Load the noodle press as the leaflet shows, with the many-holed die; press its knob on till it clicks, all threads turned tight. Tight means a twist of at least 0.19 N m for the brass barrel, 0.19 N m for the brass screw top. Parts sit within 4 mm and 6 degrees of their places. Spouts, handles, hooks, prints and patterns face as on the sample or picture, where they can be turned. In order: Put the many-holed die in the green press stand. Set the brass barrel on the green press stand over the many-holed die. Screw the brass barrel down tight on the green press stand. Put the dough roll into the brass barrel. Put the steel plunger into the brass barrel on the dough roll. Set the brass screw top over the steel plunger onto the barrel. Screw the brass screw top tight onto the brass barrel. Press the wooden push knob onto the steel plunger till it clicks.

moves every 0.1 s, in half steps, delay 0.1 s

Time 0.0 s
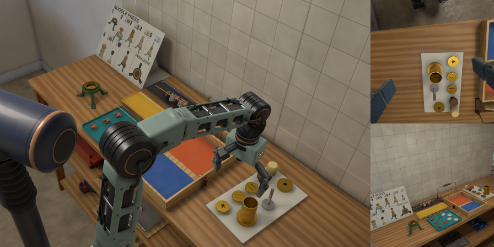C542 R546726439500600500421499562138e475644389

hold
R503506511500498500500
R509512530500494500500
R519524554500488500500
R528536576500484500500
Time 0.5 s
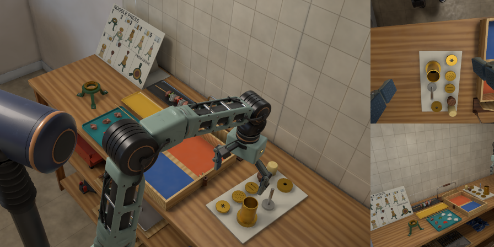C542 R548727444499600500419499559138e477644392

R532552591500482500500
R535564600500480500460
R533576598501478499460
R533590593501476499460
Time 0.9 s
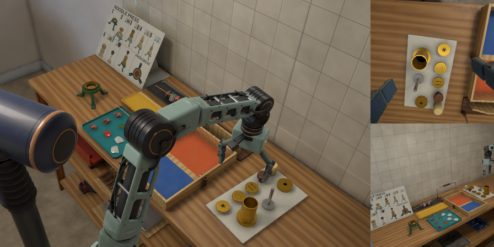C542 R554739463499600499412499547133e485651409

R528604578501476499460
R521614563501476499460
R515612544503478497471
R509600524503482497500
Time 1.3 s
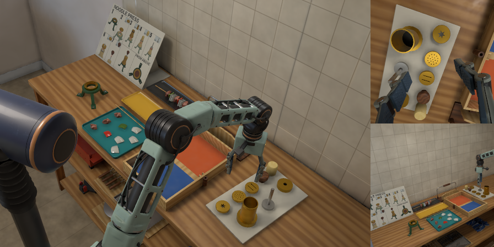C542 R559759478499600499406499533086e495664425

R503578509503486497500
R500558503501488499500
R500532500e500510511
hold
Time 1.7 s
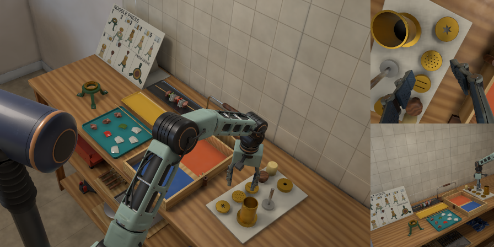C542 R560778481500600500402500521072e500670430

hold
hold
R500502500
R500516500
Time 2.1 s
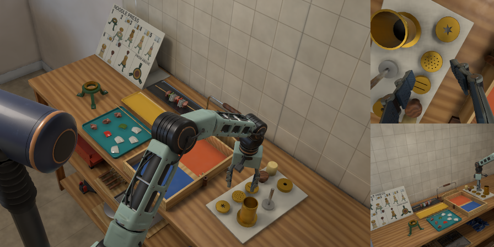C542 R560778481500600500402500521072e499671431

R500532500
R501542499
R501546499
R500540497
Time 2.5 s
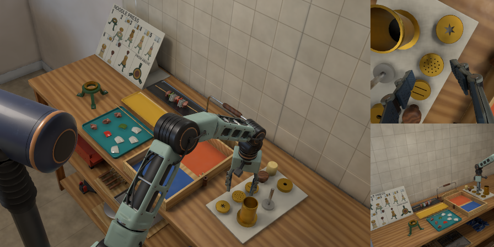C542 R560784481500600500402500521072e500673433

R500532497
R500516500
R500506500
hold
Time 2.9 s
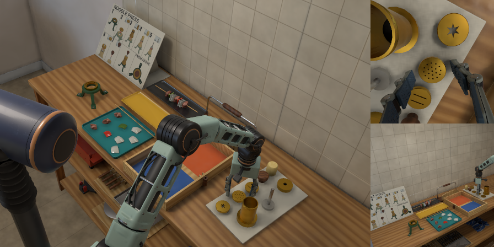C542 R561791481500600500402500521072e502675434

R500500500500500500470
hold
hold
hold
hold
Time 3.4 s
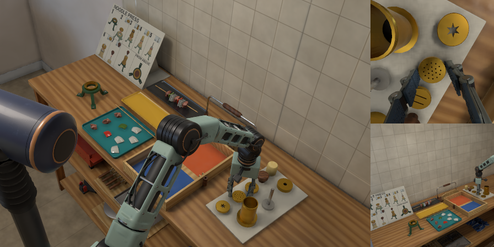C542 R561791481500600500402500521052e502675434

hold
hold
hold
R499484499
R497464497
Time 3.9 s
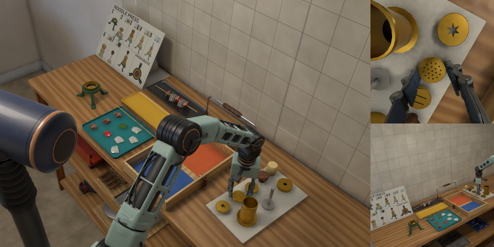C542 R561791481500600500402500521052e502675434

R492442491
R486426486
R479410476
R475406471
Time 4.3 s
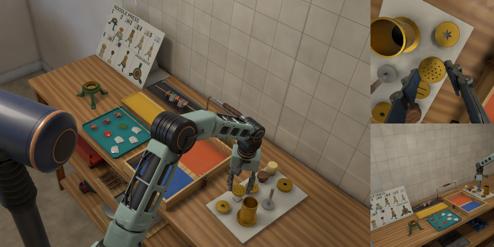C542 R558778478500600500402500521052e498669430

R477416473
R478430477
R482450481
R488466487
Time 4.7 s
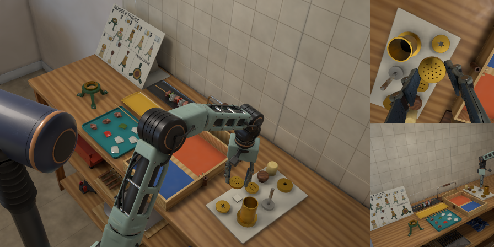C542 R553761473500600500402500521052e492659421

R496482493
hold
hold
hold
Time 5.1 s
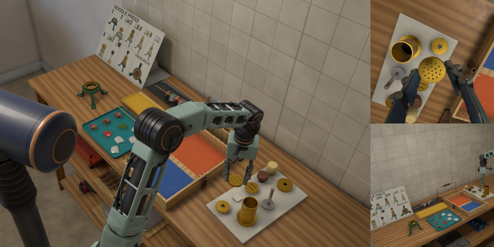C542 R552757471500600500402500521052e490657418

hold
B500501500
B501504500
B501507500
R499500501 B502510500
B502513500
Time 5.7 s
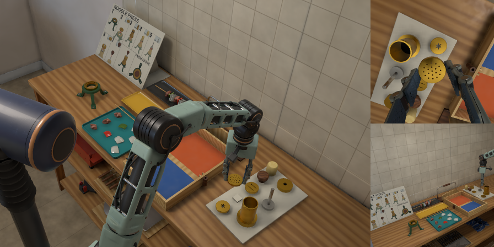C542 R551758473500600500402500521052e489657419

B502516500
B503519500
B504521500
B504523500
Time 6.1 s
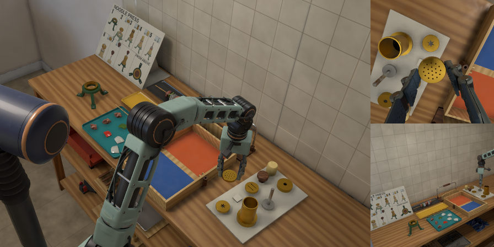C542 R547758478500600500402500521052e484657424

B504526500
B504528499
B505530499
B505533500
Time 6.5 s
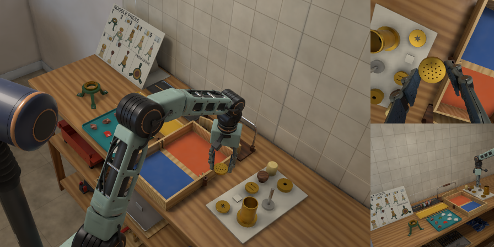C542 R539758486500600500402500521052e477657432

B506534500
B506535500
B506536500
B506537500
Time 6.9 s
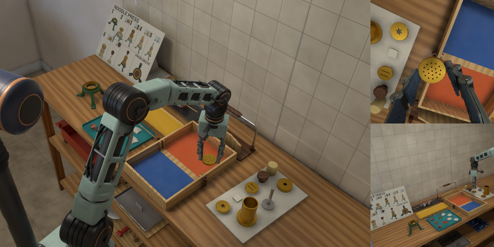C542 R529758497500600500402500521052e467657443

B506538500
B506539499
B506540499
B507541500
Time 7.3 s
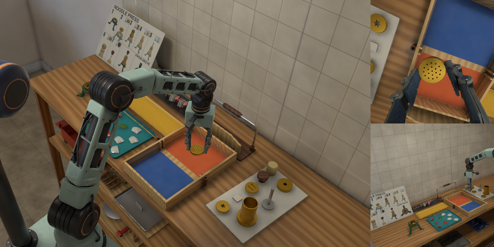C542 R518758509500600500402500521052e456657456

B507541500
B506540500
B506539500
B506538500
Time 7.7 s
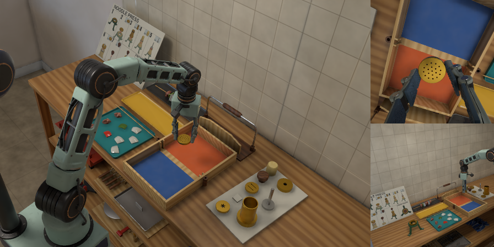C542 R506758522500600500402500521052e444657469

B506537499
B506537499
B506535500
B506533500
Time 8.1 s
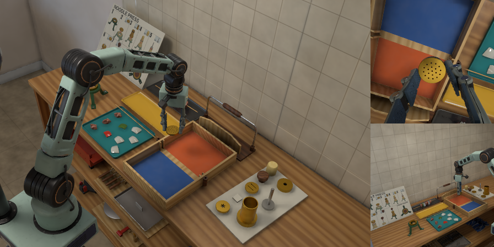C542 R495758534500600500402500522052e433657481

B505531500
B505530500
B504529500
B504526500
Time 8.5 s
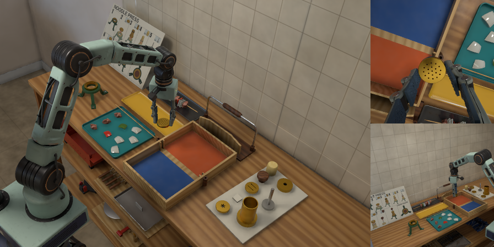C542 R487758543500600500402500522052e423657492

B504524500
B504521500
B503519500
B502515500
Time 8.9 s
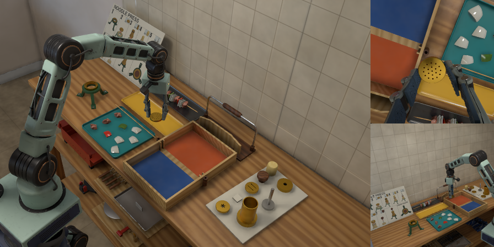C542 R479758553500600500402500522052e416657500

B502512499
B502510499
B501508500
B501504501
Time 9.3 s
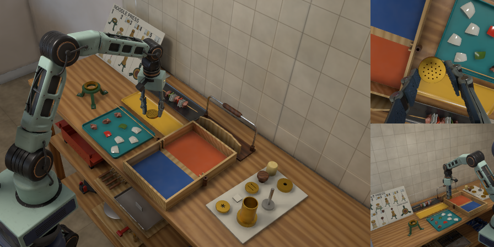C542 R475758557500600500402500522052e412657504

hold
hold
hold
hold
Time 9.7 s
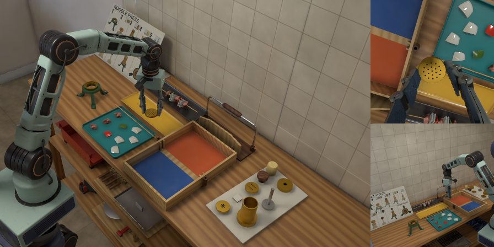C542 R474758558500600500402500522052e412657505

hold
R491484508
R478470521
R454470541500498500500
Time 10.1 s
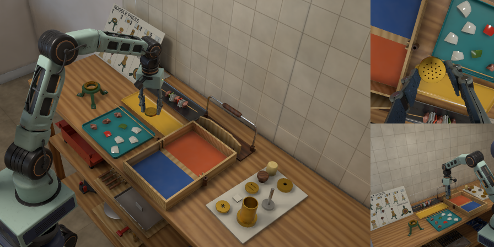C542 R473755559500600500402500522052e411657504

R432484562
R416494580500496500500
R405500591500496500500
R402506591500496500500
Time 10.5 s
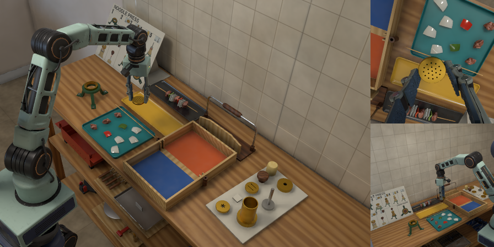C542 R458752573500600500402500520052e406657507

R400510593
R402514591501496501500
R403514593
R402514591503496500500e465538553
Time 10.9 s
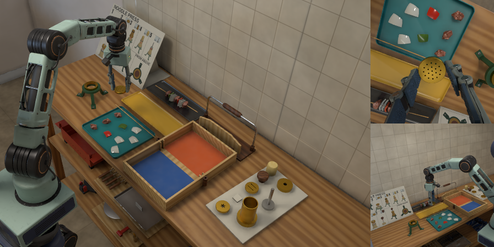C542 R436755593500600499401500517052e400662516

R402516591503496500500
R402518591500496500500
R408520589500496500500
R413524583
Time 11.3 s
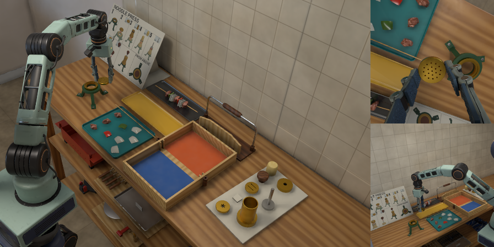C542 R415758613500600499401500514052e393672528

R426524568503498500500
R448524550
R468526530501498501500
R487522515
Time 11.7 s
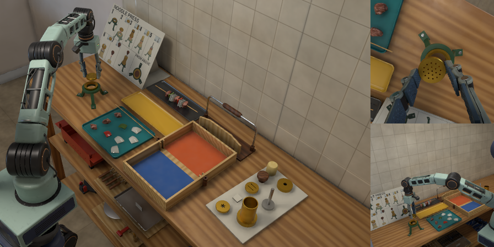C542 R401764626500600499401501513052e388686539

R497516503
hold
R500500500
hold
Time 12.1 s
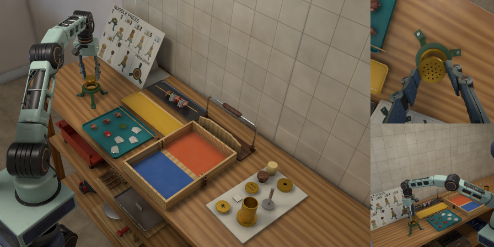C542 R400767627500600500401500512052e388689541

hold
R499516499
R494532497
R494536497
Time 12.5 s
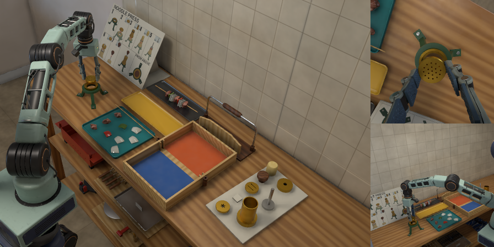C542 R399770627500600500401500512052e388689541

R496526498
R499520499
R500518500
R500510500
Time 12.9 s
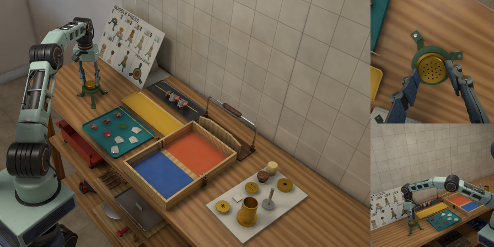C542 R399775626500600500401500512052e387690541

R500504500
hold
hold
R500504500500500500515
hold
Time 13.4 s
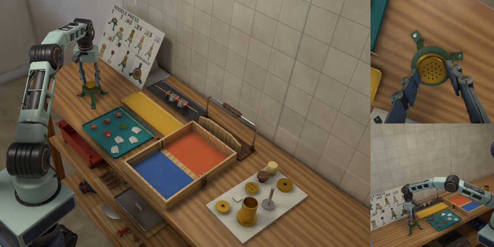C542 R399776627500600500401500512052e387690541

hold
hold
hold
hold
R504490496
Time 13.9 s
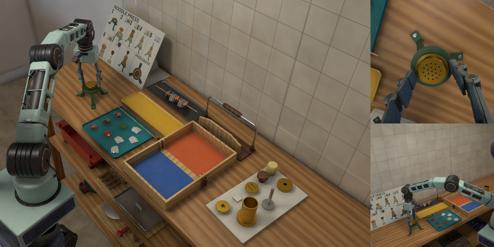C542 R399776627500600500401500512067e387690541

R512476489501502499500
R528466471501504499500
R546466450501508499500
R569470431503512500500
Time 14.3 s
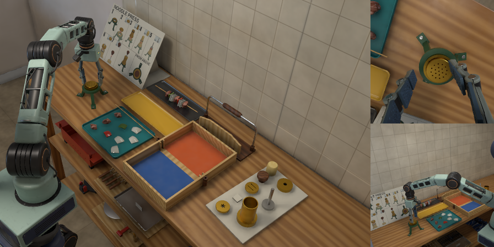C542 R403772622500600501401500514067e387685538

R582476416501514501500e518428444
R590482409500514500500
R587488409501514499500
R590492406501514499500
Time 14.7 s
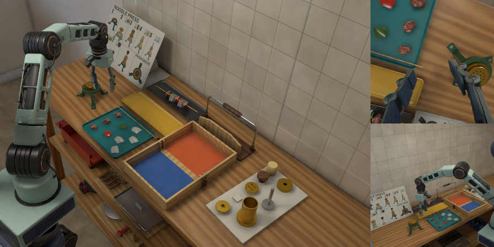C542 R420767604500600503403500525067e391669526

R590492406501514499500
R590494409501514499500
R591496407501516499500
R590496406501516499500
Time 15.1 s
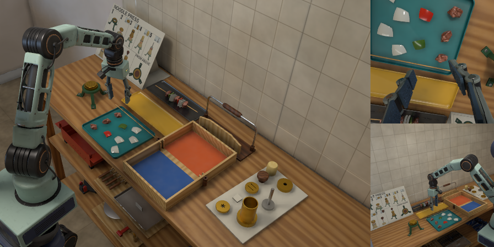C542 R440766584501600505406500535067e397659514

R590496406501514499500
R591494404500514497500
R590494406499516499500
R590496406500516500500e523494475
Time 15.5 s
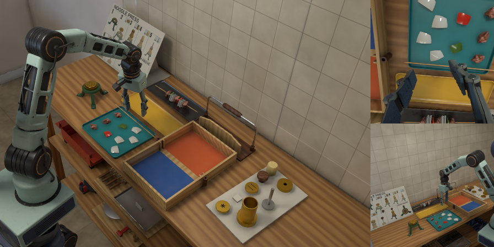C542 R460764563503600506411500545067e403654504

R590496409501514499500
R588496407501514499511
R590496406501514499500
R591496407502514496500
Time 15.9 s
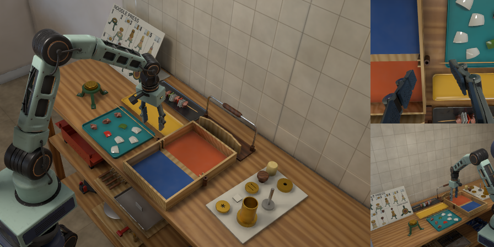C542 R479764543504600508416499555072e409653498

R591496407502516496500
R588496407501516499500
R590496406501514499500
R590496406500514497500
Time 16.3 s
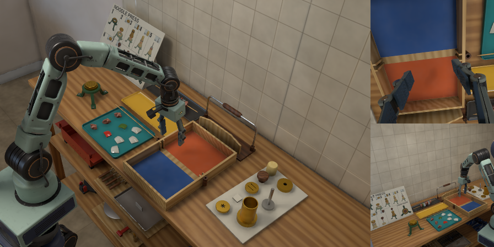C542 R499763523506599509423499564078e418654494

R591496404502516496500
R590496406502516496500e554524490
R590496406500514497500
R588496407500514497500
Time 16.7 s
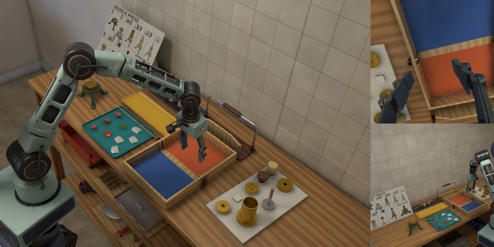C542 R518762503509599509431500572078e430659491

R590496406502516496500
R590496406502516496500
R588498407502514496500
R588500407502514496500
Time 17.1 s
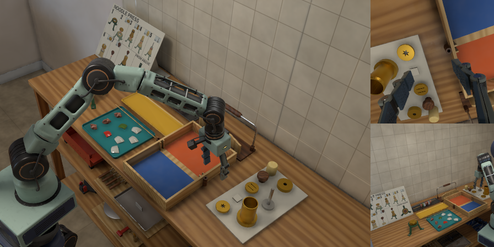C542 R538761483511599509439500579078e444667485

R588502407502516496500
R584504414502514496500
R574508424502512496500
R555512445500510497500
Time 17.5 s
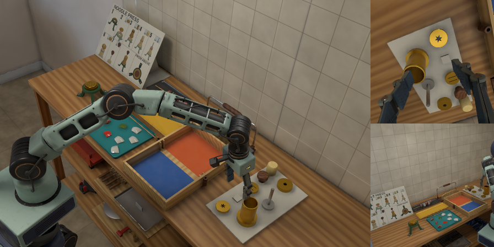C542 R554761466513599509447499585078e459681474

R536518463500508497500
R520516483
hold
hold
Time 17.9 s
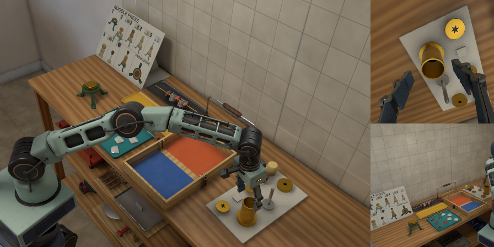C542 R563765457515599509452500588078e466692466

R500500500
hold
R504508502
R510522507
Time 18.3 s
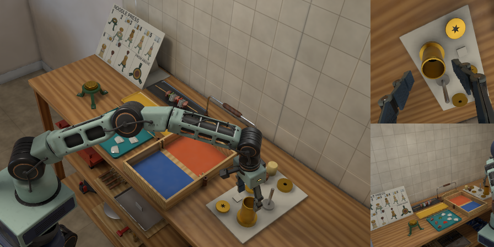C542 R563765457515598508452500588078e466691467

R513536510
R513544507
R507544504
R506540503
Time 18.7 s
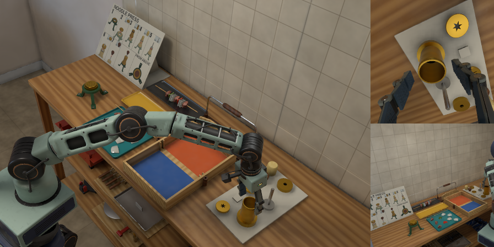C542 R566773458515599508452500588078e469696467

R504528504
hold
R500500500
R500498497500500500464
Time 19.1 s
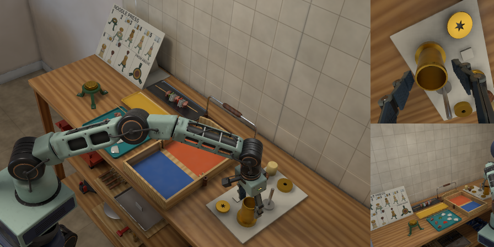C542 R566777459515598508452500588078e470699467

hold
R500500500
hold
hold
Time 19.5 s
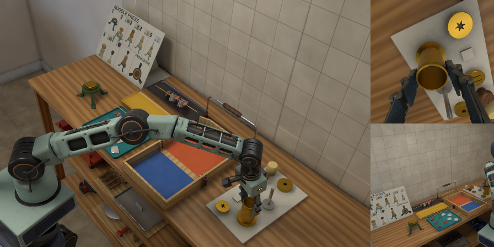C542 R566777459515599509452500588054e470699467

hold
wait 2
R499478501500498500500
R497454503500494500500
R487424512499486499500e487468507
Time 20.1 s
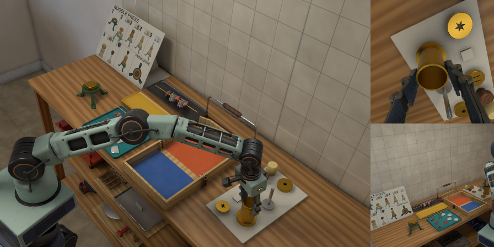C542 R566776459515599509451500587052e470698467

R471406528500476500500e473450518
R449408554500470500500
R429420571500468500500
R415440587500466500500
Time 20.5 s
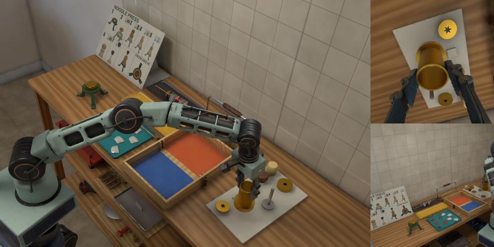C542 R562761463514598510440500580052e464688470

R410458591500466500500
R406474596500464503500
R403480598500464503500
R405486597501466501500
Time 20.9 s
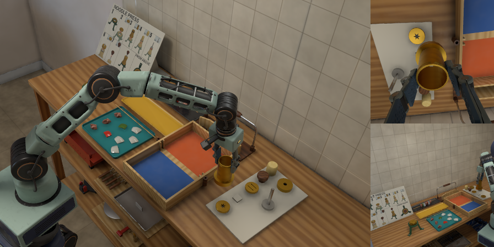C542 R544750481512598513422501563052e447668480

R406492596501466501500
R406494593500466503500
R406494596499466501500
R405494597500466500500e440472516
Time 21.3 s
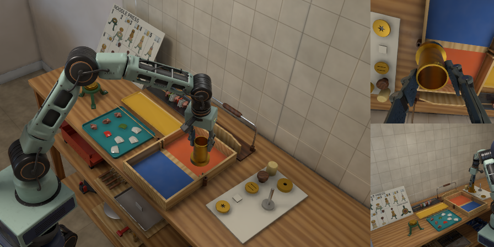C542 R520748505507598516407500538052e431657484

R406494596501466501500
R405494597501466501500
R405494597500466503500
R403492598501466501500
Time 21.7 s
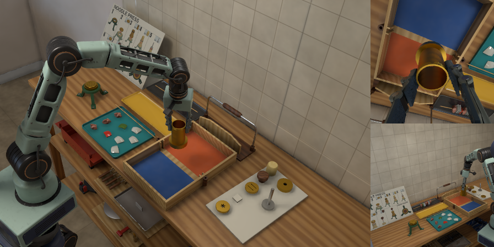C542 R500748526503599517401501513052e419652486

R407494594501466501500
R405494597501464501500
R405494597500466500500
R406494596500466500500
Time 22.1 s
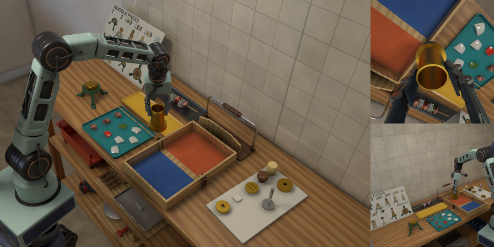C542 R479747547498599517401500486052e412650488

R405494594501466501500
R405494597501466501500
R407494594501466501500
R403494595501466501500
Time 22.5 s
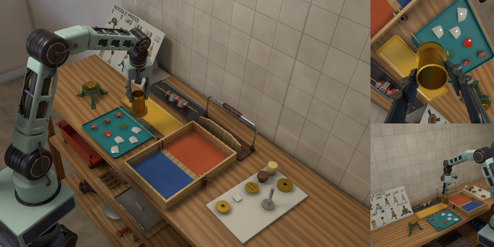C542 R461746565494599516406500465052e408651493

R407494594501466501500
R405494597501466501500e488522553
R406496596501466499500e483526558
R403496595503466500500
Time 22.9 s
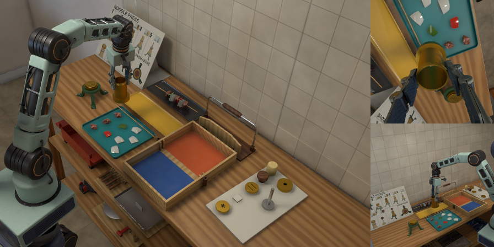C542 R438745588489599513421499439052e406655503

R406496596501466501500
R407498594501466501500
R409500593503468500500
R415502584503470500500
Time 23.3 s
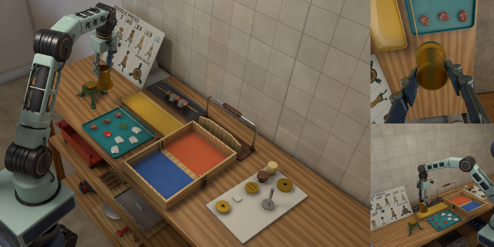C542 R419745606487599510437499423052e403664518

R429506573503474500500
R451514553501480501500
R468518533501486501500
R484516515
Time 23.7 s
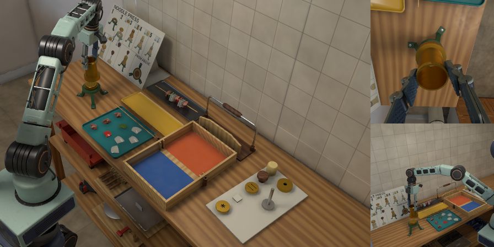C542 R401748624485599507456499410052e400678532

R496512504
hold
hold
R501496499
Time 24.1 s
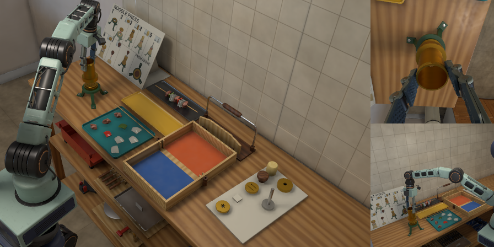C542 R399751626484598507458500409052e399680534

hold
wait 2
R499512499
R499524499
R499526499
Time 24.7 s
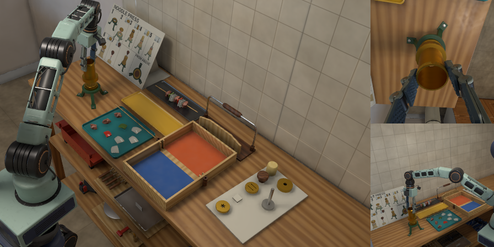C542 R399752626484598507458500409052e399680534

R499520499
R500516500
R500514500
R500514500
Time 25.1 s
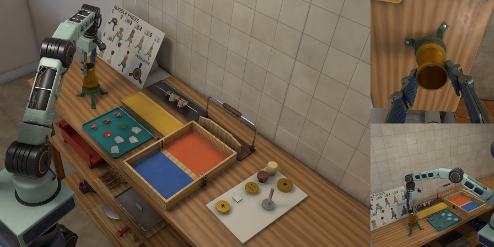C542 R399757626484598507458500409052e399680534

R500514497
R500508497
hold
hold
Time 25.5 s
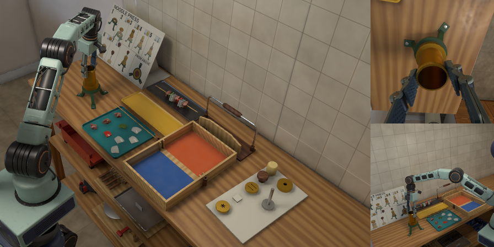C542 R399760626484598507458500409052e400680534

R500504500500498500525
hold
hold
hold
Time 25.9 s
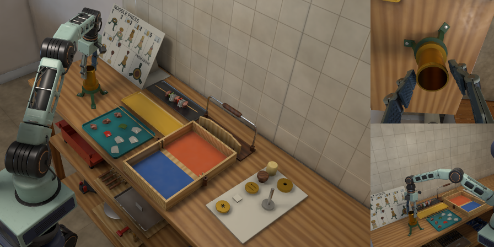C542 R399761626484598507459500409066e400680534

hold
hold
R500500500499484499500
R500498500497452494500
R499500501497420489500
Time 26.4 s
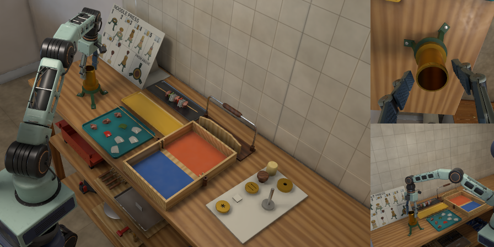C542 R399760626484599506463500407078e400681535

R499500501499400487500
R499500501502392487500
R500498500505386487500
R500498500507388487500
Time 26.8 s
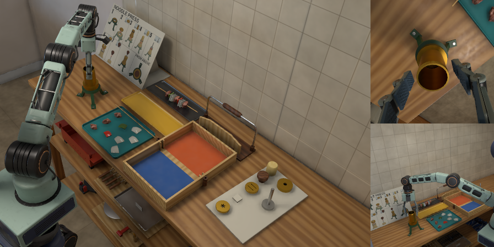C542 R398760626492600498531500405078e399690540

R499498499507388490500
R500498500506396494500
R501498501501416499500
R501500501500444500500e501500499
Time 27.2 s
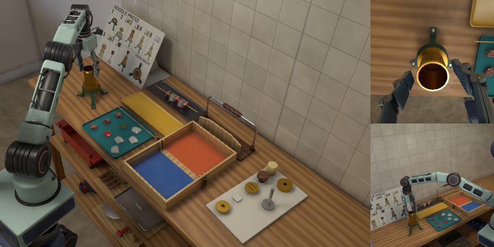C542 R398760626500600500591500458078e399687539

R500500500500474500500
hold
hold
hold
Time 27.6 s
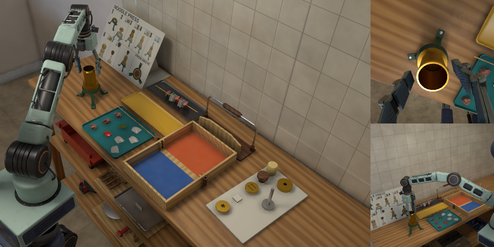C542 R398760626500600500599500483078e399687538

R501500499
R500500497500502500464
hold
hold
hold
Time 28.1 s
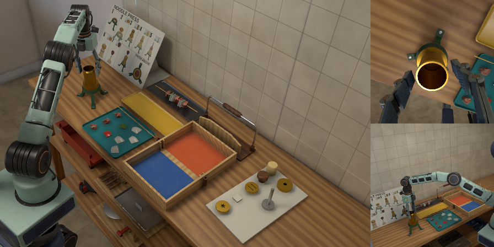C542 R398760626500600500598500482074e399686538

hold
hold
R500500500500504500500
R500502500500522500500
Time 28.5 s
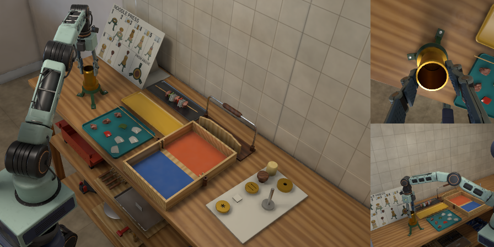C542 R398760626500600500598500482053e399686538

R500502500500548500500
R500502500500580500500
R500502500501602501500
R500502500501612501500
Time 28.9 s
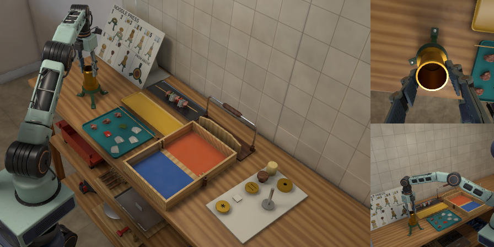C542 R398760626500600500586500450053e398686538

R500502500501614501500
R500502500500614500500
R501502499501614499500
R501502499501612499500
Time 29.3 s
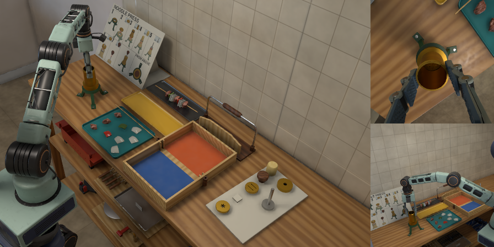C542 R398760626500600500529500404053e395686539

R501502499501612499500
R500502497500614500500
R500502497500614500500
R500502497501614499500e477496500
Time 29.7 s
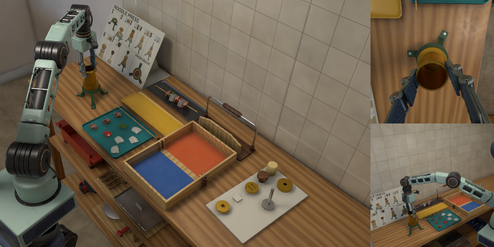C542 R398760626500600500439500421053e392686539

R500502497501614499500
R500502497500614500500
R500502497500614500500
R497502497500616500500
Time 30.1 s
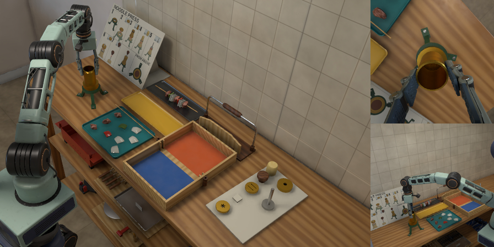C542 R399760626500600501400500493053e388685539

R497502497500614500500
R497502497499614501500
R497502497499614501500
R497502497500612500500
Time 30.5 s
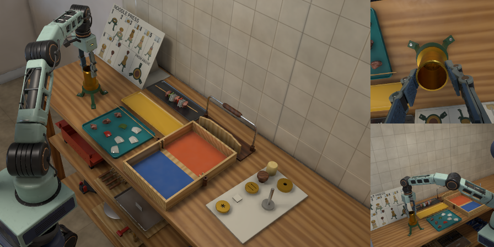C542 R399760626500600500430500572053e385686539

R497502497500614500500
R497502497501612501500e480504502
R497502497501612501500
R496502498500614500500
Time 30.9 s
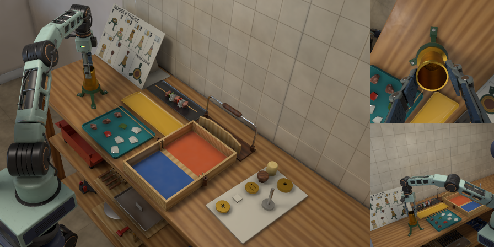C542 R399760626500600500507500600053e382688540

R496502498501612499500
R496502498501614499500
R496502498501612499500
R496502498500590500500
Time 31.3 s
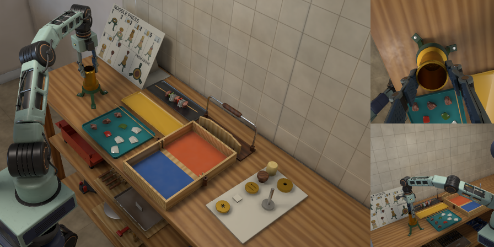C542 R399760626500600500580500560053e380689541

R496500498500566500514
R496500498500536500500
hold
hold
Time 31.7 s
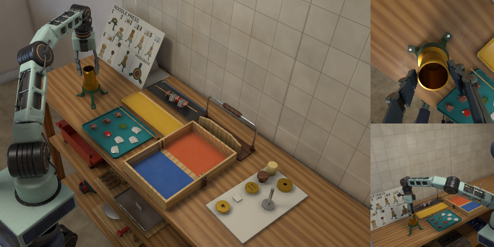C542 R398760626499600500599501515061e378690541

R501500501500494500500
R500500500500474500500
R500502500500448500500
R500500500500418500500
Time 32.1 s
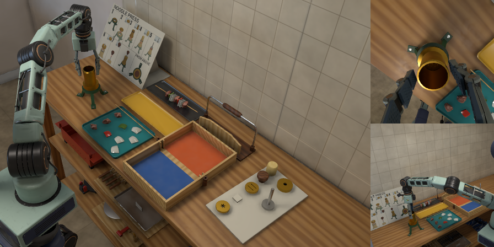C542 R398761626500600500598500521067e378689541

R500500500500392500500
R503500500500382500500
R500500500500380500500e507496499
R500498500500382500500
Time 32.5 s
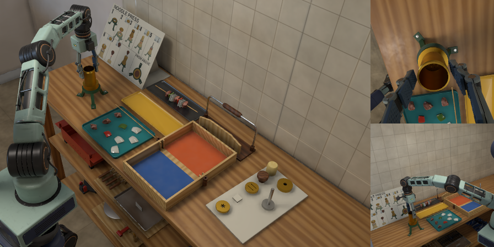C542 R398761626500600500558500581067e381688540

R500500500499378499500
R501500501500380500500
R500500500500382500500
R500500500500380500500
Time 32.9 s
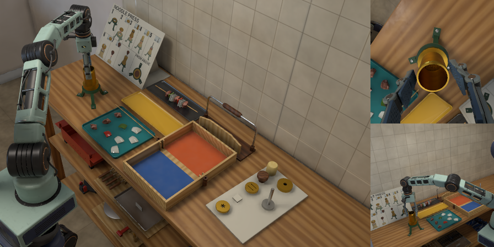C542 R398761626500600500474500596067e383687540

R500500500499380499500
R501500501499378499500
R500498500499380501500
R500500500499380501500
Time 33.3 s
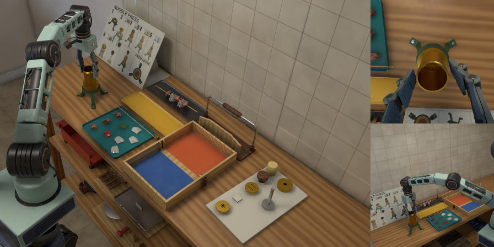C542 R398761626500600500408500540067e386686539

R500500500500382500500
R500500500500380500500
R500500500499380499500
R501502499499382499500
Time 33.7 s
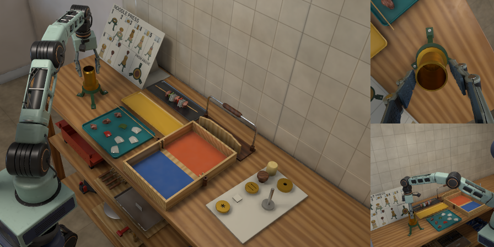C542 R398760626500600500412500452067e390685539

R500502500500384500500
R500500500500406500500e507498499
R500500500500432500475
R500500500500464500500
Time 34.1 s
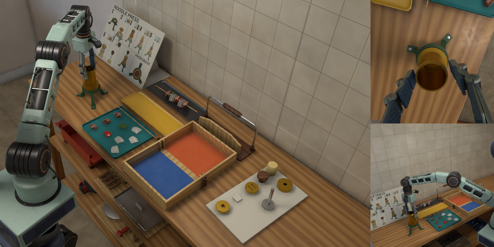C542 R399761626500600500474500403067e393685538

R501500499500488500500
hold
hold
hold
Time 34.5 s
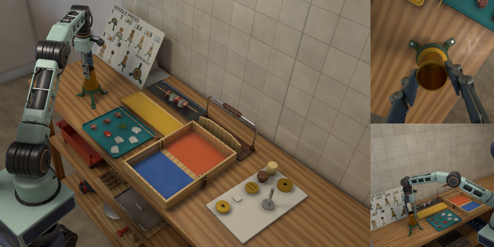C542 R398761626500600500491500400052e394685538

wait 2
R499500499500524500500
R499500499500554500500
R499500499500586500500
R499500499500608500500
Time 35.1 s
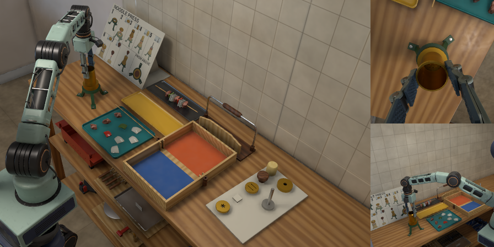C542 R398761626500600500472500404052e393685538

R499500499500618500500
R499500499500620500500
R499500499500618500500
R499500499500622500500
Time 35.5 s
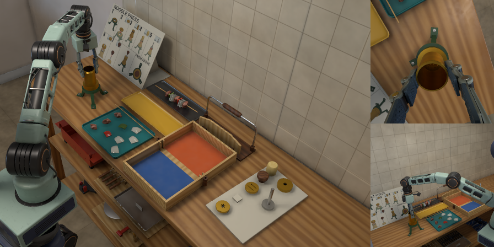C542 R399761626500600500410500456052e390685539

R499500499500622500500
R499500499500620500500
R497500497500620500500e477502500
R497500497501620501500
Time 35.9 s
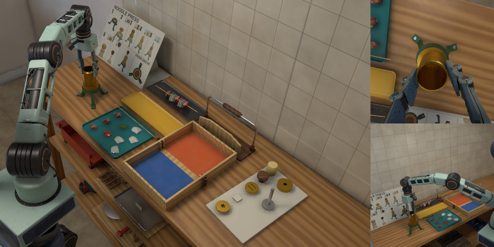C542 R399761626500600500410500543052e387686539

R497500497500618500500
R497500497500622500500
R497500497500620500500
R497500497500618500500
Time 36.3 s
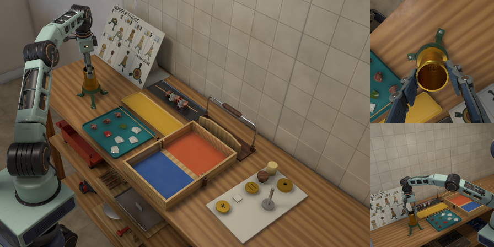C542 R399761626500600500479500598052e383687540

R497500497501620499500
R497500497501620499500
R497500497503620500500
R497500497501616501500
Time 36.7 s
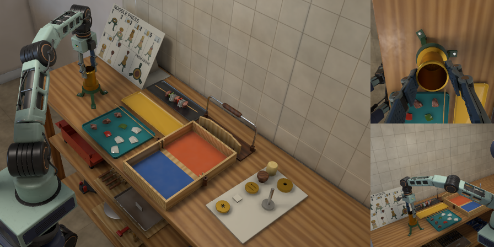C542 R399761626500600500562500578052e380688540

R496500498500596500500e482510504
R496500498499568499515
R496500498500536500500
R499498499500514500500
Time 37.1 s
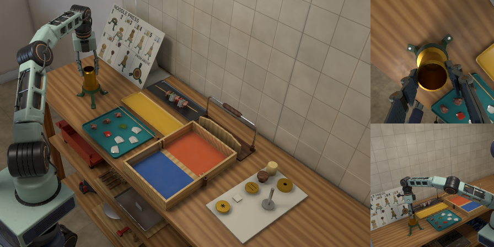C542 R399761626500600500598500519056e377689541

R503498500
R503500500500494500500
R500500500500474500500
R500500500500448500500
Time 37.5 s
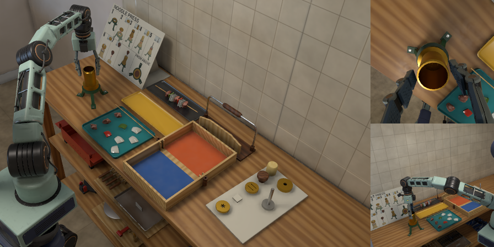C542 R398761626500600500599500515067e377689541

R500500500500418500500
R500500500499394499500
R500500500499380499500
R501500501500378500500
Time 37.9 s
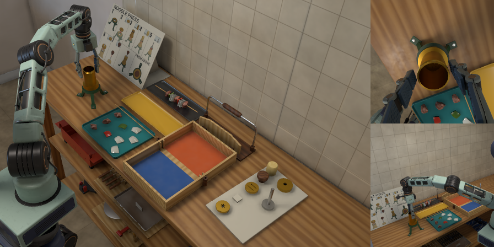C542 R398761626500600500576500565067e379688540

R501500501499382501500
R500500500499380501500
R500500500500380500500
R501500499500380500500
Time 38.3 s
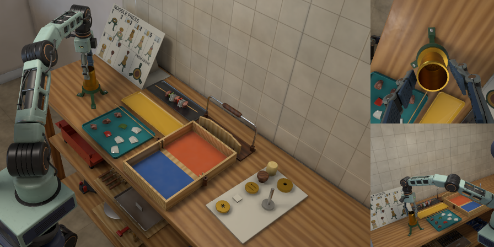C542 R398761626500600500496500600067e383687540

R500500500499380499500
R500500500499380499500e508500500
R500498500500380500500
R500498500500380500500
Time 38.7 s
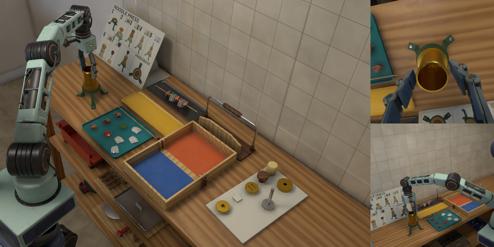C542 R398761626500600500419500559067e385686539

R501500501499380501500
R500502500497380500500
R500502500500378500500
R499500499500378500500
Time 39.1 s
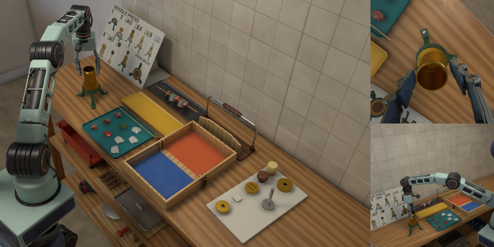C542 R399761626500600500403500475067e389686539

R501500499499382499500
R500500500499386499500
R500500500500408500500
R500500500500430500475
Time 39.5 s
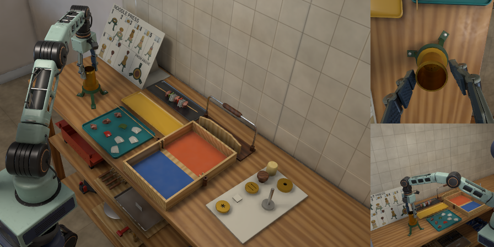C542 R398761626500600500459500409067e392685538

R501500501500462500500
hold
hold
R499500499500500500500
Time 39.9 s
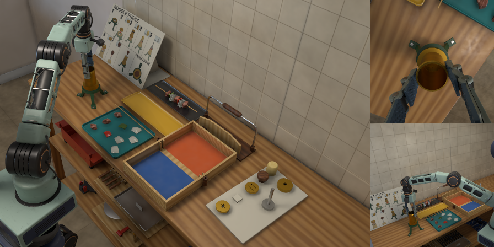C542 R399761626500600500491500400052e394685538

hold
R499500499500504500500
R499500499500526500500
R499500499500552500500
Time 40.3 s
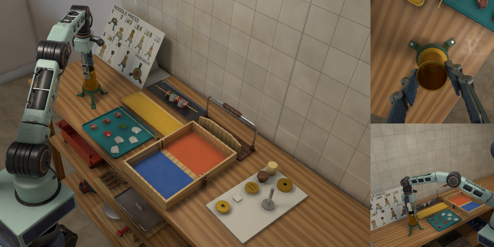C542 R399761626500600500490500401052e394685538

R499500499500582500500
R499500499500606500500e480500502
R499500499501618501500
R499500499501618501500
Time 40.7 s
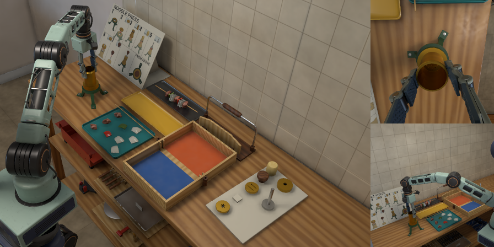C542 R399761626500600500437500422052e391685539

R499500499500620500500
R499500499500622500500
R499500499500622500500
R499500499500622500500
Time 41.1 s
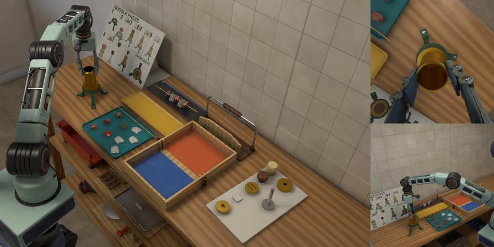C542 R399761626500600500400500499052e388685539

R499500499500620500500
R499500499500620500500
R499500499500618500500e479508504
R499500499500618500500
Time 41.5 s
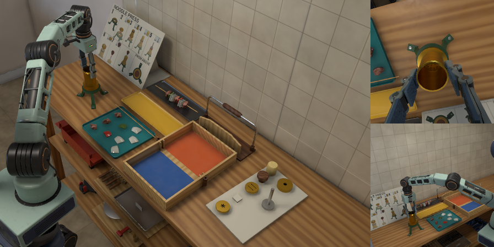C542 R399761626500600500438500579052e385686539

R499500499500620500500
R499500499500620500500
R499500499501618499500
R499500499501620499500
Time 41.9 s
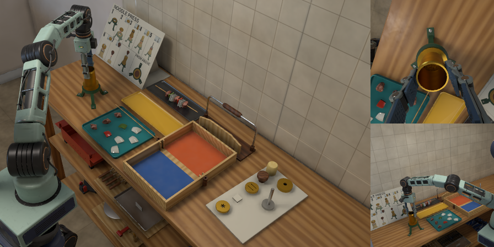C542 R399761626500600500522500598052e382688540

R499500496501620499500
R499500496501616499500
R497500497501594499500
R497500497500568500500
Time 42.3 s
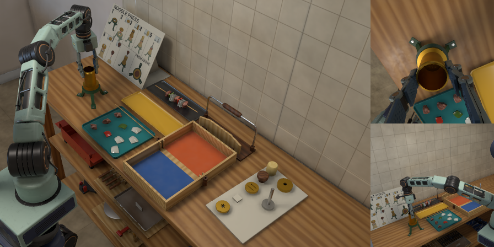C542 R399761626500600500585500553052e379689541

R497500497500538500500
hold
hold
R497500497499500499515
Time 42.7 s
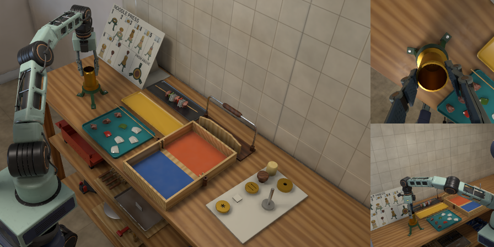C542 R399761626500600500599500513052e378689541

hold
R497500497
hold
R503500500500496500500
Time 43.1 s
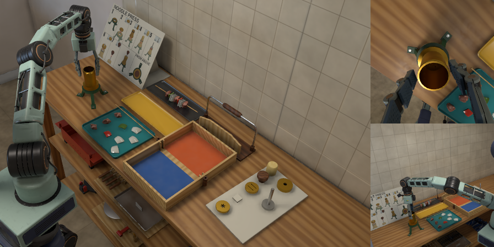C542 R398761626500600500599500513067e377690541

R501500501500476500500
R500498500500452500500
R500498500500424500500
R500500500500400500500e507496499
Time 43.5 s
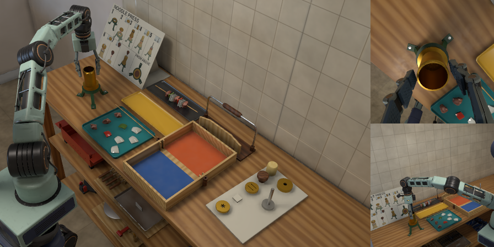C542 R398761626500600500597500525067e378689541

R501502501499390501500
R501500501499388501500
R500498500500388500500
R500500500500390500500
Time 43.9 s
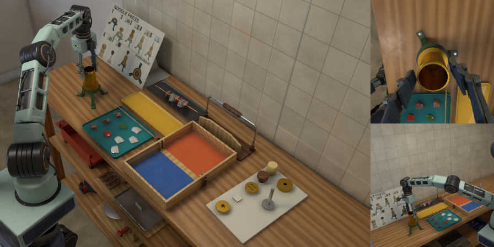C542 R399761626500600500546500589067e381689540

R500500500500388500500
R501500501500388500500
R501500499500390500500
R500500500499388499500
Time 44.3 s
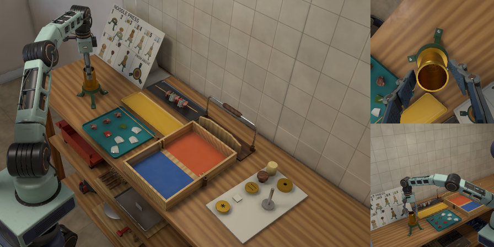C542 R399761626500600500465500594067e384687539

R500500500499390499500
R500500500499390501500e508500500
R500500500499390501500
R501500501500388500500
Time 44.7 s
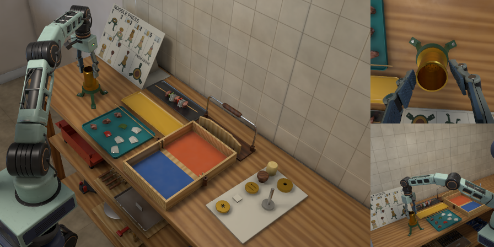C542 R399761626500600500407500538067e386686539

R501500501500390500500
R501500499499390499500
R500500500499388499500
R500500500500390500500
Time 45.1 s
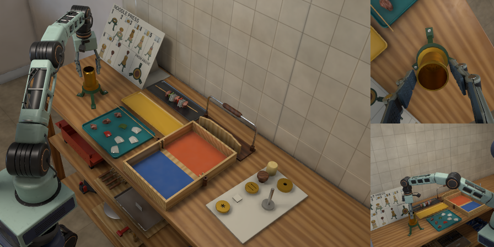C542 R399761626500600500410500456067e389686539

R501500499500390500500
R500500500500394500500
R499500501500414500500
R500500500499438499475
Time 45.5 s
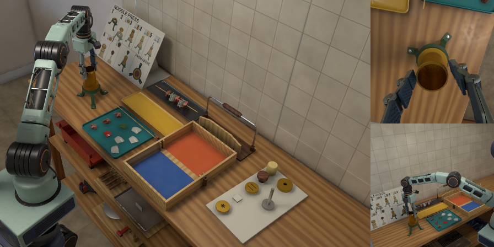C542 R399761626500600500471500404067e393685538

R501500499499464499500
R500500500500488500500
hold
hold
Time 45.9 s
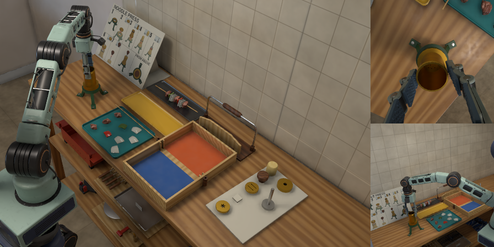C542 R399761626500600500500500400053e394686538

hold
R500500500500504500500
R500500500500524500500
R500500500500550500500
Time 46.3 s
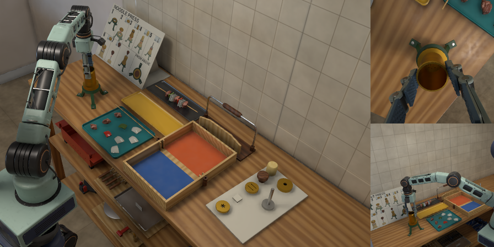C542 R399761626500600500500500400053e394686539

R500500500500582500500
R500500500501604501500
R499500501501614501500
R499500501500618500500
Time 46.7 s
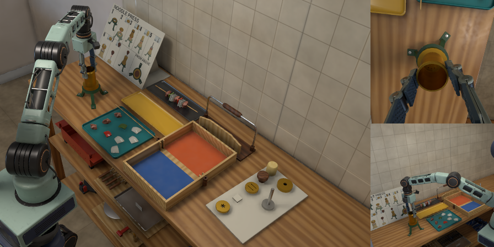C542 R399761626500600500447500415053e392686539

R499500501500616500500
R499500501501614499500
R500500503501616499500e477502502
R500500503501614499500
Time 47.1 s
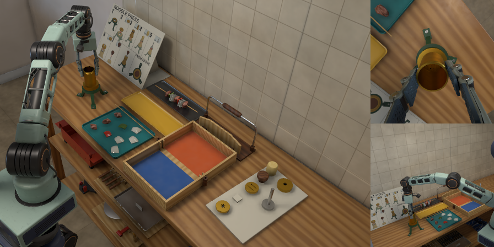C542 R399761626500600500401500487053e389686539

R500500503501616499500
R501500501501616499500
R501500501501616499500
R501500501501618499500
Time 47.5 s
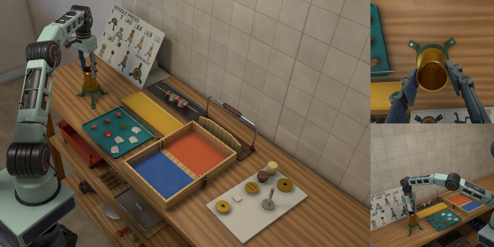C542 R398761626500600500425500566053e385687540

R501500501501618499500
R501500501501616499500
R501500499501614499500
R501500499501616499500
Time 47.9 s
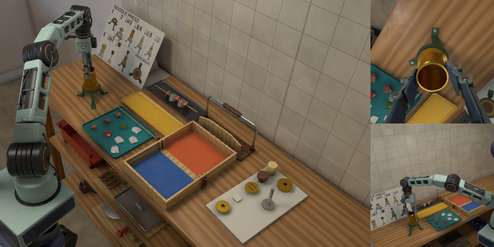C542 R398761626500600500503500600053e382688540

R501500499501616499500e480506502
R501500499501614499500
R500500497501594499500
R500500497501572499500
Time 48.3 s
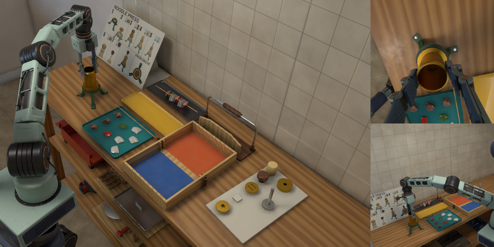C542 R399761626499600500577501563053e380689541

R499500499501564499500
R500500500500558500500
R499502501500536500500
hold
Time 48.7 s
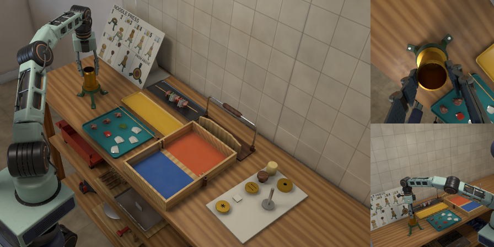C542 R399761626500600500598500520053e378689541

hold
R499502499500504500514
hold
hold
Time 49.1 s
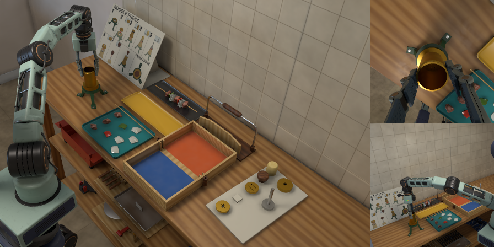C542 R399761626500600500599500515053e377690541

R501498501500500500500
R500496500
R500484497
R500468494
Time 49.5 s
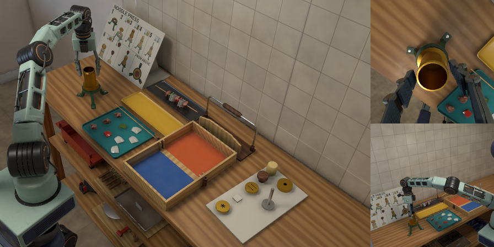C542 R399761626500600500599500513067e377690541

R499452482
R498444469
R495442457
R497452453
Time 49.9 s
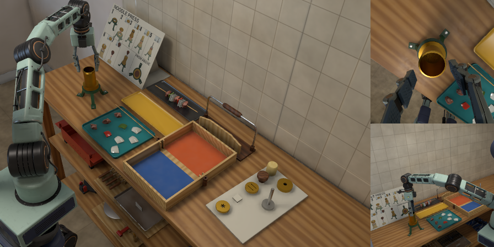C542 R398752622500600500599500513067e376684537

R498466460
R498478474
R499490487
hold
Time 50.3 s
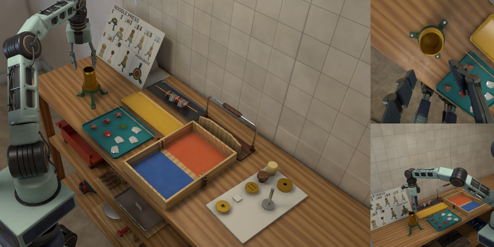C542 R398744614500600501599500513067e373674530

hold
hold
B500498500
B499493500
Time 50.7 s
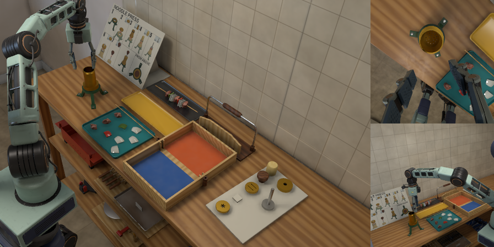C542 R398744614500600500599500513067e373674529

R501500499 B498486500
B498480500
B497474500
B496470500
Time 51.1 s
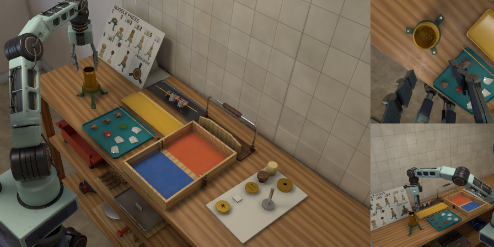C542 R401744610500600500599500513067e377674526

B496467500
B496466499
B496467499
B496469500
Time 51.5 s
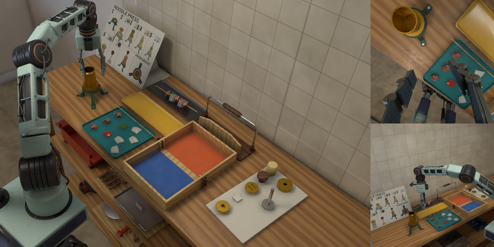C542 R411744600500600500599500513067e387674516

B497473500
B498478500
B498484500
B499492500
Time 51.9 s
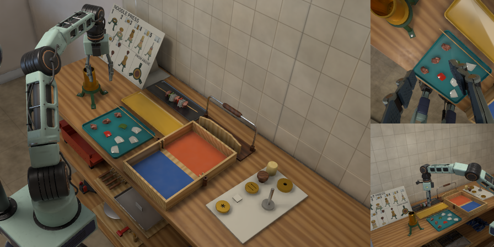C542 R420744591500600500599500513067e395674507

hold
hold
hold
hold
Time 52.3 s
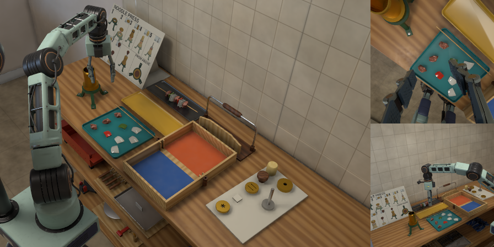C542 R421744590500600500599500513067e397674506

hold
hold
R519500491499494499500
R540500481497488500500
R567500469496482501500
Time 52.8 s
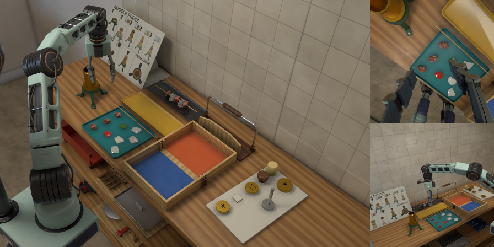C542 R423744589501600500599499515067e397673505

R586502459494476500500
R604504450492470497500
R613504444492468497500
R617502443492468497500
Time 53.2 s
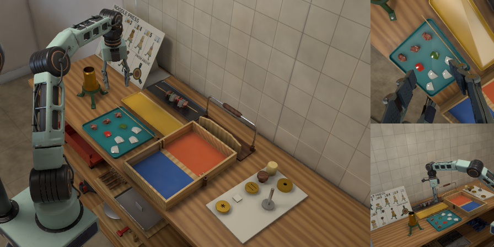C542 R440744581501600496595500532067e404671504

R622502442490466496500
R620502443492466494500
R620504443492466494500
R617502443493466493500
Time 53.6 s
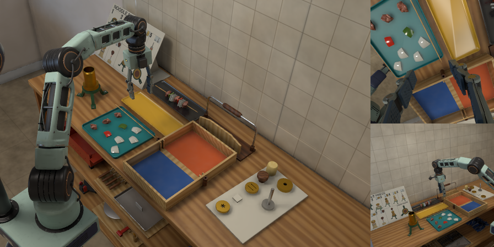C542 R466745569506599491584500555067e415669502

R619504442493466493500
R620502443493466493500
R617502446494466494500
R619504445495466491500e543504492
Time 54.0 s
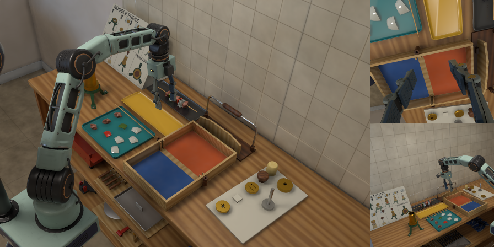C542 R492746556513599488567500574067e425668500

R620504443495466491495e544506491
R620502443495466491500e548506487
R620502443496466493500e553506483
R619502445497466491500e553508480
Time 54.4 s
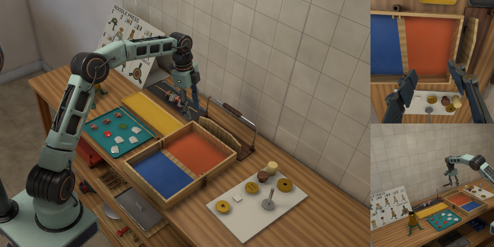C542 R518746544521597489546500589062e436669497

R617502446497466491500
R619504445497466491500
R620506443499464490500
R619510445500464489500
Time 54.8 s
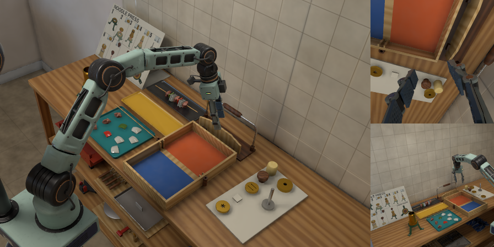C542 R544747532528596493522501597062e449673493

R619514445500466489500
R614526446500466492500
R611538449500466492500
R604556453502466490500
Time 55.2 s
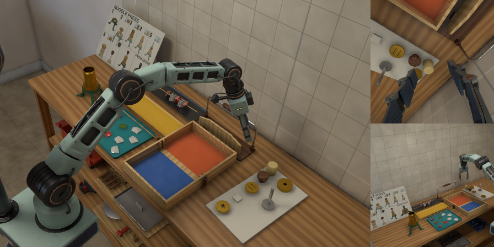C542 R569750520535594501496500600062e465678485

R590572461503466489500
R564584472503470492500
R536582485503476492500
R514566497503482494500
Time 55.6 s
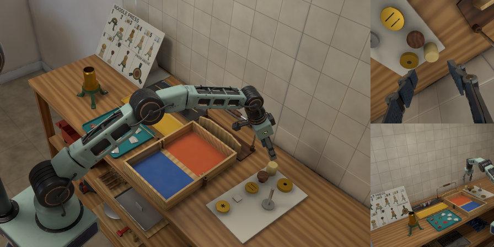C542 R588763512539592510475500597062e479689476

R501546501502488496500
R500524503
R499508501500498500500
hold
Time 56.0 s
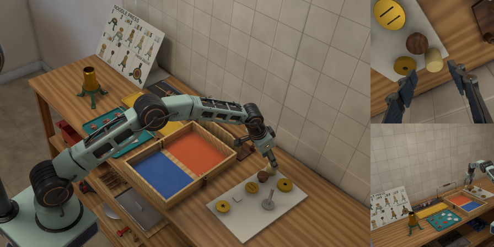C542 R591776511541590516463500593062e481691474

hold
R508518509
R519536515
R522548512
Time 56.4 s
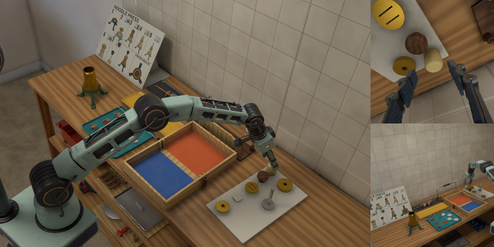C542 R591776511541590516463500593062e482693475

R518538507501500499500
R510522504
hold
hold
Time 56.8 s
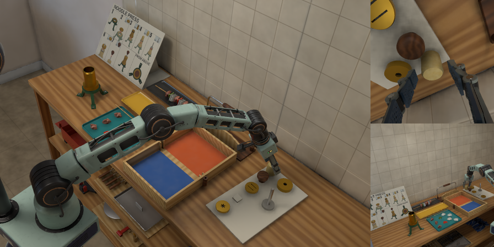C542 R595785513540590516463500593062e486701475

R500498500500498500475
hold
R500500500500500500500
hold
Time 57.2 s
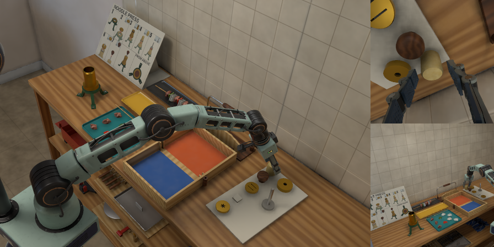C542 R595785513540590517462500593056e486702475

hold
R500500500
hold
hold
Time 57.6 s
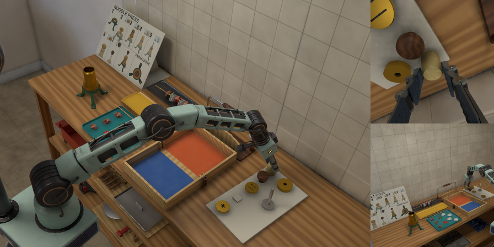C542 R595785513540590517462500593039e486702475

R500480500
R500456500500498500500
R497426503500496500500
R490406504500494500500
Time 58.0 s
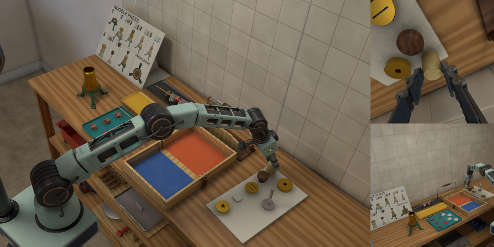C542 R595782514541590517462500593038e485700475

R479388512500490500500
R461384520500490500500
R444388534500490500500
R427404542500490500500
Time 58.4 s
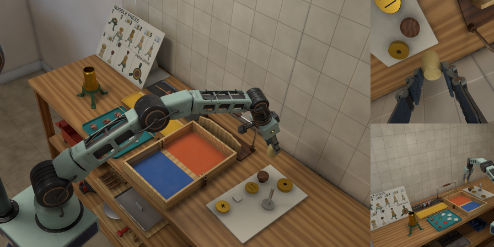C542 R591758516540590519456500590038e480689473

R413422550499488501500
R401440556499488501500
R394460560500490500500e420434515
R388472563500490500500
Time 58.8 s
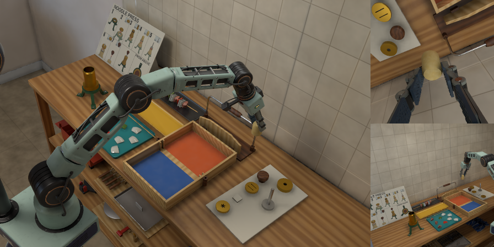C542 R575742525538590522450500586038e466672475

R385482565499490501500
R390492564500490503500
R388498565500490503500
R385498565500488500500
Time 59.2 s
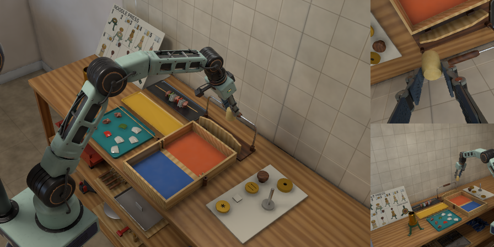C542 R548736540536590525443500582038e449661477

R385496565500488500500
R387496564500490503500
R388498563500490503500
R387498564500488500500
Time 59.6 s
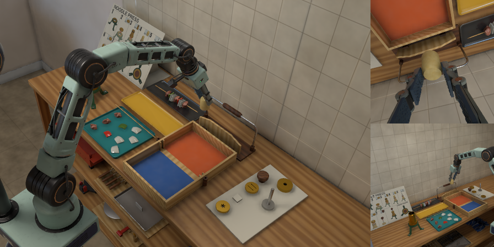C542 R523736554534590528436500577038e436655476

R387496564500488500500
R384498567500490503500
R388498565500490503500
R387498567500488500500
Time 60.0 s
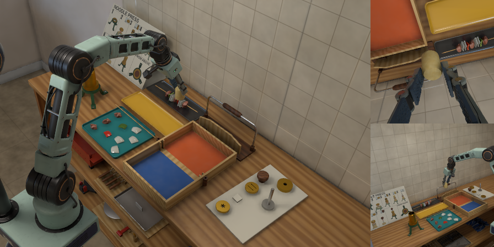C542 R498735568532590531430500572038e426653477

R384496567500488500500
R383496565501490501500
R385498565501490501500
R387498564500488500500
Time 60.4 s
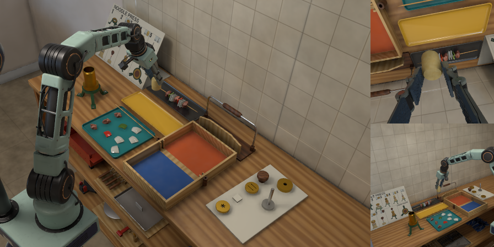C542 R474735582529590533425500566038e419653480

R387498564500488500500
R387498564501490501500
R385498565501490501500
R385498565500488500500
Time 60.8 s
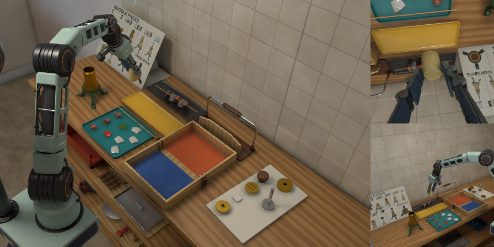C542 R449734595526590535420500560038e412656487

R385498565500488500500
R388500563501488501500
R387502564501488501500
R388504563503490500500
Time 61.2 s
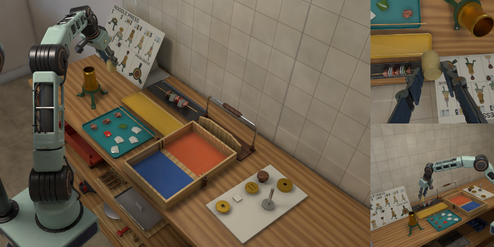C542 R424734609523590537415500553038e405663496

R400508557503492500500
R411510549500492500500
R440516535500492500500
R461520523
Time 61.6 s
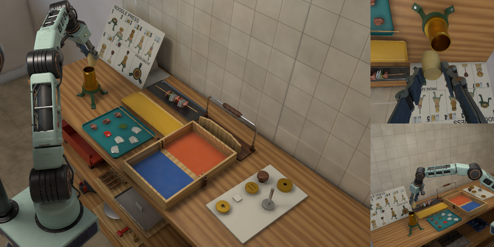C542 R402735621521590538412500547038e397676507

R483518511
R496514504501498501500
R503510500
hold
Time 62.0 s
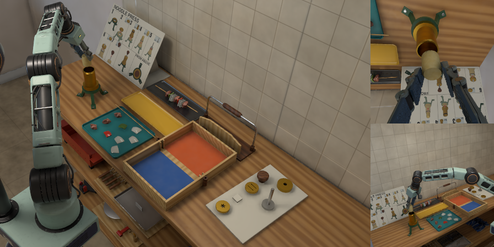C542 R397739625520590539411500545038e395680510

hold
R503514497
R504532496
R503540497
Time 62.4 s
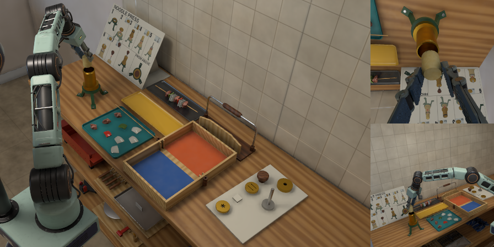C542 R397741624519590539411499545038e395679510

R500538500
R500532500
R500524500
R500516500
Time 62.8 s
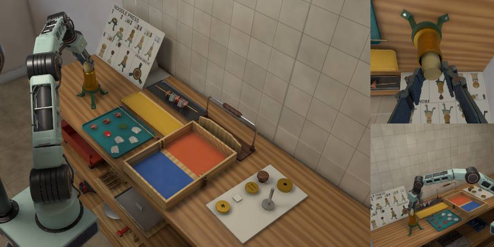C542 R398749624519590539411499545038e395679510

R500514500
R500510500
hold
hold
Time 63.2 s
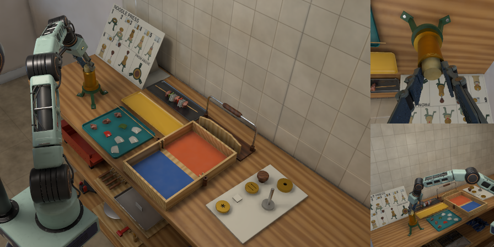C542 R398753624519590539411500545038e395680510

R500500500500500500514
hold
hold
hold
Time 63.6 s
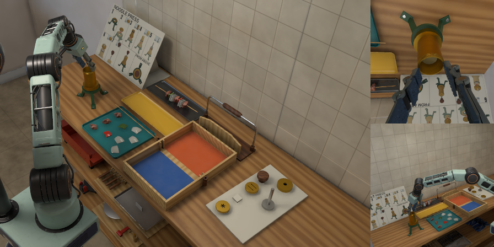C542 R398753624519590539411499545051e395680510

R501496499
R506480494
R514464486
R539458465e509454466
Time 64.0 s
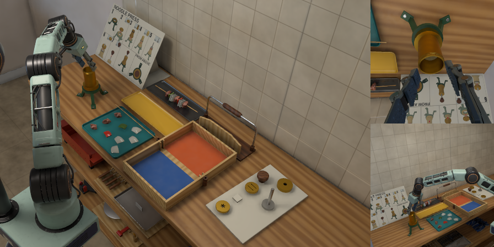C542 R398751624519590539411500545052e395679510

R566466445e518436447
R585476427500502500500e534426434
R598486417e541428430
R604496412
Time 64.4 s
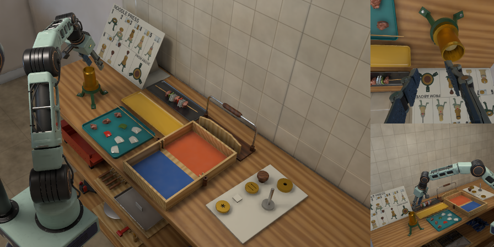C542 R411744613519590540411499545052e400667499

R601504412
R602508413
R602510413
R602510413
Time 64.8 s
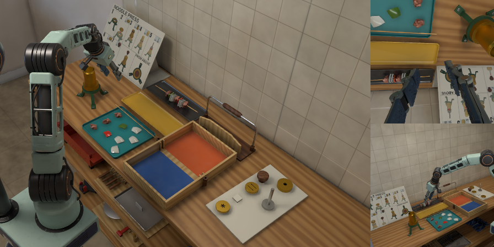C542 R433744594519590540411499545052e409654484

R602512413
R599512416497502500500
R602512413
R601510414
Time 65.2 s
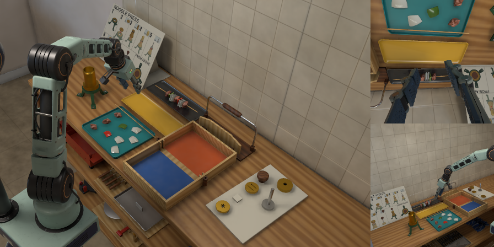C542 R455746576520590540411499546052e416649472

R604510412
R605512410
R604512412499502499488
R599510416
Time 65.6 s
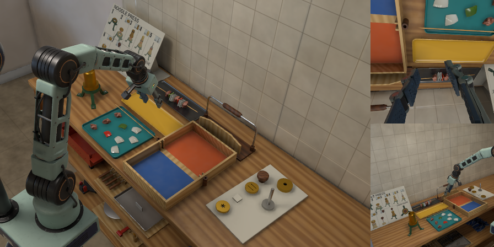C542 R478749557520590539411499546052e422646463

R602510413
R602510413
R602512410
R601512414
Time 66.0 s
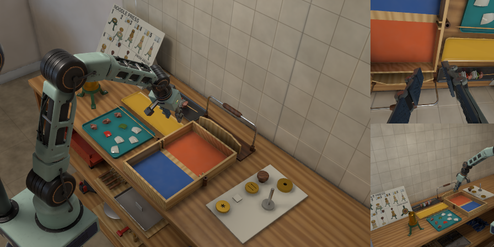C542 R497751541520590539412500547040e429646459

R604512412
R602512413
R599512413500502500500e552520500
R599512413
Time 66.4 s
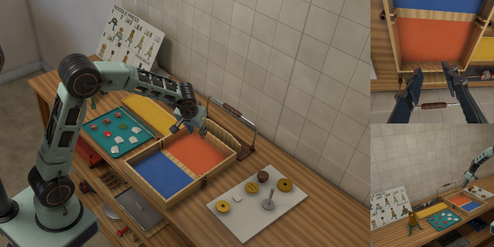C542 R522753519520590539412500547040e439649457

R601512414
R604512412
R599512413
R598512414499502499500
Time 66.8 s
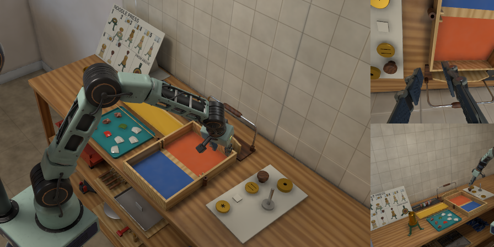C542 R544756501520590539412499547040e453655456

R599512416
R601516414
R599518413
R588520424
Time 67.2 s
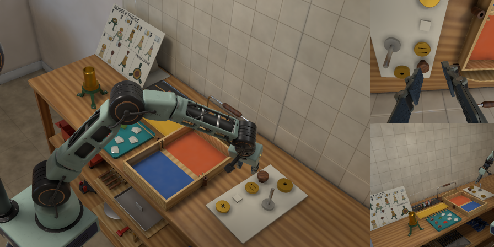C542 R563758485520590539412499548040e470666451

R575522437
R550522457
R529522475
R513512490
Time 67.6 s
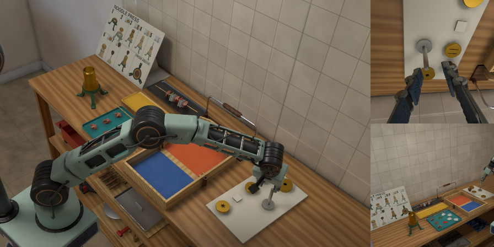C542 R582763468520590539412499548040e483680444

hold
hold
hold
R507512510
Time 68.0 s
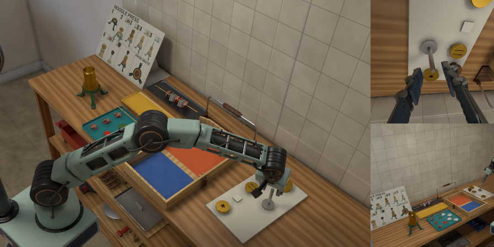C542 R584765467521590539412500548040e484682444

R514526520
R515538524
R511542520
R508538517
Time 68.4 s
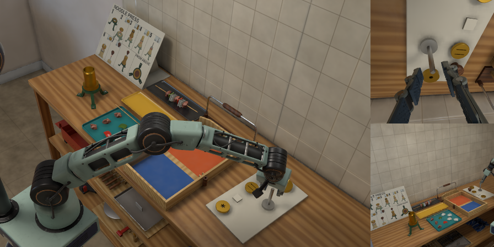C542 R586770470521590538412500548040e486685445

R507530513
R504518507
hold
hold
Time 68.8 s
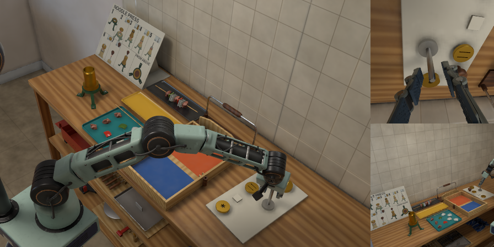C542 R587776473521590539412500548040e488689446

R500498500500502500460
hold
R500500500500500500500
hold
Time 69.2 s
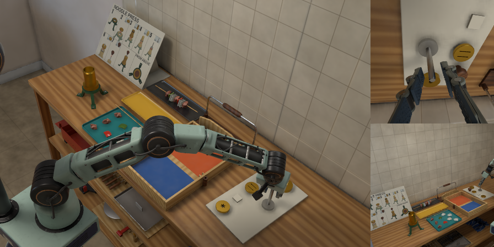C542 R587776473521590538413500549031e488689446

hold
hold
hold
hold
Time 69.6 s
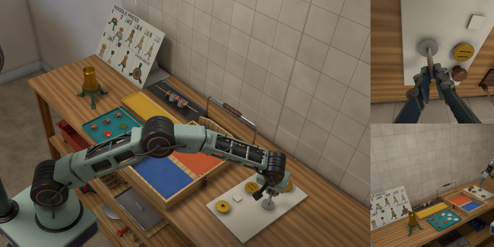C542 R587776473521590539412500548011e488689446

R499480499
R494456503
R481430515500498500500
R464418529
R441418551500498500500e443426530
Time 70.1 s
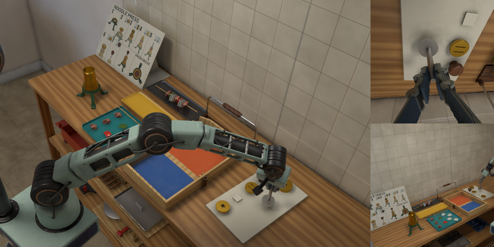C542 R587771474521590538412500548011e486685447

R419428566500496500500e427418537
R408444577
R405458577500496500500
R402468580
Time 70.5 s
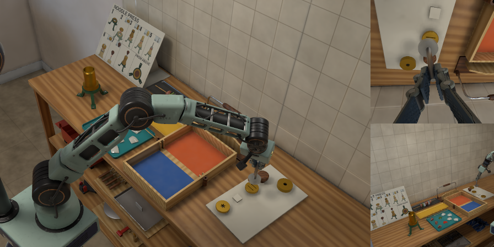C542 R570753487521590539411500546011e471668453

R401474581500496503500
R401478581500496503500
R402482580501496501500
R399484583500496500500
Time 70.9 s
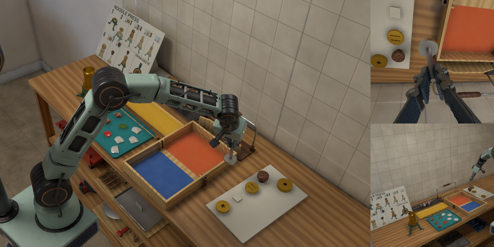C542 R548748505520590539410500544011e454656457

R401482581500496500500
R401482581500496503500
R401484581500496503500
R401484581501496501500
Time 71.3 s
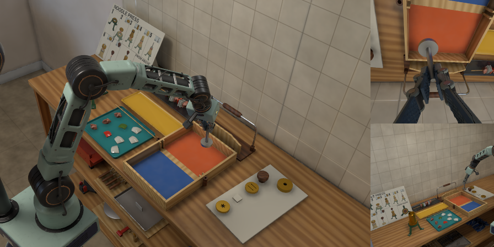C542 R526744522519590540409500542011e440650459

R398482584501496501500
R399482583501496501500
R401484581500496500500
R401484581500496500500
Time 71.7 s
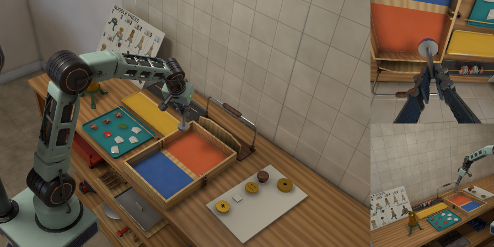C542 R507742538517590540408500540011e430647459

R399482583501496501500
R401482581501496501500
R396482583501496501500
R399484583
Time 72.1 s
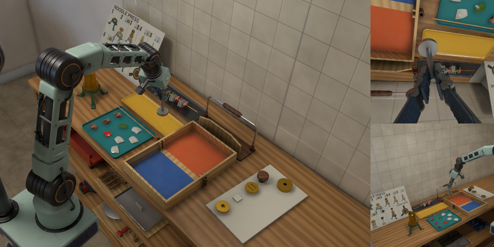C542 R483738558516590540407500537011e424646461

R402484580503496500500
R401484581
R396482583501496501500
R398484581
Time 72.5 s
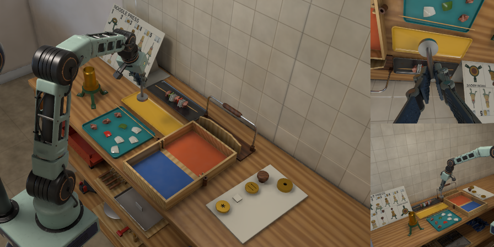C542 R461735575515590541406500535011e420648468

R401484581501496501500
R399484583e468524556
R399484583501496499500e465530559
R396484583501496499500
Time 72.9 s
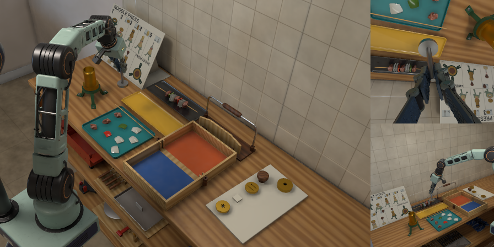C542 R439731593514590541406499533011e414652479

R398484581503496500500
R398486581
R402490580503496500500
R412494573
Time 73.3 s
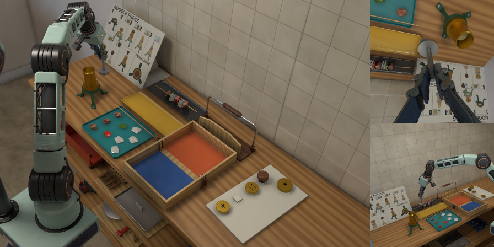C542 R416728611513590541405500531011e407662494

R425498563
R445506544503498500500
R468512528
R486512514
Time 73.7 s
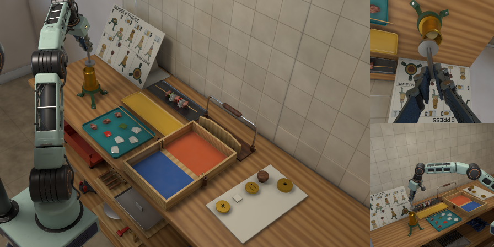C542 R400729624513590541404500529011e400676508

R496512504501498501500
R500508500
hold
hold
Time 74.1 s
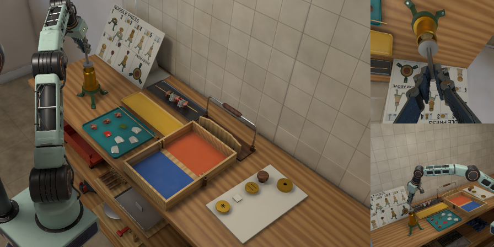C542 R398732625512590542404500528011e400677509

hold
R499514499
R499532499
R500540500
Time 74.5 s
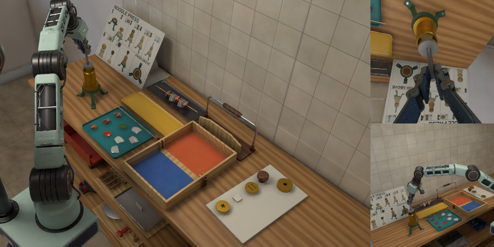C542 R398734625512590542404500528011e400677509

R501538499
R501532499
R499524499
R499516499
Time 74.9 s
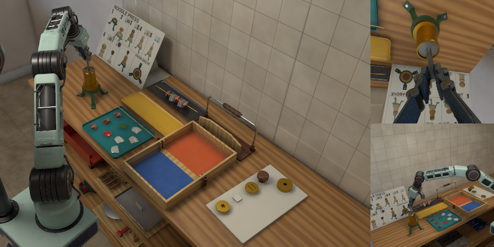C542 R398742625512590543404500528011e399677508

R500514500
R500508500
hold
hold
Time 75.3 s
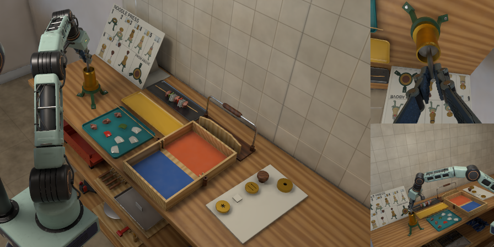C542 R398745625512590542404500528011e399677509

hold
R501500499500502500525
hold
R500498500
R500500500
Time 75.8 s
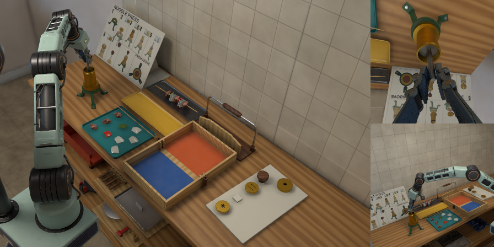C542 R398745625513590542404500529015e399677509

hold
hold
R500498500
R500482500
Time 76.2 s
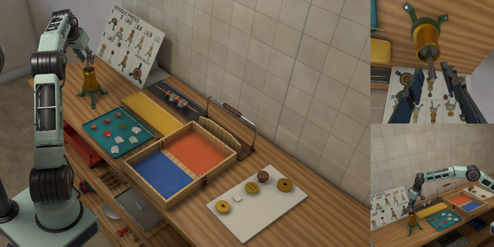C542 R398745625513590542404500529036e399677509

R500464497
R502442490
R502432479
R502436462
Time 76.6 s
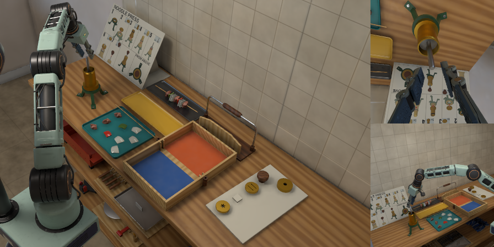C542 R398735624513590543404500529036e399676508

R501452449
R501472452
R502490465
R502500482
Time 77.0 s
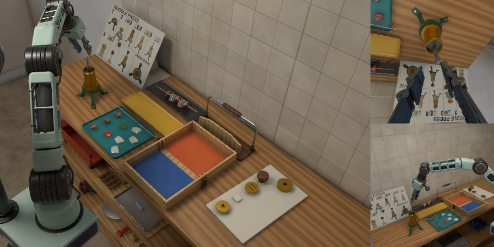C542 R399727615512589543404499529036e400666498

hold
hold
hold
hold
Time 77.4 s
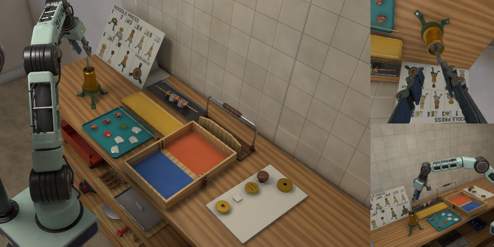C542 R399727613513590543404500529036e400664496

hold
B500497500
B499490500
B498483500
B497477500
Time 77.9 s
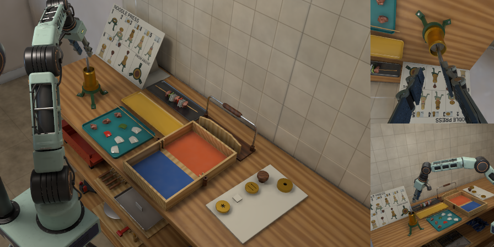C542 R401727611513590542404500529036e402664495

R501498499 B497472500
B497468500
B496467500
B496467499
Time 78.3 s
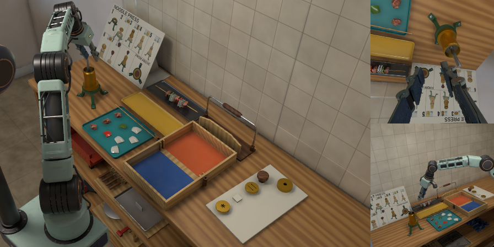C542 R410727602513590542404500529036e410664487

B496468499
B497470500
B498474500
B498481500
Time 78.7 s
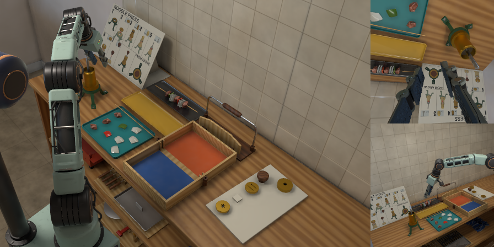C542 R420726592513590542404500529036e420664477

B498488500
B499494500
hold
hold
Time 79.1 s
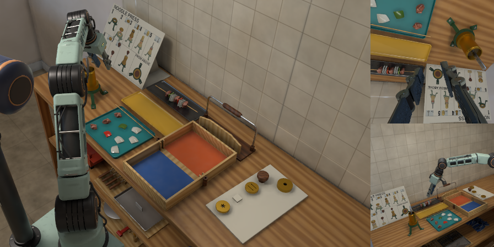C542 R423726589512590543404499529036e424664472

hold
hold
hold
hold
R519504491500502500500
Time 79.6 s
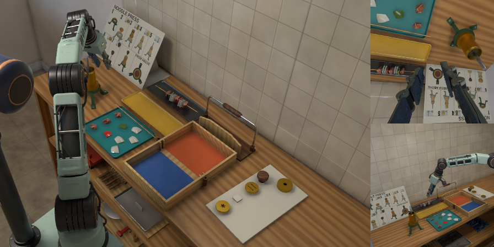C542 R423727589513590542404500529036e424664472

R539510480500504500500
R563514467499508501500
R579518458499510501500
R597524448497512500500
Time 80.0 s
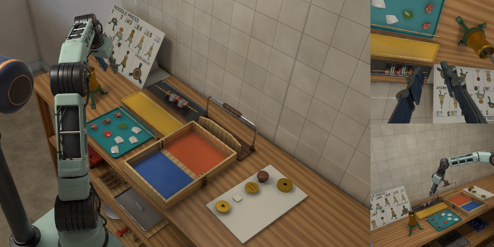C542 R433729584514590541406499533036e427661469

R607526442497514500500
R612526440496516501500
R613526439496516501500
R614528440496514501500
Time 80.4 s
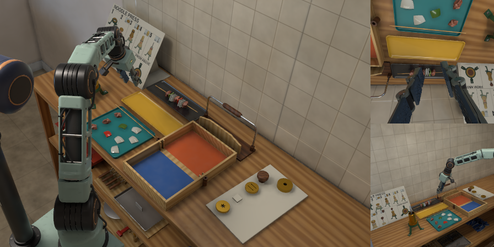C542 R456735572518591538410499543036e433655460

R612528440497514500500
R613528439497516500500
R612528440499516501500
R610528442497514503500
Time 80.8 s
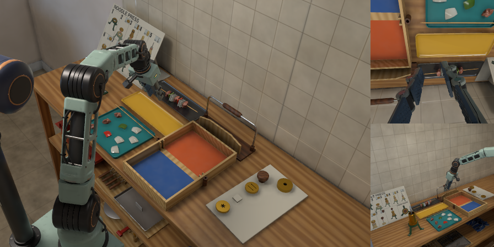C542 R480741559521591535415499553036e440652455

R610528442496514501500
R613528439497514500500
R613528439497516500540
R612526440497516500540
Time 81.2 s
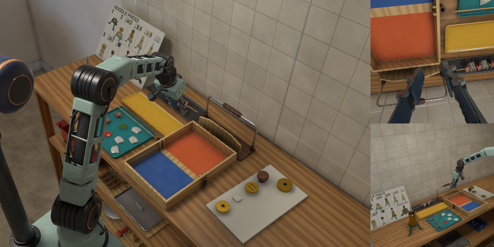C542 R505747546523592531421499562036e447652453

R612528440497514500540
R613528439499514501536
R612528440499516501500
R610528442499514501500
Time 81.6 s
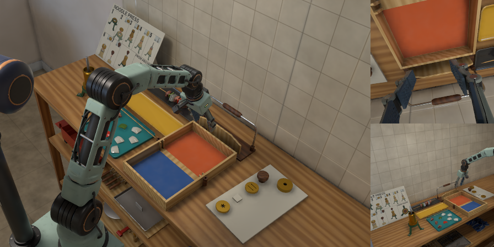C542 R529753533525593527429499570077e456654453

R612528440497514500500
R615528437499516501500
R610528442499516501500
R610528442499514501500
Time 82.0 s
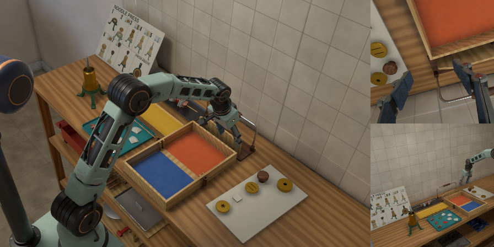C542 R553759520526594522437499578080e469660455

R612528440497514500500
R612532440497514500500
R610534439499516501500
R609540440500516500500
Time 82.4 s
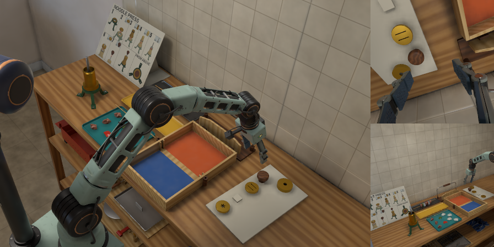C542 R578766508527595517445500584080e484670456

R604542444500514500500
R589546454500512500500
R572548462500510500500
R540542478499508499500
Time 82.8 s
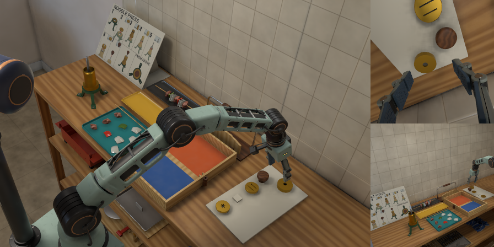C542 R599775496527595514454499589080e500686454

R519534491499506499500
R506518500
R501508499
hold
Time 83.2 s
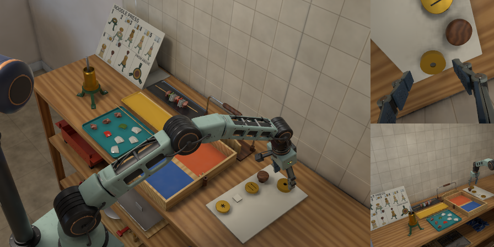C542 R603781494527595513457500590080e504694454

hold
hold
hold
R504512504
R510526507
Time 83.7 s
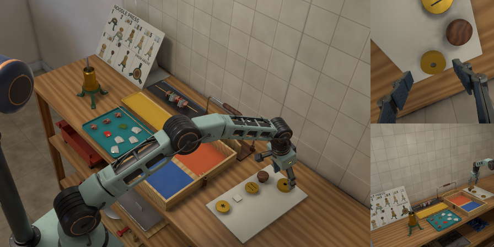C542 R603781494528595513457500590080e504693454

R513540507
R514542506
R511534506
R508526506
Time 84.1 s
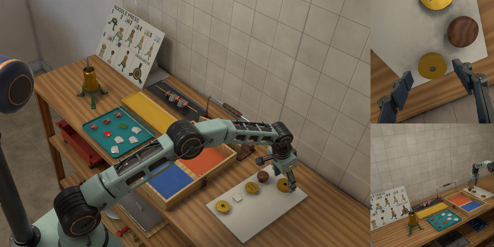C542 R605788496528595513457500590080e507700455

R504514504
R501506501
hold
R500500500500500500469
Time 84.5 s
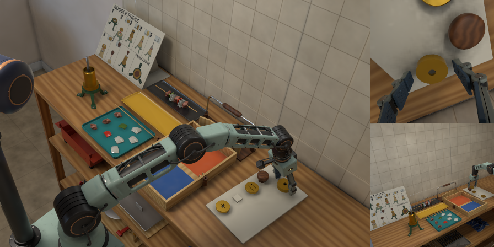C542 R606792496528595513457500590080e508704455

hold
hold
hold
hold
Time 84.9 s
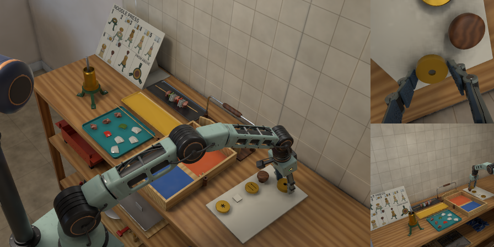C542 R606792496528595513457500590059e508704455

hold
hold
hold
R500480500
R497458500
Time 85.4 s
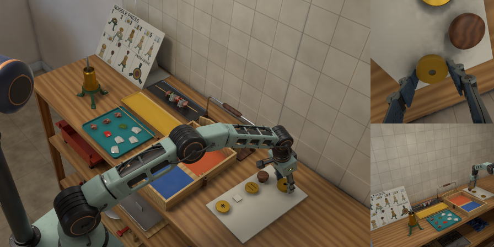C542 R606792496528595513457500590059e508704455

R493430496
R489412494
R483394491
R479382490
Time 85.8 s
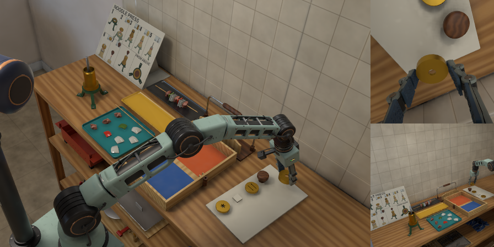C542 R605779496528595513457500590059e506696454

R476378490
R478380488
R479380490
R478384488
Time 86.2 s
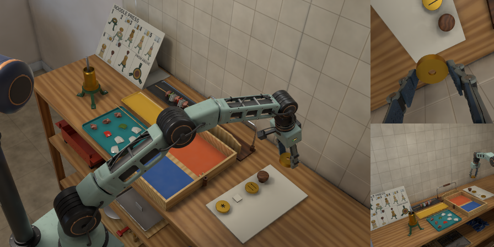C542 R600750493528595513457500590059e500684451

R479398490
R483416491
R489438494
R493458496
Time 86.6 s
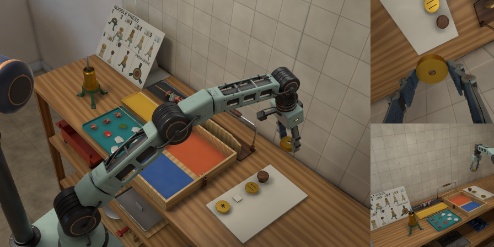C542 R596729491528595513457500590059e497678449

R497480497
hold
hold
R499498501
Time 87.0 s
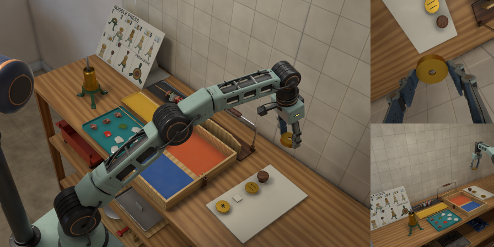C542 R595726491528595513457500590059e497679448

hold
B500503500
B501507500
B502512500
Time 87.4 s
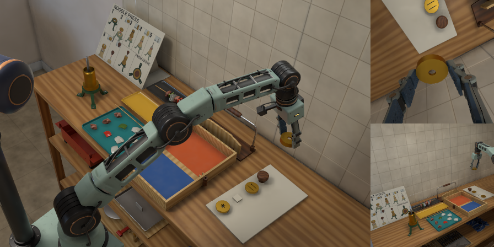C542 R595726491528595513457500590059e497678448

B503516500
B504520500
B504524500
B505528500
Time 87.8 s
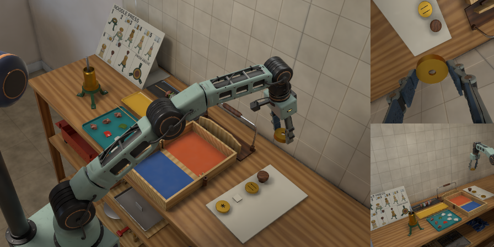C542 R590726497528595513457500590059e492678453

B505531500
B506534500
B506535500
B506536500
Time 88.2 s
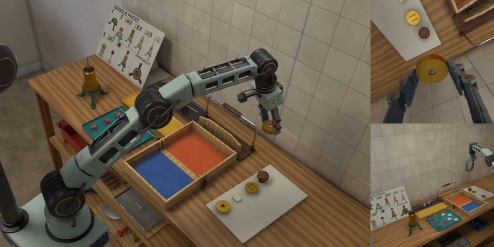C542 R580726508528595513457500590059e484678463

B506537500
B506538500
B507538500
B506536500
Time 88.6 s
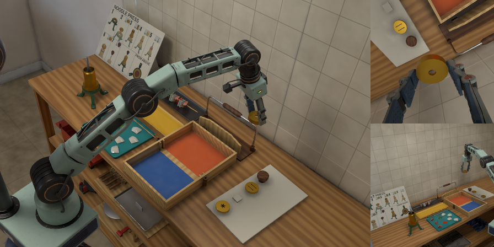C542 R569726520528595513457500590059e473678475

B506535500
B505532500
B505530500
B505526500
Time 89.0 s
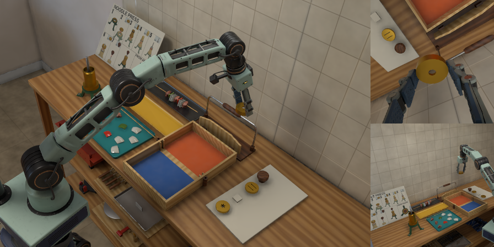C542 R560726531528595513457500590059e463678487

B504522500
B503518500
B502514500
B502509500
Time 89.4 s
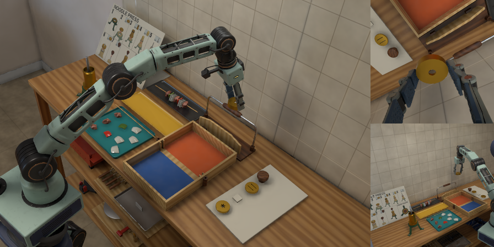C542 R553726538528595513457500590059e456678495

B501504500
R501500499
hold
hold
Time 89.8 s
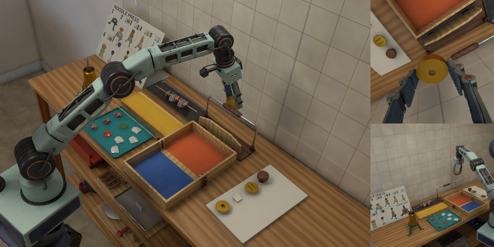C542 R552726539528595513457500590059e454678496

hold
R489482505500496500500
R474468514500490500500
R448466530500478500500
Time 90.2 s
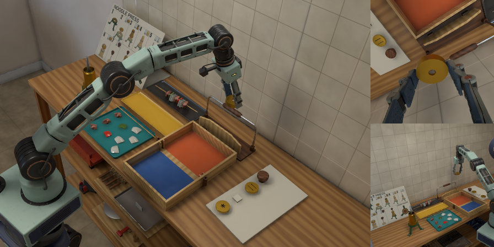C542 R551724540527595514455500589059e454678496

R421474545500466500500
R400482557500458500500
R385488565500452500500
R381496570499450501500
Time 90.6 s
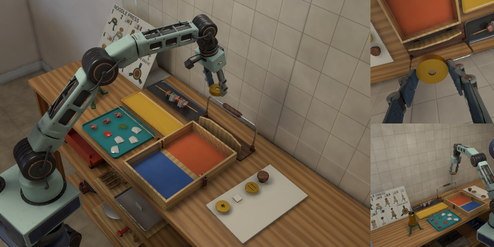C542 R536719549524595519437500578059e442666495

R381500570499448501500
R384502567500450503500
R385504565500450503500
R381504570501450501500
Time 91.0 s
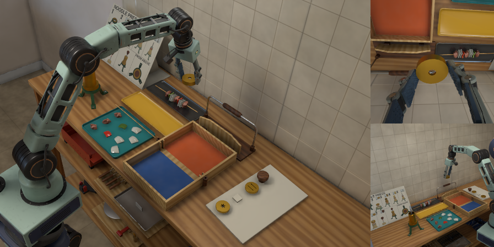C542 R507719565514595527410501544059e429657493

R383504568500450500500
R383504565500450500500
R385506565500450503500
R384504567500450503500
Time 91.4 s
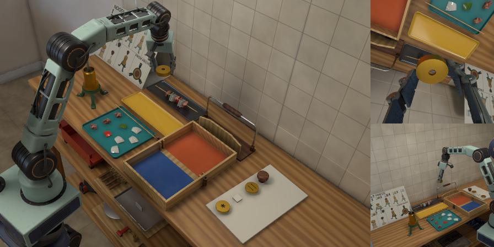C542 R482720580503595531400501508059e421653493

R384504567501450501500
R380504568501450501500
R381504567500450500500
R383506568500450500500
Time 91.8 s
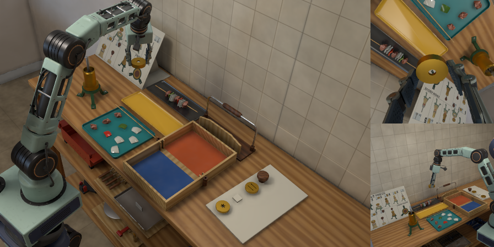C542 R456721594491595529404500471059e418654497

R383508568501448501500
R383506568501450501500
R384506567501450501500
R383508565500450500500
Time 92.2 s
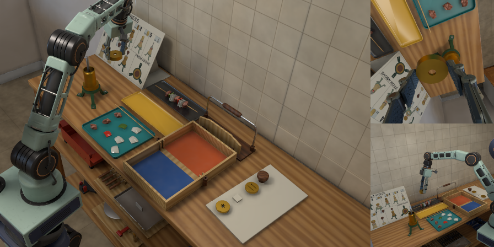C542 R431723608481595524423500437059e417658506

R387512564500452500500
R398514559501456501500
R410516550501460501500
R438520534501472501500
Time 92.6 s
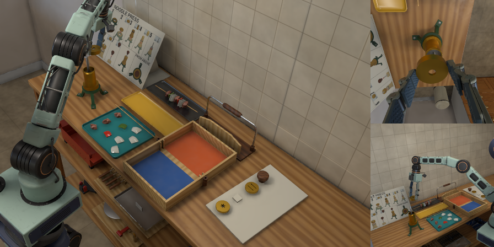C542 R407726622474595515450500414059e414669523

R460522522501480501500
R483520511501490501500
R496516504
R501508499
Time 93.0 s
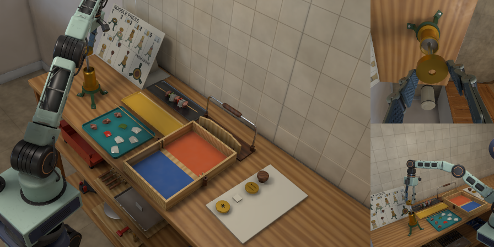C542 R399731626472595512461500408059e411677531

hold
hold
hold
R499520499
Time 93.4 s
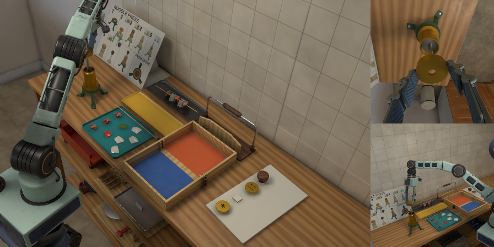C542 R399731626471595512461500408059e411676530

R499540499
R499552501
R500556500
R500560500
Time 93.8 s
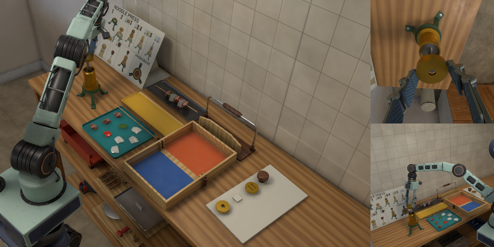C542 R399740626471595512461500408059e412676529

R500556500
R500542500
R501530499
R501522499
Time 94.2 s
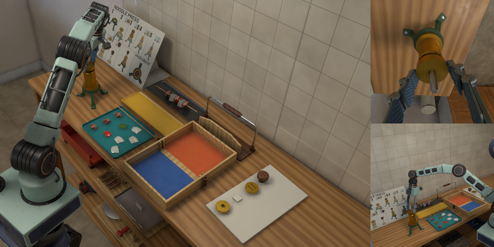C542 R399751626471595512461500408059e414676530

R501518499
R500510500
R500504500
hold
hold
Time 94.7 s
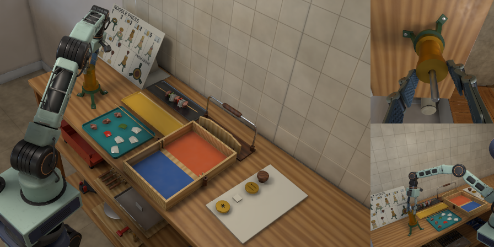C542 R399754626472595513461500408059e414677530

R500504500500498500521
hold
hold
hold
hold
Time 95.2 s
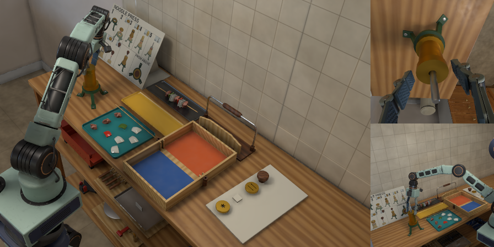C542 R399754626471595512461500408075e414677530

hold
R500500500499484496500
R499500501496454490500
R497502506496422482500
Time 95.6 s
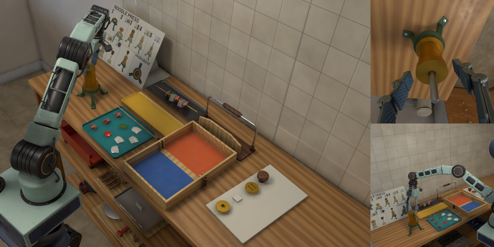C542 R399754625472596509470501405080e414678531

R496502504499400476500
R493500501503392475500
R494500500508388476500
R497500500510386479500
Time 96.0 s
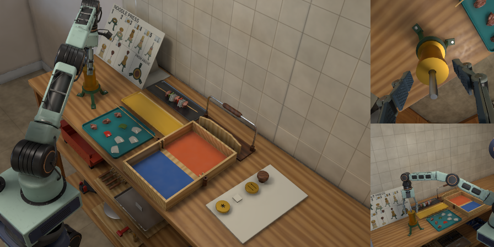C542 R398754626488599495543501410080e407691541

R499500499513388485500
R499498499511396492500
R501498499506416497500
R501500501501444499500
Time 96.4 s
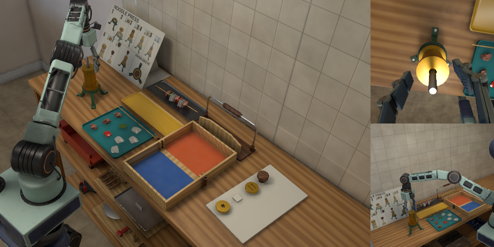C542 R398754626500600500594500467080e405686539

R499500501500474500500
hold
hold
hold
R503500500
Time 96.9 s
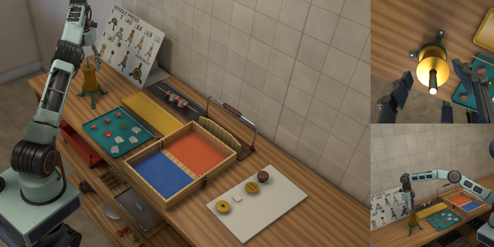C542 R398754626500600500599500485080e405686538

R503498500500500500469
hold
hold
hold
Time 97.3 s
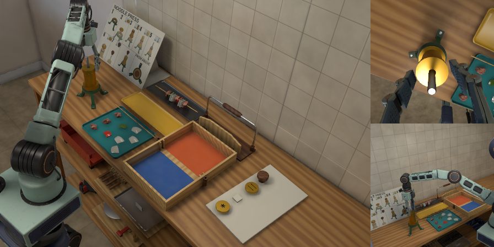C542 R398754626500600500599500485063e406686538

hold
hold
R500500500500504500500
R500502500500524500500
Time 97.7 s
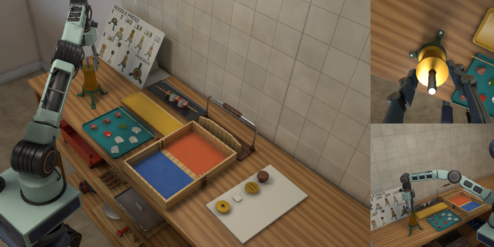C542 R398754626500600500599500485058e406686538

R500502500500550500500
R500502500500580500500
R500502500500602500500
R500502500501610501500
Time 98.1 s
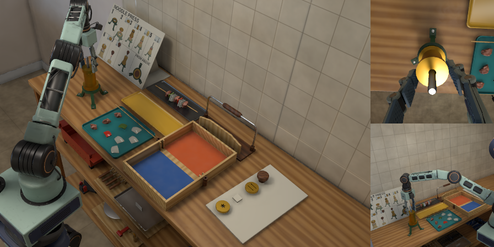C542 R398754626500600500582500443058e404686539

R499502499501614501500
R499502499501612501500
R499502499501614501500
R499502499503614500500
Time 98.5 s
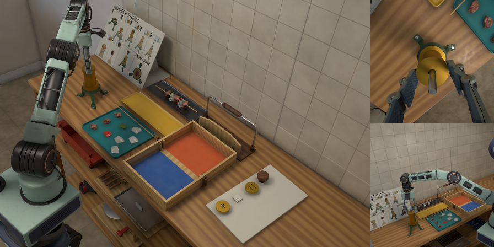C542 R398754626500600499512499401058e402685538

R499502499503614500500
R500502500503614500500
R500502500500614500500
R499502499500614500500
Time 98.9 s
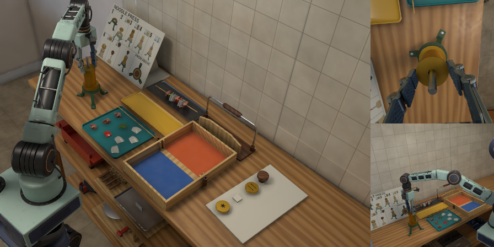C542 R398754626500600500433500426058e399684538

R499502499500614500500
R499502499500616500500
R499502499501612499500
R499502499501612499500
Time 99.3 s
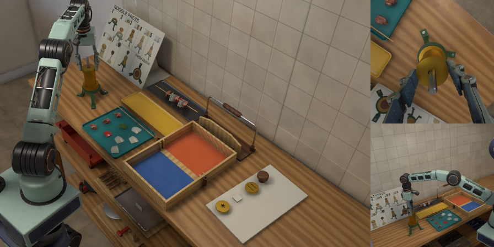C542 R399754626500600500400500501058e396684538

R499502499500616500500
R497502500500614500500
R497502500500614500500
R497502500500612500500
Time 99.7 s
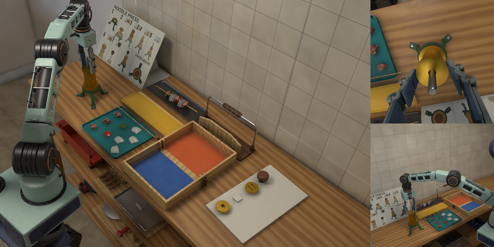C542 R399754626500600500436500577058e393683538

R499502499500612500500
R499502499500614500500
R497502500501614499500
R497502500501614499500
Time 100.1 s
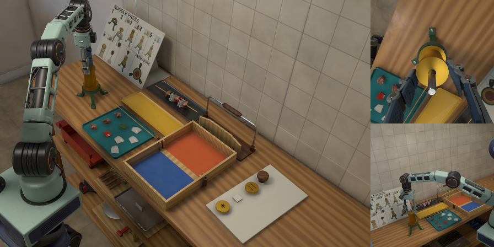C542 R399754626500600499515501599058e390684539

R497502500503614500500
R499502499503614500500
R497500500503610500500
R497500500501590499500
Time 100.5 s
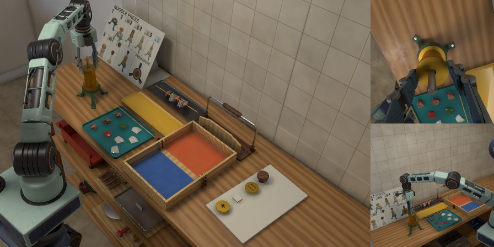C542 R399755626500600500584500554058e387685539

R497500500501564499515
R497500500501536499500
hold
R500500500
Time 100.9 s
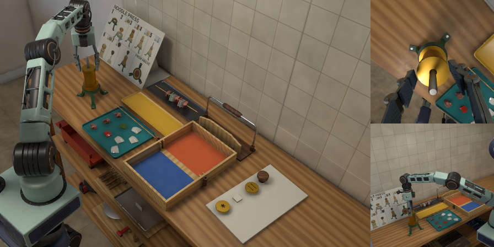C542 R398755626500600500599500517065e385685539

R501502499500496500500
R500500500500474500500
R500500500499448499500
R503500500499418499500
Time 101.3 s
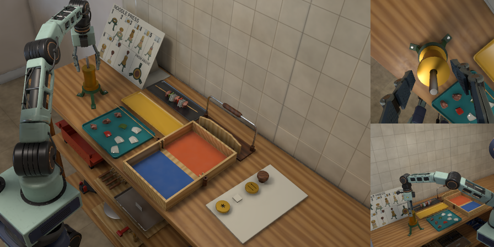C542 R398755626500600500596500529073e385684539

R500500500499392501500e507500502
R500500500499380501500
R500500500500378500500
R501500501500380500500
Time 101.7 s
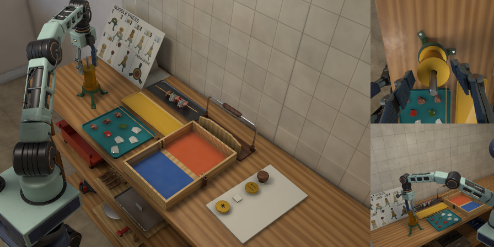C542 R398755626500600500547500588073e387684539

R500498500500378500500
R500500500499380499500
R500500500500378500500
R500500500500382500500
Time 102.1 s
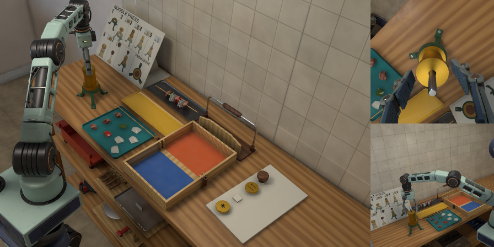C542 R398755626500600500459500591073e390683539

R501500499500382500500
R500500500499382499500
R500500500497378500500
R500502500497382500500
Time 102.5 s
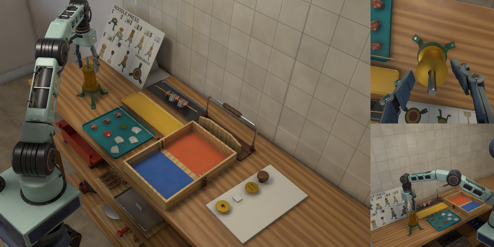C542 R398754626500600500403500525073e394683538

R501502501500382500500
R500500500500382500500
R500498500500382500500
R500500500500380500500
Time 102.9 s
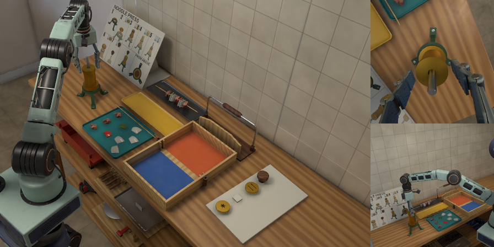C542 R398755626500600500419500441073e397683538

R500500500500384500500
R500500500499406499500
R500500500499432499475
R500500500500464500500
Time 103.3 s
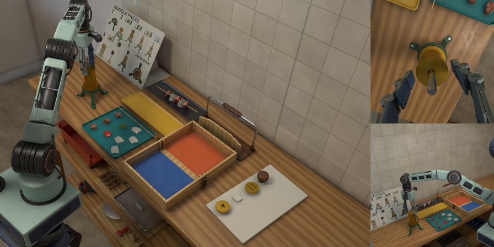C542 R398755626500600500483500401073e400684538

hold
hold
hold
hold
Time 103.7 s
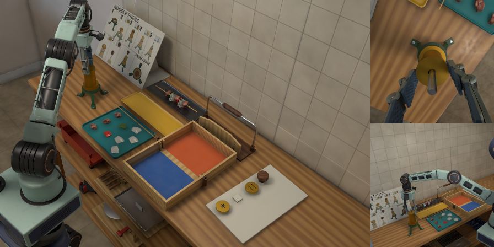C542 R398755626500600500494500400059e401684538

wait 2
R500500500500526500500
R500500500500554500500
R500500500500584500500
R500500500500608500500
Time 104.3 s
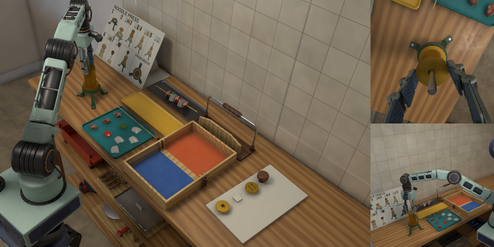C542 R398755626500600500475500403059e400684538

R500500500500618500500
R499500499500618500500
R499500499500618500500
R499500499501620499500
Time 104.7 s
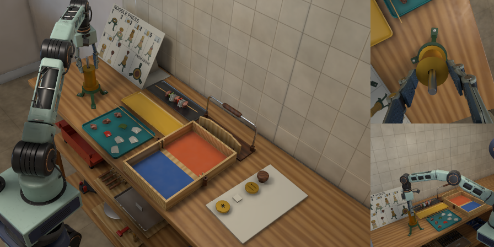C542 R398755626500600500411500454059e397684539

R499500499501620499500
R499500499501618499500
R499500499500622500500
R499500499500620500500
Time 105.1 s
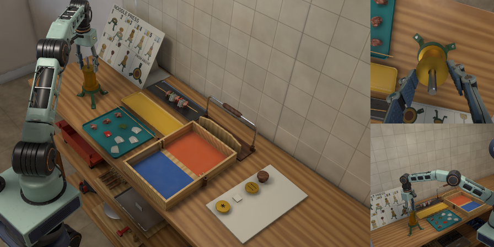C542 R399755626500600500409500541059e394683538

R499500499500618500500
R496500498500620500500
R496500498501618499500
R496500498501620499500
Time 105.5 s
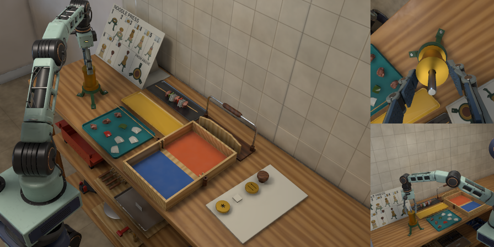C542 R399755626500600500475500597059e391684539

R497500500501622501500
R497500500501620501500
R497500500503618500500
R496500498501616499500
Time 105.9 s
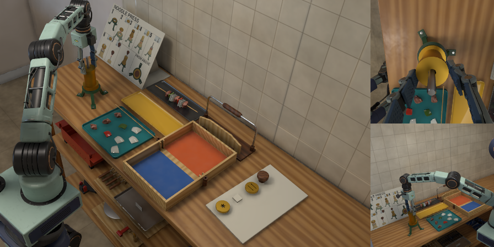C542 R399755626500600499551501586059e388685539

R497500500501594499500
R497500500501568499515
R497500500501538499500
hold
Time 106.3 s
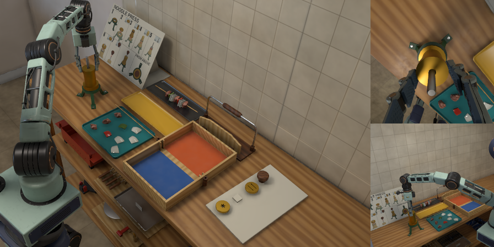C542 R399755626499600500598501522060e386685539

R500500500
R500500500499496499500
R500500500500476500500
R501500501500448500500
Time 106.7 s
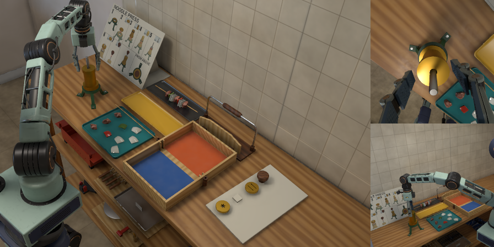C542 R398755626500600500599500517074e385685539

R503500500500416500500
R501502499499394499500
R500500500500384500500
R500498500500382500500
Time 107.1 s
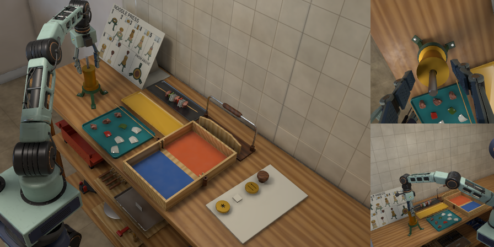C542 R398755626500600500573500568074e387684539

R500498500500378500500
R500500500499380499500
R500500500499378499500
R501500501499380501500
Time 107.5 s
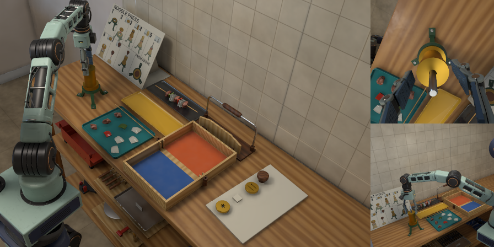C542 R398755626500600500493500600074e390683538

R503500500499382501500
R501502499499382499500
R497500500500380500500
R500500500500380500500
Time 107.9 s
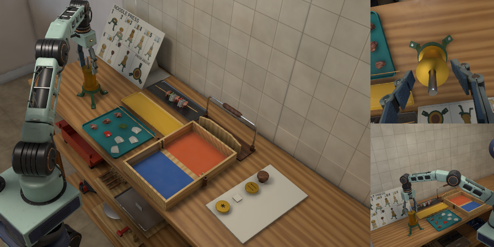C542 R398755626500600500418500557074e394683538

R503500500499382499500
R500500500499380499500
R499500501499382501500
R500500500499380501500
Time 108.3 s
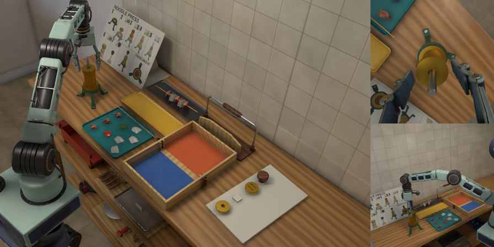C542 R398755626500600500404501471074e397683538

R501500499500380500500
R500500500500386500500
R500500500500406500500
R500502500500432500475
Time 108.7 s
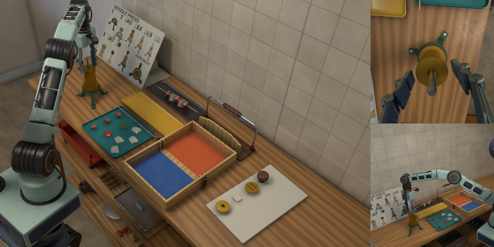C542 R398755626500600500462500407074e400684538

R500500500500464500500
R499498501500488500500
R500500500
hold
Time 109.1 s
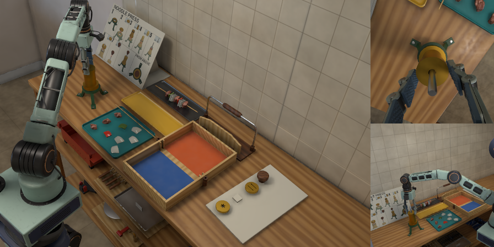C542 R398755626500600500494500400059e402684538

hold
R500500500500504500500
R500500500500524500500
R500500500500552500500
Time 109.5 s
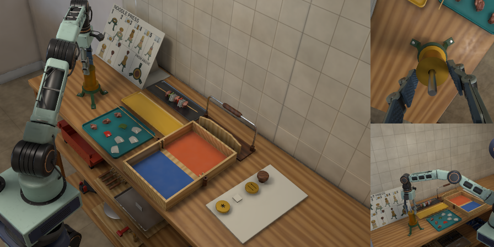C542 R398755626500600500492500400059e402684538

R500500500500582500500
R499500499500608500500e477498500
R499500499500618500500
R499500499500618500500
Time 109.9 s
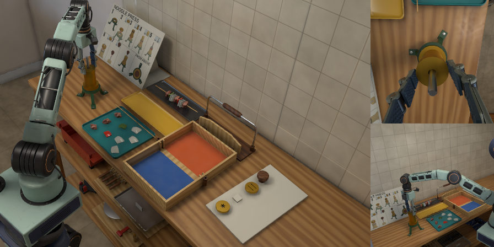C542 R398755626500600500439500421059e399684538

R499500499500620500500
R499500499500620500500
R499500499500620500500
R499500499500622500500
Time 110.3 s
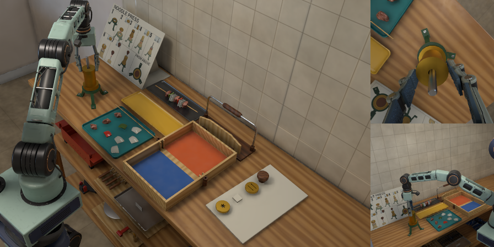C542 R399755626500600500400500496059e395683538

R499500499500618500500
R497500500500620500500
R497500500500622500500
R497500500501620499500
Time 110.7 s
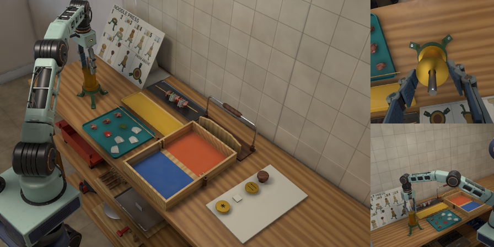C542 R399755626500600500435500576059e392684539

R497500500501622499500
R497500500501620501500
R497500500501620501500
R497500500503620500500
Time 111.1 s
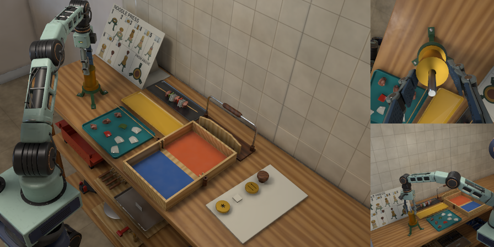C542 R399755626500600499519501598059e389685539

R497500500501620499500
R497500500501616499500
R497500500501596499500
R497500500501568499500
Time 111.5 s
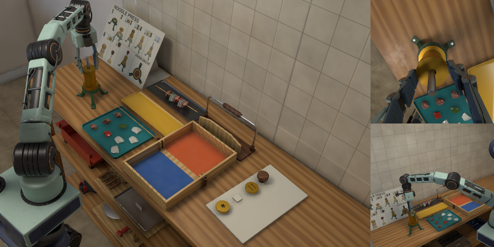C542 R399755626500600499589501546059e386685540

R497500500501536499500
R497500500501512499500
hold
hold
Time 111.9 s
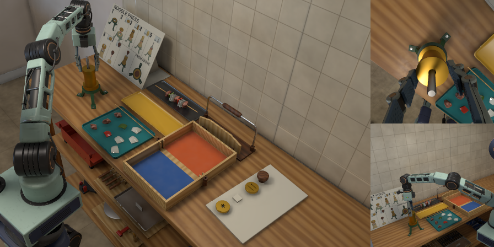C542 R399755626499600500599501516059e385685539

R497500500499498499515
hold
hold
R501498499501500499500
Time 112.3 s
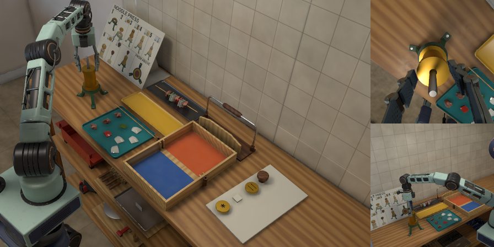C542 R398755626499600499599501516068e385686540

hold
R500500500
R500502500500488500500
R500502500500466500500
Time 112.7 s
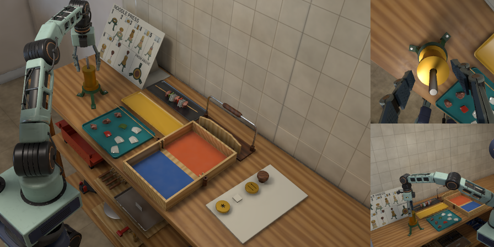C542 R398755626500600500599500516074e385685539

R503500500500436500500
R500500500499410499500
R500500500499394499500
R500500500500390500500
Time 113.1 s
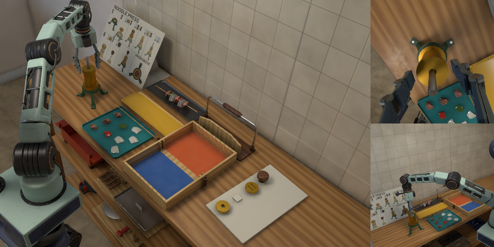C542 R398755626500600500582500557074e386685539

R503500500499390501500
R501500501499388501500
R500500500500390500500
R500498500500390500500
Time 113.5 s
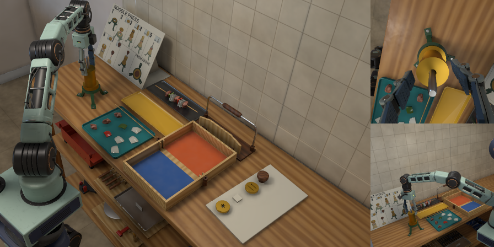C542 R399755626500600500513500599074e390684539

R500498500500390500500
R500502500499388499500
R500500500499388499500
R500500500500388500500
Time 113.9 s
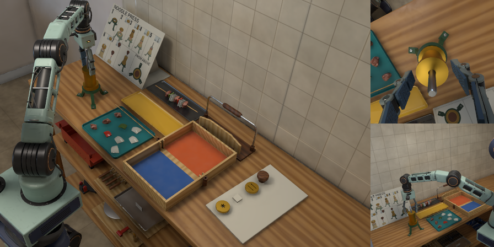C542 R398755626500600500436500577074e393683538

R501502501499392501500
R503500500500392500500
R500500500500388500500
R500498500499386499500
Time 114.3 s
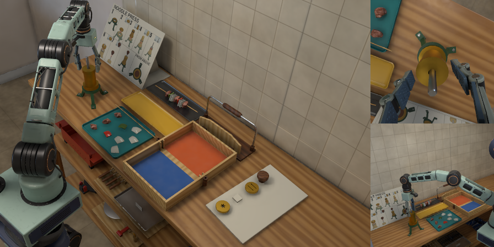C542 R399755626500600500400500505074e396683538

R500500500499388499500
R500502500500390500500
R501500499500388500500
R500500500499390499500
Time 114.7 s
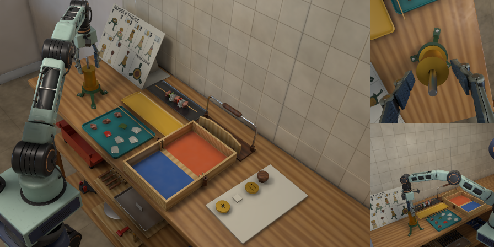C542 R398755626500600500430500429074e399684538

R499500501499402499500
R500500500499424501500
R501500499499452501474
R500500500500480500500
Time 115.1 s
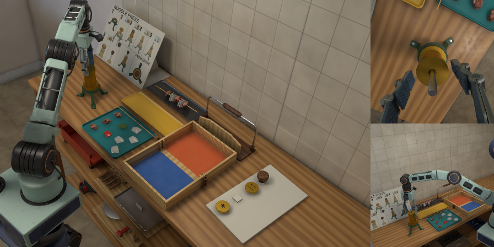C542 R398755626500600500494500400074e401685538

hold
hold
hold
hold
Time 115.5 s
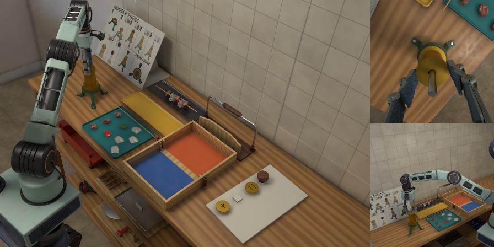C542 R398755626500600500503500400059e402685538

R500500500500514500500
R500500500500536500500
R500500500500566500500
R500500500500594500500
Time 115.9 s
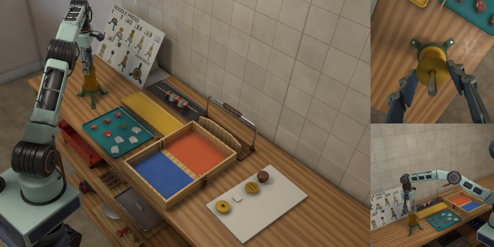C542 R398755626500600500491500400059e401685538

R500500500500610500500
R500500500501616499500
R500500500501616499500
R500500500501616499500
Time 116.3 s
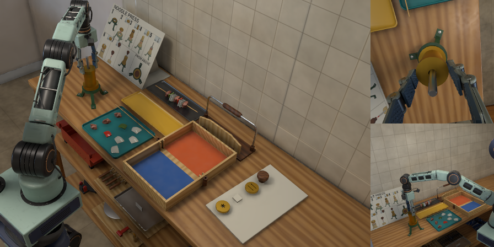C542 R399755626500600499424500435059e398684538

R500500500501616499500
R500500500501614499500
R500500500501614499500
R500500500501618499500e476496501
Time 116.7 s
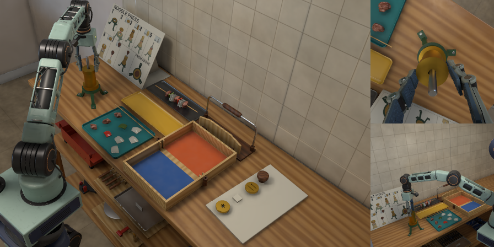C542 R399755626500600500401500515059e396684539

R500500500501618499500
R500500500501616499500
R500500500500616500500
R500500500500616500500
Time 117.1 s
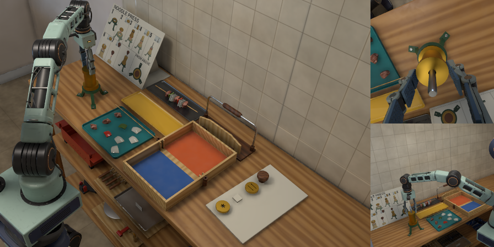C542 R399755626500600500440500580059e391683538

R500500500500618500500
R500500500501614499500
R500500500501614499500
R500500500500616500500
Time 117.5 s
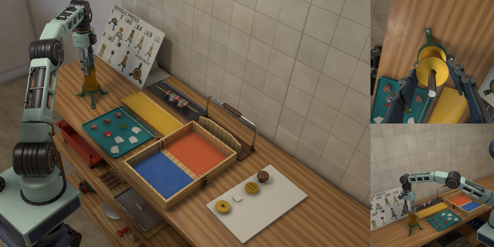C542 R399756626500600500532500595059e388684539

R500500500501606499500
R500500500501582499500
R499500499501568499500
R500500500501566499500
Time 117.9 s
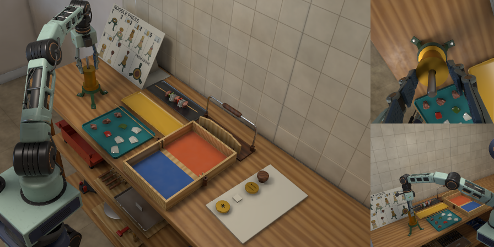C542 R399756626500600500584500554059e386685540

R499500499500552500500
R500500500500526500500
hold
hold
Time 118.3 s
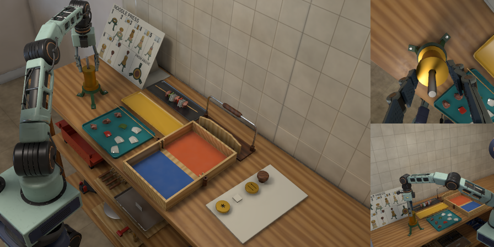C542 R399756626500600500598500518059e385685539

R499500499500504500515
hold
R500500500500504500500
hold
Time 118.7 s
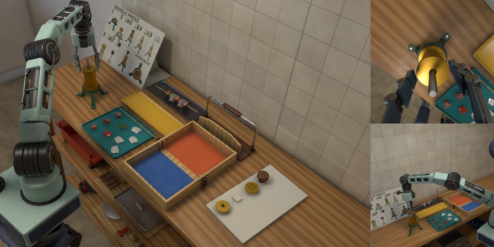C542 R398755626500600500598500517072e385685539

R501498501
R501478499500498500500
R504458496500496500500
R522438485497490500500
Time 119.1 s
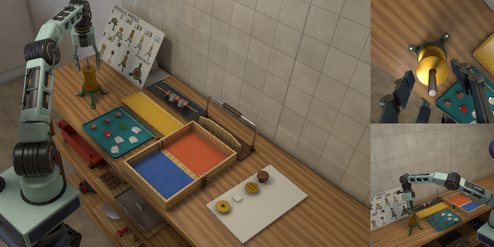C542 R399754626500600500599500517074e385685539

R545432468494484500500
R572442451494478500500
R593456436496476498500
R605476427494476497500
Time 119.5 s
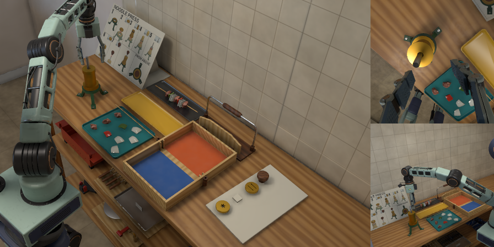C542 R408741620501600497596500528074e390680536

R611490425492474497500
R605502427492474497500
R605508427494476497500
R606510426494476497500
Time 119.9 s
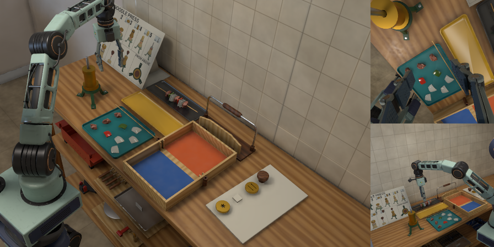C542 R431738604503600493589500546074e396669527

R611512425493474496500
R609516426494474494500
R606514426494476494500
R605512427494476494500
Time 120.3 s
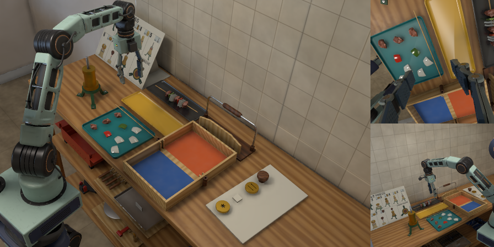C542 R454741588507599491579500562074e403664520

R608514427494474494500
R606514429496474496500
R609514426496474496492
R606514426494476494500
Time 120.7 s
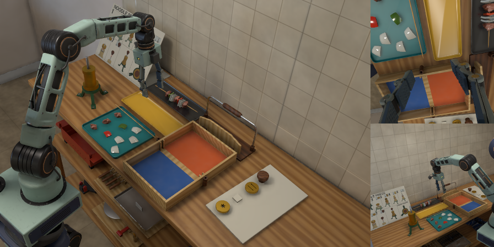C542 R478744572512599490565500576074e411662515

R606514426494476494500
R605514427497476494500
R606514429497474494500
R605514427496474493500
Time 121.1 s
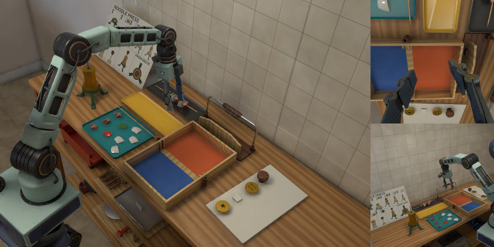C542 R501747556517598490550500586066e421662511

R608514427496476493500
R606516426499476493500
R606514429499474493500
R608514425499474493500
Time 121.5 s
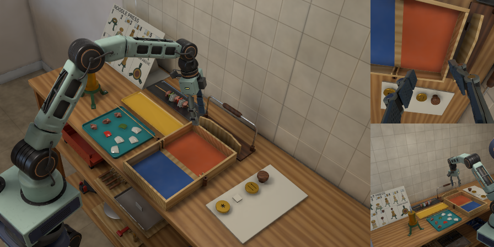C542 R524750541523597492533500594066e432665506

R609516426499474493500
R606518429499476493500
R606522426499474493500
R606528426500474492500
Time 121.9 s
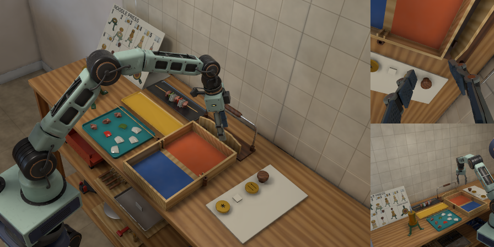C542 R547754525529596495515500599066e446672500

R605536427500474492500
R598548434502476493500
R590560441502476493500
R570572455502478493500
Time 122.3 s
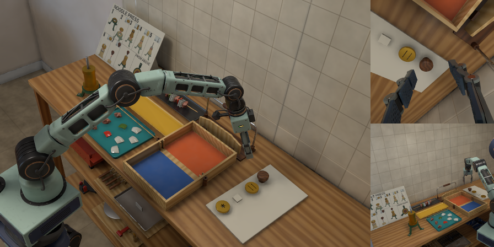C542 R570761510533594501496500600066e462684490

R544574471500482494500
R520562489500486494500
R507544499502490496500
R500522503
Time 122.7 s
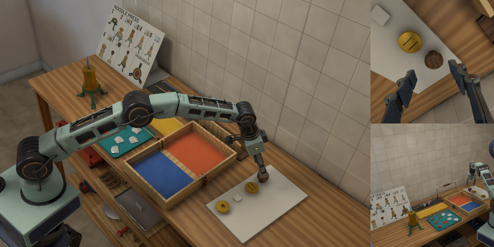C542 R581776502536593507482500598066e470696483

hold
hold
hold
R507512504
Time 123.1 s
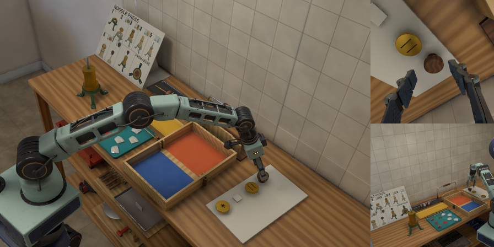C542 R581779502537593508480500598066e471696483

R514526509
R517538509
R515540505
R513534502
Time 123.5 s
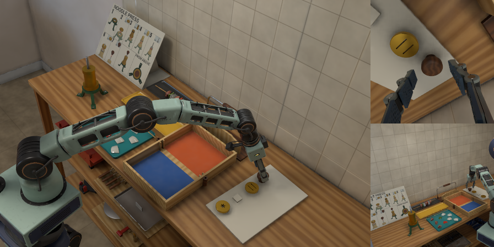C542 R583783504536593508480500598066e473702483

R511528503
R507516502
hold
hold
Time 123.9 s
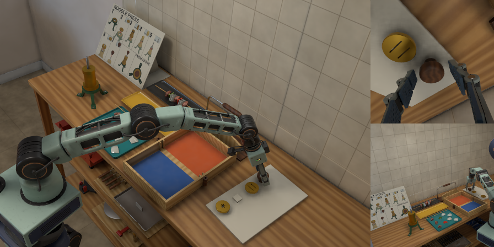C542 R585790504536593508480500598066e475709483

R500498500500500500469
hold
R500500500
hold
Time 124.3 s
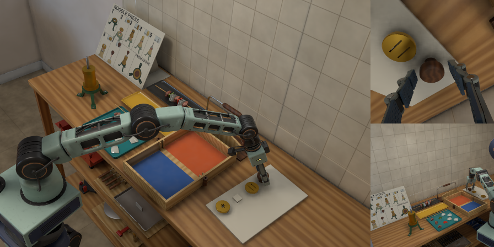C542 R586789504536593508480500598060e475709483

hold
hold
hold
hold
R500480500500498500500
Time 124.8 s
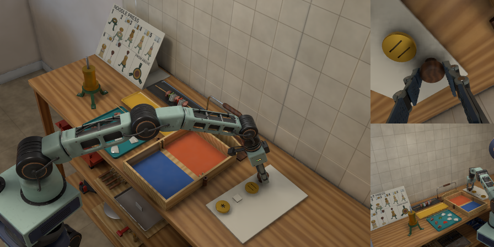C542 R586790504537593508480500598044e475709483

R497456503
R486428508500496500500
R471412519500494500500
R448406536500492500500
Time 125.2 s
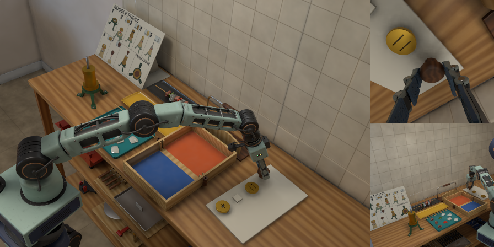C542 R584781505537593509478500598044e473703483

R427412548499490501500
R410424559499490501500
R402440563499490501500e422408528
R398454567499490501500
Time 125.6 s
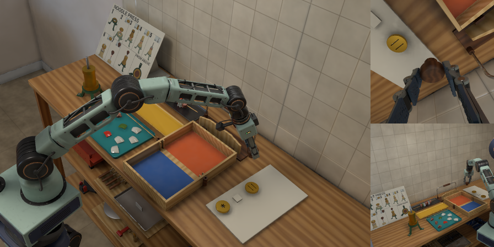C542 R570763514537592511472500596044e461681487

R397462568500490503500
R394468571500490503500
R392472570501490501500
R391476571501492501500
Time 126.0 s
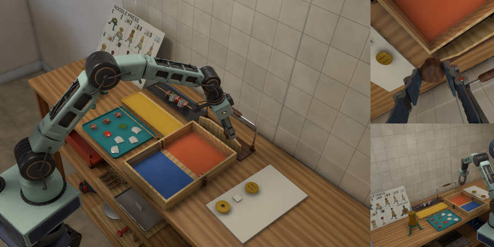C542 R547754529536593513464500593044e443665491

R392476570499492501500
R394476571499490501500
R395476570500490503500
R394476571500490503500
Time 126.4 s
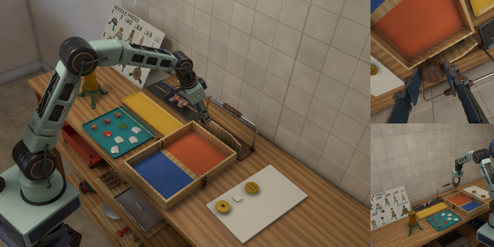C542 R523748544535592516458501591044e427655492

R391476571500490500500
R391476571500490500500
R391476571501490501500
R395478570500490503500
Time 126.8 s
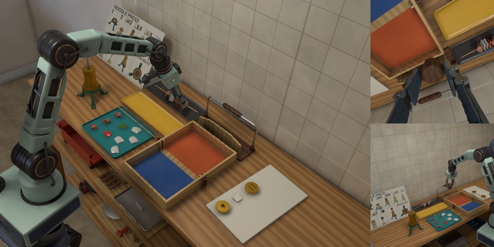C542 R500743559534592518451500587044e414650492

R395478570499490501500
R392476573500490500500
R391476571501490501500
R392476570501490501500
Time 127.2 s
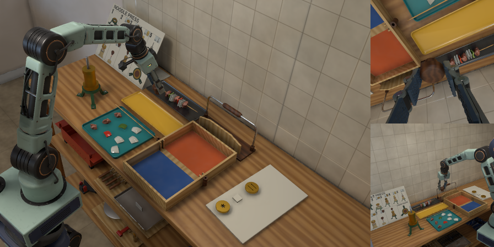C542 R476738575532593520445501584044e406648492

R394476571500490500500
R392478573500490500500
R389478573501490501500
R394476568501490501500
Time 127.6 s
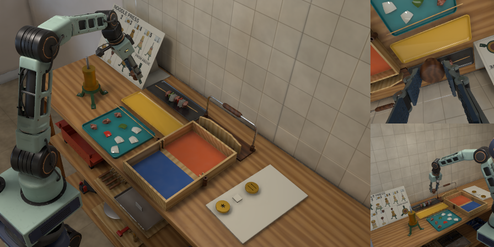C542 R456734588531593522440501580044e400649495

R392476570500490500500
R392478573500490500500
R389480573501490501500
R392482570501490501500
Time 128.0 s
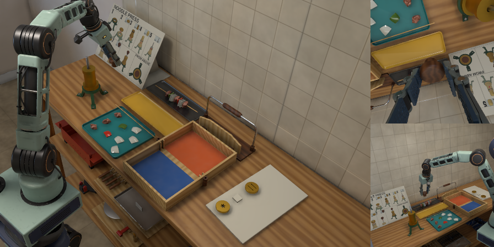C542 R429728605528593524434501575044e396651502

R392482570501490501500
R402488566500492500500
R420496555500492500500
R441506540
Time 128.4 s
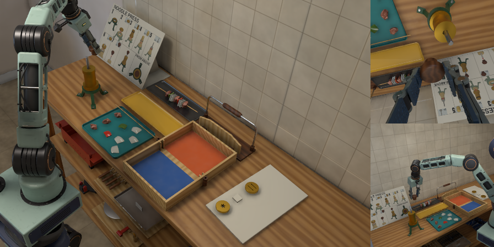C542 R406724620526593526429501570044e390658514

R464514523503496500500
R483516511
R496514501
R501510499
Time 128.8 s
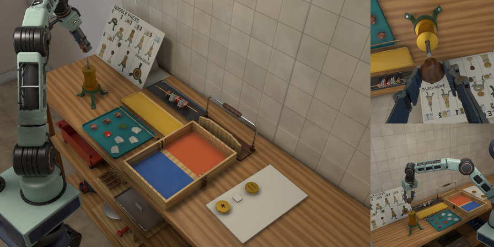C542 R397727626526593528427500568044e387662519

hold
hold
hold
R503510500
R504520499
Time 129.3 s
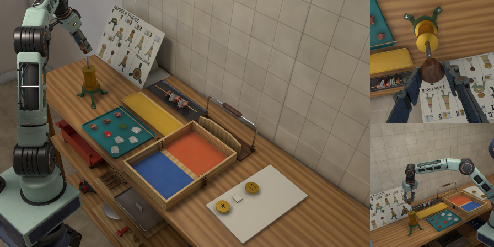C542 R397728625526593528427500568044e387662519

R504524499
R501518499
R500518500
R500516500
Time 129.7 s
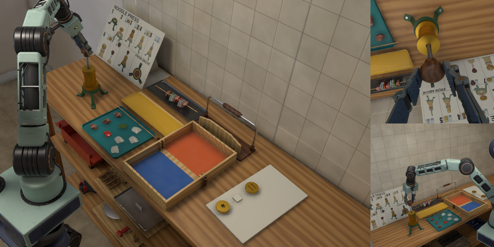C542 R398732625526593528427500568044e387662519

R500510500
hold
hold
R500506500
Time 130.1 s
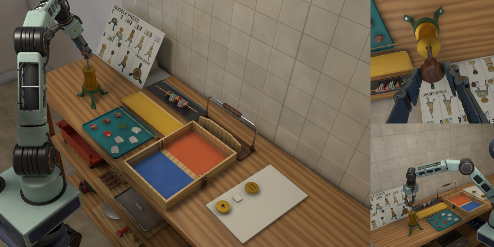C542 R398734625526593528427500568044e387662519

R501514501
R503530503
R504536504
R500516500
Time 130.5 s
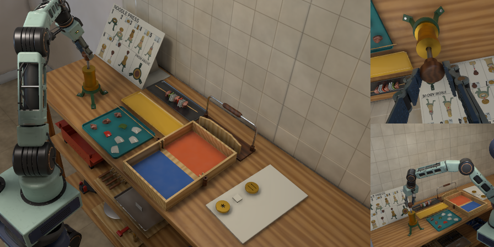C542 R398737626526592528427500568044e387662519

R497496497
R499490499
hold
hold
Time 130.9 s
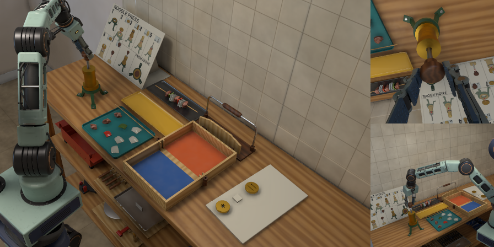C542 R398737625526593527427500568044e387662519

hold
R499488499
R499478499
R499472499
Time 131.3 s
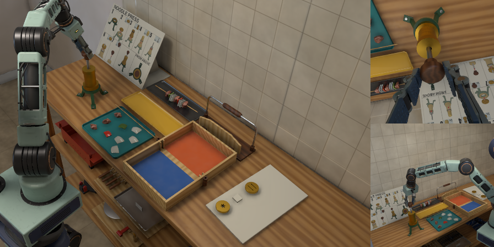C542 R398735625526593528427500568044e387662519

R500476500
R500484500
hold
hold
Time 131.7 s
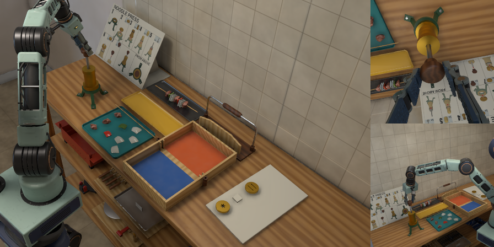C542 R398732625525593527427500568044e387662519

R501504499
R501514499
R499524499
R499524499
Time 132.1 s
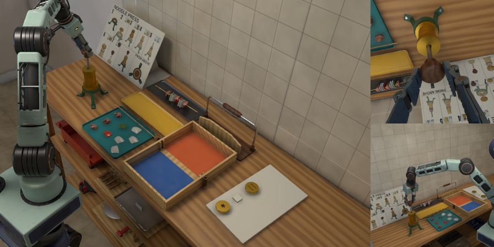C542 R398734625526593528427500568044e387662519

R499516499
R500506500500500500526
R500500500
hold
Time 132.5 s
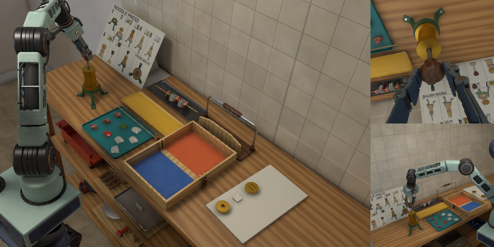C542 R398737625526593528427500568046e387662519

hold
hold
hold
R499498499
R499480496
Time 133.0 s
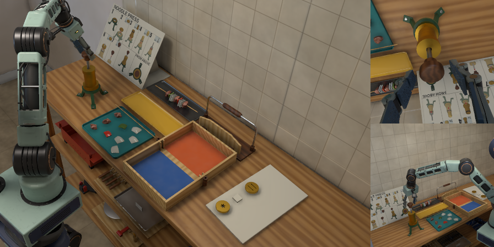C542 R398737625526593528427500568070e387662519

R497458489
R494442464
R489436439500500500540
R485448418500500500540
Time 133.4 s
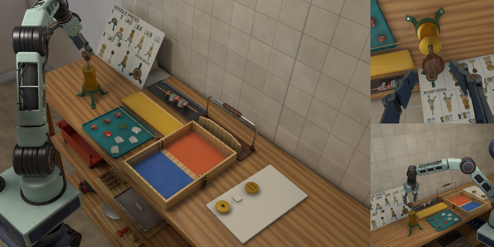C542 R397729622526593528427500568070e387659515

R485466415499500501540
R489482430497500500540
R491490450497500500540
R496496476497500500535
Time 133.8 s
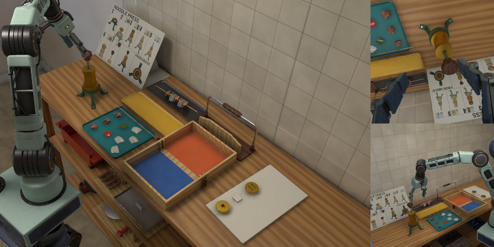C542 R394721605525593528426500568103e387650499

hold
hold
hold
R500500500
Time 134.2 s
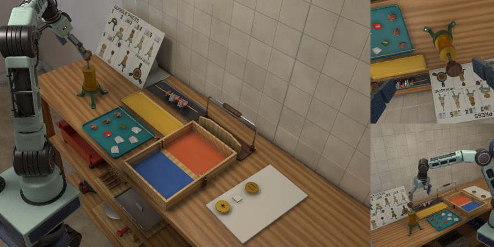C542 R394720602525593527426500568138e387649496

hold
hold
hold
hold
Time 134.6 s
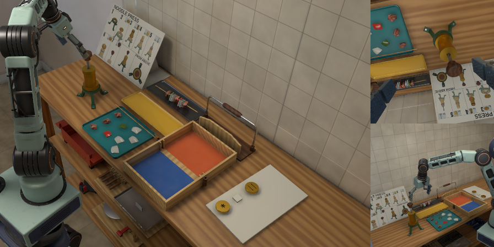C542 R394720602525593527426500568138e387649496

hold
hold
hold
hold
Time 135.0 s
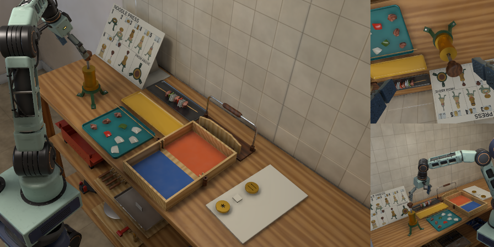C542 R394720602525593527426500568138e387649496

done
